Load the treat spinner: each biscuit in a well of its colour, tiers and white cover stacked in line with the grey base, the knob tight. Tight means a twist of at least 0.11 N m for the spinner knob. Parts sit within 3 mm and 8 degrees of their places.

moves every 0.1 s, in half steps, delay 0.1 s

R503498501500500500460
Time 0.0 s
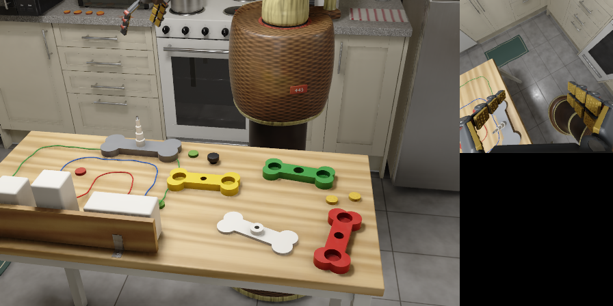C534 R418638649462590522559504581132e509499659

R508500497500500500460
R516504490500500500460
R532512478501498502500
R549520465501498504460
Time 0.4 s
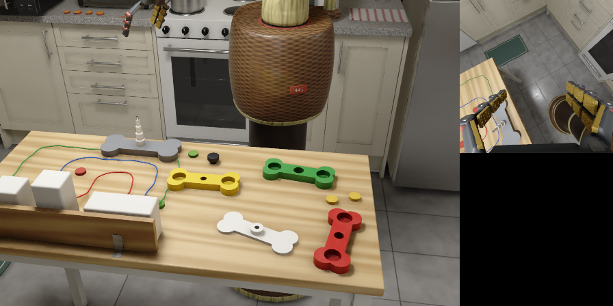C534 R420639648462590523559504581125e510499659

R567528450501496504500
R581534436501496504500
R589540429501494504500
R590542427502494506500
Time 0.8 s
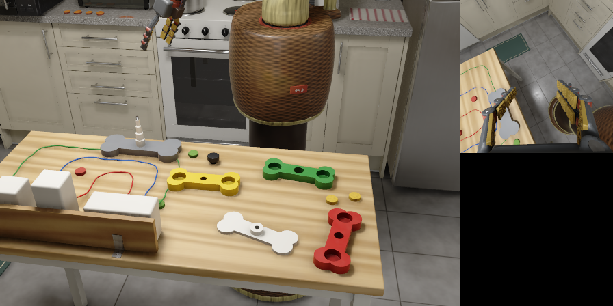C534 R435646636458588523557505582091e515502655

R591542429502494506500
R589542429502492506500
R589542429501492504500
R591544429501492504500
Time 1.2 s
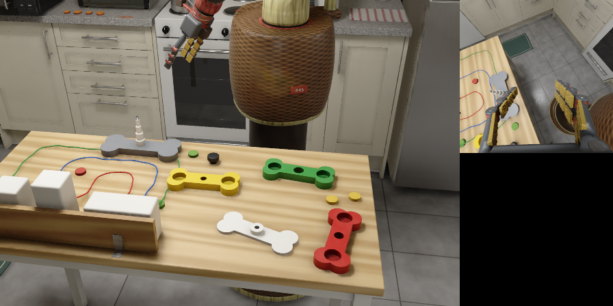C534 R454656620453585524552505585088e521508648

R589542429502492506500
R589542429504494505500
R591542429504494505500
R590542427502492506500
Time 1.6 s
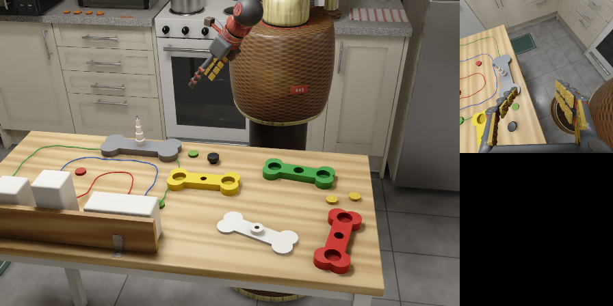C534 R473665604447582524548505588088e526516635

R589542427501492504500
R589544429503494503500
R589542429504494505500
R590542427504494505500
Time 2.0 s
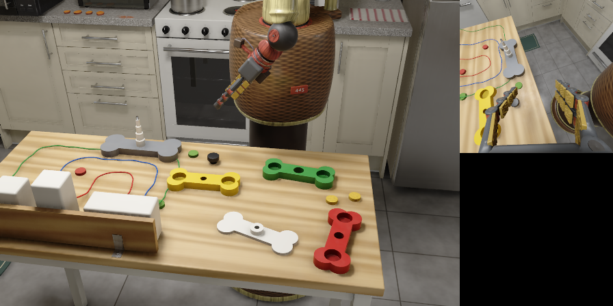C534 R493675588442578524543504590088e535526619

R590542427503494503500
R589544427503494503500
R588544425504492505500
R588544426504492505500
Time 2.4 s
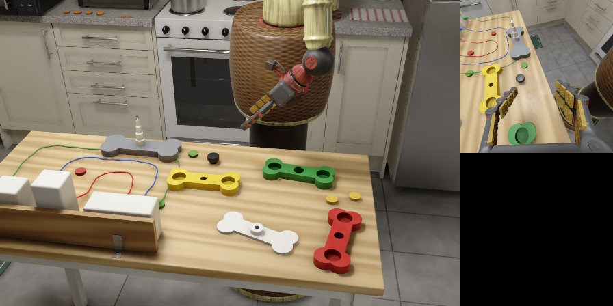C534 R512684572437574524539503592088e547538604

R589544427504494505500
R589542427504494505500
R583540429503494503500
R573536437503494503500
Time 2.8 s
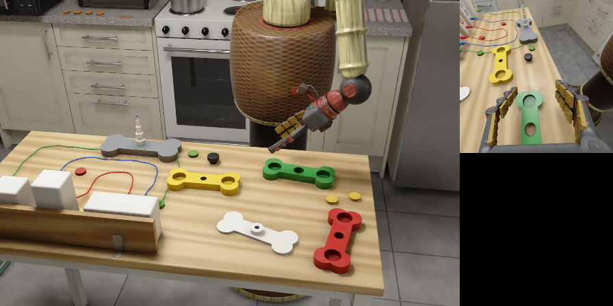C534 R531693556432570524534502594088e561553592

R557528452
R544522463501496502500
R528514473
R519510482502498499500
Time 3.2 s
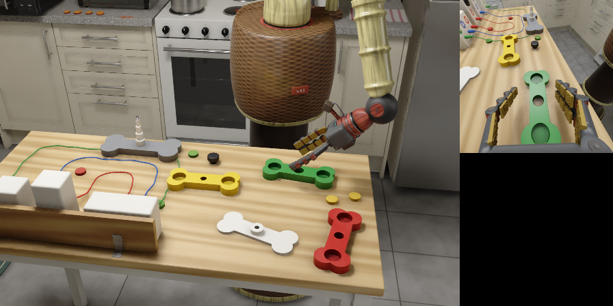C534 R544700546430567523532500595088e571565586

R510504488
Re504522501
R500498500
hold
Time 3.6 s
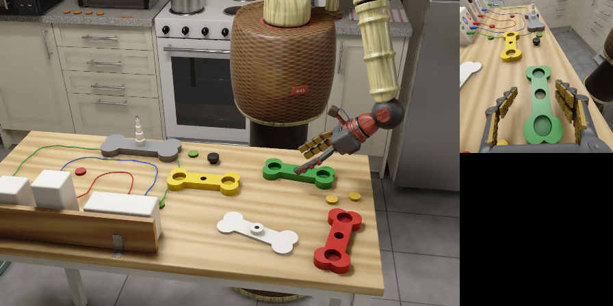C534 R546701544430567523531500595088e573569585

hold
hold
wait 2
R494496502
R495494504
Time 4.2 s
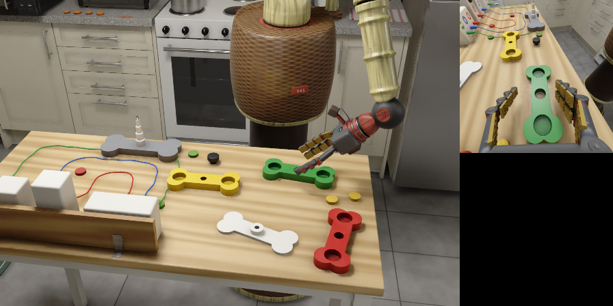C534 R546701544430568523531500595088e573569585

hold
hold
hold
R495498508500498500500
R490500514
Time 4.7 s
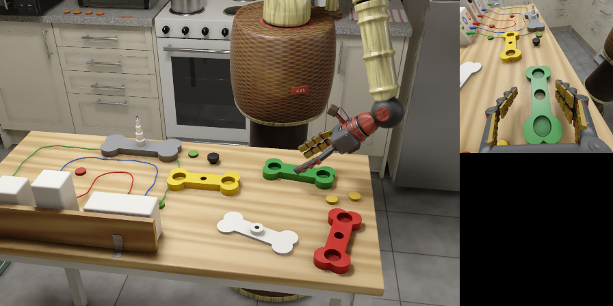C534 R546701544430568523531500595088e572569585

R491512516498498501500
R492524513498498501500
R495530510
R497524503
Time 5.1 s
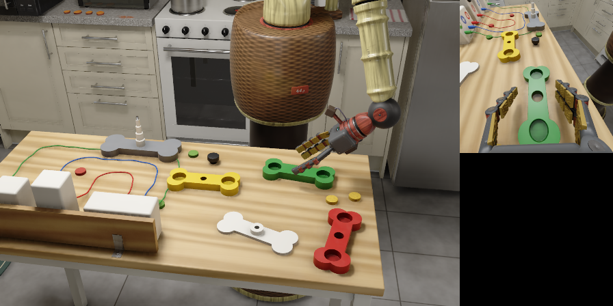C534 R544704547429567522530500595088e572570586

R498516501
R497510503
R499506503
R497504503
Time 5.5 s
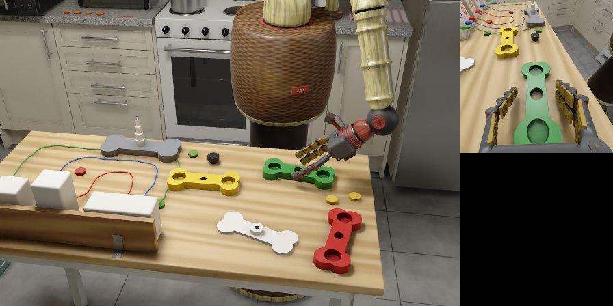C534 R544708547429567522530500595088e573573585

hold
R498498501
hold
hold
R498496501500500500460
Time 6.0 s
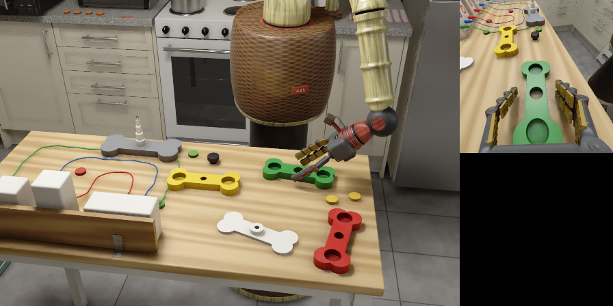C534 R544709547429567522530500595088e573574585

R496496501500500500460
R497496503500500500460
hold
R498498501500500500460
R498498501500500500461
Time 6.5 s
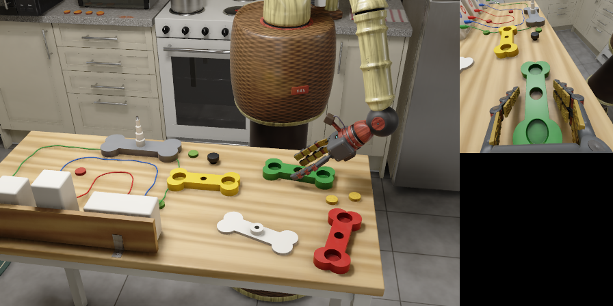C534 R544709547429567522530500595075e573574585

hold
hold
hold
hold
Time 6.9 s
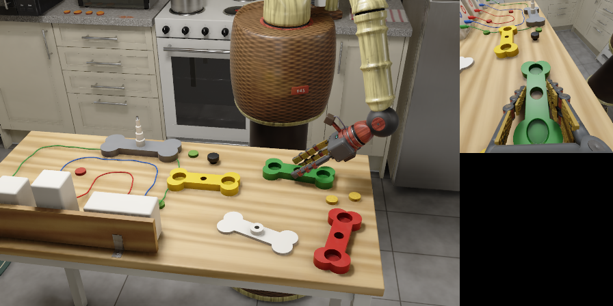C534 R544709547429567522530500595047e573574585

hold
hold
hold
R499492503
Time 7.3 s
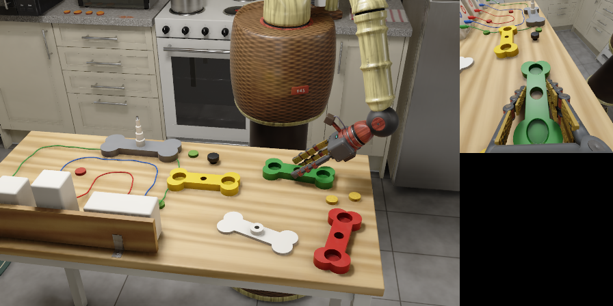C534 R544709547429567522530500595047e573574585

R499486503
R498474501
R492460503
R469444509
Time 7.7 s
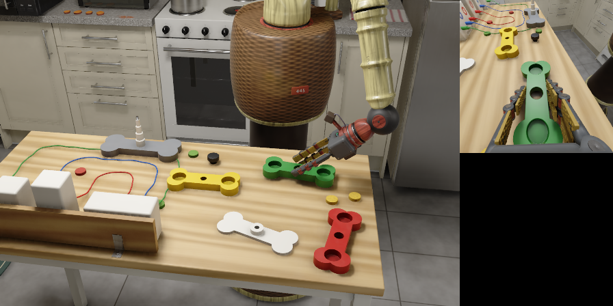C534 R544707547429567522530500596047e573572585

R441436519
R414438527502498499500e448446521
R399442532
R390450536500498500500
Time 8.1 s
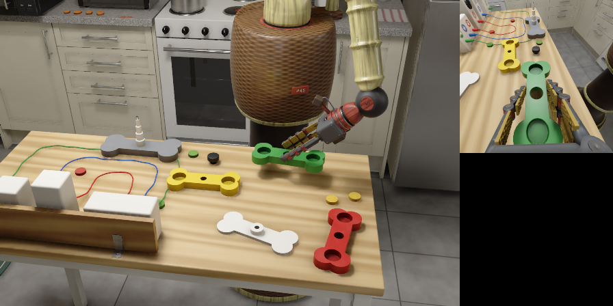C534 R534695550429568521529500596047e565559589

R387454535501496502500
R387458535501496502500
R388460537
R386462537501498502500
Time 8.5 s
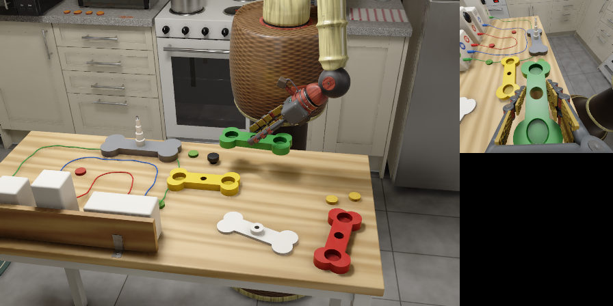C534 R510686558429568519526500596047e551548595

R386464537501496502500
R385466535501496502500
R385468535501496502500
R386472537
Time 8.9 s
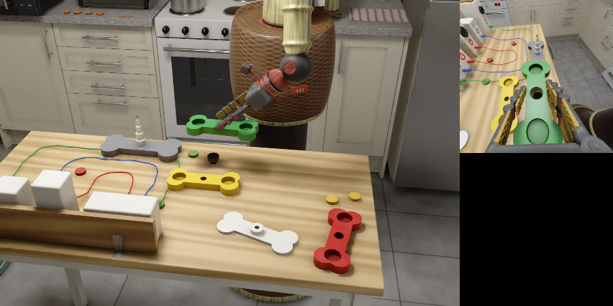C534 R485678565429568518524500597047e537540602

R384472538499496503500
R383474536
R386476537500496500500
R386480537
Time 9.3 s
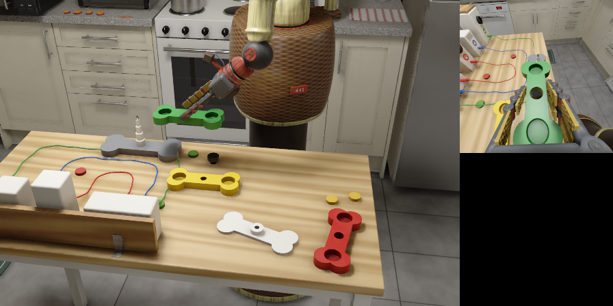C534 R460673573428568516522500598047e523535610

R385484535501496502500
R395490532
R410496528499496503500
R431502521
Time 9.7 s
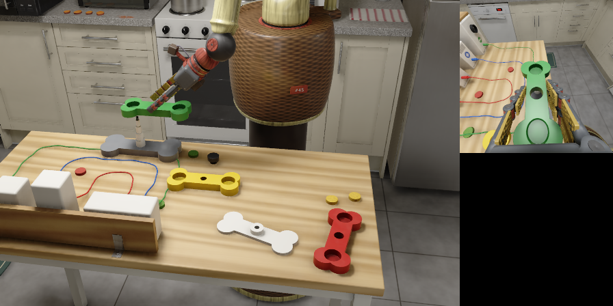C534 R435671580428568515520499598047e510534616

R450508516
R470512511
R486514507500498500500
R494508502
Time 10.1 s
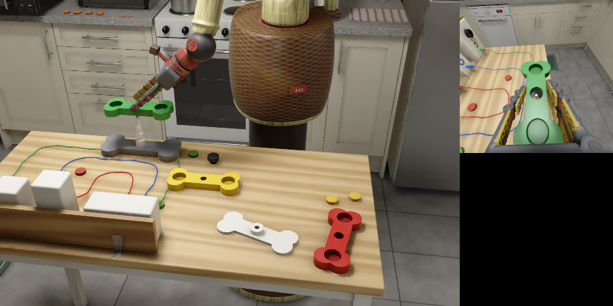C534 R423673584428568514518500598047e503537618

R498500501
hold
hold
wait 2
R505496502
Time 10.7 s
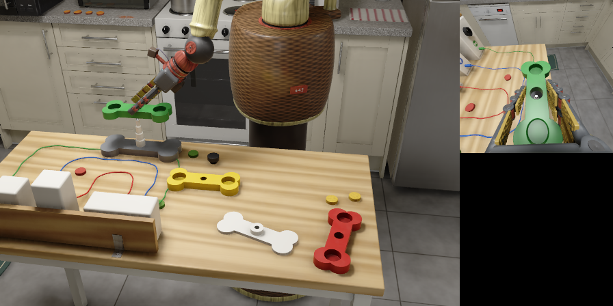C534 R422675584428568513517500598047e502538618

R506496504
hold
hold
hold
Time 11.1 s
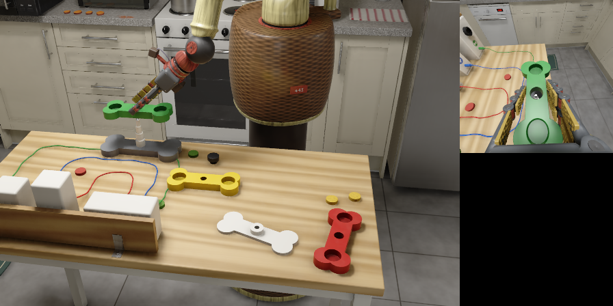C534 R423675584427568513517500598047e503538618

R499506503499500503500
R498518501
R499534503501500504500
R496542501
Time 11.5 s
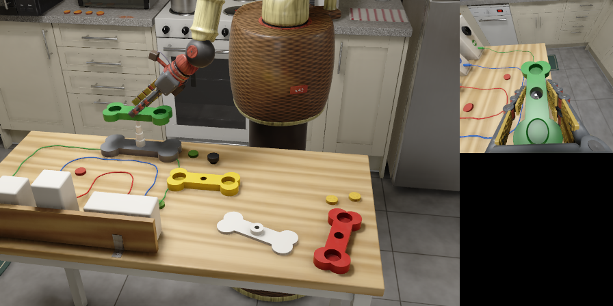C534 R422678584427567513518500598047e502540617

R499550503
R501550504
R504548505
R504542505
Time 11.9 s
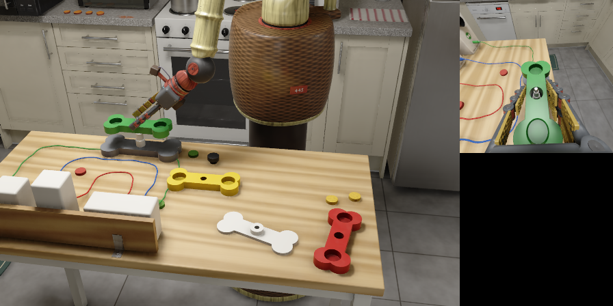C534 R422690584426566514518499598047e499549613

R503534503
R503530501
R503526501
R501524504
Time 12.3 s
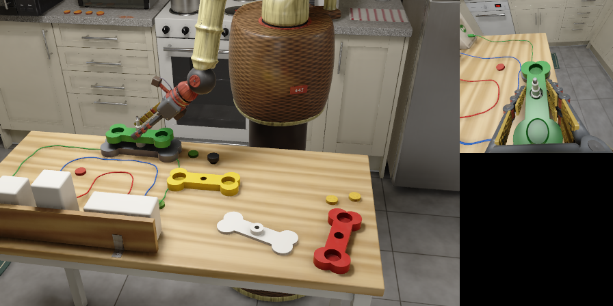C534 R422698584426566513518500598047e498556610

R502520506
R504514505
R503506503
R501502504500500500500
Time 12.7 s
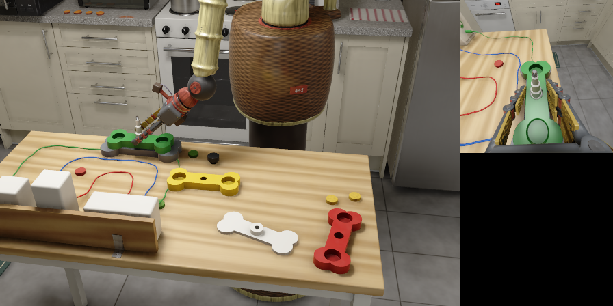C534 R422702584426566513517500598047e497561609

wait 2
R501498504500500500513
hold
R501496504
R501494504
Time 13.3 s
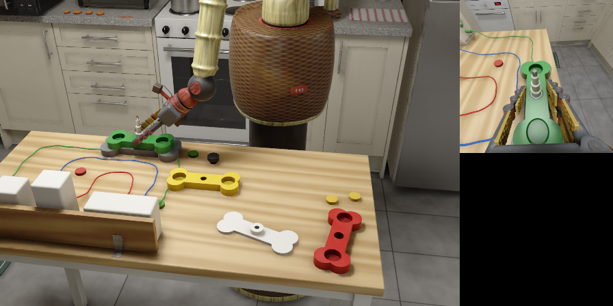C534 R422702584426566513517500598047e497561609

R501492504
R501488504
R503478503e507490508
R504468501e513482512
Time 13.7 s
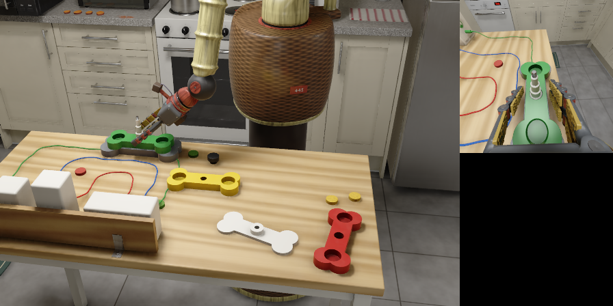C534 R422702584426566513517500598060e497560609

R521460494501498496500
R544458486503494490500
R575468466507490485500
R598480447509488478500
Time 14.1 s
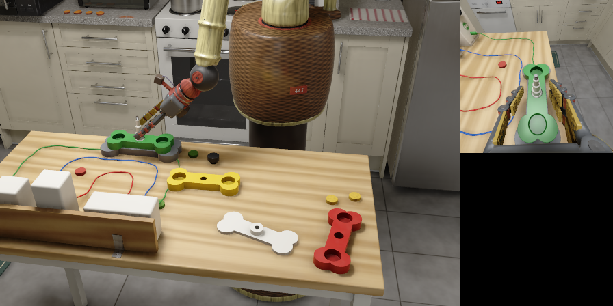C534 R426694582428568512515499599060e501553612

R602490429511484471500
R593496417511482466500
R577502402509480465500
R558508391506478464500
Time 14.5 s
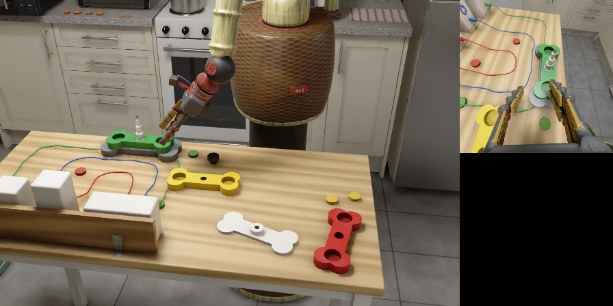C534 R447692568441580510503489599060e508544604

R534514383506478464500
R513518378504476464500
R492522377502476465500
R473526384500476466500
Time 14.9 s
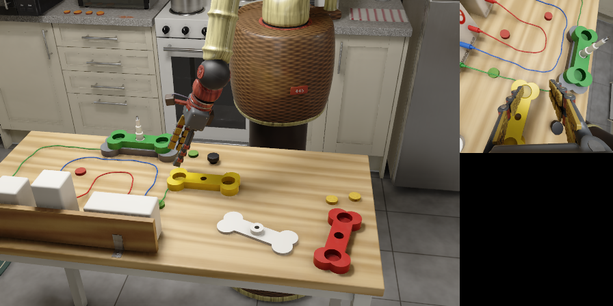C534 R455695544461592507484485598060e505544591

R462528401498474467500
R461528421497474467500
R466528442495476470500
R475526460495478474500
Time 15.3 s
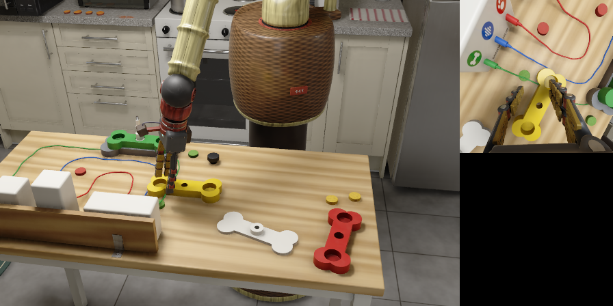C534 R448702522484599504464490593060e493556583

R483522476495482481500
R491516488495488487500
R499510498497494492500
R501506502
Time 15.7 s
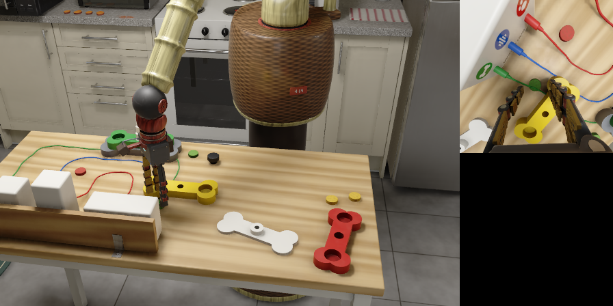C534 R444707515499600501451499587060e485566582

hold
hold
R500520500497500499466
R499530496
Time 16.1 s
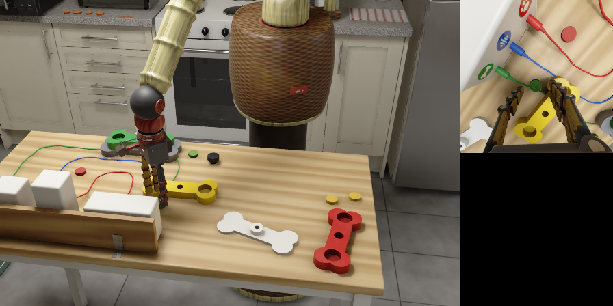C534 R444707515499600501450499587060e485568581

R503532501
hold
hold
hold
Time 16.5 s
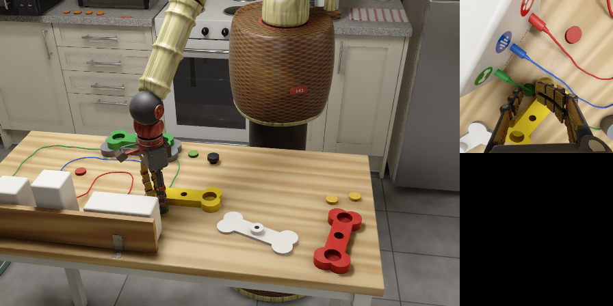C534 R444710514500600500450500587054e484571581

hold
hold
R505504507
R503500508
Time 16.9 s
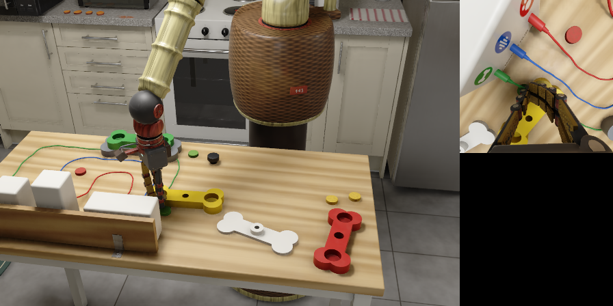C534 R444710514500600499450501587026e484570581

R500486511502502499500
R493470515
R467458527501506502500
R444458544501510502500
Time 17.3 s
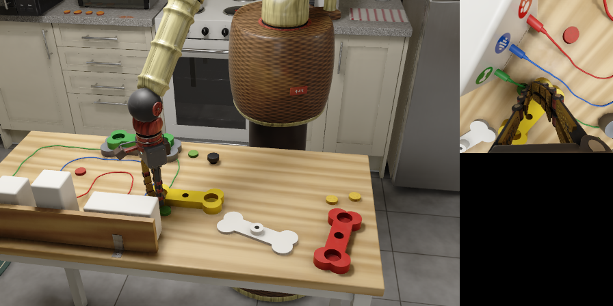C534 R443707514501600500451500587024e484568582

R442466546500510500500
R469484531
hold
hold
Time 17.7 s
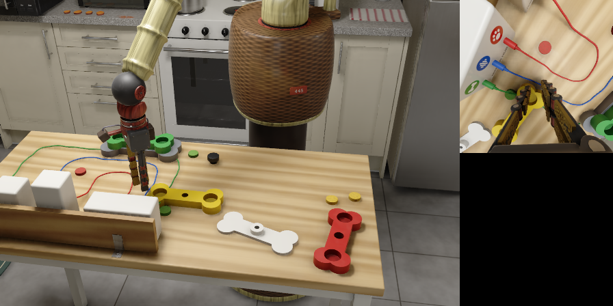C534 R432701522500600500456501590026e479563587

hold
hold
hold
R513496502500508500540
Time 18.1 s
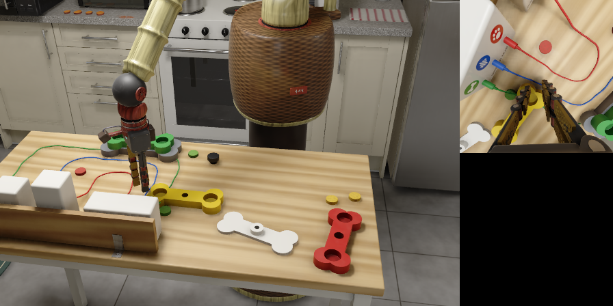C534 R433702522500600500456500590026e479563587

R530496500500516500540
R554496495500528500540
R572494493498538501540
R586492492500542500540
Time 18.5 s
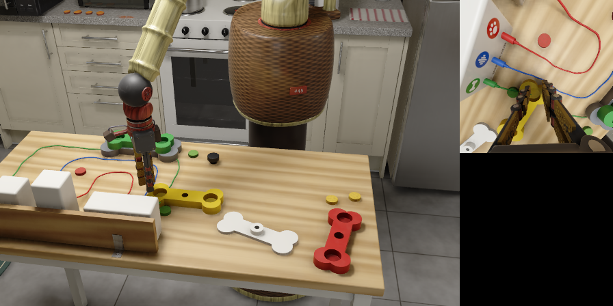C534 R439702521500600500467500594026e482561586

R586494492500542500540
R574498492500542500538
R558502496500542500500
R538504499500536500500
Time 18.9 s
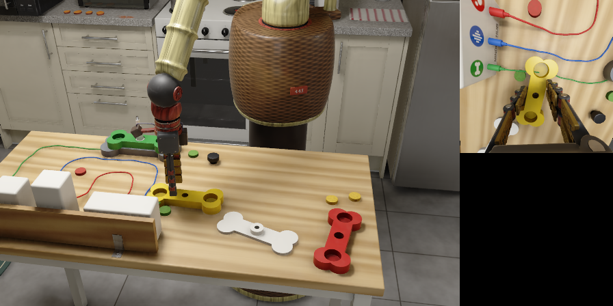C534 R456701519500600500497500600051e491556583

R521504499499528498500
R511504502499514498500
hold
R503496503500500500500
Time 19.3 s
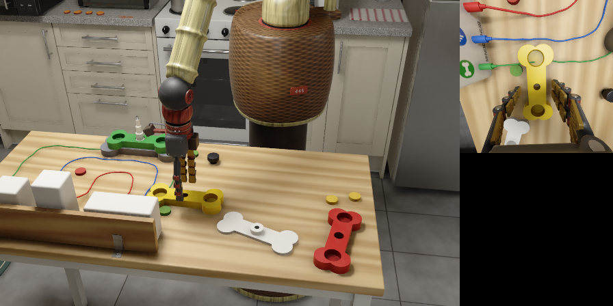C534 R462703519500600500518500598072e494556582

hold
hold
hold
R501508504500500500488
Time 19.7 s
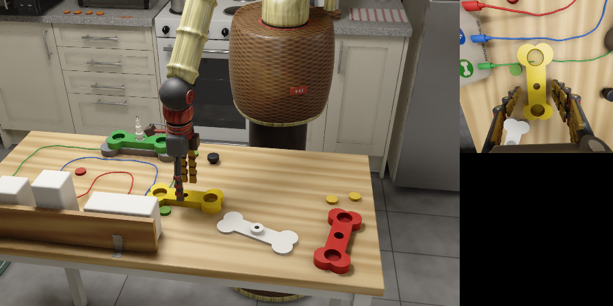C534 R462703519500600500518500598072e494556582

R501520504
R501528504
R501526504
R504516511
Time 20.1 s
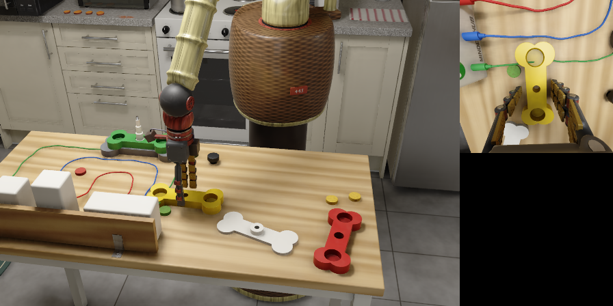C534 R462708519500600500518500598064e493560581

R505504519
R507498531
R509496542
R511496547
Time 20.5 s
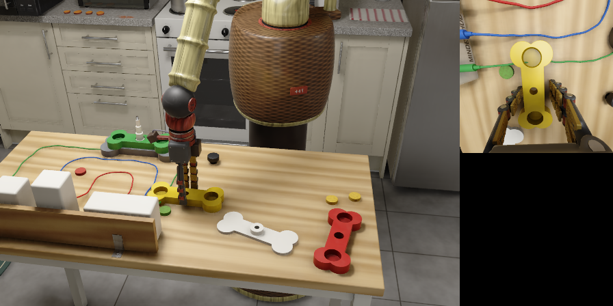C534 R463710523500600500518500598060e493560582

R511496547
R507496538
R505494526
R502486512
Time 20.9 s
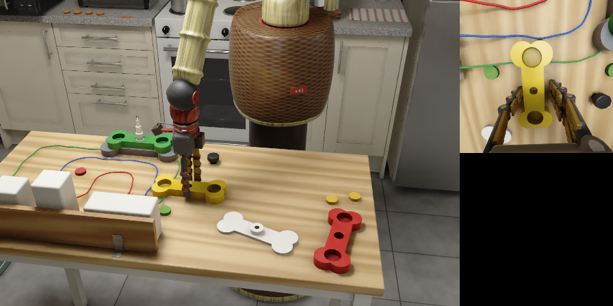C534 R464710532500600500518500598060e493555585

R500472500
R499460492
R499456492
R492464484500498500500
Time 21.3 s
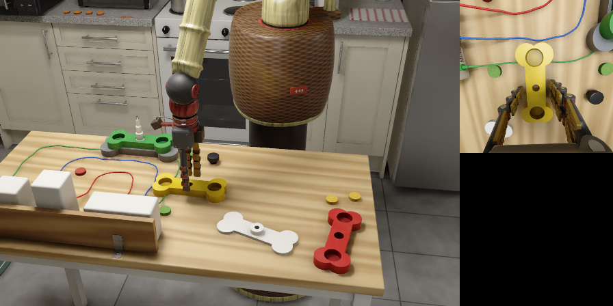C534 R464705531500600500518500598060e493552586

R482474473500494500500
R472488457500488500500
R462494442500484500500
R456504433500482500500
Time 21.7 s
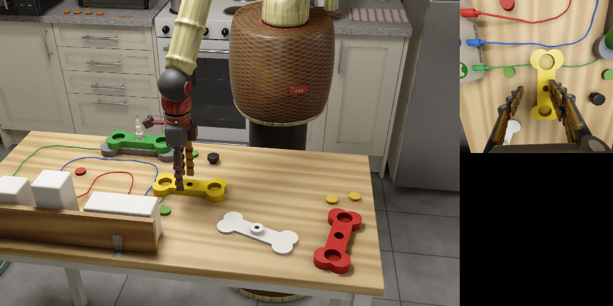C534 R459700523500600500512500599060e493552585

R454512432498482501500
R463520445498482501500
R474522463498482501500
R486520479498484501500
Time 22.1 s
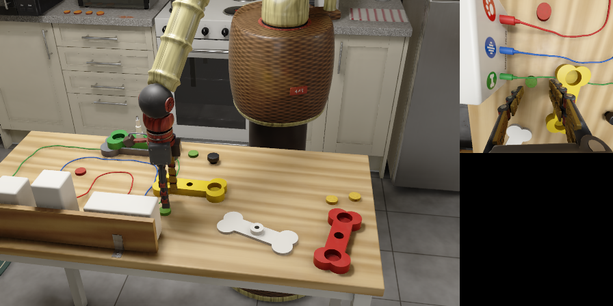C534 R450704510501600501498499600060e489565580

R495516491498488501500
R500510500
R501500502498498501500
hold
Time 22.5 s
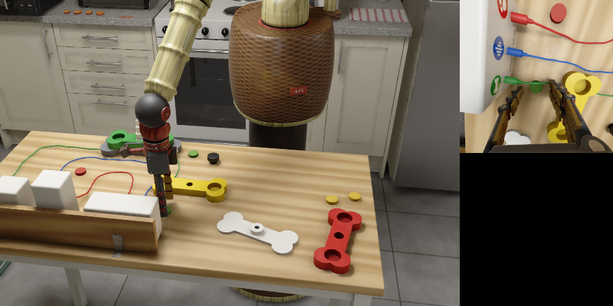C534 R449708508501600500491500600060e488571578

hold
hold
R503510501500500500466
R502520499
R501516502
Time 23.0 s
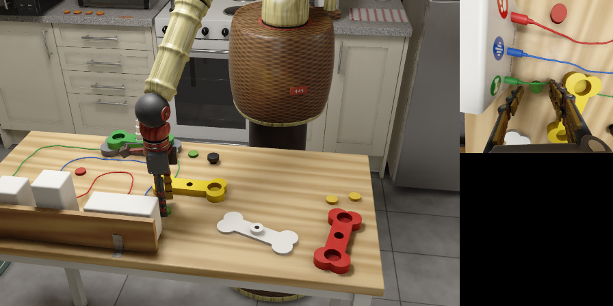C534 R449709507501600500491500600060e488572578

hold
R501494504
hold
hold
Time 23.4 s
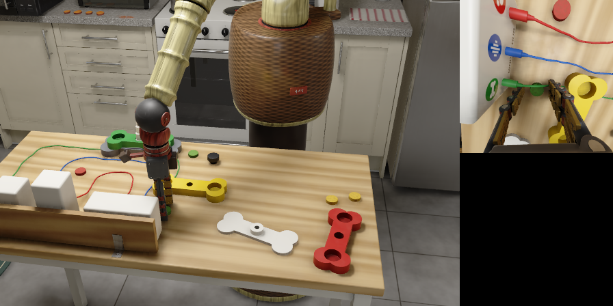C534 R449711507501600500491500600054e487574578

hold
R501492502
R501486502
R502472506
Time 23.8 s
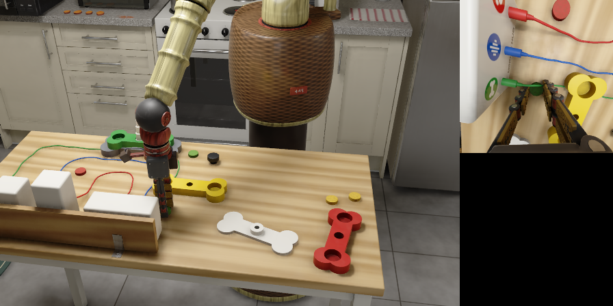C534 R449711507501600500491500600031e487574578

R503460514498500501494
R500444536
R498434565
R491426586502500499500
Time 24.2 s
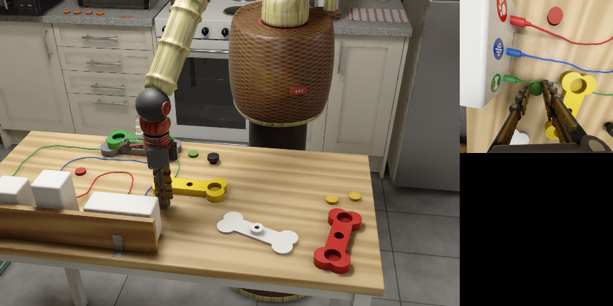C534 R449704511500600499491501600030e488565581

R485426599
R477428602502502499500
R469430603
R464436605
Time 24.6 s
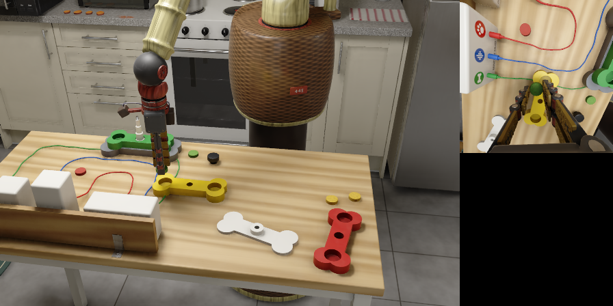C534 R445689530500600499492501600029e487545592

R459440604
R453446604
R444450603502502499500
R435458602
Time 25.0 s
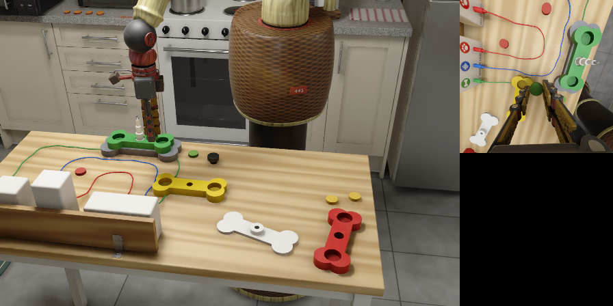C534 R436677552500600499492501600029e483531607

R427468599
R422486594
R418506590503502501500
R420538578
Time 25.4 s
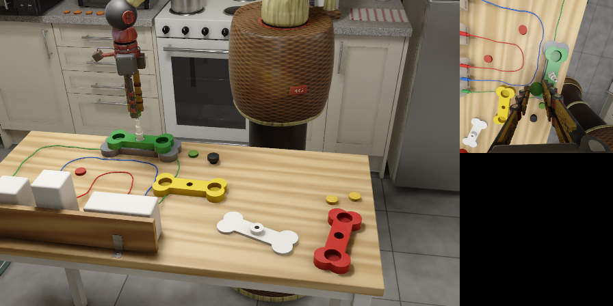C534 R421671572501600499493501600029e477526619

R426562565
R446578545
R467580527501502502500
R486570514
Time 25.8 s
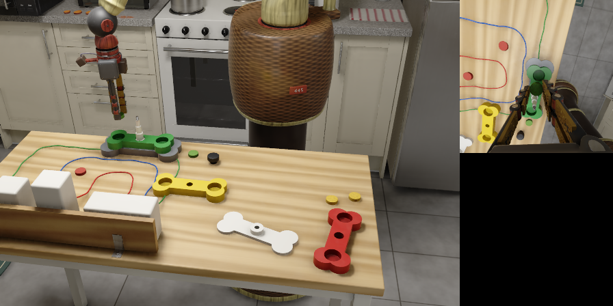C534 R406683586501600500494500600029e465536624

R496554506
R501536502
R503524503
R501512502
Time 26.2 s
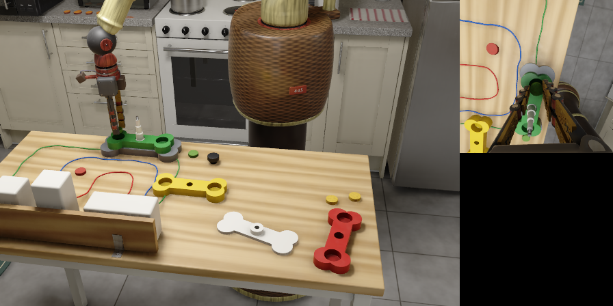C534 R403695587501600500495500600029e460545622

hold
R501498502
hold
hold
R501504502
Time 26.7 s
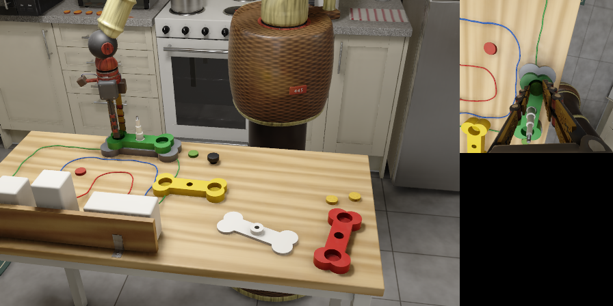C534 R403697587500600500495500600029e459547622

R500512500
hold
R500500500
hold
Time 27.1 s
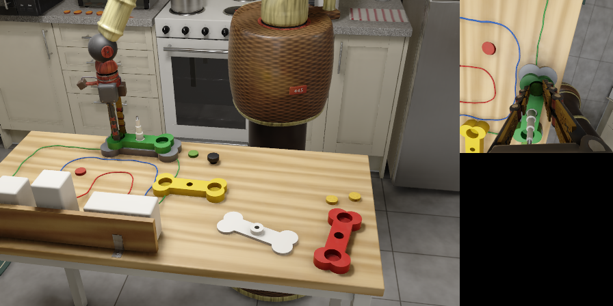C534 R403700587500600500495500600029e459549621

R503496503
hold
hold
R501496502500500500519
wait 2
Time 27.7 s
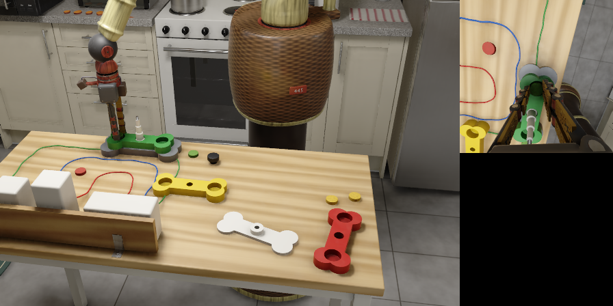C534 R403700587500600500495500600029e459549621

hold
hold
hold
hold
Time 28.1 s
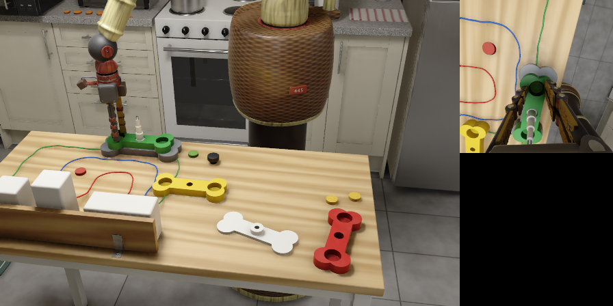C534 R403700587500600500495500600045e459549621

hold
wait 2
R503486503500500500512
R503472503
R506452500
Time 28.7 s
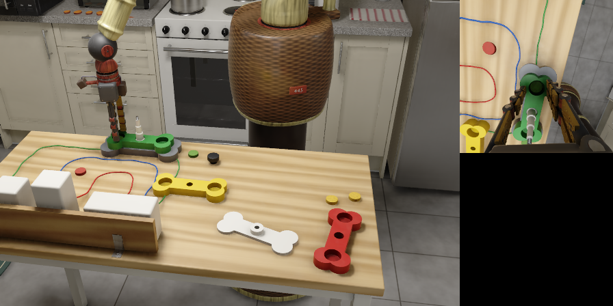C534 R403698587500600500495500600048e459548622

R515436499498498501500
R541422496
R569420492500498500500
R593436485
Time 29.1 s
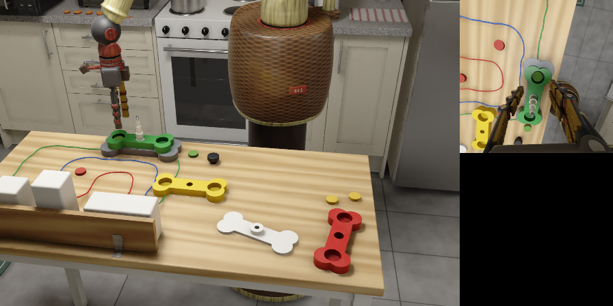C534 R409685586500600499494501600060e465538623

R605462483501498497500
R613488482501496497500
R613506482
R612526485
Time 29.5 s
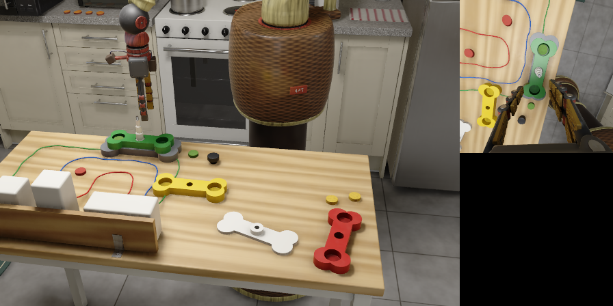C534 R431678582499600500492500600060e478526622

R605538485499498498500
R600556487
R588566489499498498500
R568572494499496498500
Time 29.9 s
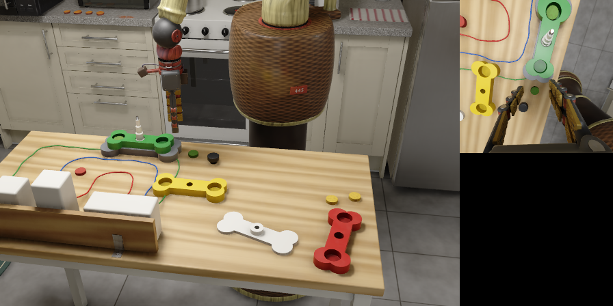C534 R453689578500600500491500600060e486526615

R550570497
R529560498
R515548501498498501500
R507532502
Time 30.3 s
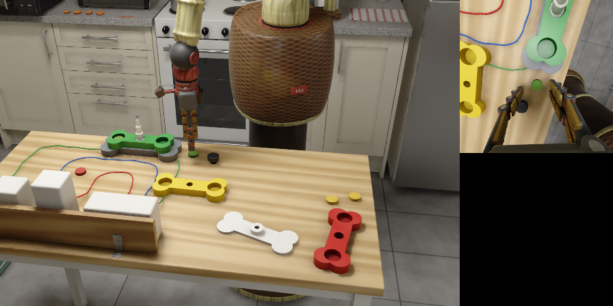C534 R462703577500600500489500599060e486536607

R505520502
R503510503
hold
R501498502
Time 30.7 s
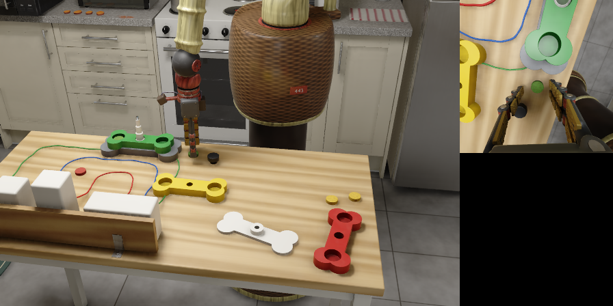C534 R463708577500600500488500599060e485541605

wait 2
R501508504500500500466
R500520506
R500516506
hold
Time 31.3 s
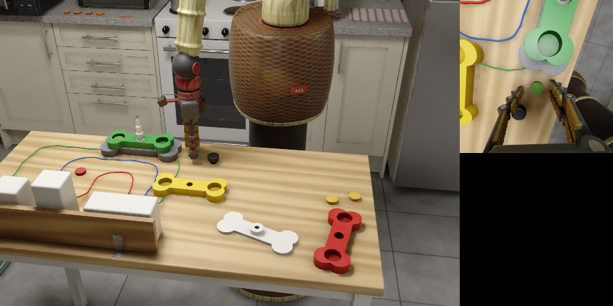C534 R463711577500600500488500599060e484543604

hold
hold
hold
hold
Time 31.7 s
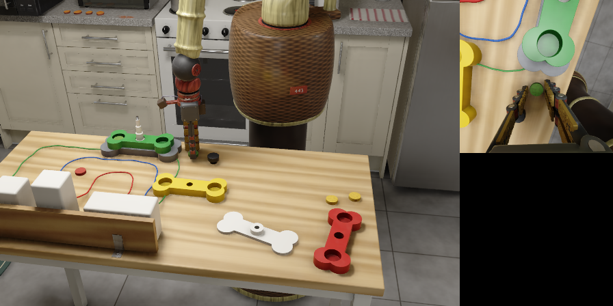C534 R463711577500600500488500599034e484544604

R501494502
R501490502
R501476502500500500495
R499462503500498500500
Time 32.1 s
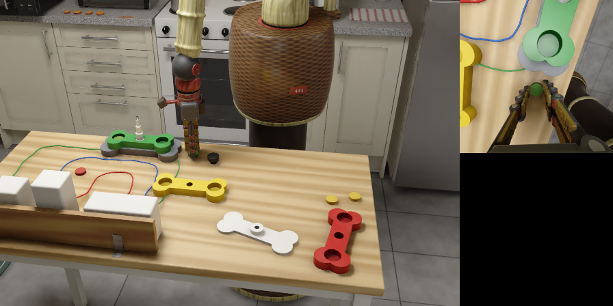C534 R463711577500600500488500599030e484543604

R489444504500496500500
R472434506500494500500
R448434510500492500500
R426444514500492500500
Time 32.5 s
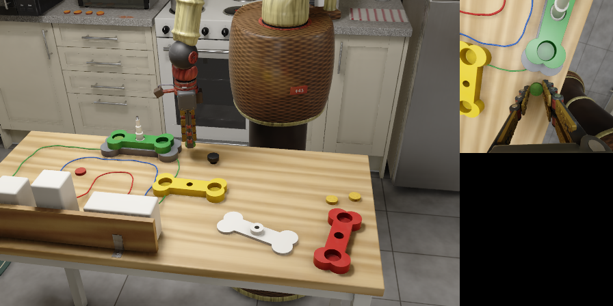C534 R460700578500600500485500599030e486535609

R417464513500492500500
R426486512502492499500
R447508511502492499500
R467520508501494502500
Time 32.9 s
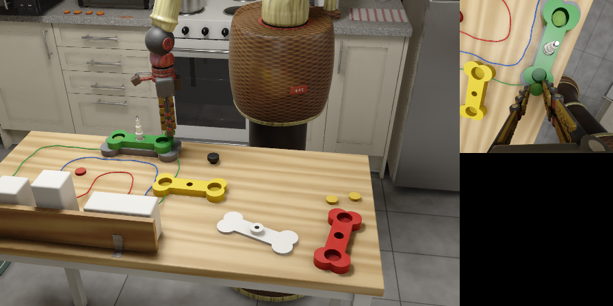C534 R443693580501600500479500598030e480532615

R487520505499496503500
R497514503
R501506504
R501502504
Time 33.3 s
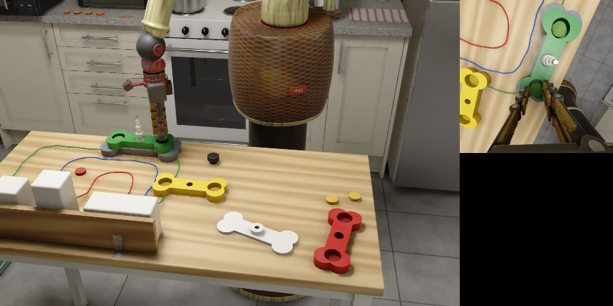C534 R439697581500600500476500597030e476537615

hold
hold
R503498501
hold
hold
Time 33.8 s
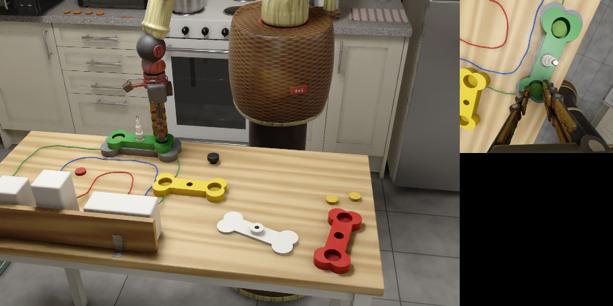C534 R439698581500600500476500597030e476537614

hold
R501502504
R501508502
R501506502
hold
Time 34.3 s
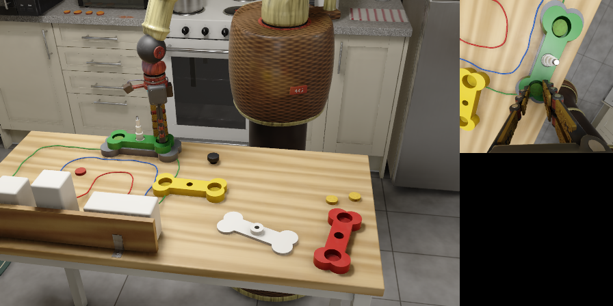C534 R439699581500600500476500597030e475538614

hold
hold
R501496504500500500518
hold
hold
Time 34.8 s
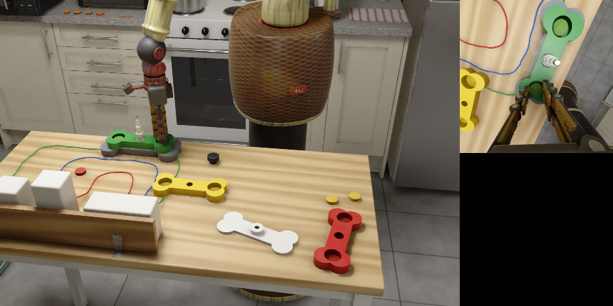C534 R439700581500600500476500597030e475538614

hold
hold
hold
hold
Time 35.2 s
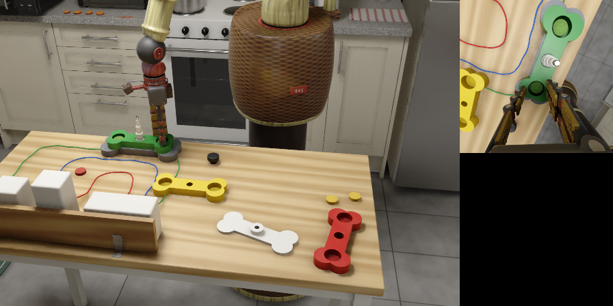C534 R438700581500600500476500597048e475539614

hold
R503486501500500500540
R508476497498498501500
R525474480496496501500
R548478463494494502500
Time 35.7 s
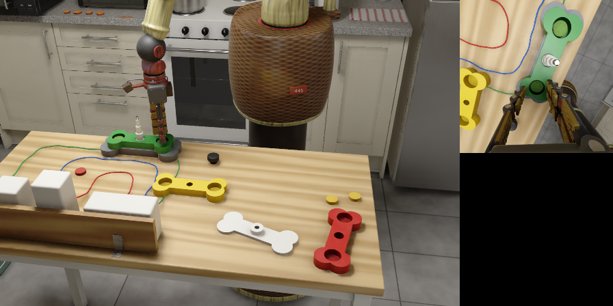C534 R439697580500600500476501597048e476537614

R572482442493490505500
R589488429489488506500
R595492423486484507500
R595494423483480506500
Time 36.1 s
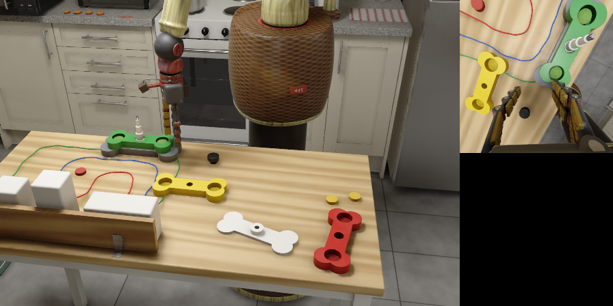C534 R453694568497600494469505595078e486533609

R595496423482478509500
R593498423482478509500
R595500423483478511500
R590500425483480511500
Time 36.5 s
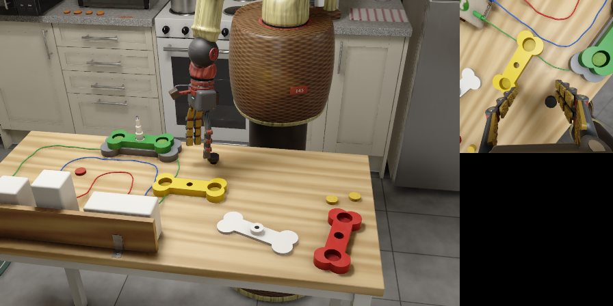C534 R473694552492598482455513588088e500532602

R567498446486486507500
R539496467491492505500
R525496480494494502500
R525496480494494500500
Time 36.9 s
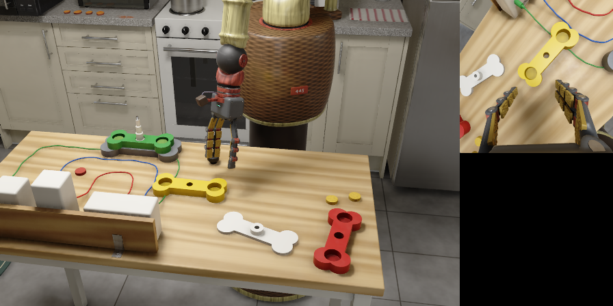C534 R488695540488595472444517581088e511534598

R523496481494494502500
R525496487495494504500
R524500485495496504500
R523498481495496504500
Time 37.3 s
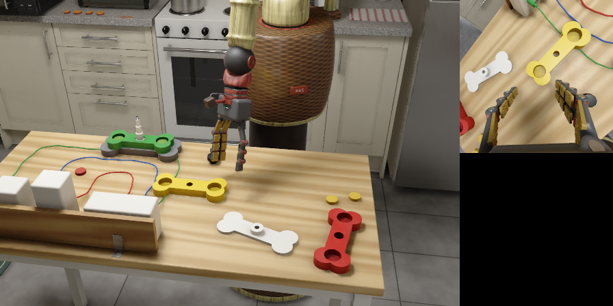C534 R493695536488594469441519578088e515535598

R535500474495492504500
R556500456490488508500e541514472
R573502444487484511500e557530488
R576500440488484513500e559528476
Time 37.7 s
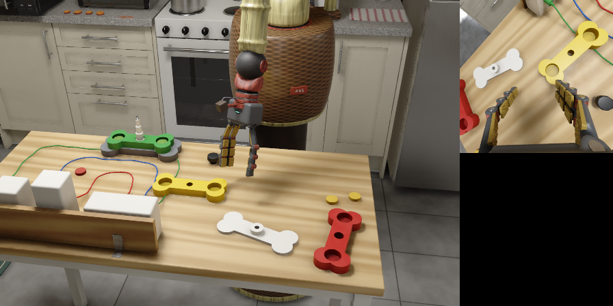C534 R501696529486592464436520574088e520536594

R572500446490484512500e540542522
R568498441488486513500
R573508448490486514500
R587502428487484517500e569506390
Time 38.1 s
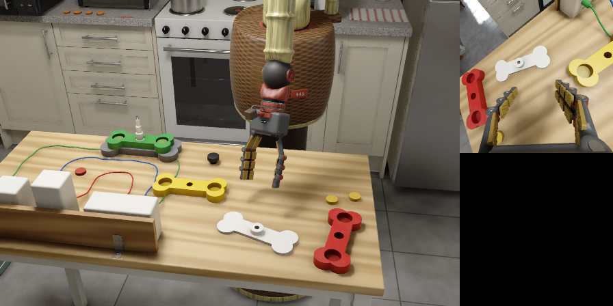C534 R515697517484587454426520565088e531541591

R597514422486482520500e579526401
R598510420484480521500e579536420
R600512425487480522500e574550441
R602512423485482524500e570562459
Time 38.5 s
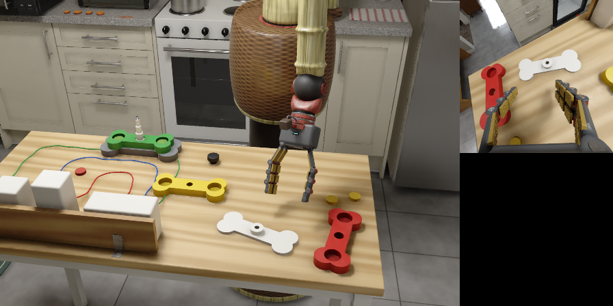C534 R533698501479580444417516554088e546543572

R596514425488484526500e564570472
R584516433491486529500e550572486
R576510434495488532500e542566487
R559504447500494534500e530552494
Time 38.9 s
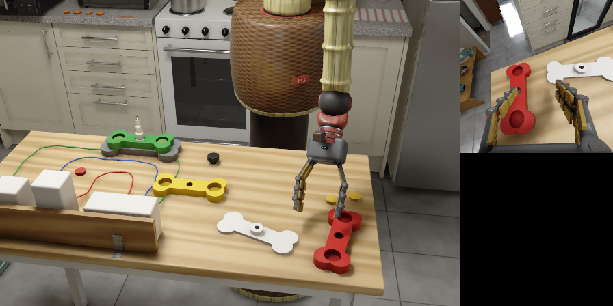C534 R551701487482570431410516540088e558552564

R543506459504498535500e518548498
R546504456503498537500e520550497
R546506456e520548497
Re516542498
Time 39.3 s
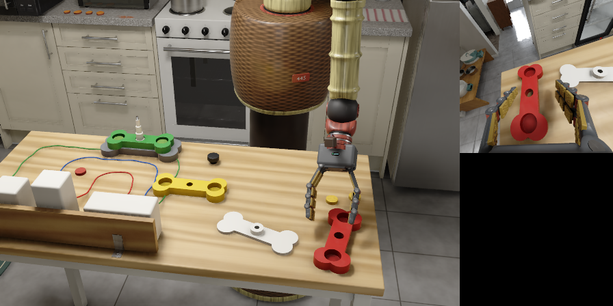C534 R557701483484566426408517535088e561556564

Re510532498
Re510532498
Re510532498
Re510532498
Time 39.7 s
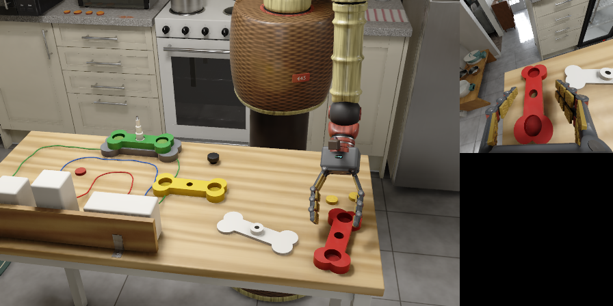C534 R558702482485565426407517534088e562557563

Re513534500
Re513534500
Re513532500
Re512532498
Re512532498
R499494503500500500500
R499478503499500496500
R499454503497498492500
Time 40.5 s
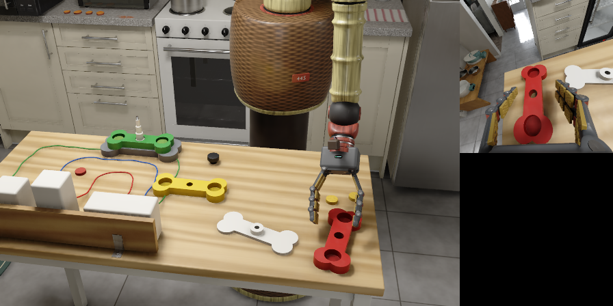C534 R558702482485565426407517534088e562557563

R498424501498498490500
R498402501498498490500
R500390500499498492500
R500392500500500494500
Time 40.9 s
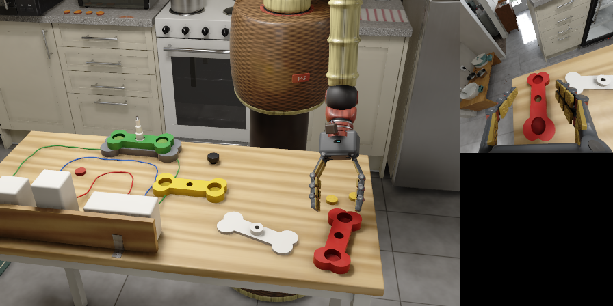C534 R558688482490565425408523532088e558544567

R500406500499500496500
R500428500499500496500
R498460501
R497484499
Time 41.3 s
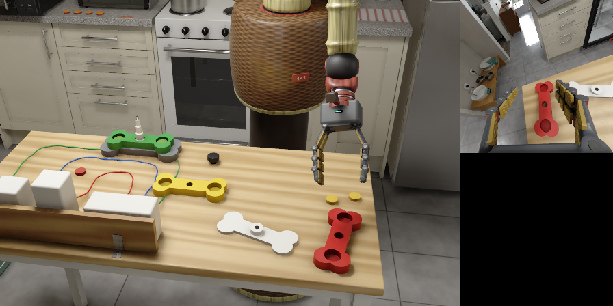C534 R558669482493565424409527532088e556527574

hold
hold
hold
hold
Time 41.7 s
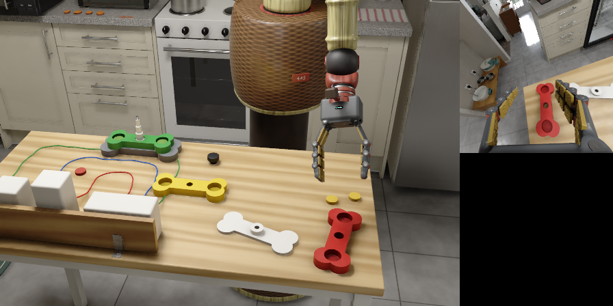C534 R558667481493565424409527532088e556526575

R498494505
R497494503
hold
hold
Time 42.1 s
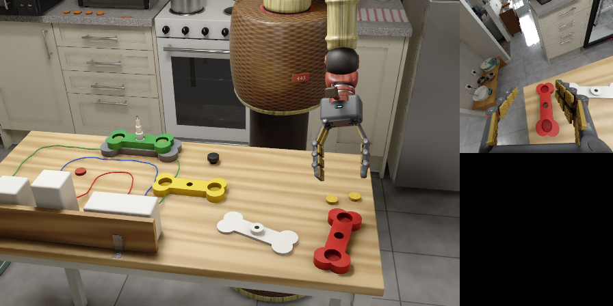C534 R558667482493565424409527532088e556526575

hold
hold
R503498501500498500500
R509500501501496497500
R519506499502496493500
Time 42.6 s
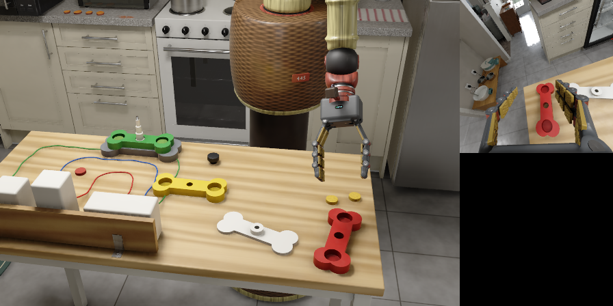C534 R558667482493565424409527531088e556526575

R530510500505494490500
R539514501507492489500
R545516501509490488500
R550520503510488488500
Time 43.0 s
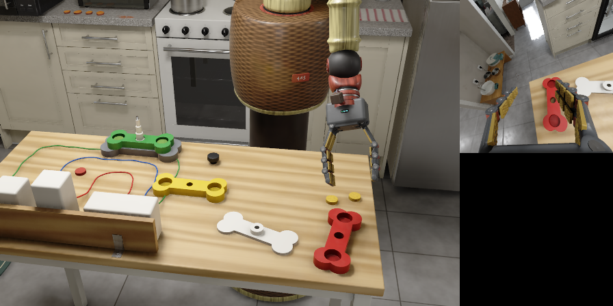C534 R565670481502568427410533528088e556527574

R552524509512486487500
R552528513515486488500
R547532519517488489500e508528497
R543534525521488492500e506532500
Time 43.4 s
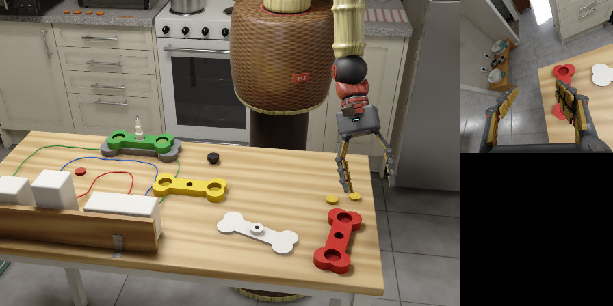C534 R577676483514574434410538524088e558530573

R534538530522490496500e506534500
R523534528522492501500e508532499
R512540532521494505500
R500538530518496508500
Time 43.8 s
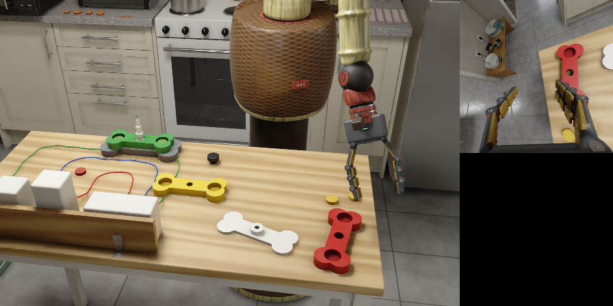C534 R583686488518583448409535524088e560535574

R488536526516498513500
R477536523512500517500
R469528515508502521500
R461522510502506523500
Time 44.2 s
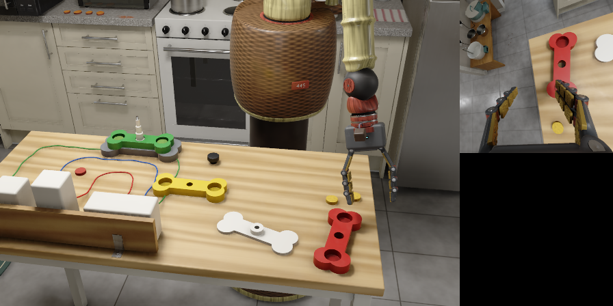C534 R580693492510590458406523526088e561539572

R456514503493508528500
R450500492484512531500e528516494
R441488479475512537500e531512485
R435492462467512538500e530526478
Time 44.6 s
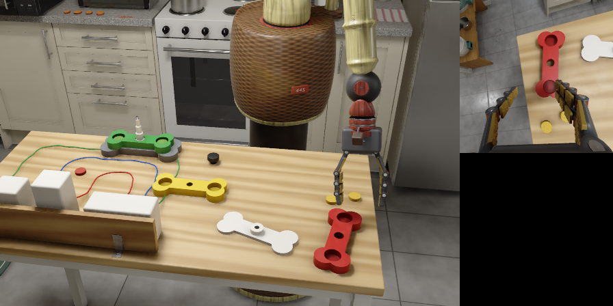C534 R574695494499592462405511529088e562542573

R437496450459512534500e528540477
R450482439455510529500e501592572
R468474446459506521500e519532489
R479476471472504512500e494564564
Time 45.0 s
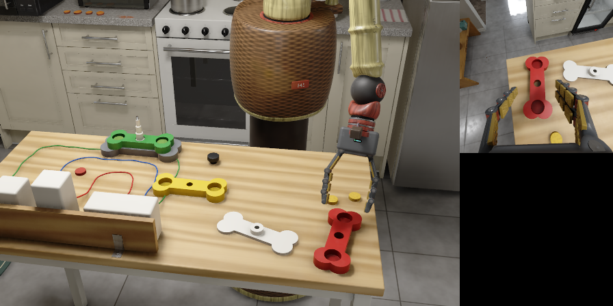C534 R564693485478579443406499535088e566544572

R484460474476502509500e509506490
R485484493484502508500e490556559
R491466480481502505500e509508490
R491496499489502504500e489554553
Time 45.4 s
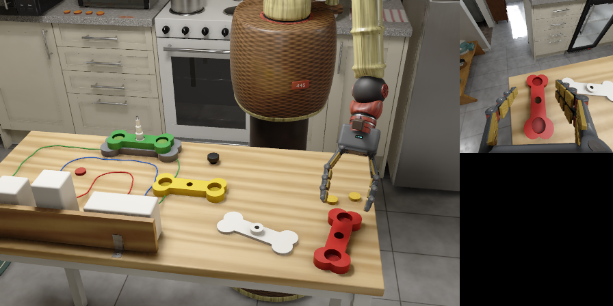C534 R562686479473568432407499536088e567544572

R496480489488500502500e505508490
R495508508e486550550
Re484542561
Re484552557
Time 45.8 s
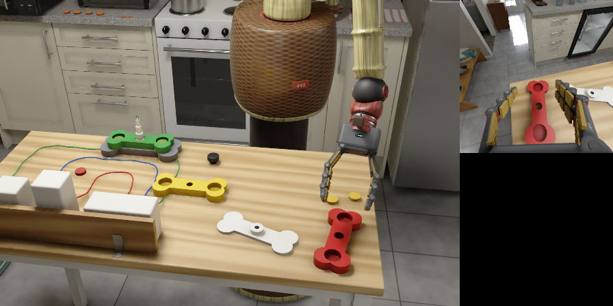C534 R561683477472564428407500536088e568545572

Re485540552
Re483552564
Re484550561
Re483544557
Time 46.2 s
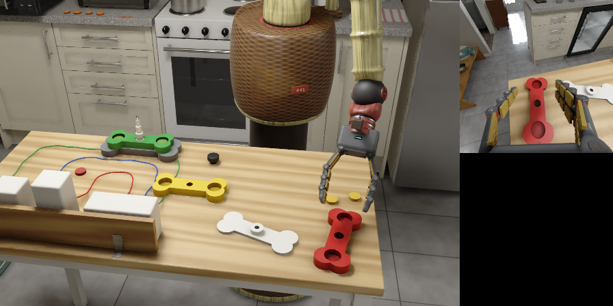C534 R561685479472564429407500536088e567547573

Re484546557
Re484548557
R497498503e484546557
R496498501e479556571
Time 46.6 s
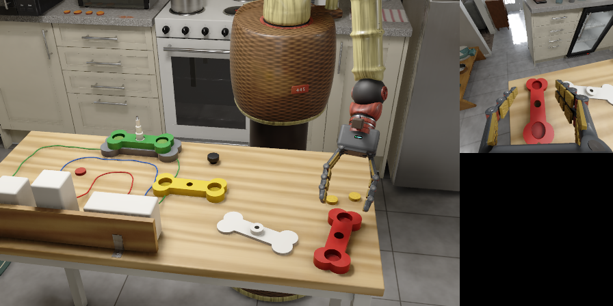C534 R561684478472564429407500537088e567546573

Re477566583
Re479558576
Re479556571
Re481560571
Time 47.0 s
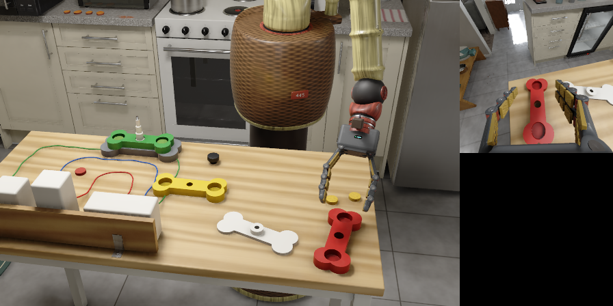C534 R561684478472564429407500537088e567547575

Re481560571
Re479558571
Re479558571
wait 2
R496510501
R496524501
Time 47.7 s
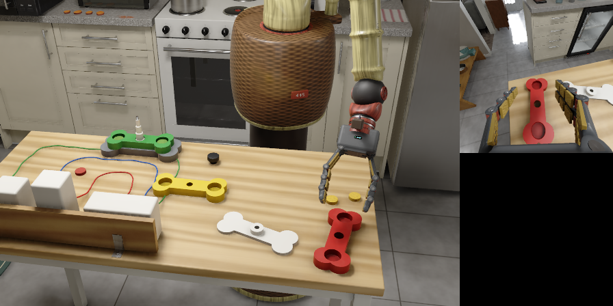C534 R561685478472564429407500537088e567548575

R497542503
R497550503
R497554503
R496552501
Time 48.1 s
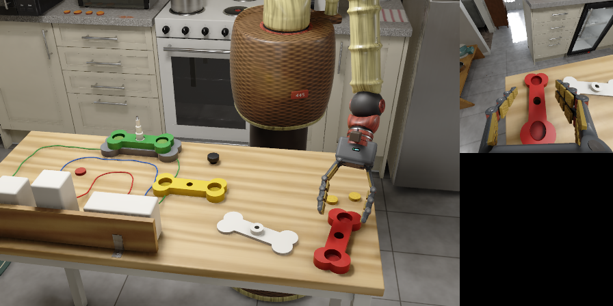C534 R561694478472564429407500537088e568554572

R497548503
R497542503
R499534503
R498524501
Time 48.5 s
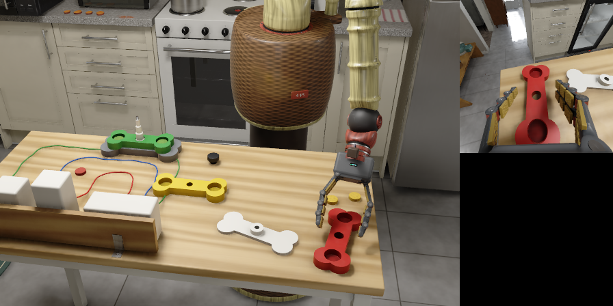C534 R561705478472564429407500537088e568564568

R497514503
R496506501
hold
hold
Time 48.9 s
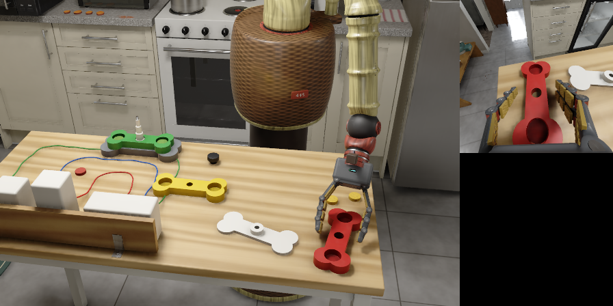C534 R561709478472564429407500537088e569568567

hold
R499496503500500500460
R499496503500500500460
R499496503500500500460
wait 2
R498498501500500500460
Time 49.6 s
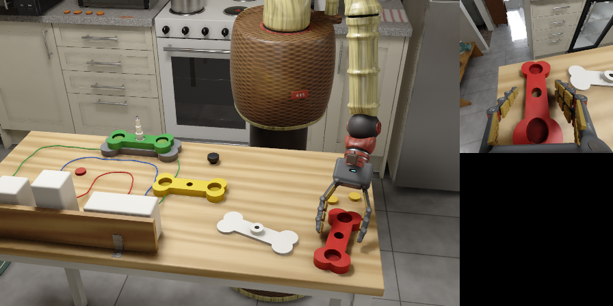C534 R561708478472564429407500537082e569568567

R498498501500500500461
hold
R497496503
hold
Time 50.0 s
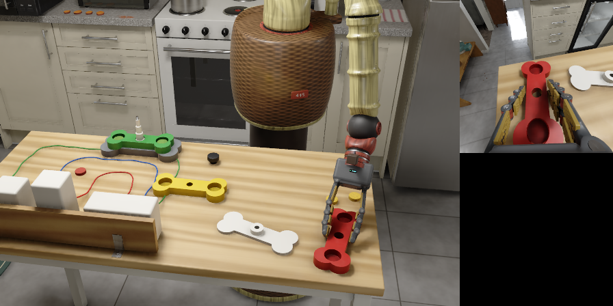C534 R561709478472564429407499537048e569568567

hold
hold
R499494503
R499490503
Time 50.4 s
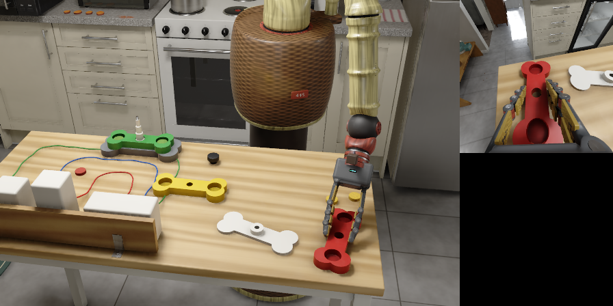C534 R561709478472564429407499537047e569568567

R497480503
R496466501499502498500
R481454513499504498500
R455452535500506500500
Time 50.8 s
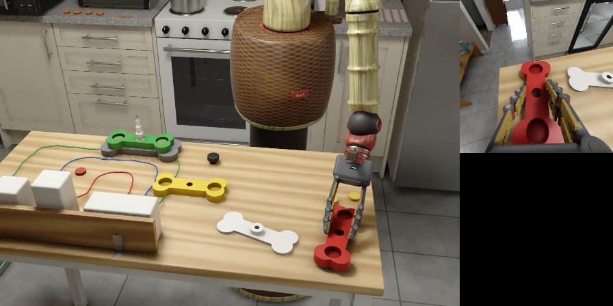C534 R561705478472564429407500537047e568565568

R429454556500510500500
R409456567500514500500
R403460572500518500500
R400464575499524503500
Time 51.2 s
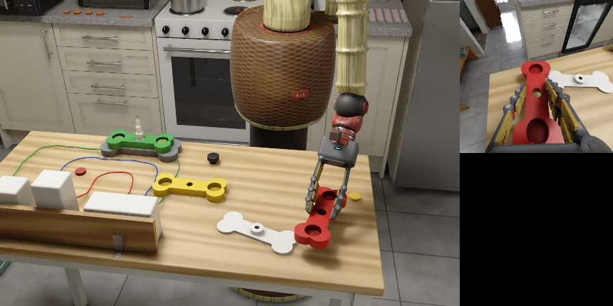C534 R548696488468565431410501543047e562553571

R400466577501528502500
R402466576501530502500
R400468575501532502500
R400470577501532502500
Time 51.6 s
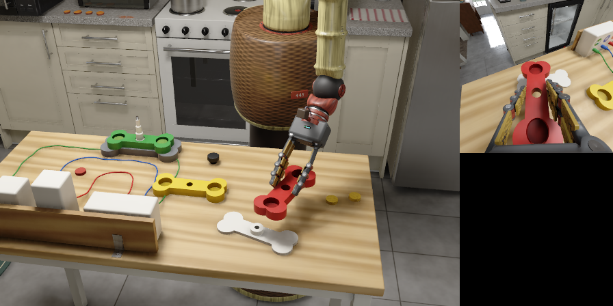C534 R527689504456565438419500558047e553544574

R400470577501532502500
R401472579501532502500
R401472579498532501500
R401472579498532501500
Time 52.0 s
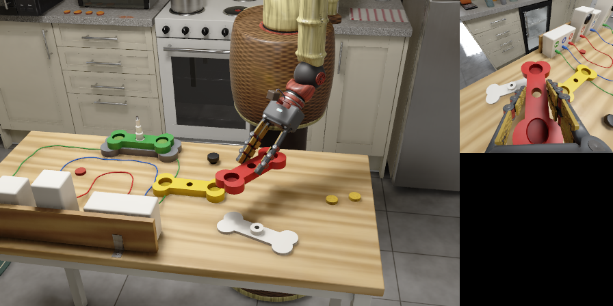C534 R506684520443565450434500575047e544537577

R401474579501532502500
R401474579501532502500
R401476579501532502500
R401476579501532502500
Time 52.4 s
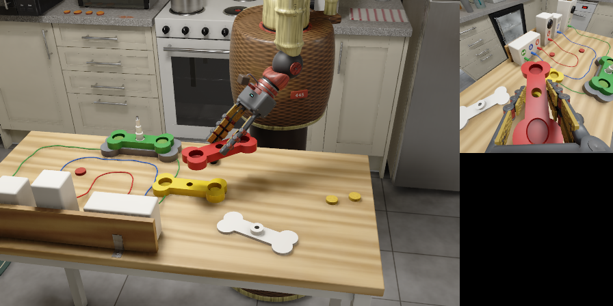C534 R484678536433564463452501588047e532531581

R403478578501532502500
R403478580501532502500
R403480580501532502500
R403480580500532500500
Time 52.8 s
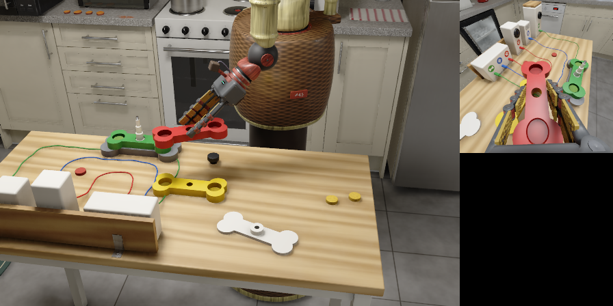C534 R463674553426564479473500596047e518528586

R403484580500530500500
R402486580501530502500
R408490574501530502500
R418494566501528502500
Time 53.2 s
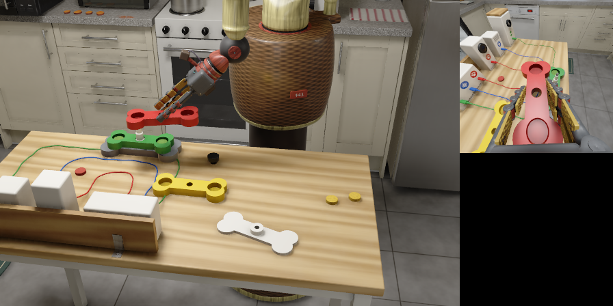C534 R442672569424565496495500600047e504525593

R435500556501524502500
R450506544501518502500
R466510529501514502500
R479510518501510502500
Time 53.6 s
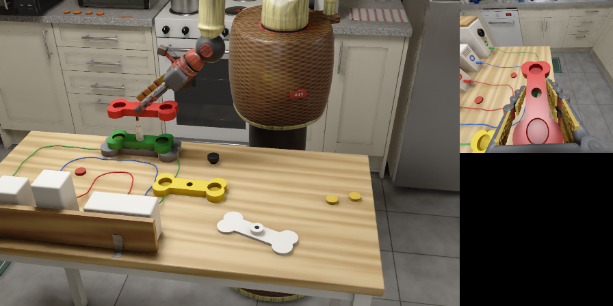C534 R427672581424565510512500599047e493527598

R491508512
R498504505498502501500
hold
hold
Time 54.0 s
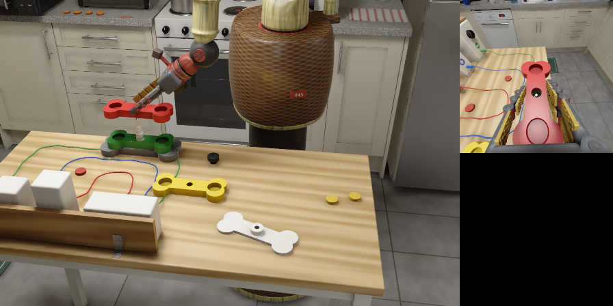C534 R424675583424564513517500599047e490530597

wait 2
R503496503
R505496502
hold
R503496503
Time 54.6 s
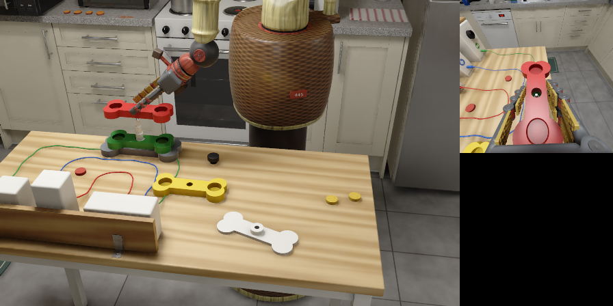C534 R424675583424564513517500598047e490530597

hold
hold
R495500504502500499500
R489506504501500497500
R491520503501500497500
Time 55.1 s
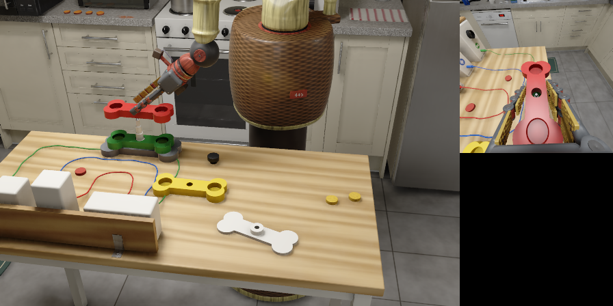C534 R424675584425564514517500598047e490530597

R495532504
R501540504
R503542503
R504540505
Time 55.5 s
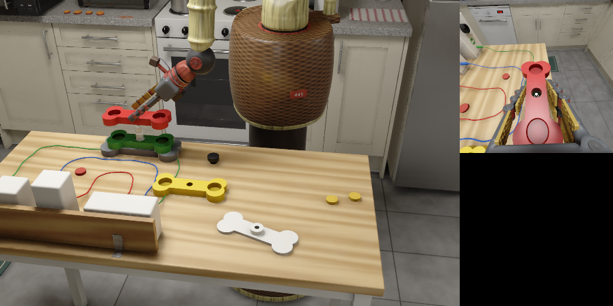C534 R422682584425565514517499598047e487536594

R503534503
R501528504
R503524503
R503520501
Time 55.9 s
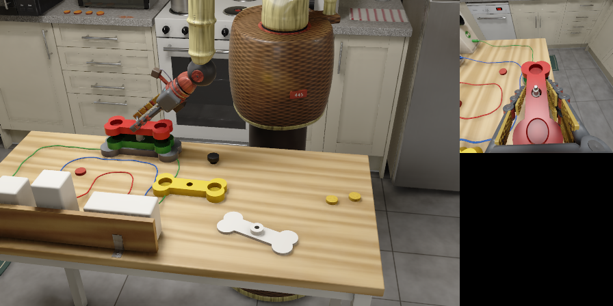C534 R422691584425565514517499598047e484543590

R501520504
R501516504
R502512506
R501506504
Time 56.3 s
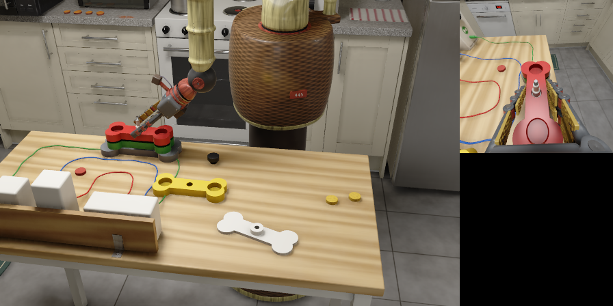C534 R422695584425565514517499599047e483548589

hold
R503498503
hold
hold
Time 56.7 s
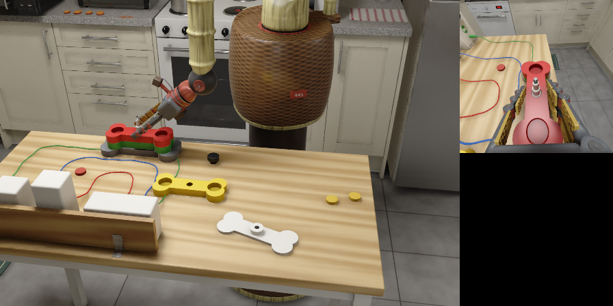C534 R422697584425565514517499598047e483549588

R501498504501500497513
R501496504
hold
R501494504
R501490504500500500500
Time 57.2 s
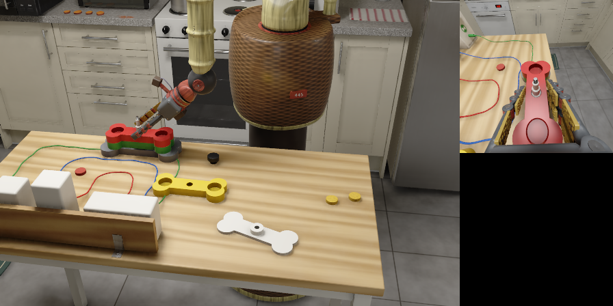C534 R422697584426565514517499598051e482549588

R501486502
R501478502
R501468502
R495450504499500496500
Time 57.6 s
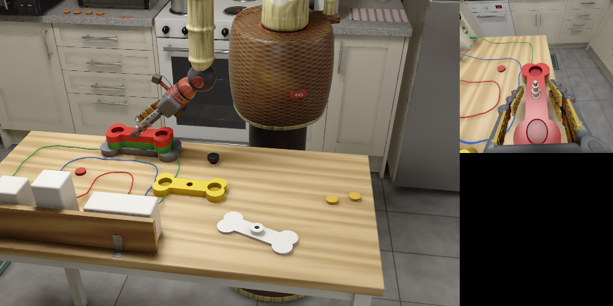C534 R422693584425565514517499599060e483547589

R481438507498500490500
R444438503497500480500
R413452502495502474500
R398476488493502470500
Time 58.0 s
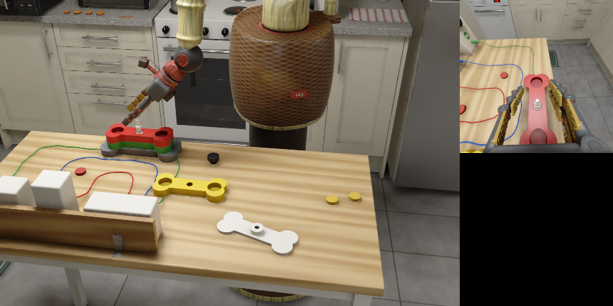C534 R414682584432573513517498599060e482534599

R401498474493500469500
R414514461494498470500
R430520453495498474500
R444528452496500476500
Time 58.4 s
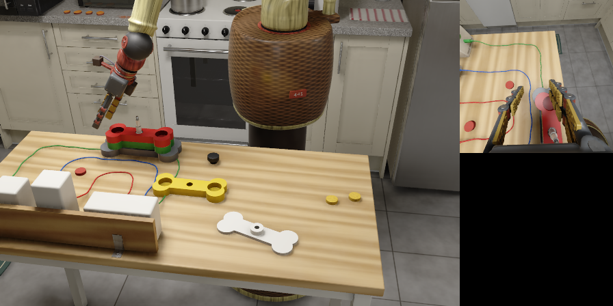C534 R393683578451586510517499598060e471534609

R451536448494500477500
R455544442493500475500
R464552441494500472500
R474558441493498469500
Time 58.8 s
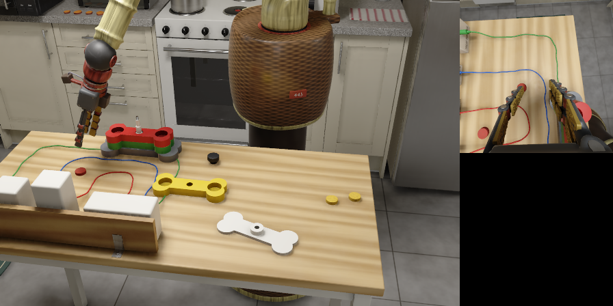C534 R382692565468594507518499598060e462549607

R487558452490498467500
R497552467490500467500
R502540482492500471500
R506528494494500479500
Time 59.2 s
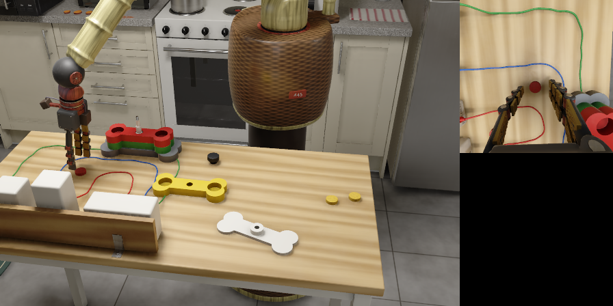C534 R379704555492600502518499598060e454571605

R506516500496500489500
R506508504498500494500
hold
hold
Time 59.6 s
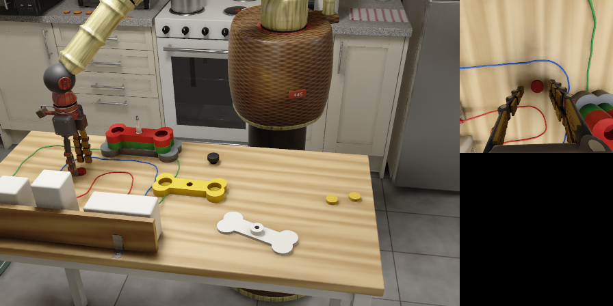C534 R380708554500600500517500599060e451580606

hold
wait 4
R502508506500500500466
R500518506
R502516506
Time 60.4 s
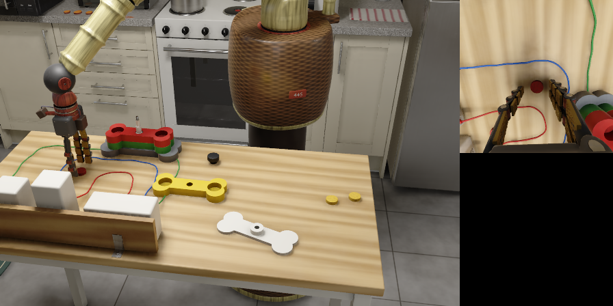C534 R379709555500600500517500598060e450581606

R501502504
hold
hold
hold
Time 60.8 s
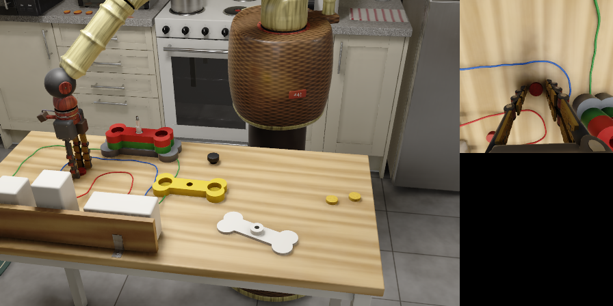C534 R379712555500600500517500598041e450583606

hold
R503492501
R503486501498500501494
R501472504
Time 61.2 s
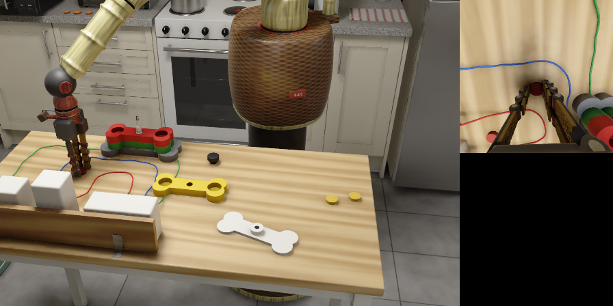C534 R379711555500600500517500598030e450583606

R505458507500500500500
R513438519
R528426537
R542418557
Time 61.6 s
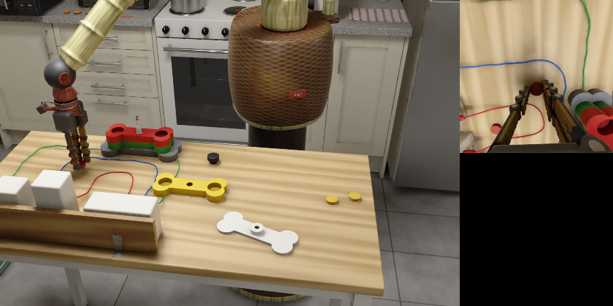C534 R380704556500600500517500598030e451574608

R555422574
R562436584
R566452589
R562472584
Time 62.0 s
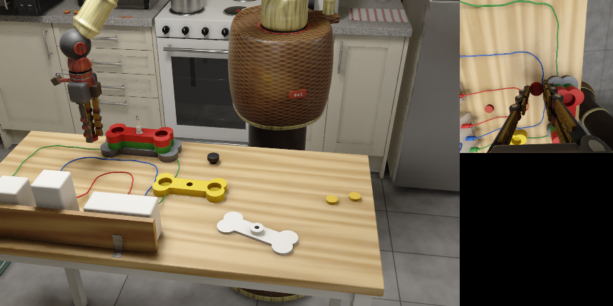C534 R391689570499600499517501598030e456549615

R556490573
R541514553
R525528533
R512528515
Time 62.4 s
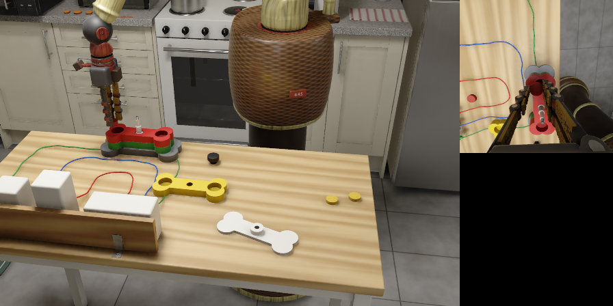C534 R402687586499600500517501598030e460537622

R505520507
R503510503
hold
R501496504
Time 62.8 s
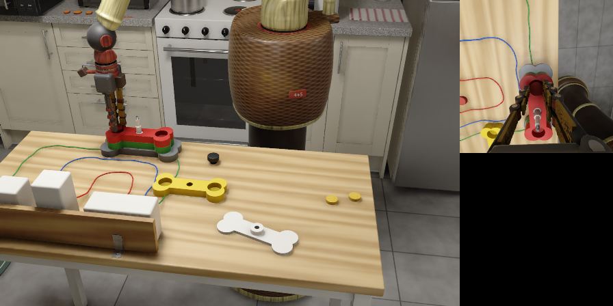C534 R403692587500600500517500598030e458540621

R501496504
hold
hold
hold
hold
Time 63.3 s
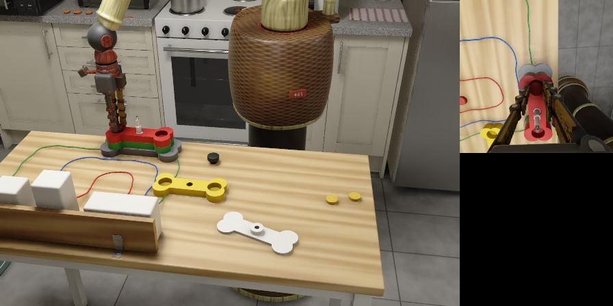C534 R403692587500600500517500598030e458540621

R500502500
R499506498
R500506500
hold
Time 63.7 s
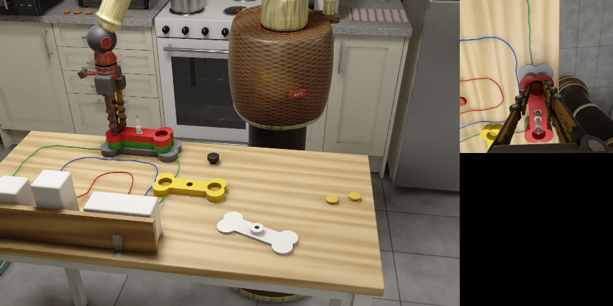C534 R403693587500600500517500598030e458541621

hold
hold
R503496503500500500518
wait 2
R501496502
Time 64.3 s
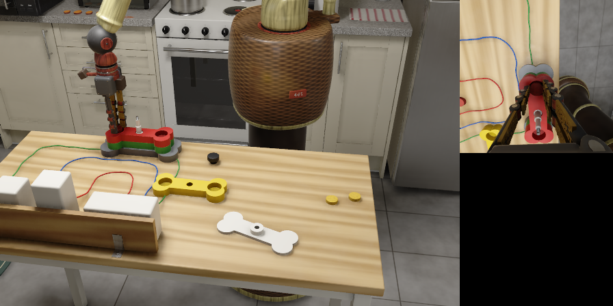C534 R403694587500600500517500598030e457541621

hold
hold
hold
hold
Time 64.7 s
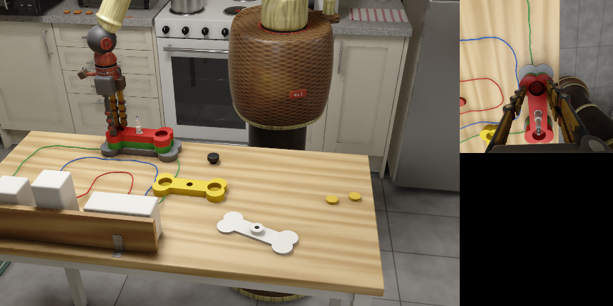C534 R403694587500600500517500598048e457541621

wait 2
R503486501500500500512
R503476497
R503470473
R506476447
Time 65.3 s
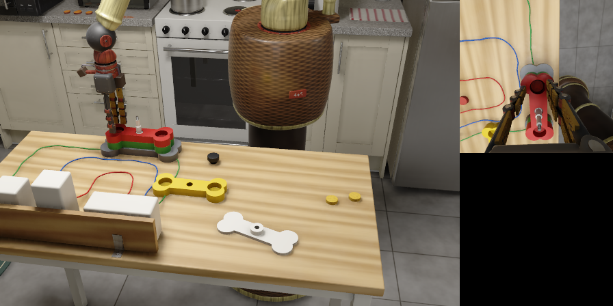C534 R403691586500600500517500598048e458540621

R507486414
R509498395
R509506384
R509510384498500501500
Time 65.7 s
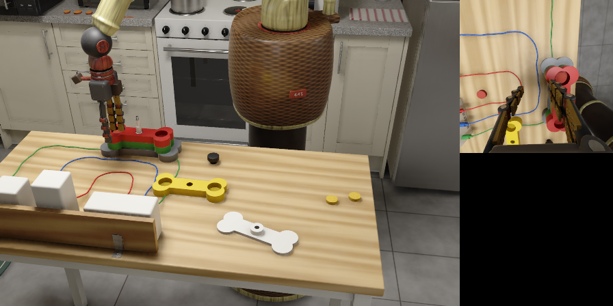C534 R405689566500600501517499598060e462543612

R510516386
R510520388
R509526390
R510532392
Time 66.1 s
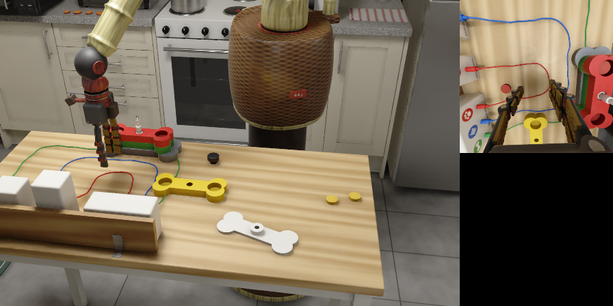C534 R407694541500600501517499598060e464556599

R508538406
R507538421
R505536445
R504532464
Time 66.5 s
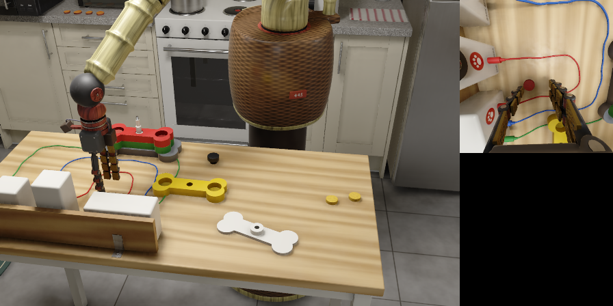C534 R408702521501600501517499598060e467576589

R503526484
R502518495
R502508499
R501502502
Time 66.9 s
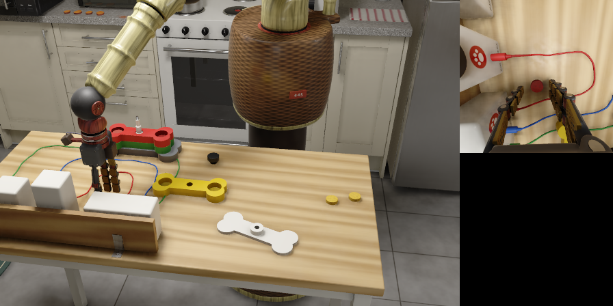C534 R409708517500600500517499598060e467585587

hold
hold
hold
R502508506500500500466
R500518506
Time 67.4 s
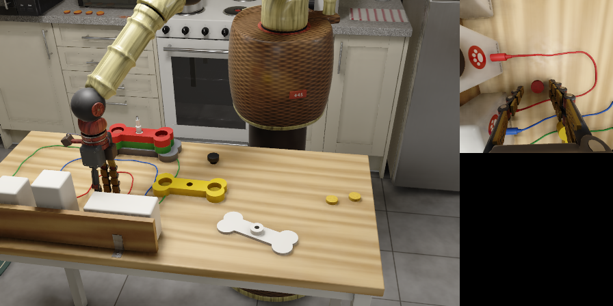C534 R408708516500600500517500598060e467586586

R501516508
hold
hold
hold
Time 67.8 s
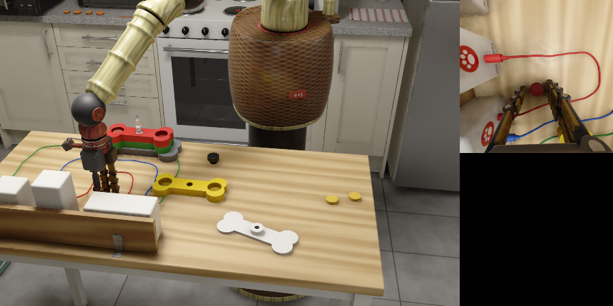C534 R408712517500600500517500598044e467589587

R503496503
hold
R501492504
R501488504498500501494
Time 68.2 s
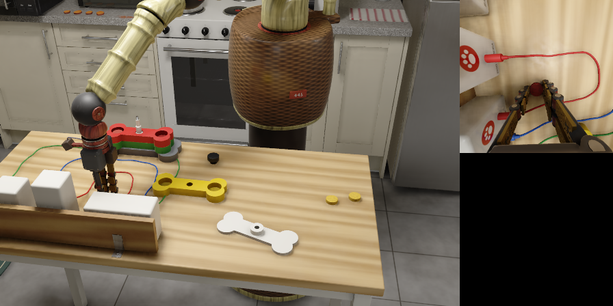C534 R408712517500600500517500598030e467589586

R503474503
R505460509
R515442529
R526436554
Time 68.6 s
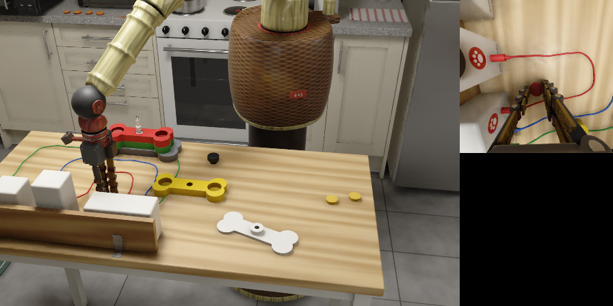C534 R408706518500600499517501598030e467584587

R539438577
R547446594
R550456601
R551462605504500499500
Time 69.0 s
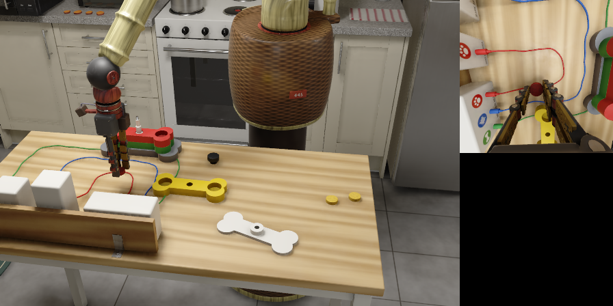C534 R417694535499600498517502598030e470558593

R553470606
R553474606
R553480606
R552484607
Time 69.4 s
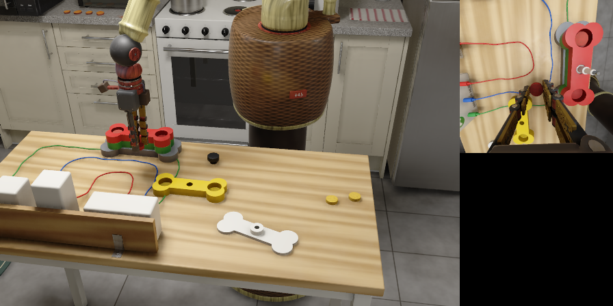C534 R427689557499600499517501598030e473539603

R548490597
R541496583
R532506565
R523512547
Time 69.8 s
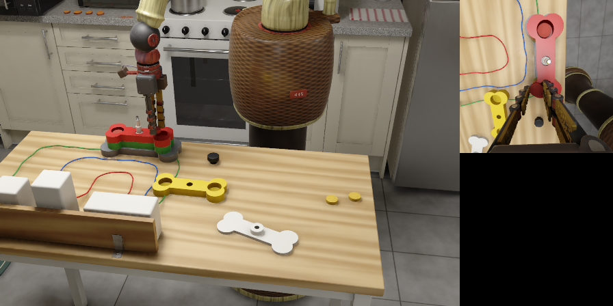C534 R436688576499600500518501598030e475529612

R514516527
R506514511
R504510505
R501502504
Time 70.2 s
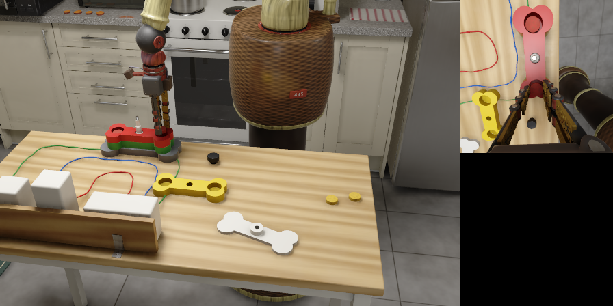C534 R439692581500600500518500598030e474530613

hold
hold
hold
hold
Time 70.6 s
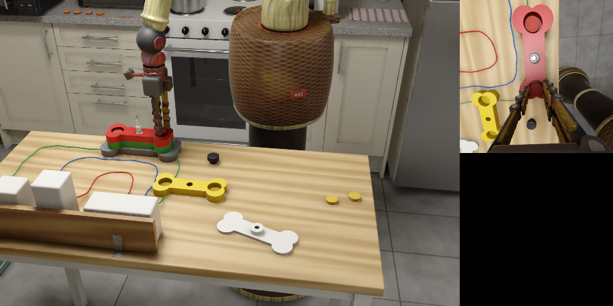C534 R439692581500600500518500598030e474530613

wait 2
R500502500
R500506500
R500506500
R501500502
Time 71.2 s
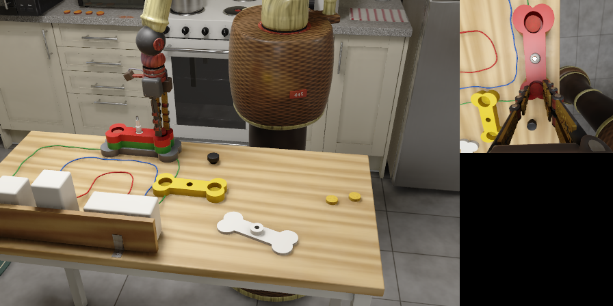C534 R439693581500600500518500598030e474531612

hold
hold
R503496503500500500518
hold
hold
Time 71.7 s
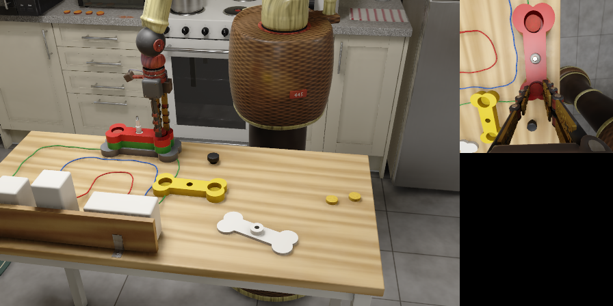C534 R439694581500600500518500598030e473531612

hold
hold
hold
hold
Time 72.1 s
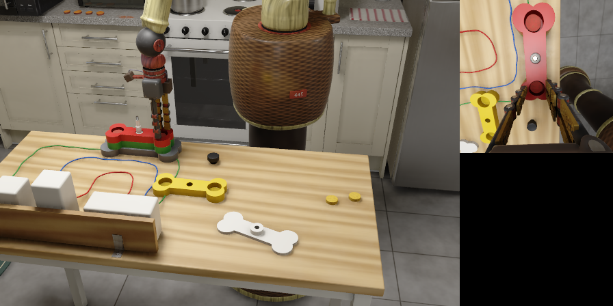C534 R439694580500600500518500598048e473531612

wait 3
R501488502498500501540
R504478499499500503500
R512474481502500510500
R525478459504500518500
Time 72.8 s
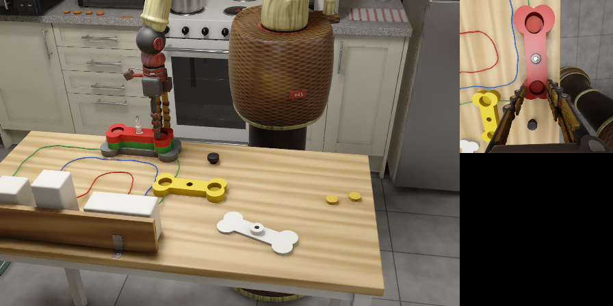C534 R439692580499600500518500598048e474530612

R535488438504500524500
R541500430506500528500
R543508425506500530500
R544514422505500532500
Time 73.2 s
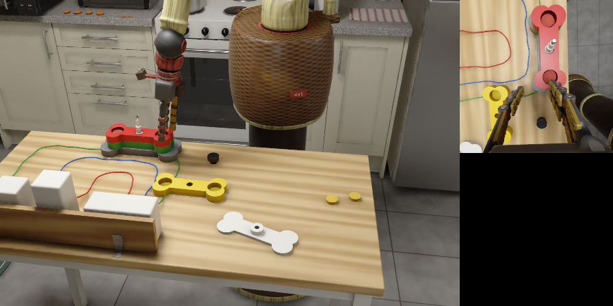C534 R445690568483598504517499598064e486529603

R546518417504500535500
R549522412505500537500e579560414
R547524413505500538500e581572413
R542524421504500539500e578578421
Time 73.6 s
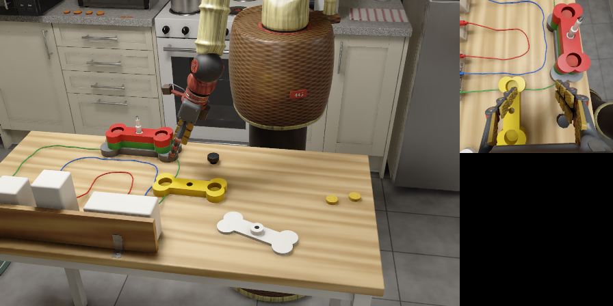C534 R455694550459591508518499598088e502538587

R536522436505500538500
R527516452505500538500
R520516467504500535500
R512512481503500526500
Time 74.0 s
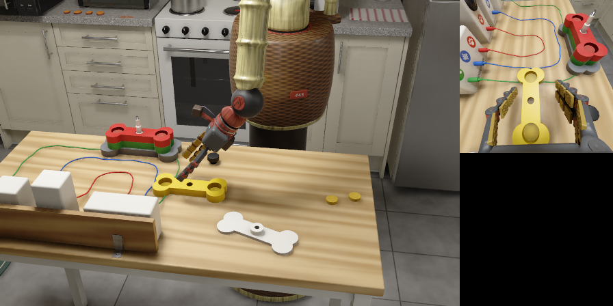C534 R463699535436576512518499598088e517554573

R507506489502500518500
R503502497
hold
R501498504
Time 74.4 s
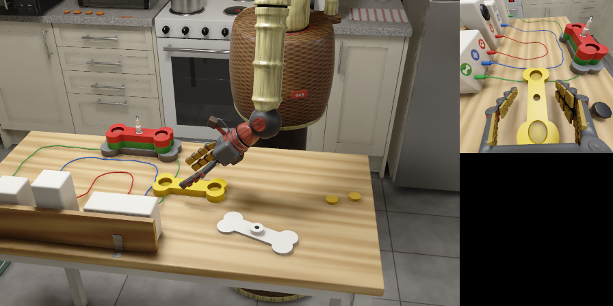C534 R465702531426566514518500598088e523563568

R501498504
hold
hold
hold
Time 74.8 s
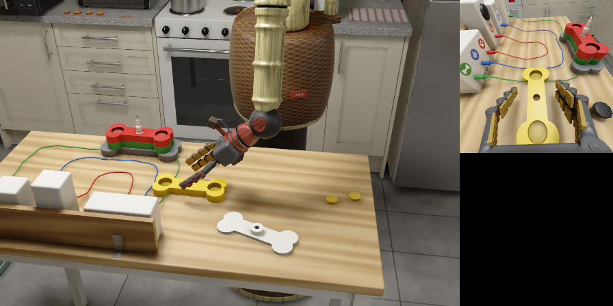C534 R465702531426566514518500598088e523563568

R503512501500500500460
R504526501500500500460
R505532502501500502460
R503524501
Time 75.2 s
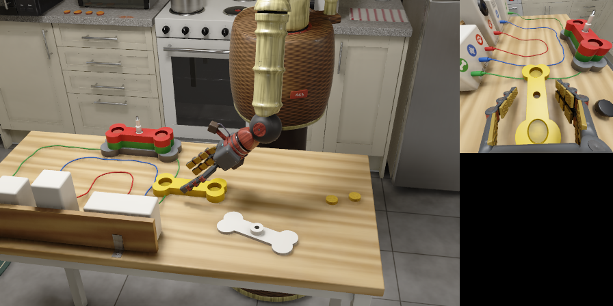C534 R465706531426566514518500598088e523566567

R503512501500500500460
R501500502499500498460
R501494502497500499463
hold
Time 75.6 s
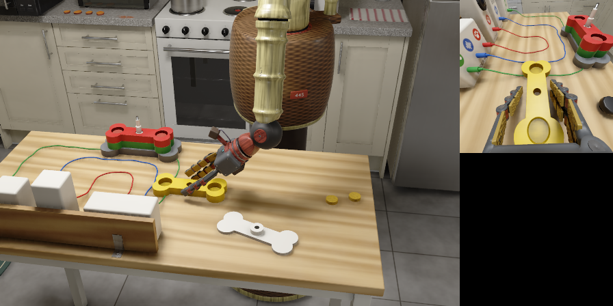C534 R465709531426566514519500598060e523570566

hold
hold
R501492502
R501486502
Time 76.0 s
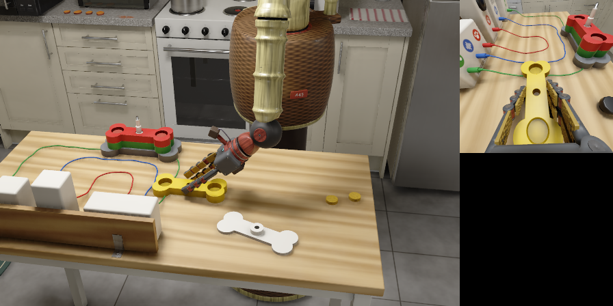C534 R465709531426566514519500598047e523569566

R501472504
R500456506
R493432515
R481416528
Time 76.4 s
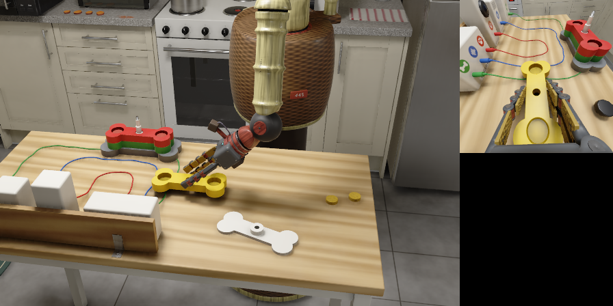C534 R465703531426566513518501598047e523565568

R463410550
R449414570503500501500
R440424581
R437432585
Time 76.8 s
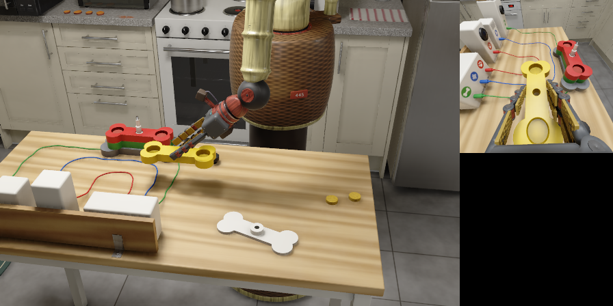C534 R456685543426566513517500598047e519547576

R434440588
R433448590
R430456596
R431466597500500500500
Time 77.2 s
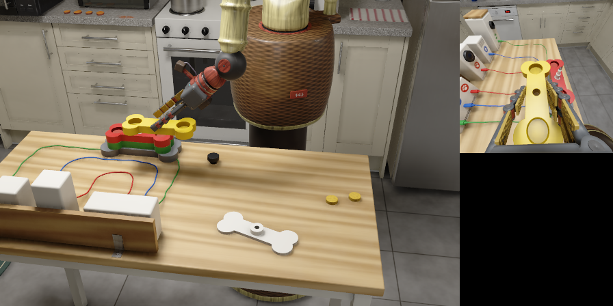C534 R441673561426566513517500598047e509533589

R437476589
R445488577
R459502557
R471514543
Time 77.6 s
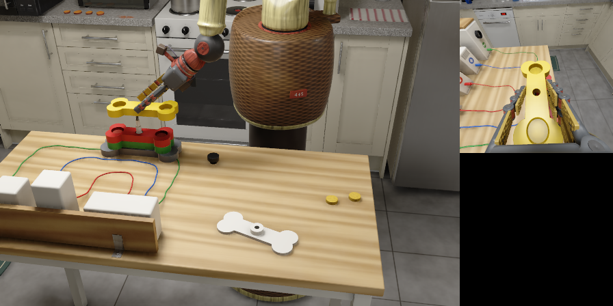C534 R427670579426566513517500599047e499527601

R484516525
R494516513
R501510508
hold
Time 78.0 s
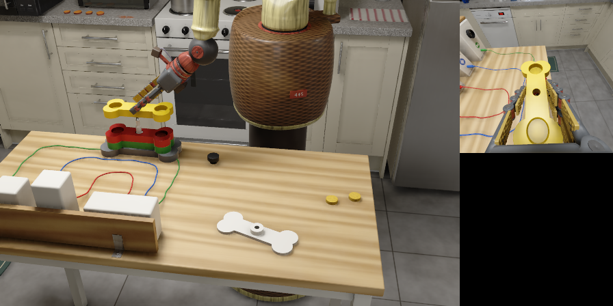C534 R424674583426566513518500598047e494530602

hold
hold
hold
hold
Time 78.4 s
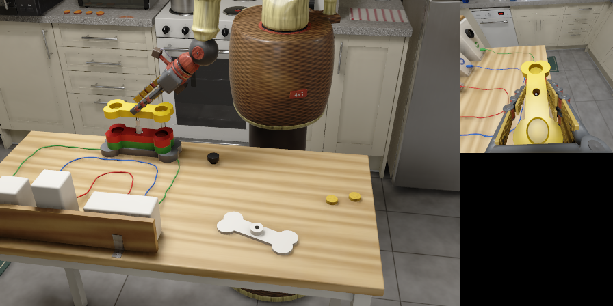C534 R424675584426566513517500598047e494530602

hold
R496502501
R491508503
R491520505
R495528504500500500500
R501532502
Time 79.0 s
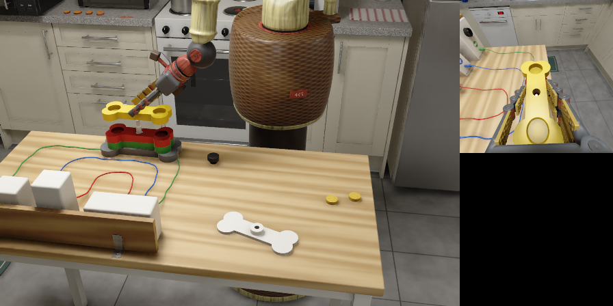C534 R422677584426566513517500598047e492533601

R503530501
R503528503
R504524505
R503520503
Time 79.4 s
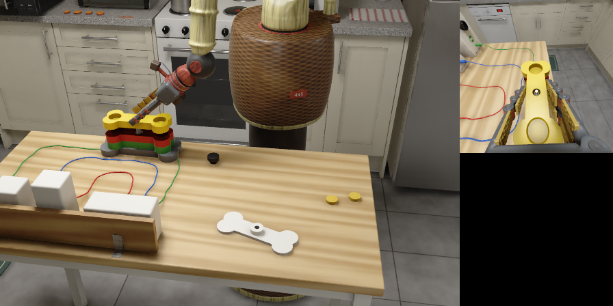C534 R422685584426565514518499598047e489539598

R501518504
R501514504
R503510503
R503506503
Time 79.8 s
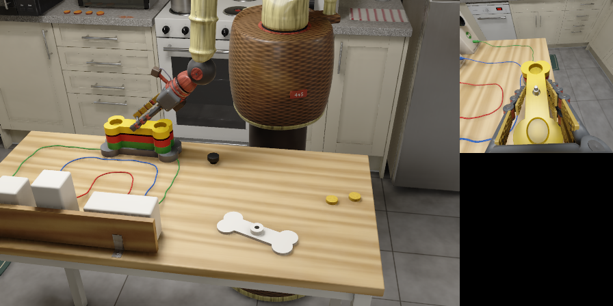C534 R422689584426565513517500598047e488543596

hold
hold
R501498502501500497513
hold
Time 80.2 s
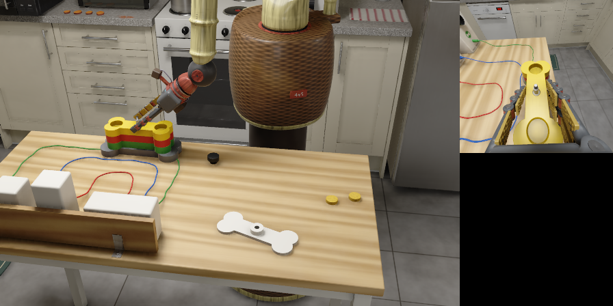C534 R422690584425565513517500598047e488544596

R501496504
R501494504
R501490502500500500500
R501488502
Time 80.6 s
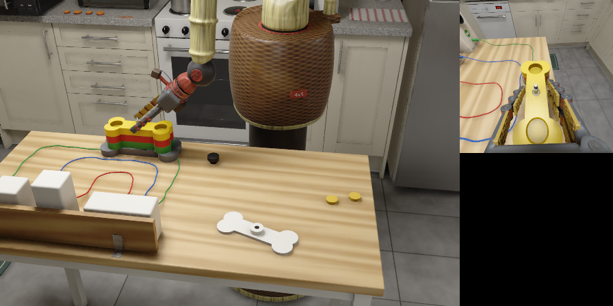C534 R422690584426566514517499598057e488544596

R501478504
R505468502
R519458495
R541456485499500498500
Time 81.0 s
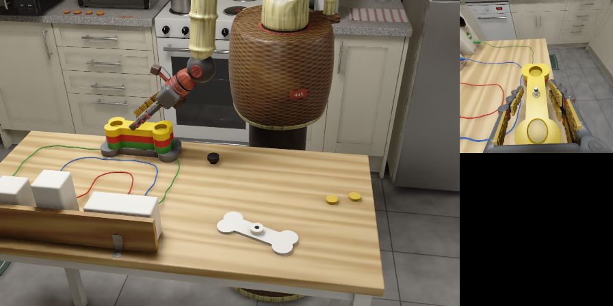C534 R422687584426566513517499598060e489541598

R574466469498500494500
R599482457499502492500
R613494453498502490500
R617502453497502486500
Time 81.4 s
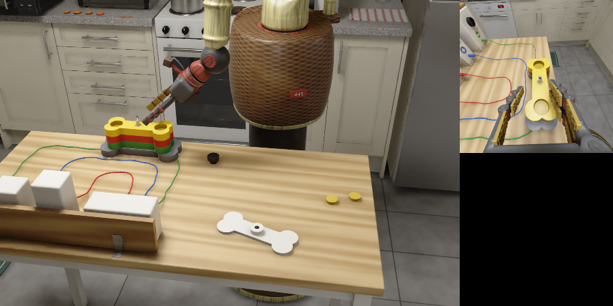C534 R437680577428569513518500598060e500533596

R615506454496502482500
R615508454495502481500
R615512454495500481500
R617514453495500481500
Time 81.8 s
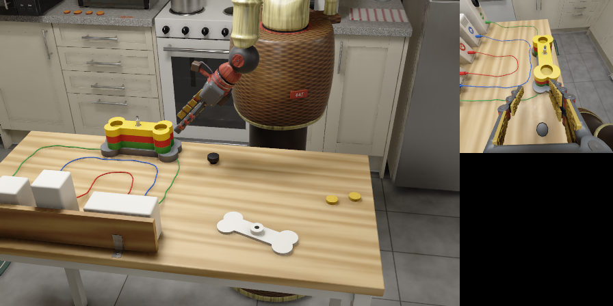C534 R461682567437576512519500598060e515530591

R617514453495502481500
R617516453494502479500
R614516452494502479500
R614516452496502478500
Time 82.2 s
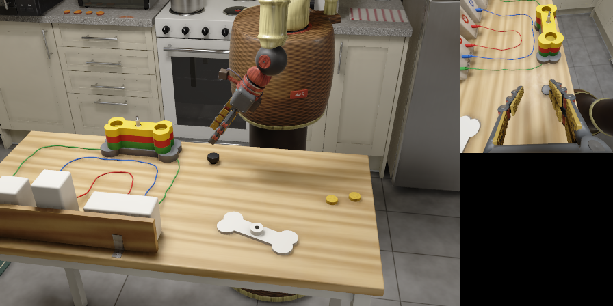C534 R487685556447585510520501598060e528529588

R614518452496500478500
R615520454495500481500
R614520452495502481500
R615522454494502479500
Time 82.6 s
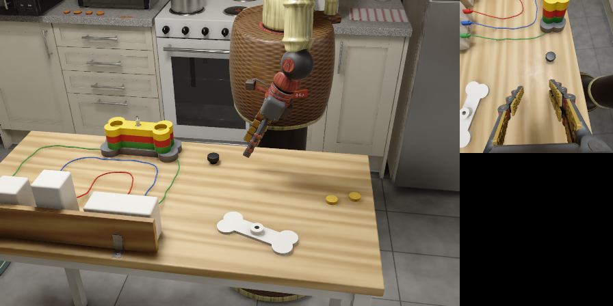C534 R511689546460591507520501598060e539531584

R614522452494502479500
R615524454494502479500
R614524452494502479500
R613526453496500478500
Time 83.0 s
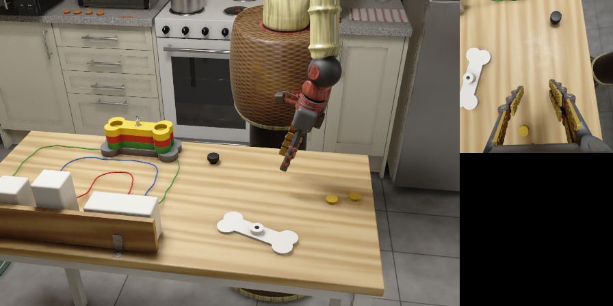C534 R536694536473596505522501598060e549535581

R613528453497500480500
R610528451495502481500
R599528457495502481500
R583526465495502481500
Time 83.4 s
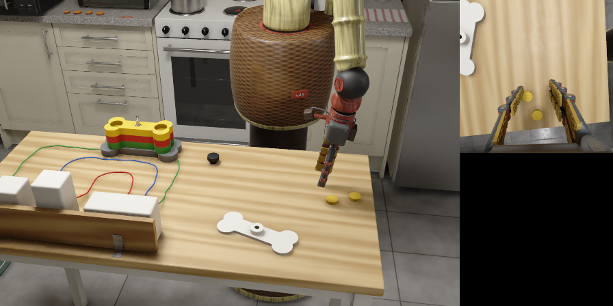C534 R560700525486599503523501597060e559542577

R565524474496502484500
R548520478497500486500
R529516485497500491500
R516512492498500494500
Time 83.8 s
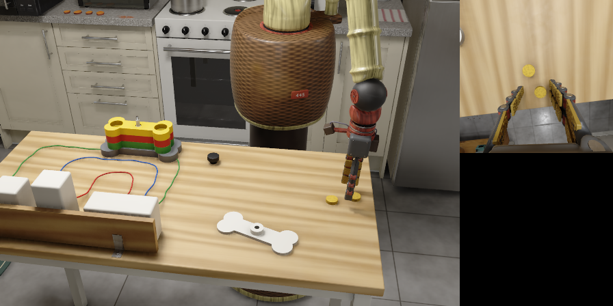C534 R576706519497600501524500597060e564549574

R508506497499500496500
R500502500
R497500503
hold
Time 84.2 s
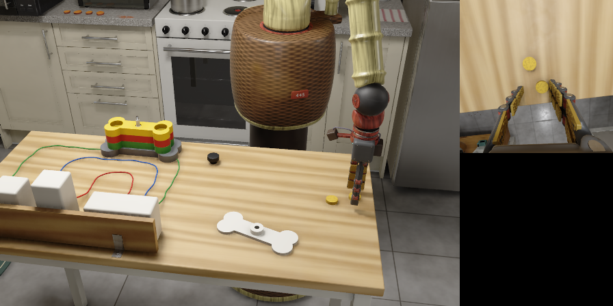C534 R578708518499600500524500597060e564551573

hold
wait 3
R494496500
hold
hold
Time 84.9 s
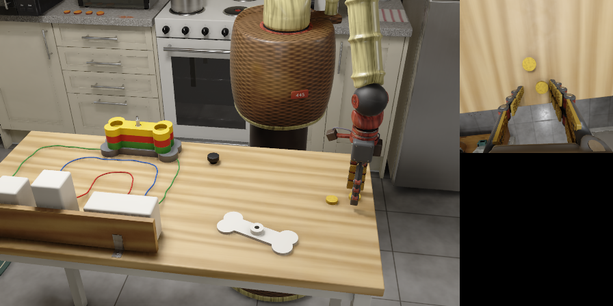C534 R578708518500600500524500597060e564551573

R498498501
hold
hold
R501494508
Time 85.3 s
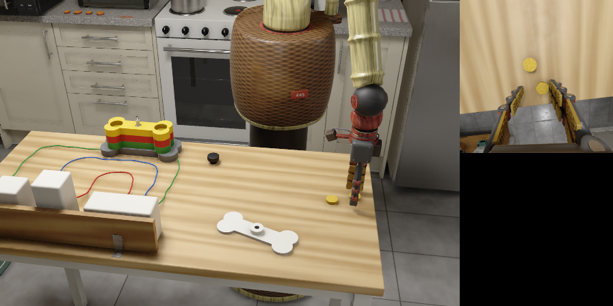C534 R578708517500600500524500597060e564551573

R504492516
R505496519
R505506515
R504512511
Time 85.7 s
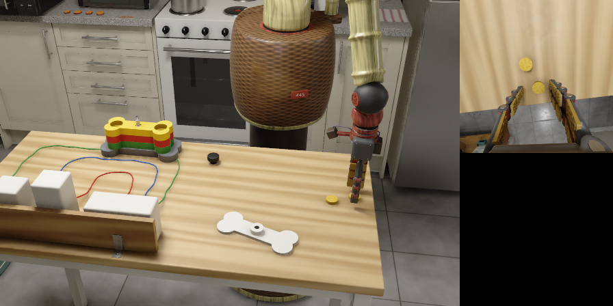C534 R579708520500600500524500597060e565550574

R500514506
R496510501
R496506501
hold
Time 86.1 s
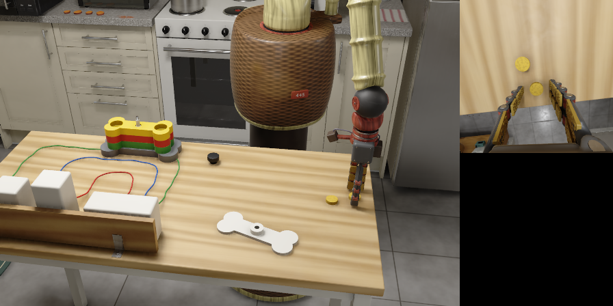C534 R579712521499600500524500597060e566552573

hold
R499496503500500500467
hold
hold
hold
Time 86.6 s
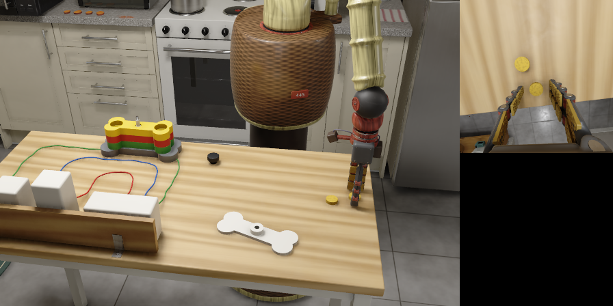C534 R580712521499600500524500597060e566553573

hold
hold
hold
hold
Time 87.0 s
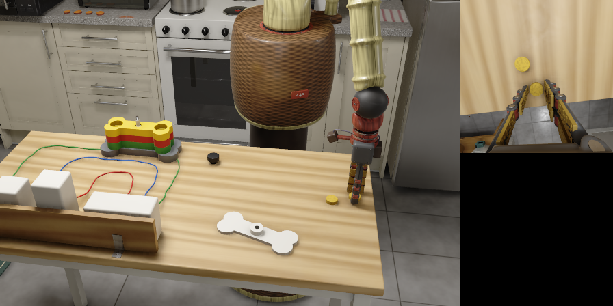C534 R580712521499600500524500597033e566553573

hold
hold
R496496501499500498495
R496494501
R498490501500500500500
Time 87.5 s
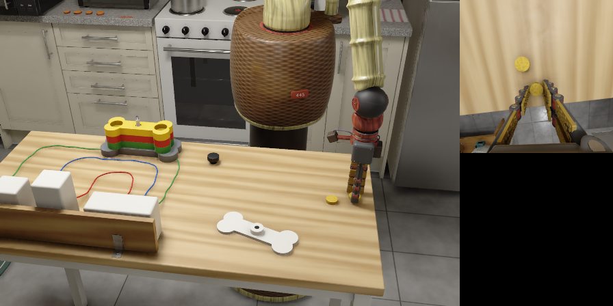C534 R580712521500600500524500597030e566552573

R497478503
R491462505
R468452516
R437450527
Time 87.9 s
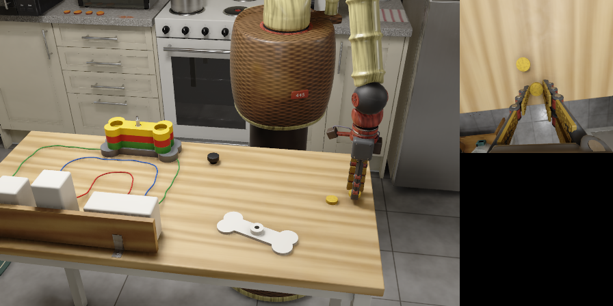C534 R579708521500600500524500597030e565549575

R408452540502502499500
R391456546
R384462551
R382466551501502502500
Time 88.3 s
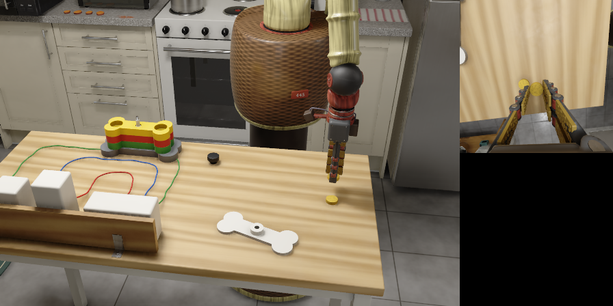C534 R561698528500600500525500597030e553538580

R381470552
R381472554501502502500
R381476554
R381476552501502502500
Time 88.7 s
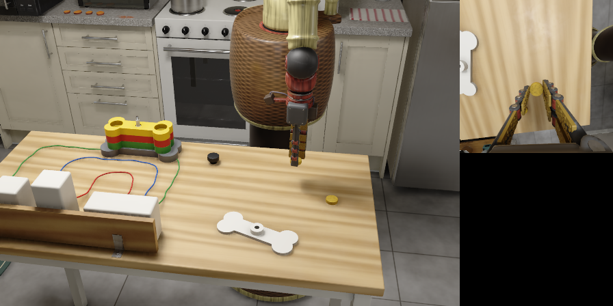C534 R536692539500600499526500597030e537529586

R381478552
R381478554501502502500
R381480554
R381482552501502502500
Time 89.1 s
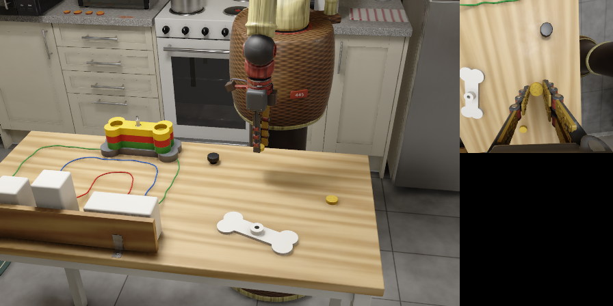C534 R510688550501600499527501596030e520524593

R381484554503502501500
R381484554
R381484552501502502500
R381486554
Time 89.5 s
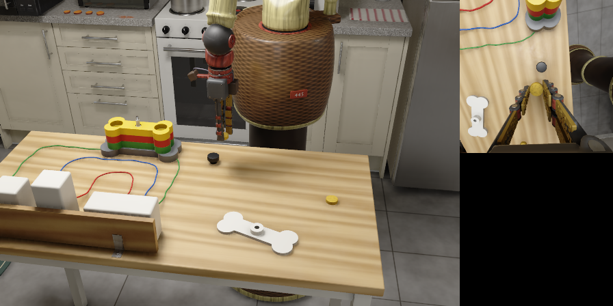C534 R484685561501600500528500596030e504521602

R381488554501502504500
R381492552501502504500
R390496549
R401498543501502502500
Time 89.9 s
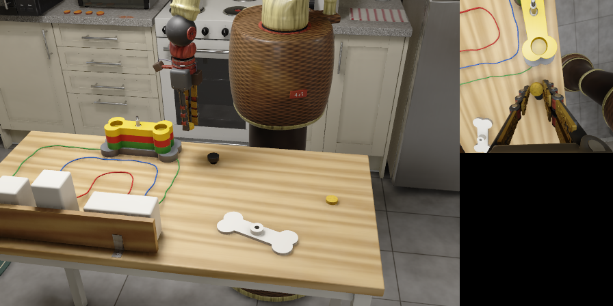C534 R459683572501600500530500595030e490522611

R421502535
R439506526
R461510516
R482514509
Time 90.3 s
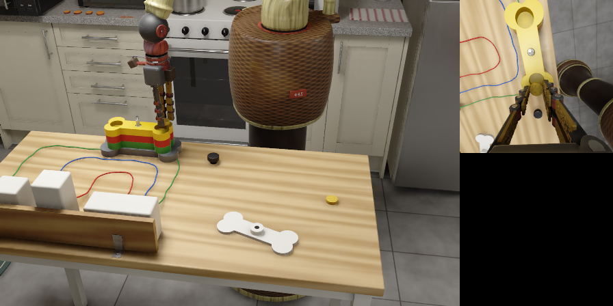C534 R441684580500600500531500595030e480525616

R496512506
R501504502
hold
hold
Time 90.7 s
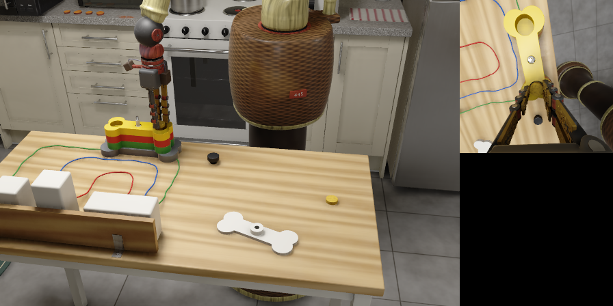C534 R438686581500600500531500595030e478527616

hold
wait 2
R503496503
hold
R503496503
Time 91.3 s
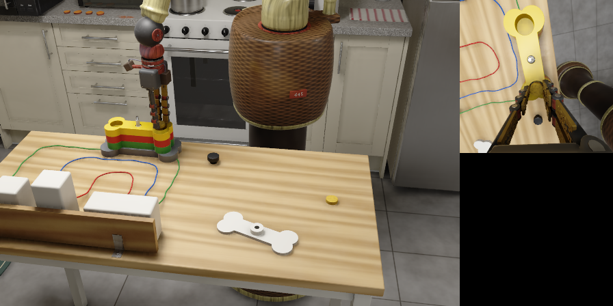C534 R438686581500600500531500595030e478527616

hold
hold
R503502503
R505508502
hold
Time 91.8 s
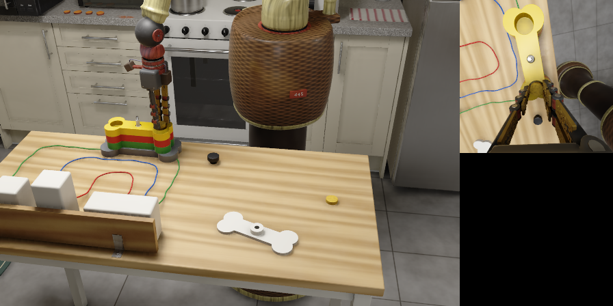C534 R439687581500600500531500595030e478527616

hold
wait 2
R503498503500500500518
hold
R501496502
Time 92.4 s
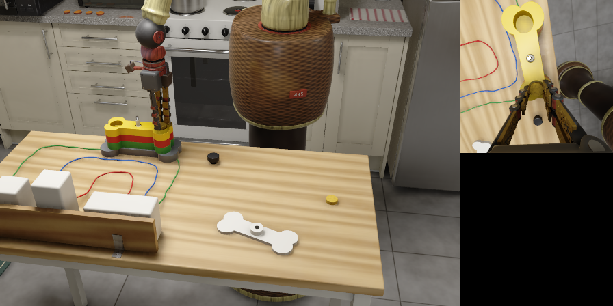C534 R439688581500600500531500595030e477528615

hold
hold
hold
hold
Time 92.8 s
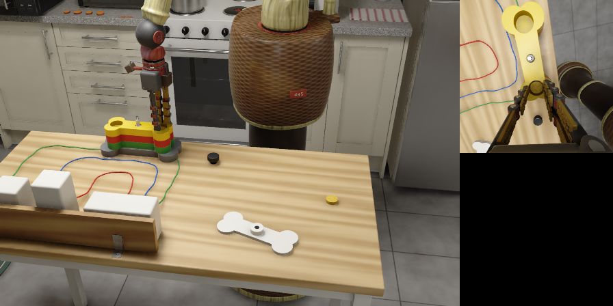C534 R439688581500600500530500595038e477528615

hold
hold
hold
R503486503500500500512
R506476500
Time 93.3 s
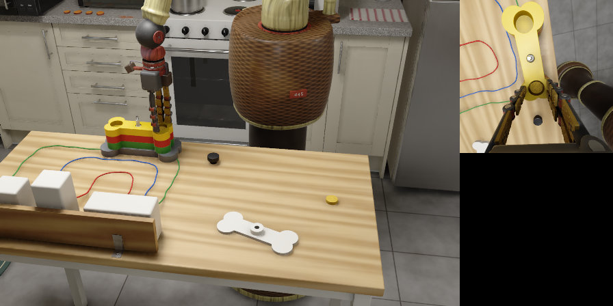C534 R439688581500600500530500595048e477528615

R526470489
R551472477
R580482462
R599492451500502500500
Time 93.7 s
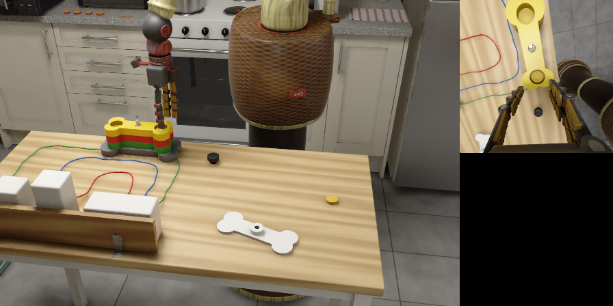C534 R446683577500600500531500595060e482524615

R609502448
R609508448
R607512448497502499500
R607514450
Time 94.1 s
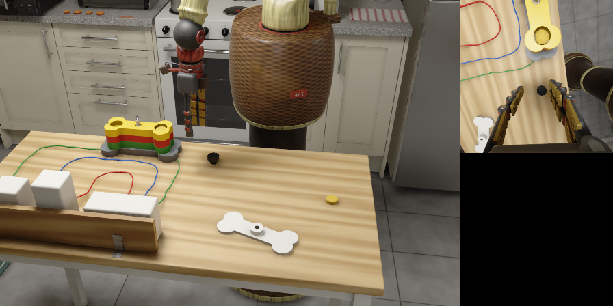C534 R469684565499600501531500595060e495522607

R607516450499502498500
R607518448499502498500
R608520446
R608520446
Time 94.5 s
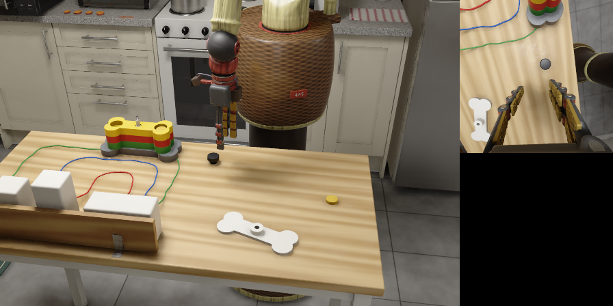C534 R492688554499600501533500594060e508525597

R607522448499502498500
R607522448
R607522448497502499500
R607524448497502499500
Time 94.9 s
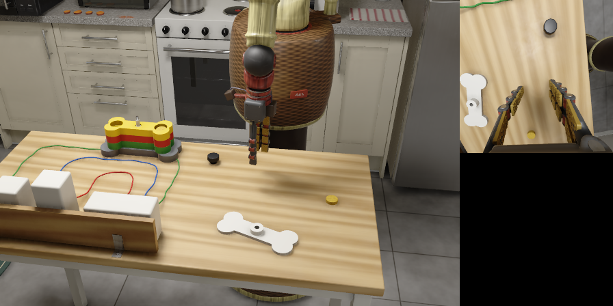C534 R515693542499600501534499594060e522530588

R607526448
R606526447499502498500
R604528447
R602528448497502499500
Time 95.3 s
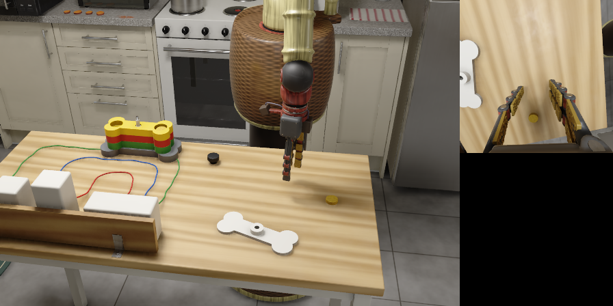C534 R538699531499600501535499594060e537537581

R594526453497502499500
R581522460
R561518469
R547514477499502496500
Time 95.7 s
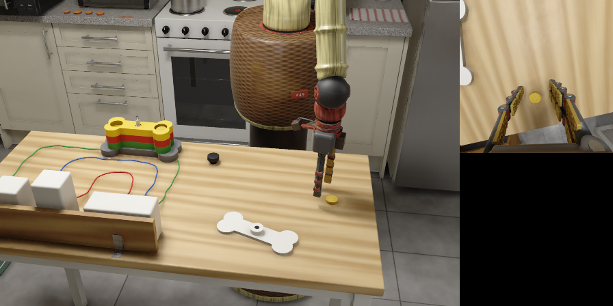C534 R557705521499600501536500593060e550546576

R531512485
R517508489
R507504495
R502500499498500501500
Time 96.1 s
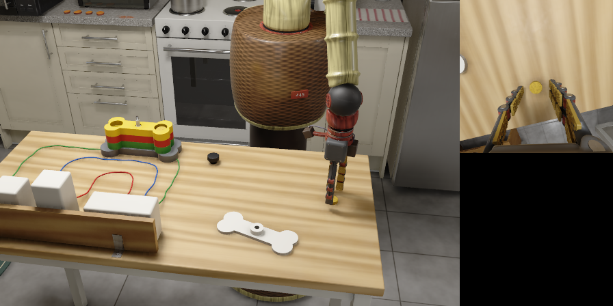C534 R563708518500600501537499593060e554550574

R501498502
hold
hold
hold
hold
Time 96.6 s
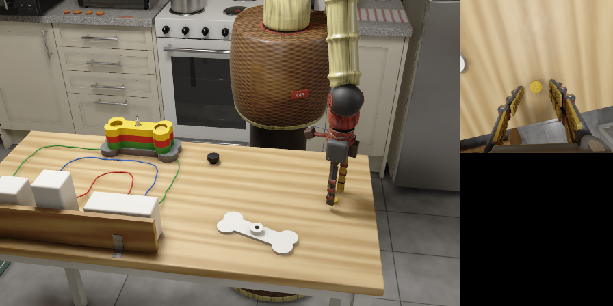C534 R564708518500600500537500593060e555551573

hold
R496496501
hold
R496496501
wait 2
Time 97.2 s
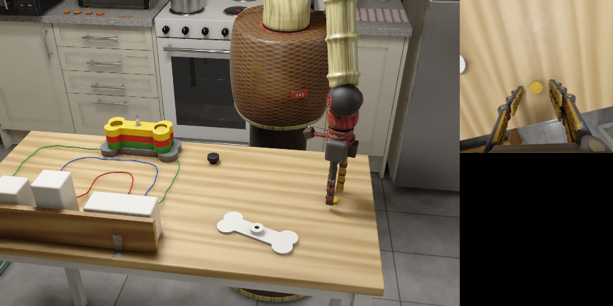C534 R563708518500600500537500593060e555551573

R499510503500500500467
R499520503
R499516503
hold
hold
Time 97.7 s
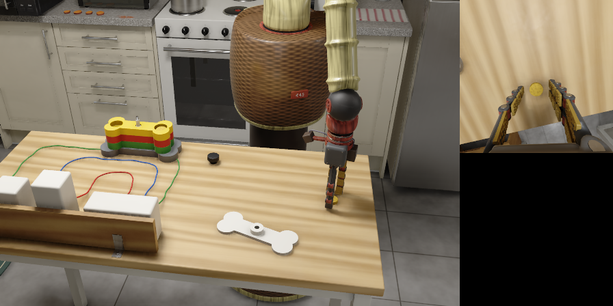C534 R563712518499600500537500593056e555553572

R499496503
hold
hold
R499494503
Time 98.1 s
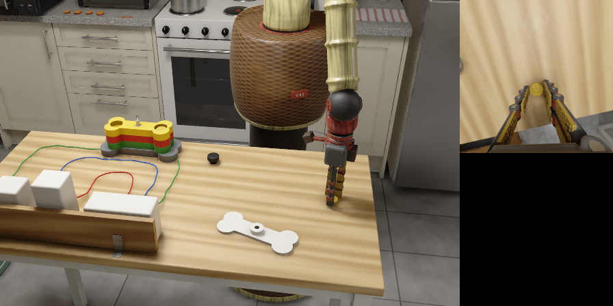C534 R563712518500600500537500593031e555553572

R499488503
R495474504500500500495
R488458507
R462448518
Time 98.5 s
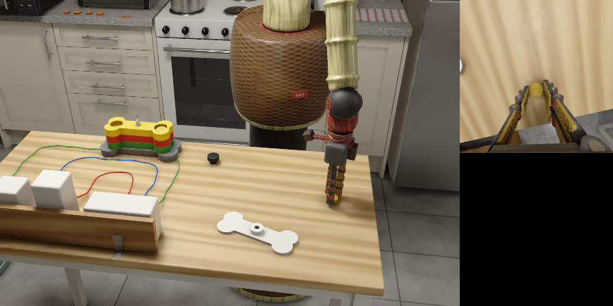C534 R563709518499600500537500593030e554551573

R433444531
R406446541
R392448548502502499500
R385452552
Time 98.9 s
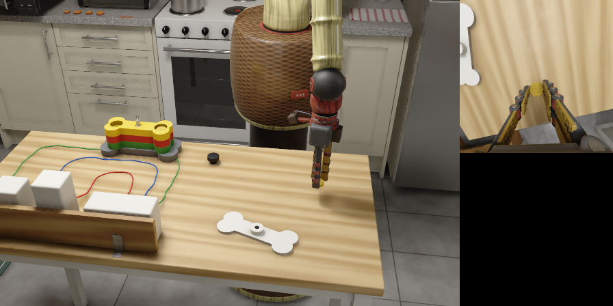C534 R550698523500600499537501593030e546540579

R384456551
R384460551501502502500
R385462552
R386464554
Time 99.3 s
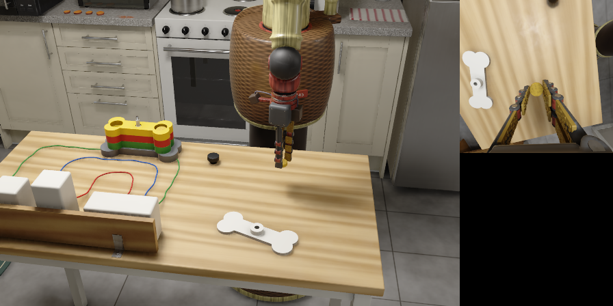C534 R525689534501600499538500592030e531530587

R386466554503502501500
R383468553
R383468553501502502500
R383470553
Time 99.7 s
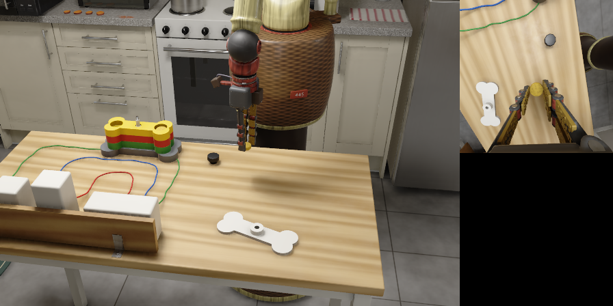C534 R500683545501600500539500592030e516524596

R383472553501502502500
R383476553
R381476554
R381478554501502502500
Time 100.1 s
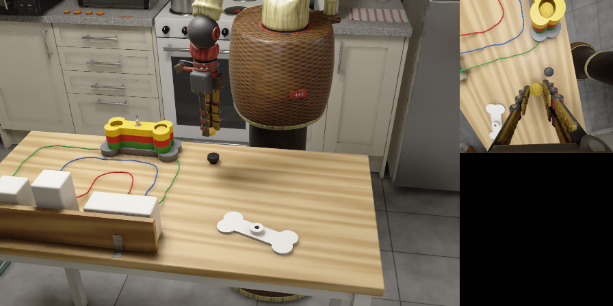C534 R475677556501600499540500592030e502520605

R381480554
R381484554501502504500
R381488554
R379492554501502502500
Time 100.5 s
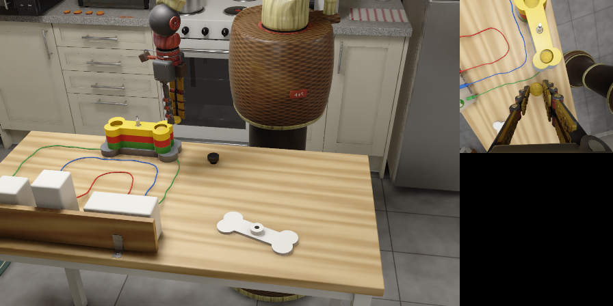C534 R449674567501600499541500591030e490520614

R379496555
R379504555501502502500
R383512553
R397522546
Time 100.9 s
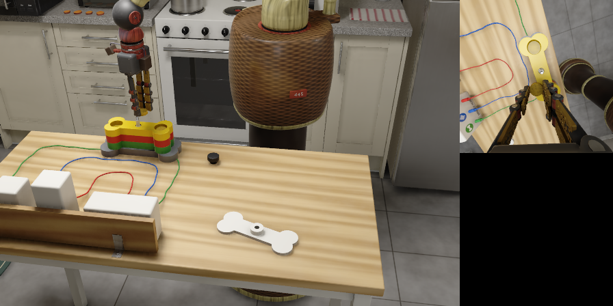C534 R423673578501600500542500591030e476525621

R416532539501502502500
R444540527
R468542516
R488536509
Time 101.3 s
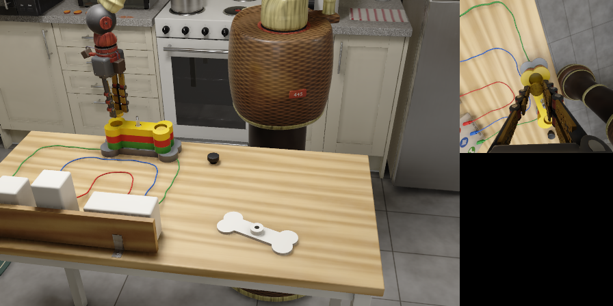C534 R405680586501600500543500590030e465534624

R499524503
R503512501
hold
hold
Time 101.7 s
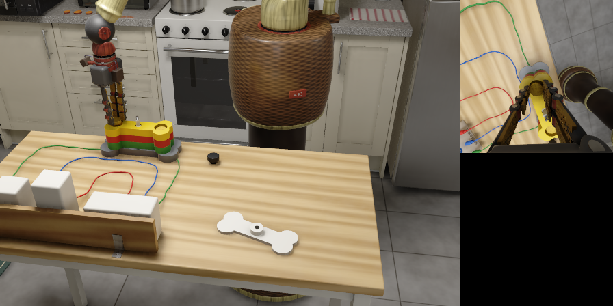C534 R403686587500600500543500590030e462538624

R501498504
hold
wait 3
R503496503
R505496502
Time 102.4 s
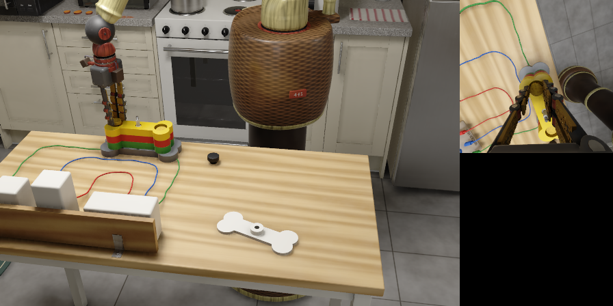C534 R403687587500600500543500590030e462539624

hold
hold
hold
R503500503
R503504503
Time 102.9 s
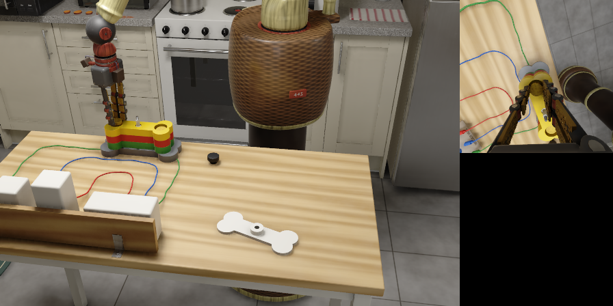C534 R404687587500600500543500590030e462538623

R503504503
hold
hold
hold
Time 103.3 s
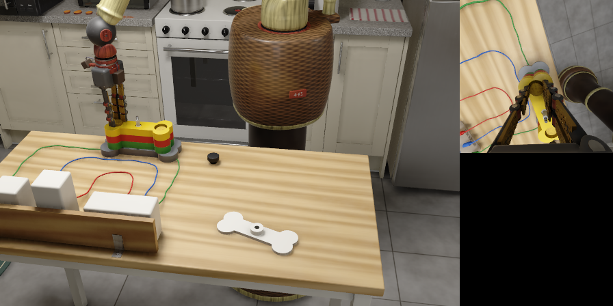C534 R404688587500600500543500590030e462539623

R499496503
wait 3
R501496504500500500518
hold
hold
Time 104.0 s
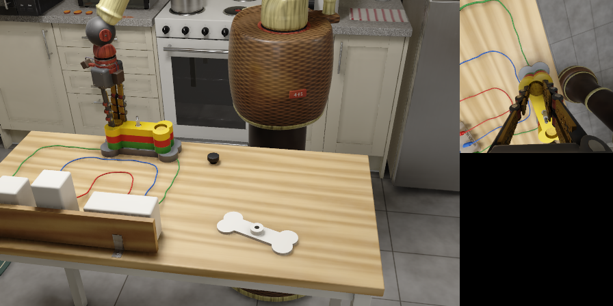C534 R403688587500600500543500590030e462539623

hold
hold
hold
hold
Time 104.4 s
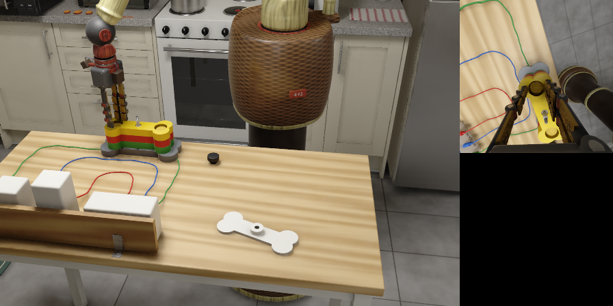C534 R403688587500600500543500590046e462539623

hold
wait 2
R501486502500500500525
R503474501
R512454491501500502500
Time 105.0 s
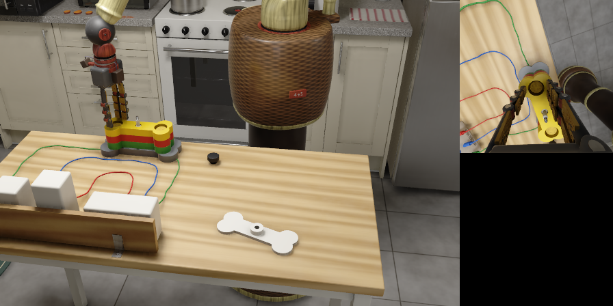C534 R403686587500600500543500590048e462539623

R529444479501500504500
R553446453502500506500
R576458434504502505500
R586474420505502507500
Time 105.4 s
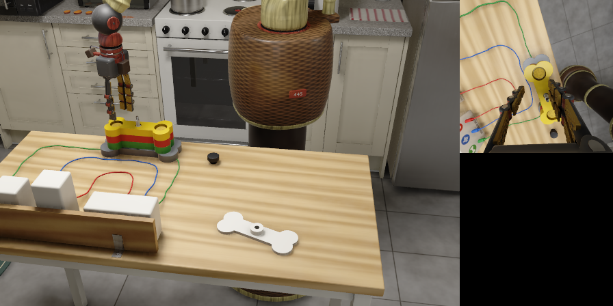C534 R411676580497600501544500590061e469531622

R587490417505500507500
R588502419503500508500
R588506421503502508500
R588508421503502509500
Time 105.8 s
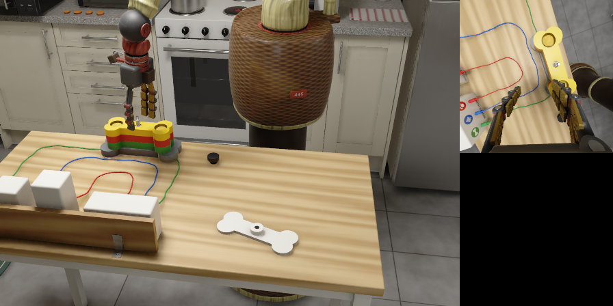C534 R430675562491599505544500590073e482528611

R590512420505502509500
R590516420505500507500
R588518419503500508500
R586520422503502509500
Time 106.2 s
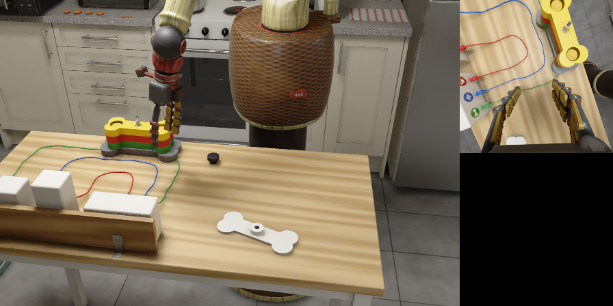C534 R449679544485598509545499589073e494531599

R586522422503502509500
R586524422503502509500
R586524422503500509500
R586526422503500508500
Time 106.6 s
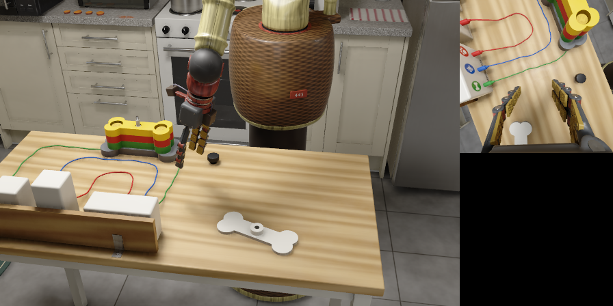C534 R468684526477597513547499588073e506539586

R586528422503502508500
R585530422503502509500
R585530422503500509500
R585532422503500509500
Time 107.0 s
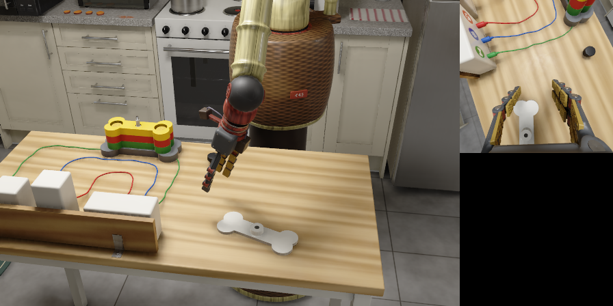C534 R486691509471594517548499588073e519552574

R583532425502500510500
R575532432501500508500
R564526443503500508500
R551522458502502506500
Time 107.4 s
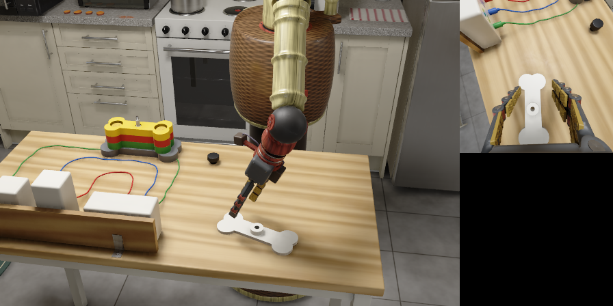C534 R503699493465591520549499587073e532570565

R538518469499500504500
R524512478499500504500
R517508488
R509502495
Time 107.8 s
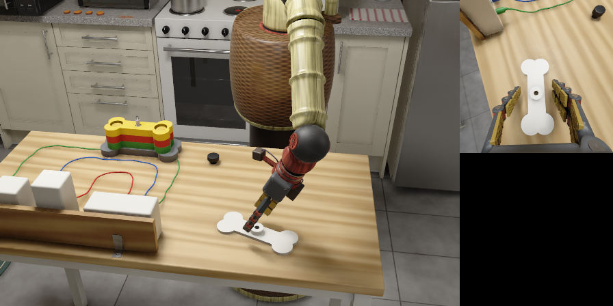C534 R511703486462590522549499587073e538584561

R504500501
hold
hold
hold
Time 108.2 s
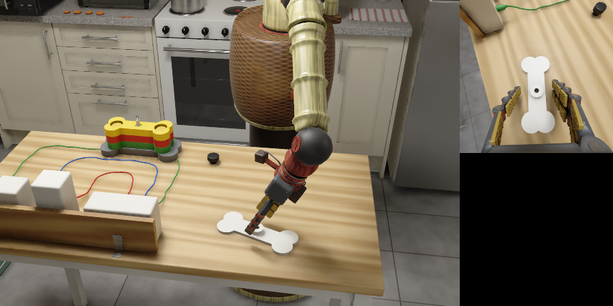C534 R511703485462590522549500587073e539586560

hold
hold
R499496504
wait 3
R502510506500500500460
R502522506500498500460
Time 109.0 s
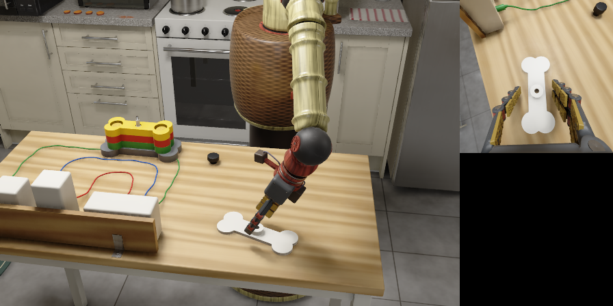C534 R511704485462590522549500587073e538586561

R500518506500498500460
R501502502
R501496504498500501460
R501496504500500500460
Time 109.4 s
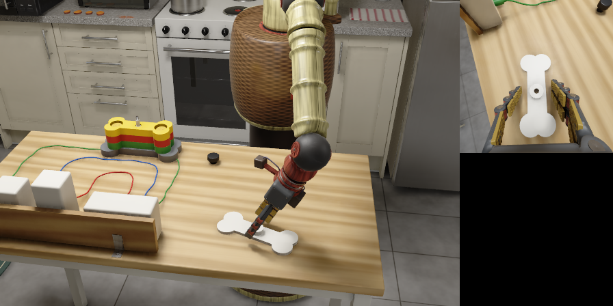C534 R511707485462590522548500587065e538589560

R501494504500500500465
hold
hold
hold
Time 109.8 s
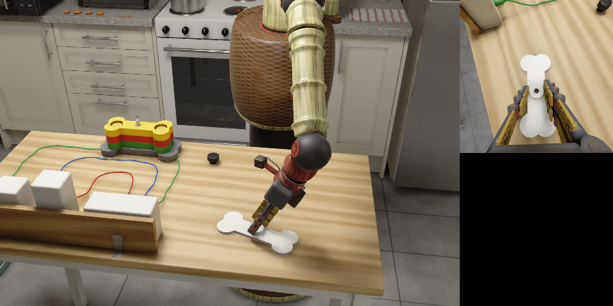C534 R511707485462590521548500587033e538589560

R501492504
R501486504
R499470504
R495456510
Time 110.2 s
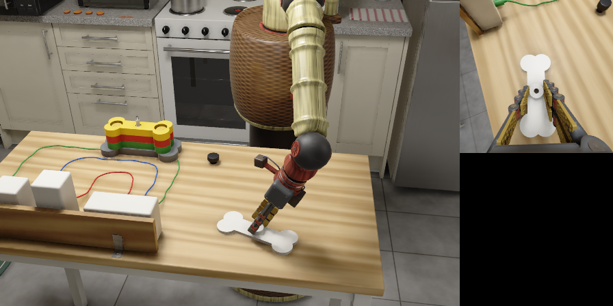C534 R511707485462590521548500587033e538588560

R477446530
R456446554500498500500
R436446576500496500500
R426448589502494499500
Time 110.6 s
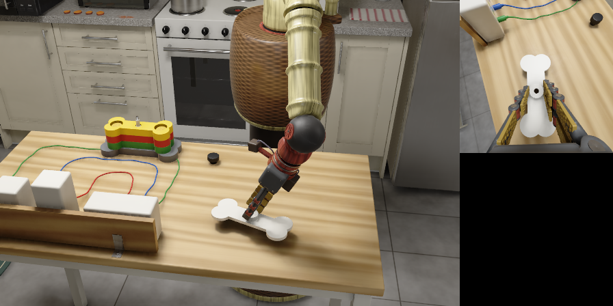C534 R506698491461590520548500588033e536574563

R421452593502492499500
R420456591503492501500
R420458591501492502500
R421460593501492502500
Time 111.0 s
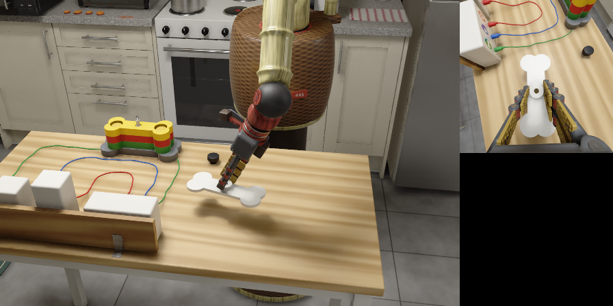C534 R489688510461590518543500591033e526553573

R422460594503492501500
R420462595503492501500
R419464593502492499500
R419466593500492500500
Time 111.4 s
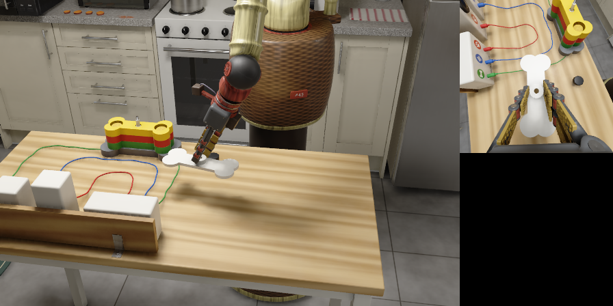C534 R471681529459590516537500593033e517538584

R419466593501492502500
R419468593501492502500
R420470595503490501500
R420472595503490501500
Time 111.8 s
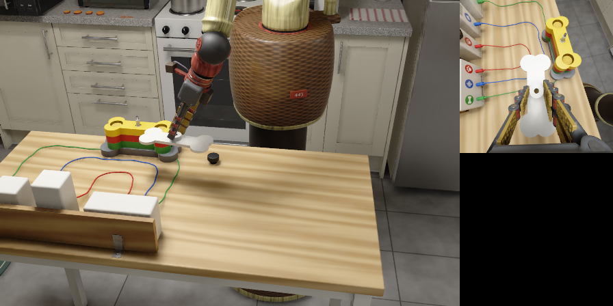C534 R453675549459590513530501595033e507528598

R420476595501492502500
R421482593500492500500
R428486584500492500500
R437492574501492502500
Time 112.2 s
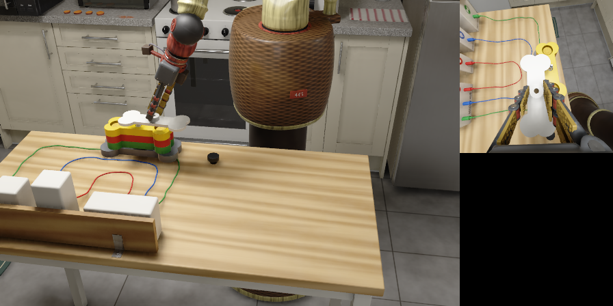C534 R436670569458590510524500597033e498522611

R452500560501494502500
R464506543501494502500
R480510526
R490512514
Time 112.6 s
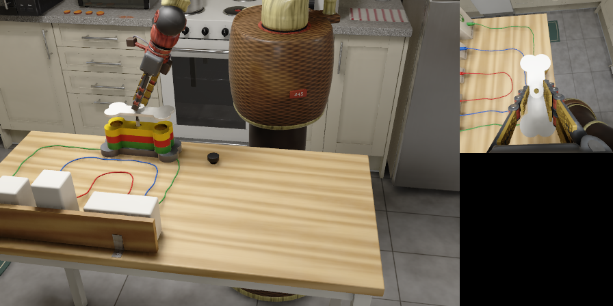C534 R424671582457590508518500598033e492521619

R496508508
R499502504500500500500
hold
hold
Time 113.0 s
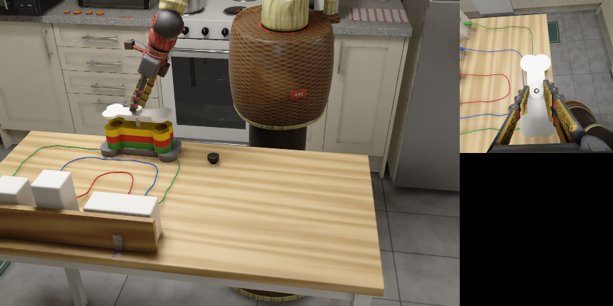C534 R422673584457590508518500598033e490522619

hold
R501500502500498500500
R499508503502498499500
R499518503
R501524502
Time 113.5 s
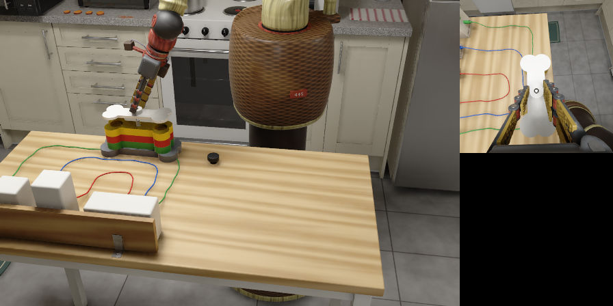C534 R422674584457590508517499599033e489523618

R503526503
R503522503
R503518503
R503514503
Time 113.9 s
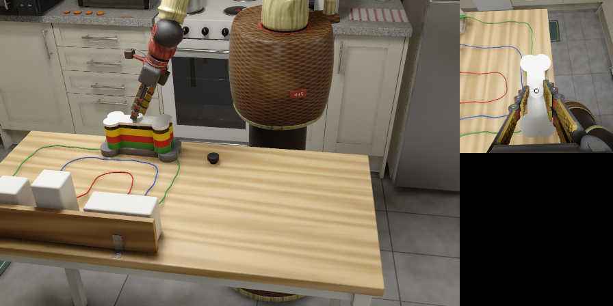C534 R422680584457590508517499599033e487528616

R503508503
hold
hold
hold
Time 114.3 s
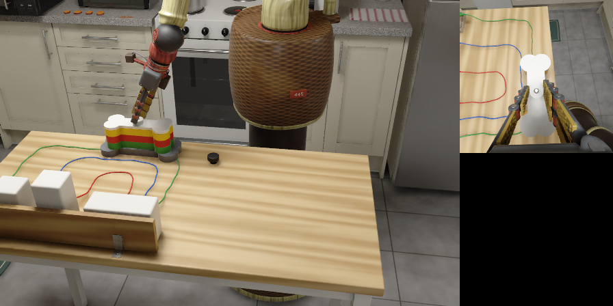C534 R422683584457590508517499599033e487530615

hold
R503498503
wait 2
R503498503500500500540
R503496503500500500540
R503496503500500500540
R503494503500500500540
R503492503500500500540
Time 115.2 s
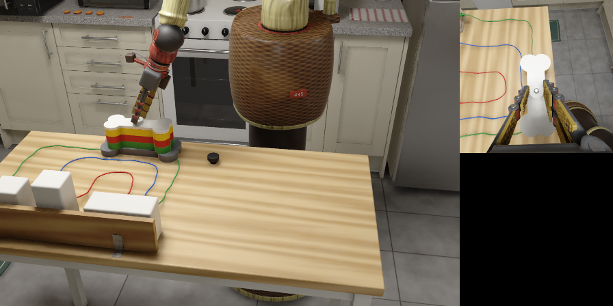C534 R422683584457590508517499599033e487530615

R501488502500500500540
R501480502
R504472501
R520466497501498497500
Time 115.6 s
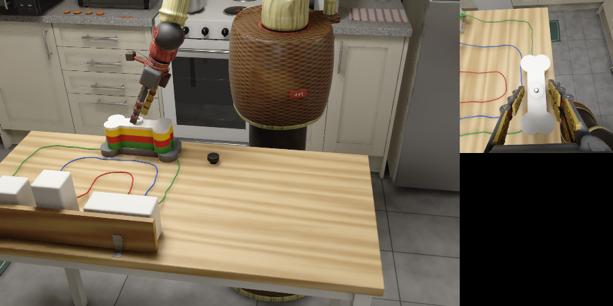C534 R422681584457590508517499599060e487528616

R544470492500498494500
R575488483500496489500
R598508477501494485500
R607524474499492481500
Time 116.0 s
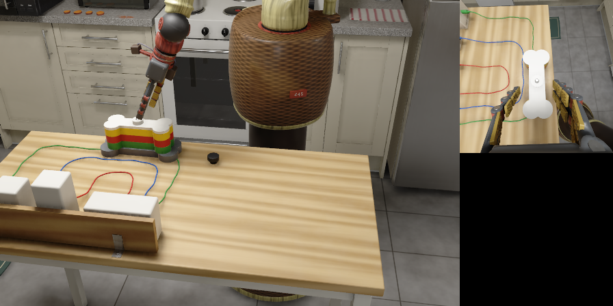C534 R431676581461592507515498599076e492522616

R607532474499492481500
R604536477497492480500
R603542478497492480500
R601546478497492480500
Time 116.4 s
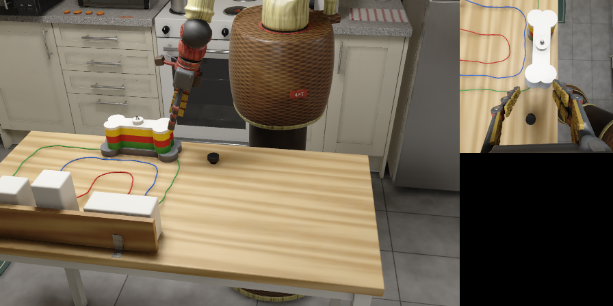C534 R454683575473596505509497600076e498523610

R599552479497492480500
R587552481497492480500
R569550485497492480500
R550546490497492480500
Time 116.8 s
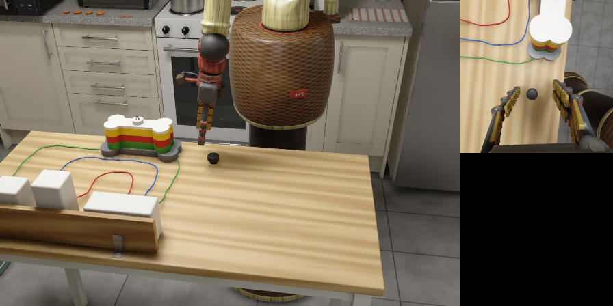C534 R474694570486599503503497600076e501528600

R533540497496492482500
R517530500495494487500
R509520501497496491500
R505510502
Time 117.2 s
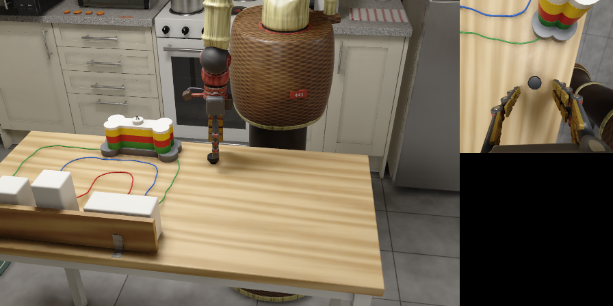C534 R482703568497600501497499600076e497533594

hold
R503500503
hold
hold
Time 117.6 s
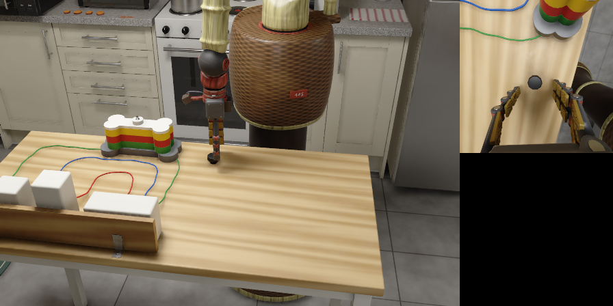C534 R482704568500600500496500600076e496535593

hold
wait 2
R499496503
hold
hold
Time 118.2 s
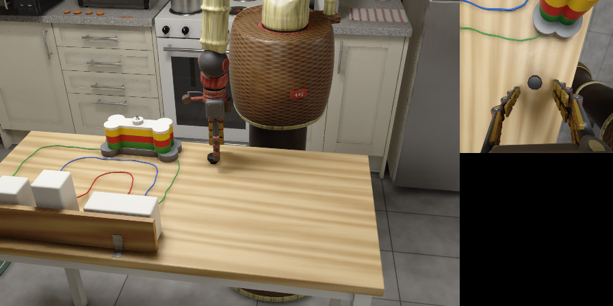C534 R482705568500600500496500600076e496535593

hold
R494494500
R486492497
R486504497
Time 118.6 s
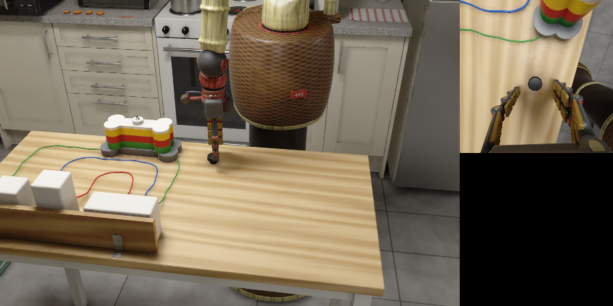C534 R481704568500600500496500600076e495535593

R491518499
R498522501
R501514502
R503508503
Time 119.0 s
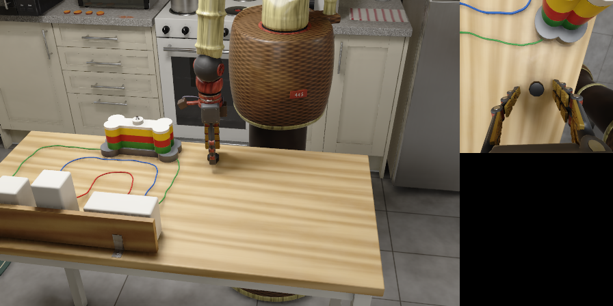C534 R479708567500600500496500600076e493538592

hold
R501498502
hold
hold
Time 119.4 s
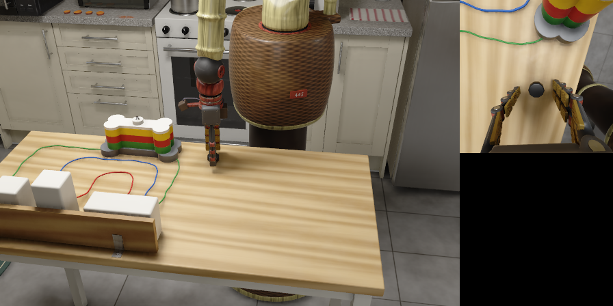C534 R479709567500600500496500600076e493539591

hold
R503496501500500500460
R503496503500500500460
R501498504500500500460
hold
R501496502500500500460
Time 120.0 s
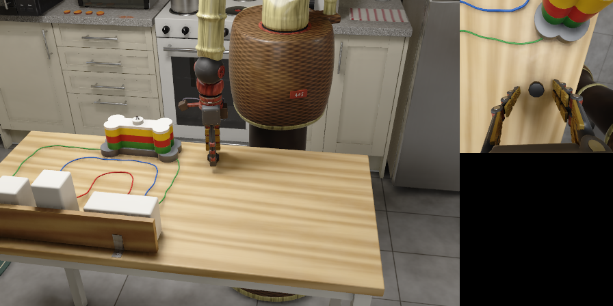C534 R479709567500600500496500600074e493540591

R501496502500500500460
R503496501500500500465
hold
R501496502
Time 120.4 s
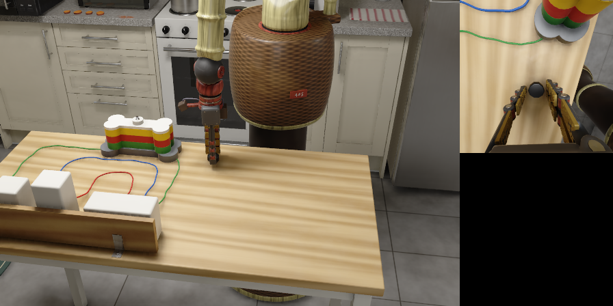C534 R479709567500600500496500600042e493540591

hold
hold
hold
hold
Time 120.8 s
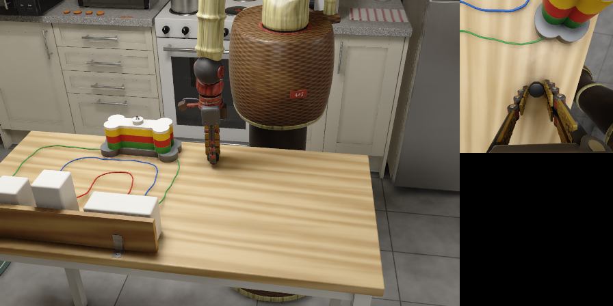C534 R479709567500600501496499600035e493540591

R503492501
R501480502
R501464502
R489444506498498501500
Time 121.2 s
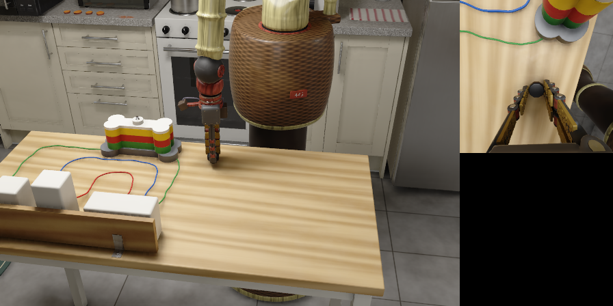C534 R479708567500600500496500600035e493538592

R473428514500496500500
R448418521500494500500
R425416527500492500500
R410418533502492499500
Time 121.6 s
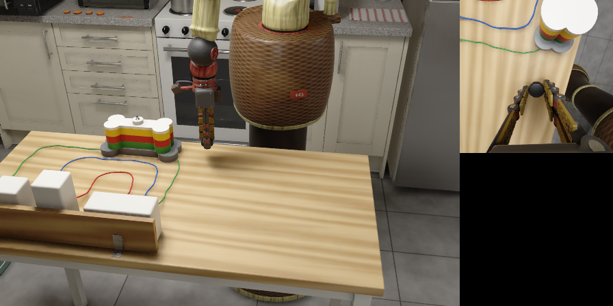C534 R473694569499600500494500600035e493527601

R400426536502492499500
R396434536500490500500
R392442537500490500500
R396450536501490502500
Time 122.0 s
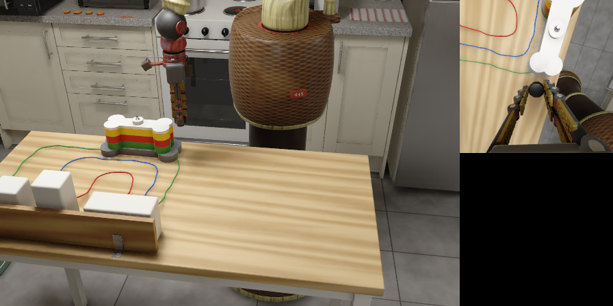C534 R452678576501600499487501599035e487519615

R406464534503490501500
R424484530501492502500
R440500522501492502500
R461512516501492502500
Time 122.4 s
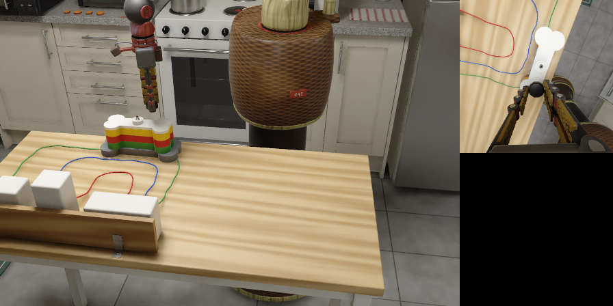C534 R432671583501600499480501598035e480518623

R480516509501494502500
R493514505
R501506504
hold
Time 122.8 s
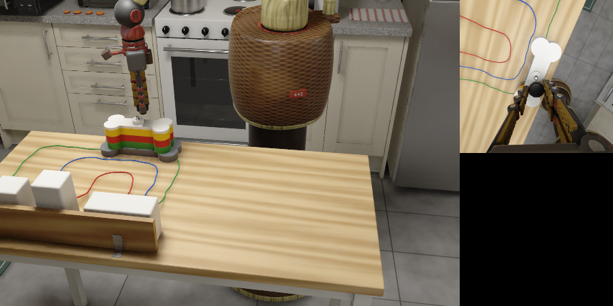C534 R426675585500600500476500597035e476522623

R501496504
R501498502
hold
hold
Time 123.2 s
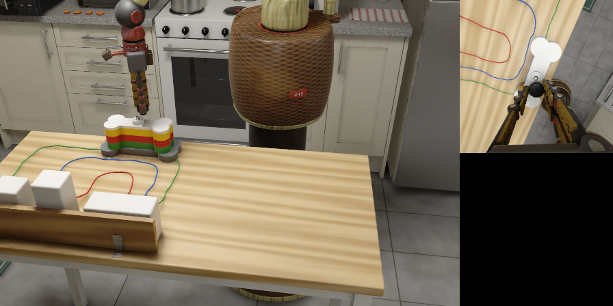C534 R426675585500600500476500597035e475522623

hold
R494496500
R487496498
R482498498
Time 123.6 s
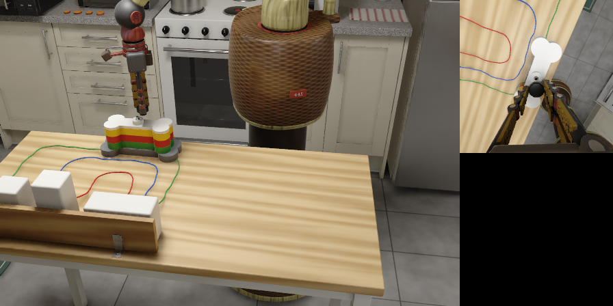C534 R425675585500600500476500597035e475522623

R480500499
R487502498
R494502500
R499504503
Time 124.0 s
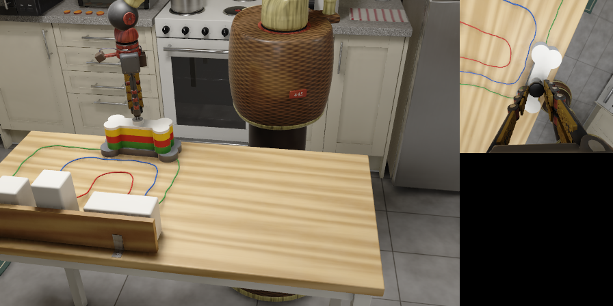C534 R421676584500600500476500597035e473524622

R501506504
R503506503
R501506502
R501502502
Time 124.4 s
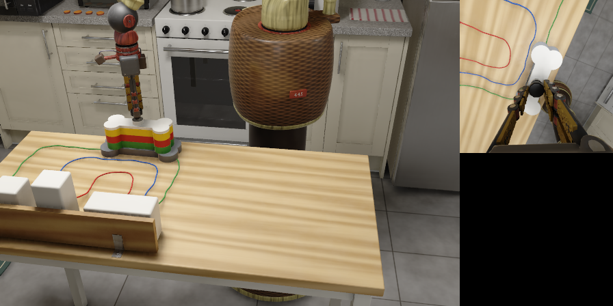C534 R421678584500600500476500597035e472525622

hold
hold
R501500502498526501500
R501500502498556501500
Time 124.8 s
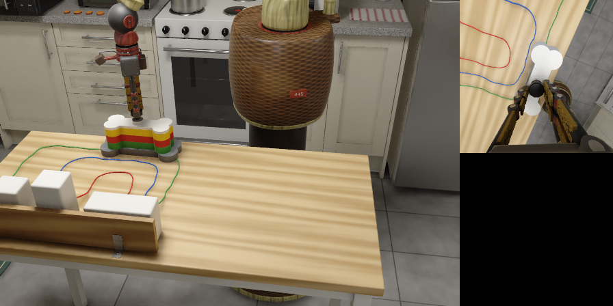C534 R421678584500600500476500597035e472526621

R501500502500586500500
R501500502500606500500
R501500502501616502500
R501500502501620502500
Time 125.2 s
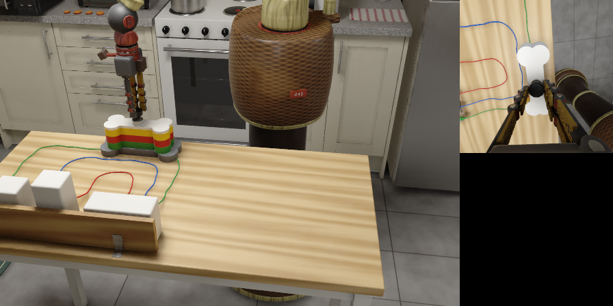C534 R421678584500600500533500595035e472526622

R501500502501620502500
R501500502501618502500
R501500502501618502500
R501500502499618503500
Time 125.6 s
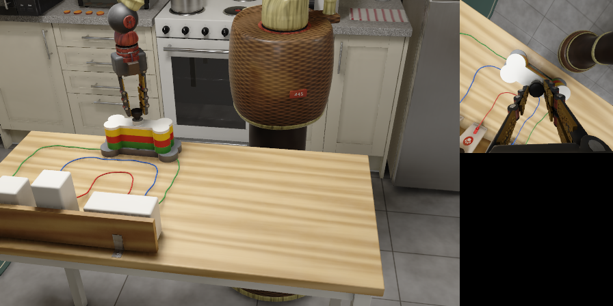C534 R421678584500600501593500536035e472526622

R500500500499618503500
R500500500499618503500
R500500500499620503500
R500500500501620502500
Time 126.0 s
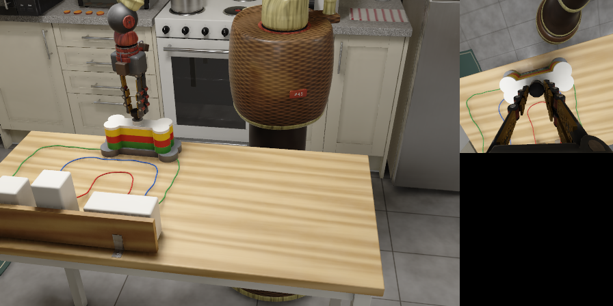C534 R421678584501600500588500453035e472526622

R500500500501618502500
R500500500501618502500
R500500500501618502500
R500500500503618501500
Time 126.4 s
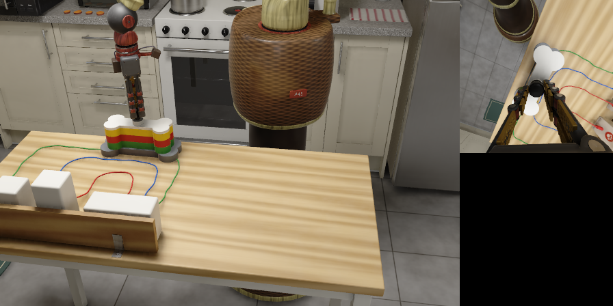C534 R421678584501600499520499402035e472526622

R500500500503618501500
R500500500503618501500
R500500500503618501500
R500500500503618501500
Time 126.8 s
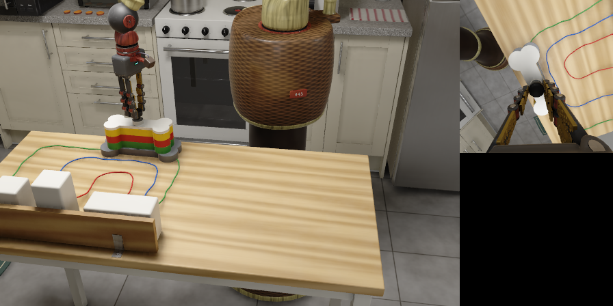C534 R421678584500600499439499421035e472526622

R500500500502618499500
R500500500500620500500
R501500502500620500500
R501500502500614500500
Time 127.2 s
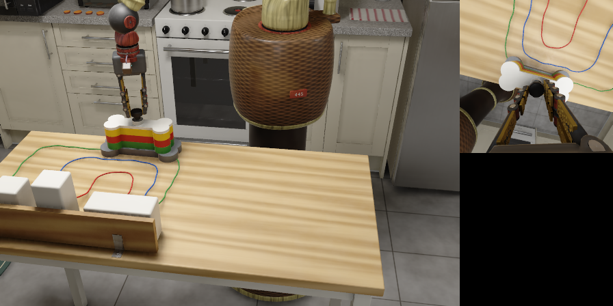C534 R421678584500600500400500496035e473527622

R501500502500586500500
R501500502500554500500
R501500502500526500500
hold
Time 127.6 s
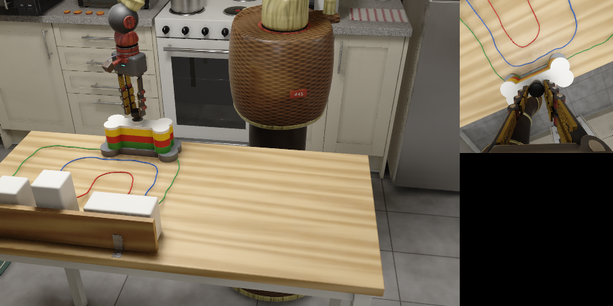C534 R421678584500600500417500556035e473527622

hold
R501498502500496500510
R503496501500490500500
R503496501500480500500
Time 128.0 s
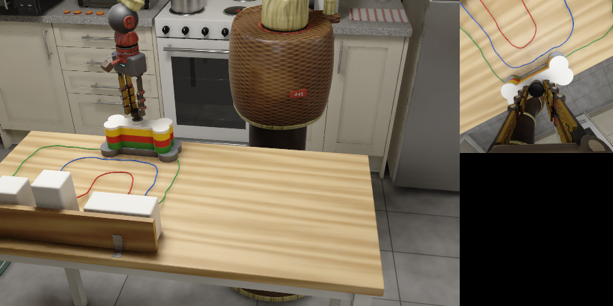C534 R421678584500600500419500558035e473527622

R503496501500464500500
R503496501498428501500
R501496504497396499500
R502496506499384498500
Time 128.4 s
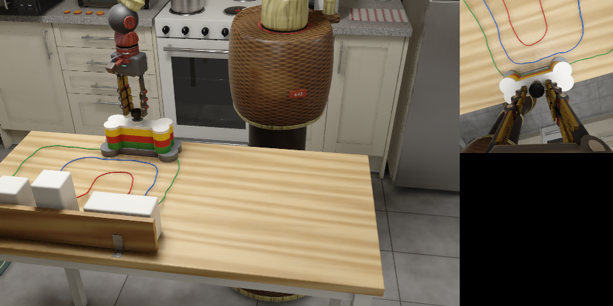C534 R421678583500600500405500531045e473526622

R501496504500380500500
R501496502500380500500
R501496502500380500500
R501496504500380500500
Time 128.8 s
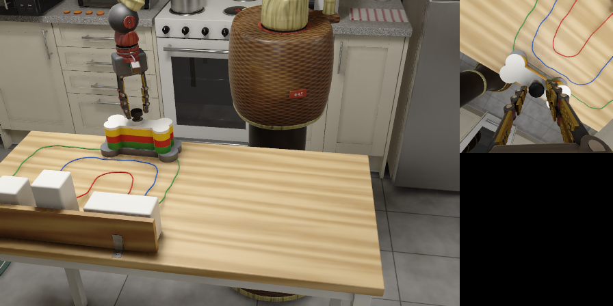C534 R421678584500600500415500447045e473526622

R503496503499380498500
R501496504499380498500
R501496504500378500500
R501496504500378500500
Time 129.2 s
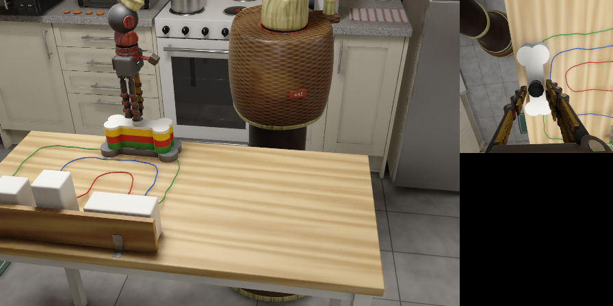C534 R421678584500600500488500401045e473527622

R503496501500380500500
R503496501499380498500
R501496502499380498500
R501498504498380501500
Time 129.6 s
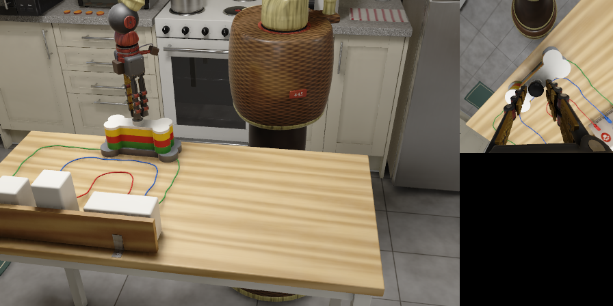C534 R421678584500600500570500429045e473527622

R501498504498380501500
R501496504500380500500
R501496502500380500500
R503496501500380500500
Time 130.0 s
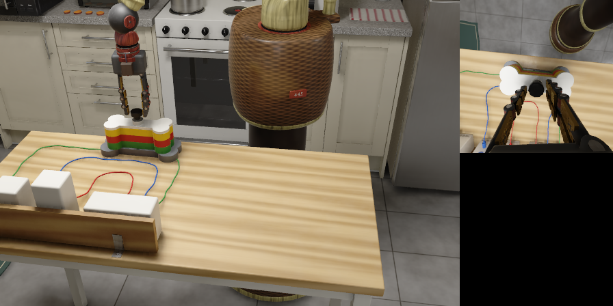C534 R421678584500600500600500510045e473527623

R503496501500380500500
R501496502500378500500
R501496504499378498500
R501496504499380498500
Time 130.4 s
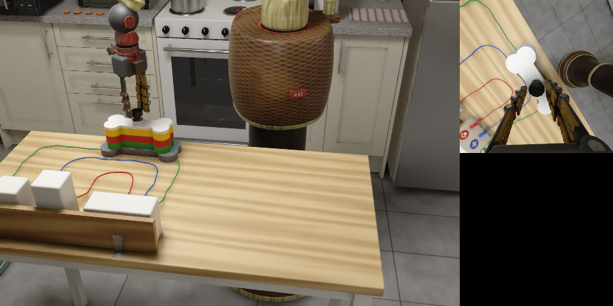C534 R421678584500600500555500584045e474527622

R503498503498386501500
R503498501498414501500
R503496503500446500500
R501494502500476500500
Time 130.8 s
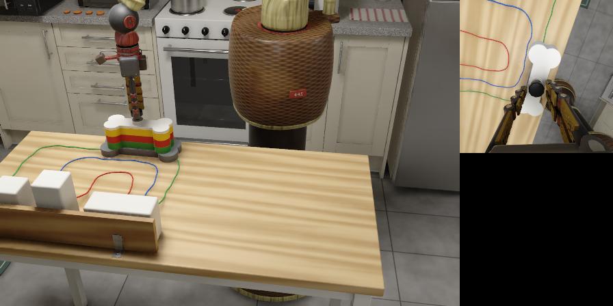C534 R421678584500600500479500598045e474527623

R501496502500492500500
hold
hold
R501496504500506500485
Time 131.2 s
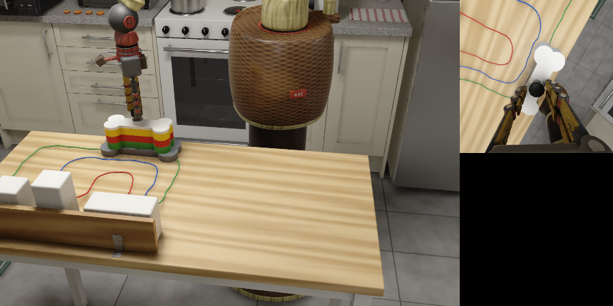C534 R421678584500600500468500595045e474527623

R503496503500510500500
R503496503500522500500
R501496504500538500500
R501496502500570500500
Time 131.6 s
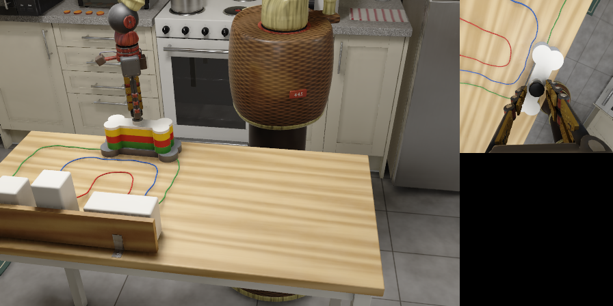C534 R421678584500600500476500597045e474527623

R501496502500602500500
R501498502501618502500
R501498502501620502500
R503498501501620502500
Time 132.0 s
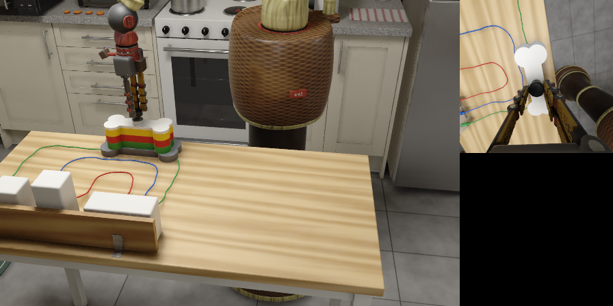C534 R421678584500600500542500591035e474527623

R501498502500620500492
R503498501500622500500
R503498503499622503500
R503498501501620502500
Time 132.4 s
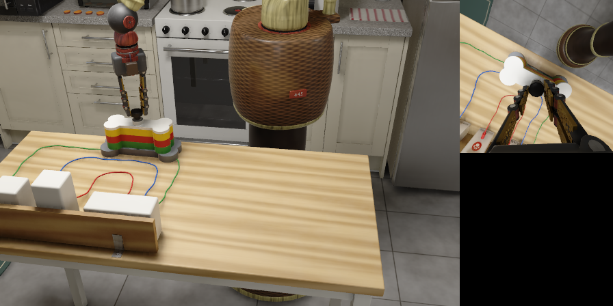C534 R421678584500600500597500525035e474527623

R503498501500620500500
R503498501499620503500
R503498501499622503500
R503498501501622502500
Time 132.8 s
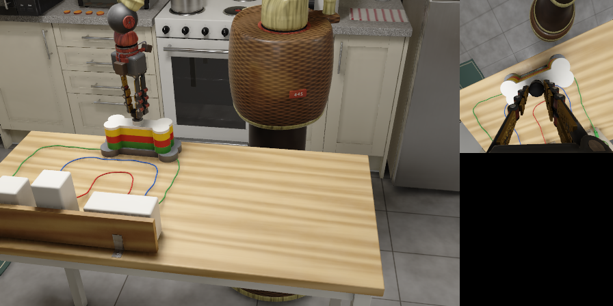C534 R421678584500600500580500440035e474527623

R503498501501620502500
R503498501501620502500
R503498501500620500500
R503498501500622500500
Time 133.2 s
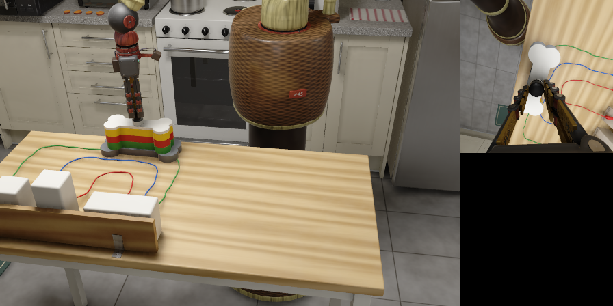C534 R421678584500600500503500400035e474527623

R503498501500622500500
R503498501502620499500
R503498501502620499500
R503498501500620500500
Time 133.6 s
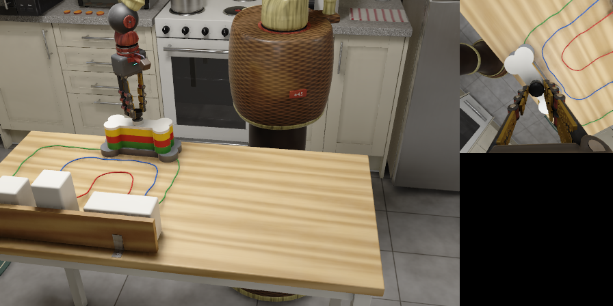C534 R421678584500600500424500435035e474528623

R503498501500622500500
R503498501500622500500
R503498501500616500500
R503498501500586500500
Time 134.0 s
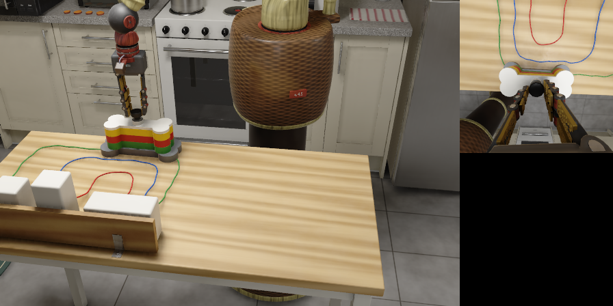C534 R421678584500600500402500518035e474528623

R503498501500552500500
R501498502500524500500
R501498502500508500500
hold
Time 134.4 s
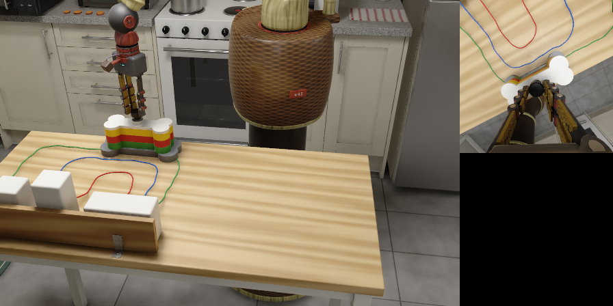C534 R421678584500600500420500559035e474528623

hold
R503498501500496500510
R503498501500490500500
R503498501500478500500
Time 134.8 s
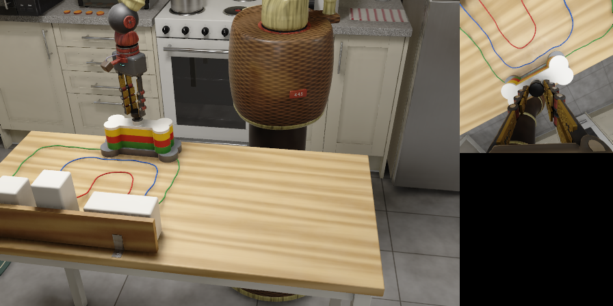C534 R421678584500600500419500559035e474528623

R501498502500462500500
R501496502500428500500
R501494504500396500500
R501496504500382500500
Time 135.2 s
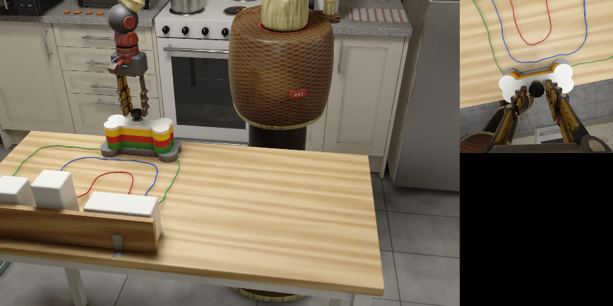C534 R421678584500600500402500522045e474528623

R501496504499380498500
R501496502499380498500
R501496502497380499500
R503498503498380501500
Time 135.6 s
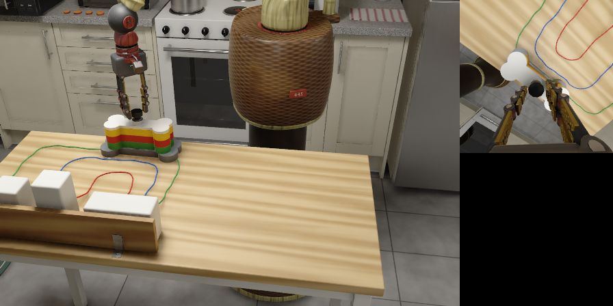C534 R421678584500600500421500438045e474528623

R503496503500380500500
R503496503500378500500
R501496502500378500500
R501498504500380500500
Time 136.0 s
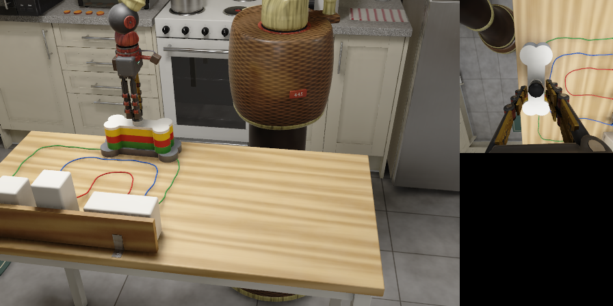C534 R421678584500600500499500400045e475528623

R501496502499380498500
R501496502499380498500
R501496502500380500500
R501498504500380500500
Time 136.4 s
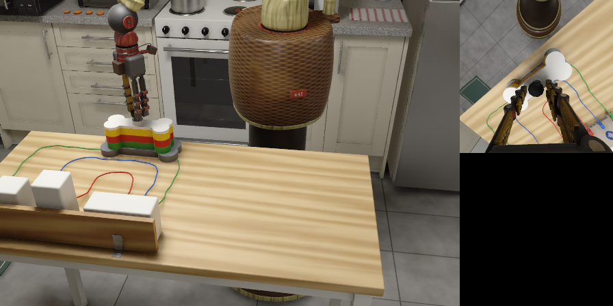C534 R421678584500600500577500436045e474528623

R503496503500378500500
R501496504500378500500
R501496502498380501500
R501496502497380499500
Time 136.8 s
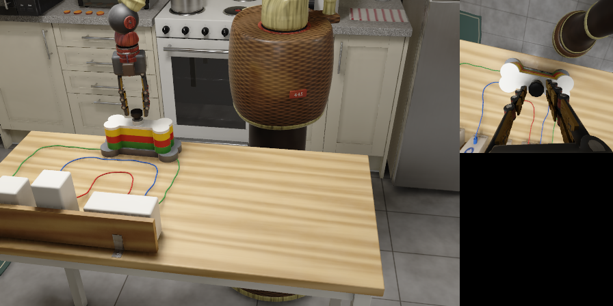C534 R421678584500600500598500521045e475528623

R503496503499380498500
R503498503500380500500
R503498501500380500500
R501496502500380500500
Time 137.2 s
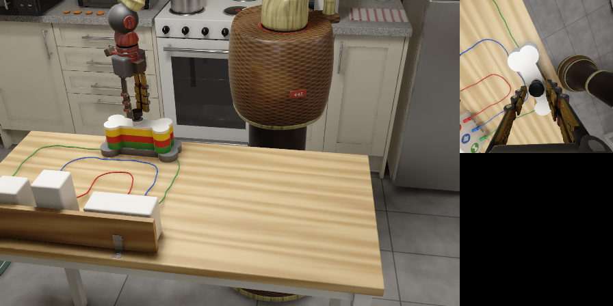C534 R421678584500600500546500589045e475528623

R501496504500384500500
R501496504498412501500
R501496504498446501500
R501496504500476500500
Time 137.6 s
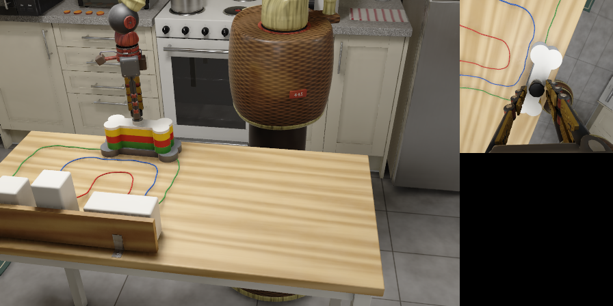C534 R421678584500600500475500597045e475528623

hold
hold
R503498501500504500485
R503496501500510500500
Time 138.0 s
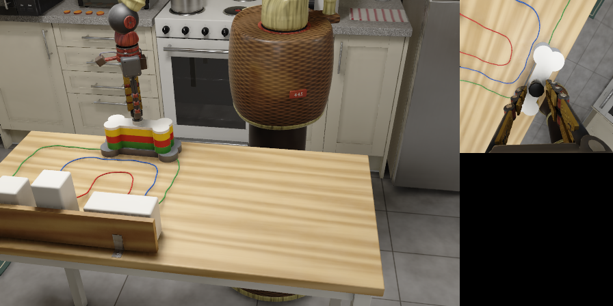C534 R421678584500600500469500595045e475528623

R501496504500522500500
R501496504498538501500
R501498504498570501500
R501496502500602500500
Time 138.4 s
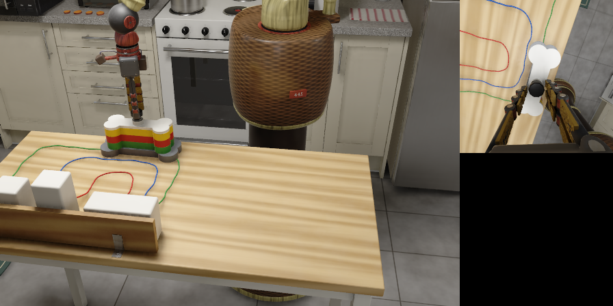C534 R421678584500600500491500600040e475528624

R501496502500616500500
R503496501500620500500
R503496501500620500491
R503496501500620500500
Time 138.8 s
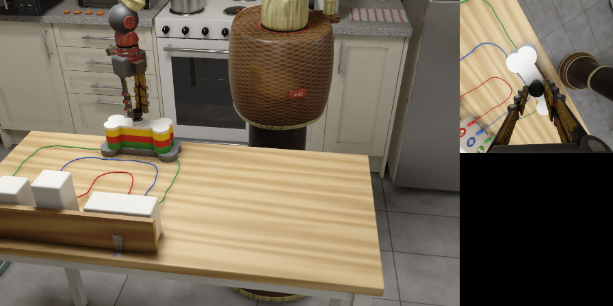C534 R421678584500600500569500572035e475528624

R503496501501622502500
R503496501500622500500
R503496501500620500500
R503496501500620500500
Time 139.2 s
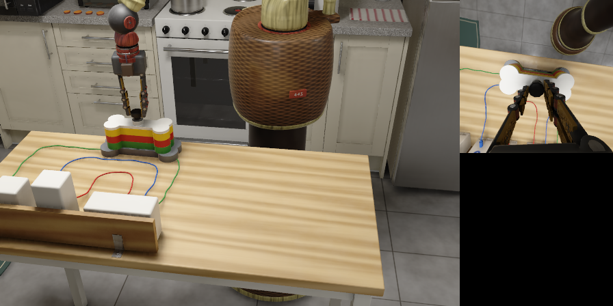C534 R421678584500600500600500491035e475528623

R503496501500620500500
R503496501501620502500
R503496501501620502500
R503496501501622502500
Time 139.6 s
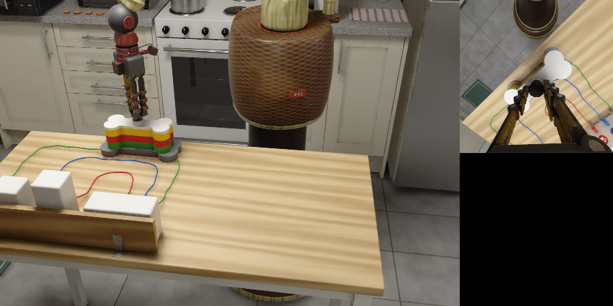C534 R421678584500600500556500417035e475529624

R503496501501622502500
R503496501501620502500
R503496501500620500500
R503496501500620500500
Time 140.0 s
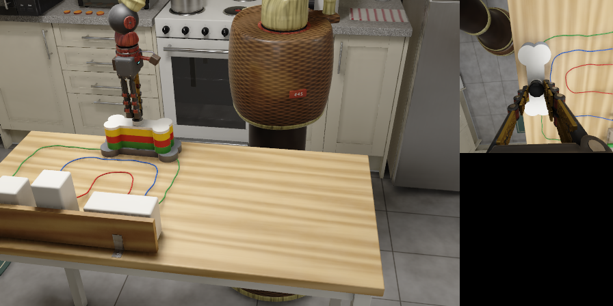C534 R421678584500600500471500404035e475529624

R503496501502620499500
R503496501500620500500
R503496501500622500500
R503496501500622500500
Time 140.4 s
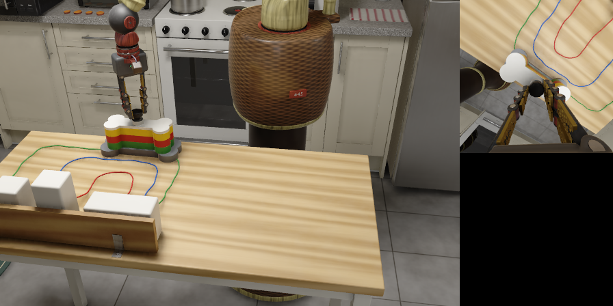C534 R421678584500600500407500463035e475529624

R503496501500620500500
R503496501500614500500
R503496501500586500500
R503496501500554500500
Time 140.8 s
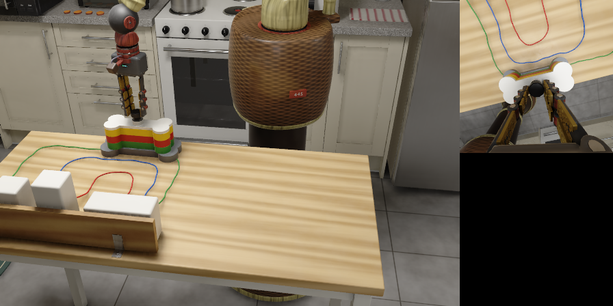C534 R421678584500600500411500545035e475529624

R503496501500526500500
hold
hold
R501496502500496500510
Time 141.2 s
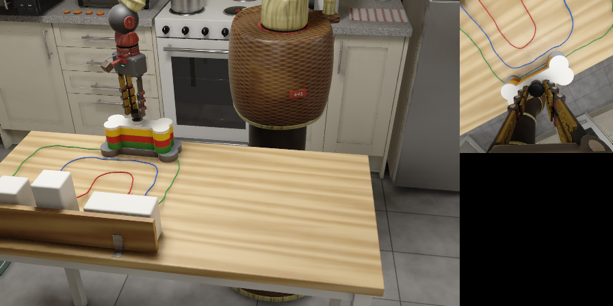C534 R421678584500600500420500560035e475529624

R501496502500490500500
R503496501500478500500
R503496501500462500500
R501496504500428500500
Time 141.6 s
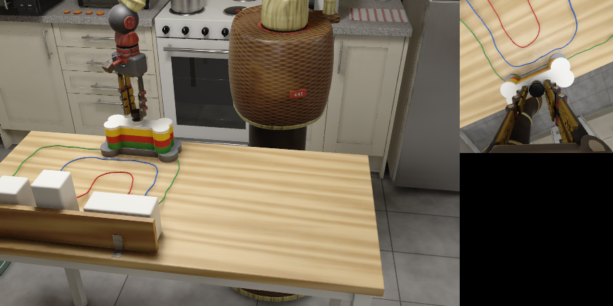C534 R421678584500600500413500550044e475529624

R501496504500398500500
R501496504500382500500
R501496504499380498500
R501496502499380498500
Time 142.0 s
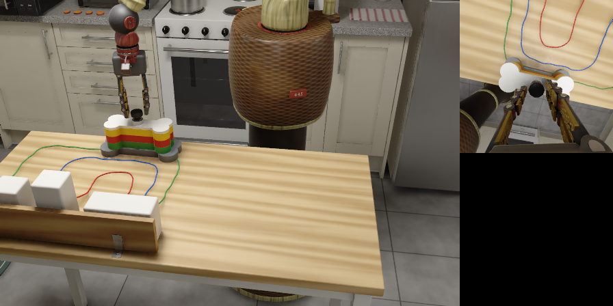C534 R421678584500600500403500477045e475529624

R501498502500380500500
R503498503500378500500
R503496503500378500500
R501494504499380498500
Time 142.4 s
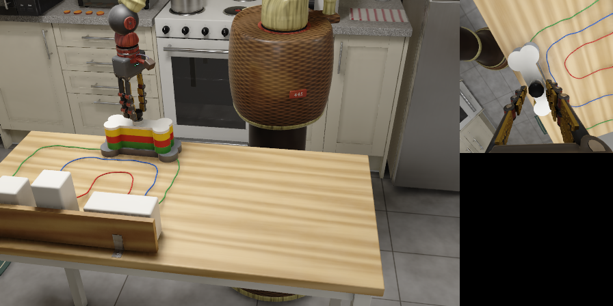C534 R421678584500600500457500410045e475529624

R501496504499380498500
R501498502500380500500
R501498502500380500500
R501496502500380500500
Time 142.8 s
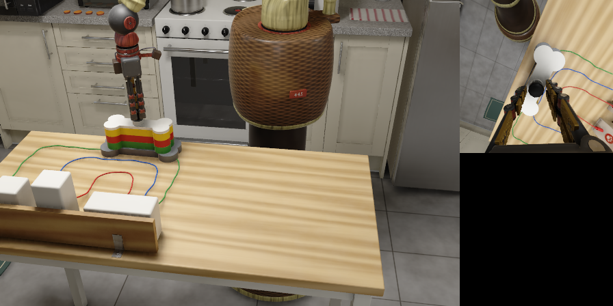C534 R421678584500600501543501410045e475529624

R501496504499380498500
R501496504499380498500
R501496504498380501500
R503496501498378501500
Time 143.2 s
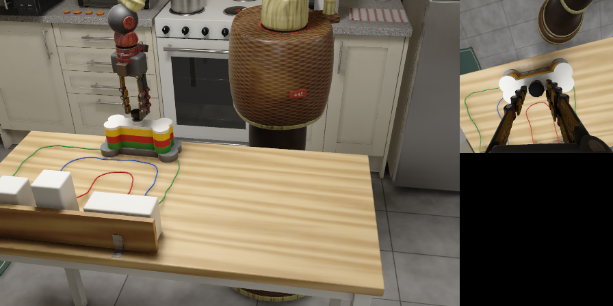C534 R421678584500600500597500476045e475529624

R503496501500378500500
R503498501500380500500
R501498504500380500500
R501496504500380500500
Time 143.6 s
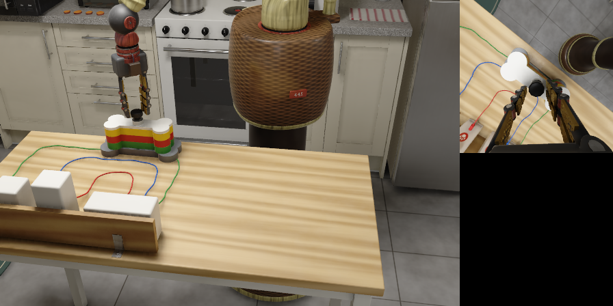C534 R421678584500600500579500561045e475529624

R501496504500380500500
R503496501499380498500
R503496501499384498500
R501496502500414500500
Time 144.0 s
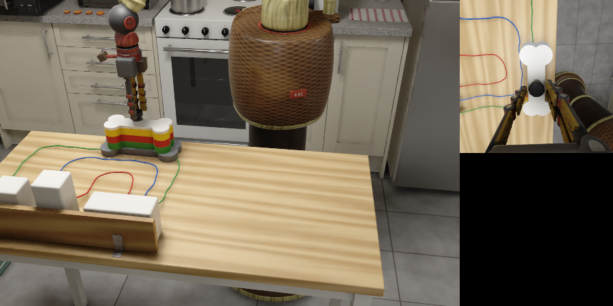C534 R421678584500600500503500600045e475529624

R501496504500448500500
R501496504498474501500
hold
R503498503500500500500
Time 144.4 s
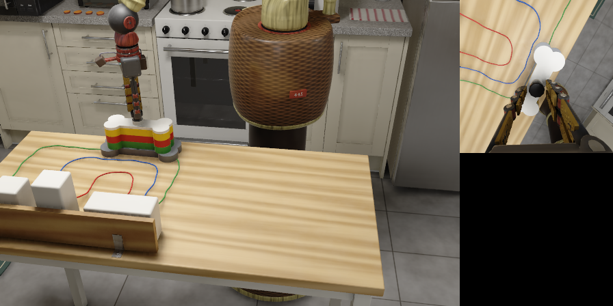C534 R421678584500600500468500595045e475529624

hold
hold
R501496502500504500485
R501496504500510500500
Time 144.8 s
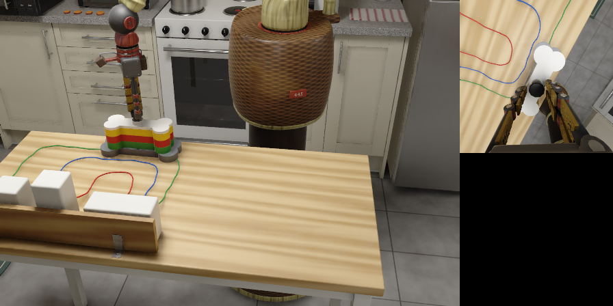C534 R421678584500600500469500595045e475529624

R501496504500522500500
R501496504500538500500
R501496502500570500500
R503496501500602500500
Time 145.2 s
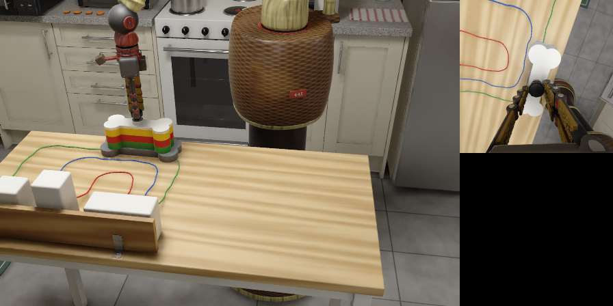C534 R421678584500600500491500600036e475529624

R503496501501616502500
R503496501501620502500
R503496501500622500492
R503496501500622500500
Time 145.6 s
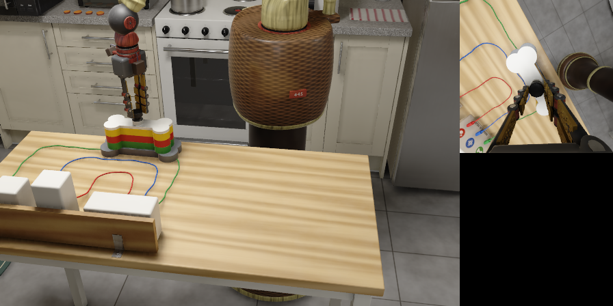C534 R421678584500600500569500572035e475529624

R503496501500620500500
R503496501501620502500
R503496501499620503500
R503496501499620503500
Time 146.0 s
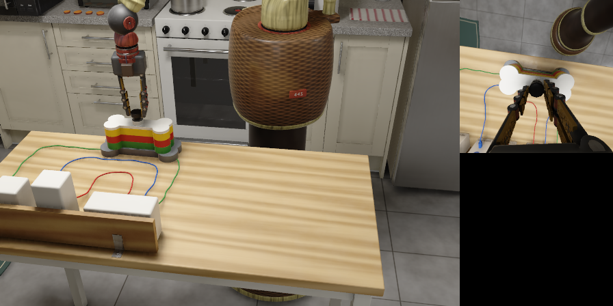C534 R421678584500600501600500491035e475530624

R503496501499620503500
R503496501501622502500
R503496501501622502500
R503496501501620502500
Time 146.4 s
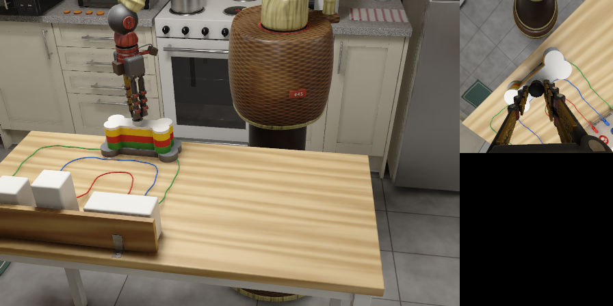C534 R421678584501600500556500417035e475530624

R503496501501620502500
R503496501501620502500
R503496501503620501500
R503496501502620499500
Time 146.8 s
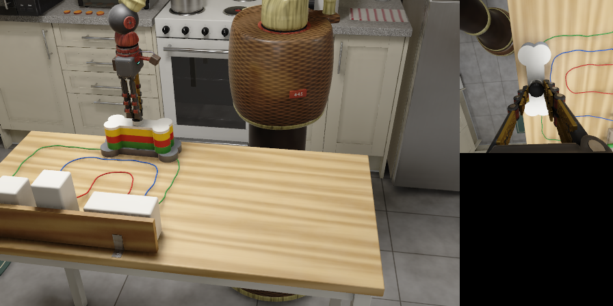C534 R421678584500600500471500404035e476529624

R503496501500622500500
R503496501500622500500
R501496502500620500500
R501496502500620500500
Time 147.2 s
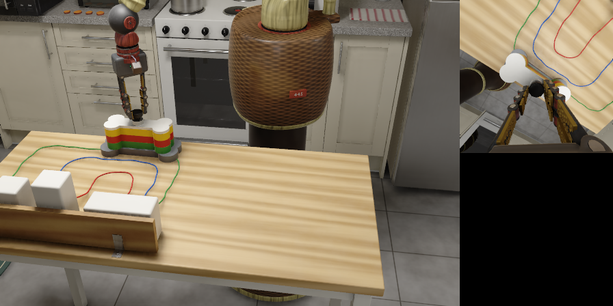C534 R421678584500600500407500463035e476530624

R503496501500620500500
R503496501500616500500
R503496501500588500500
R503496501500554500500
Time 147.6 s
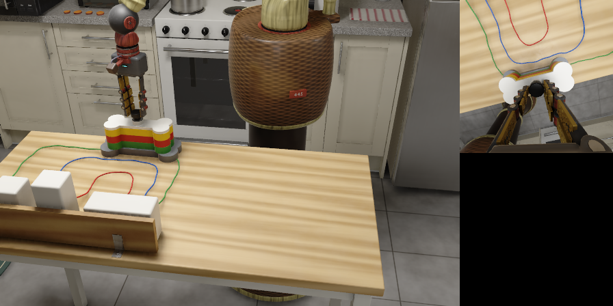C534 R421679584500600500411500546035e476530624

R503496501500524500500
hold
hold
R503496501500496500510
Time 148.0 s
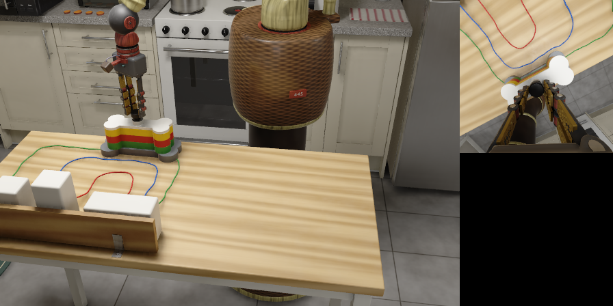C534 R421679584500600500420500560035e476530624

R503496501500490500500
R503496501500478500500
R503496501500462500500
R501496502500430500500
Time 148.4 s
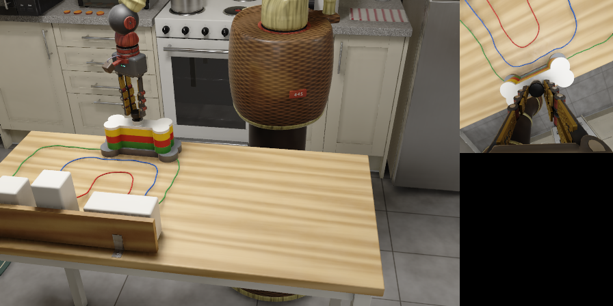C534 R421679584500600500414500551037e476530624

R501496504500400500500
R501498504500388500500
R501496504499386498500
R501496504499386498500
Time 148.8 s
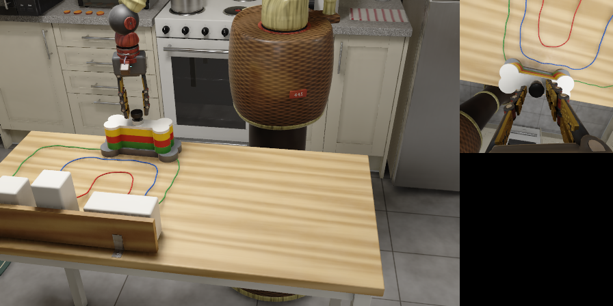C534 R421679584500600500402500481045e476530624

R501496504500386500500
R501496502500386500500
R503496501500386500500
R501496502500386500500
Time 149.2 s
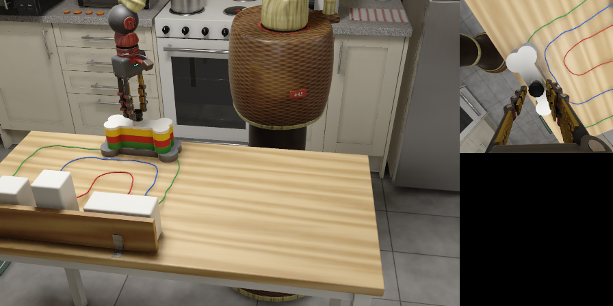C534 R421678584500600500449500414045e476530624

R501498504499386498500
R501496504499386498500
R501496504500386500500
R501496502498386501500
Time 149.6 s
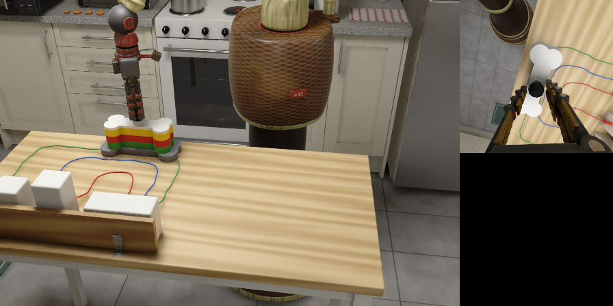C534 R421679584500600500530500405045e476530624

R503496501500386500500
R501496504500386500500
R501496502499386498500
R501498504499386498500
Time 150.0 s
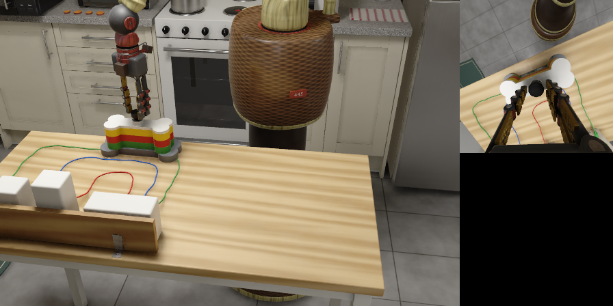C534 R421678584500600500591500460045e476530624

R501496502500386500500
R503496501498386501500
R503496501498392501500
R501496504500418500500
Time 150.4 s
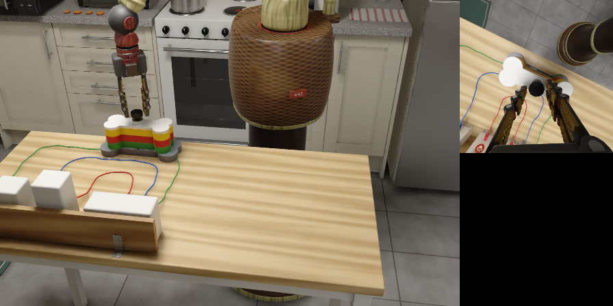C534 R421679584500600500591500541045e476530624

R501496504500448500500
R501496502500476500500
hold
hold
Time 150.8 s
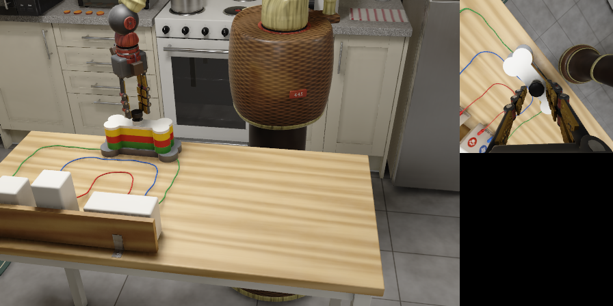C534 R421678584500600500573500569045e476530624

R503498503500500500500
R503498503500500500485
R501496504500504500500
R501496502500510500500
R501496502498520501500
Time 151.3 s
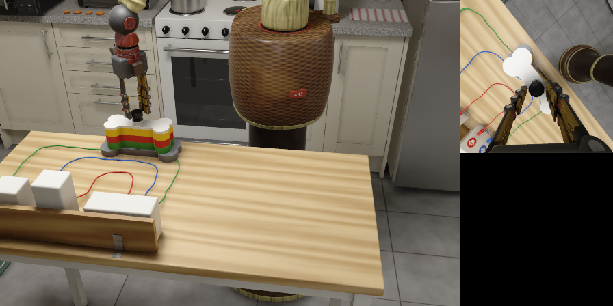C534 R421679584500600500573500568045e476530624

R503496503498536501500
R501496504500568500500
R501496504500596500500
R501496504500608500500
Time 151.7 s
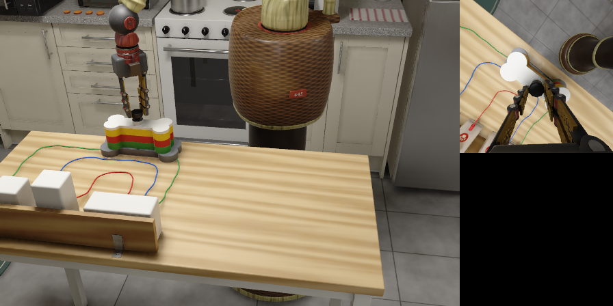C534 R421679584500600500590500544036e476530624

R503496503500612500491
R503496503501614502500
R503496503500612500500
R503496503500612500500
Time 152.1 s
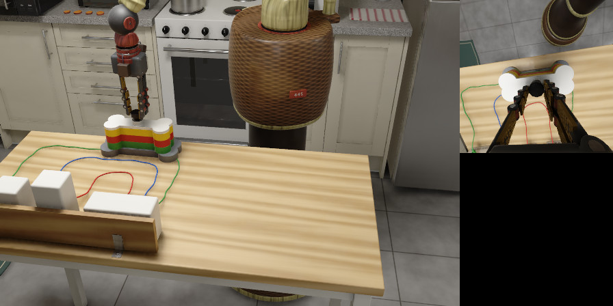C534 R421679584500600500593500464035e476530624

R503496503500612500500
R503496503500612500500
R503496501500610500500
R503496501500604500500
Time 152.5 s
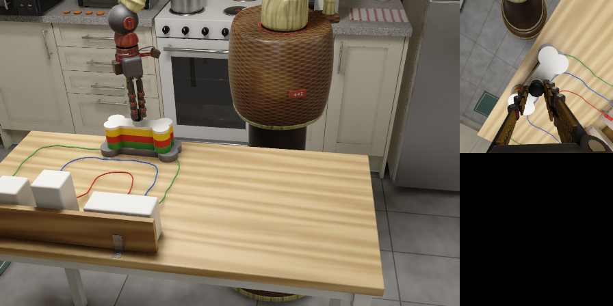C534 R421679584500600500537500407035e476530624

R503496501500594500500
R503496501502578499500
R503496501502566499500
R503496501500552500500
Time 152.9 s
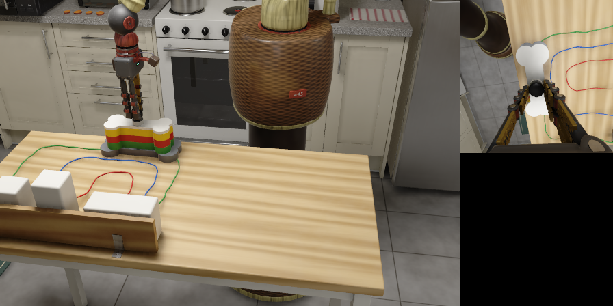C534 R421679584500600500469500405035e476530624

R503496501500542500500
R503496501502538499500
R503496501502538499500
R503496501500538500500
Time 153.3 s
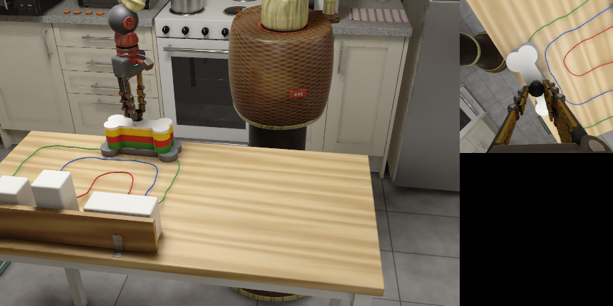C534 R421679584500600500439500421035e476530624

R503496501500536500500
R503496501500536500500
R503496501500538500500
R503496501500538500500
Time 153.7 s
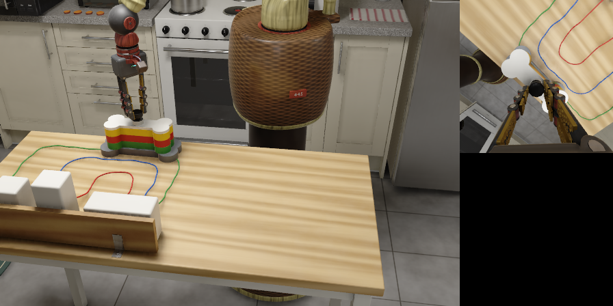C534 R421679584500600500419500441035e476530624

R503496501500536500500
R502496499500536500500
R502496499500538500500
R502496499500538500500
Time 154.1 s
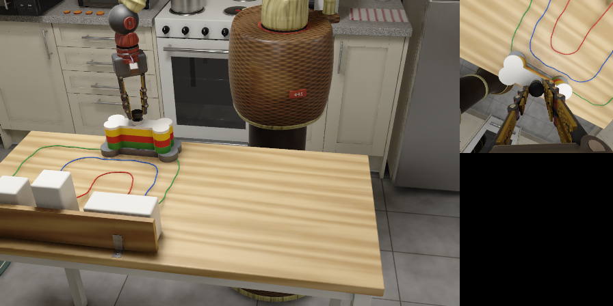C534 R421679584500600500406500466035e476530624

R502496499500538500500
R502496499500546500500
R503496501500554500500
R501496502500498500500
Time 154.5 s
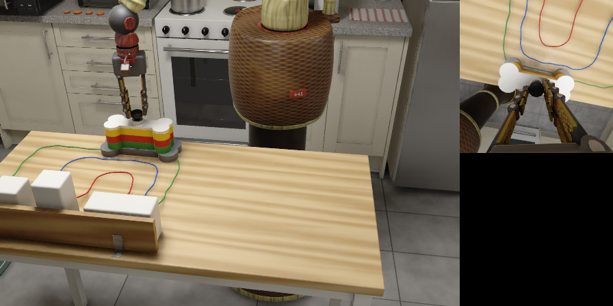C534 R421679584500600500400500495035e476530624

hold
hold
hold
hold
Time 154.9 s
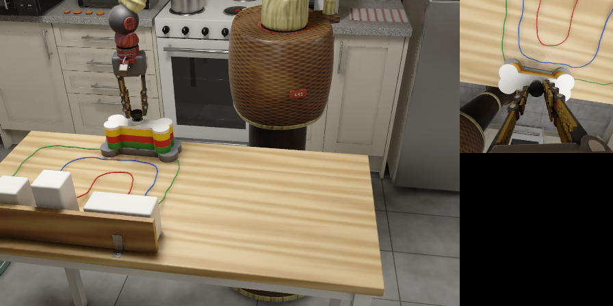C534 R421679584500600501400500495035e476530624

R501496502500508500500
R501496502500516500500
R501496502498514501500
hold
hold
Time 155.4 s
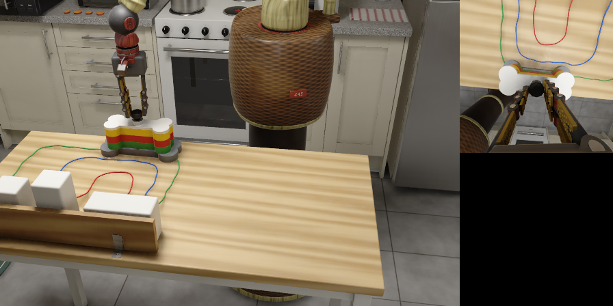C534 R421679584500600500400500502035e476530624

R501496502500502500535
R501494502
R501492502
hold
R503490503
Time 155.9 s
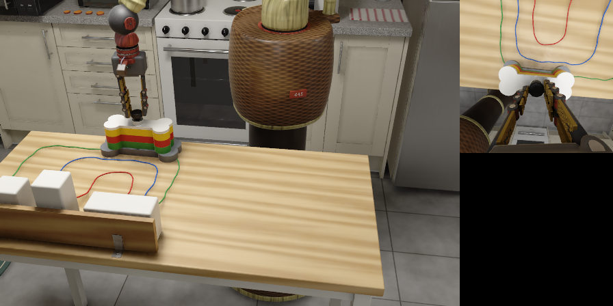C534 R421678584500600500400500502038e476530624

R504490505
R503482503
R503474503
R506460504
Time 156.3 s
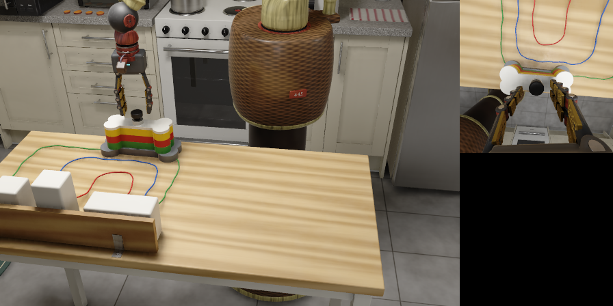C534 R421677584500600500400500503069e477529625

R510448509
R519440517
R527440522
R526450520
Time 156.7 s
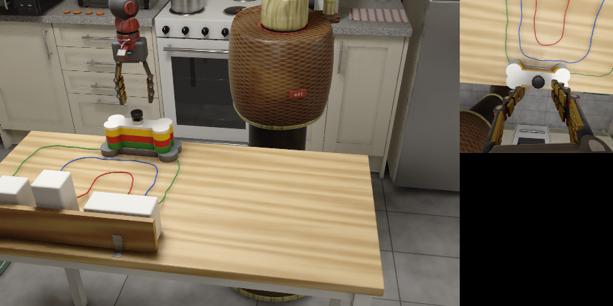C534 R423667585500600500400500503070e482522628

R521462516
R512474510
R509480507
R506488506
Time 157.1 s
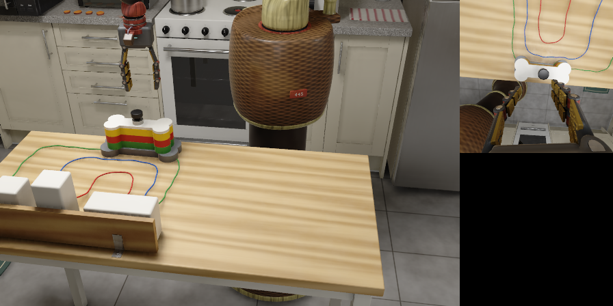C534 R428659589500600500400500503070e487516632

R504492505
hold
hold
hold
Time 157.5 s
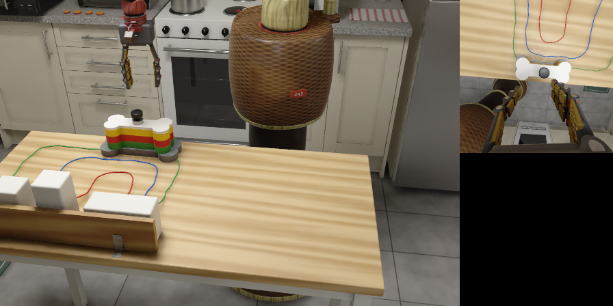C534 R428657589500600500400500503070e488515633

hold
hold
hold
hold
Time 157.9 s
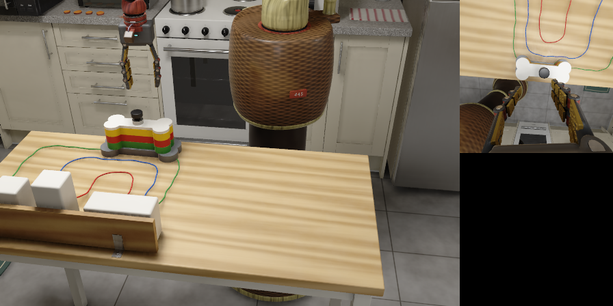C534 R428658589500600500400500503070e488515633

hold
hold
hold
hold
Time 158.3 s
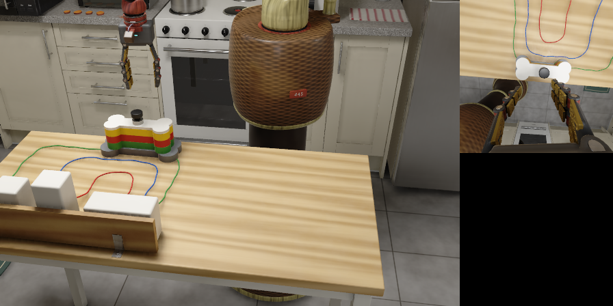C534 R428658589500600500400500503070e488515633

done
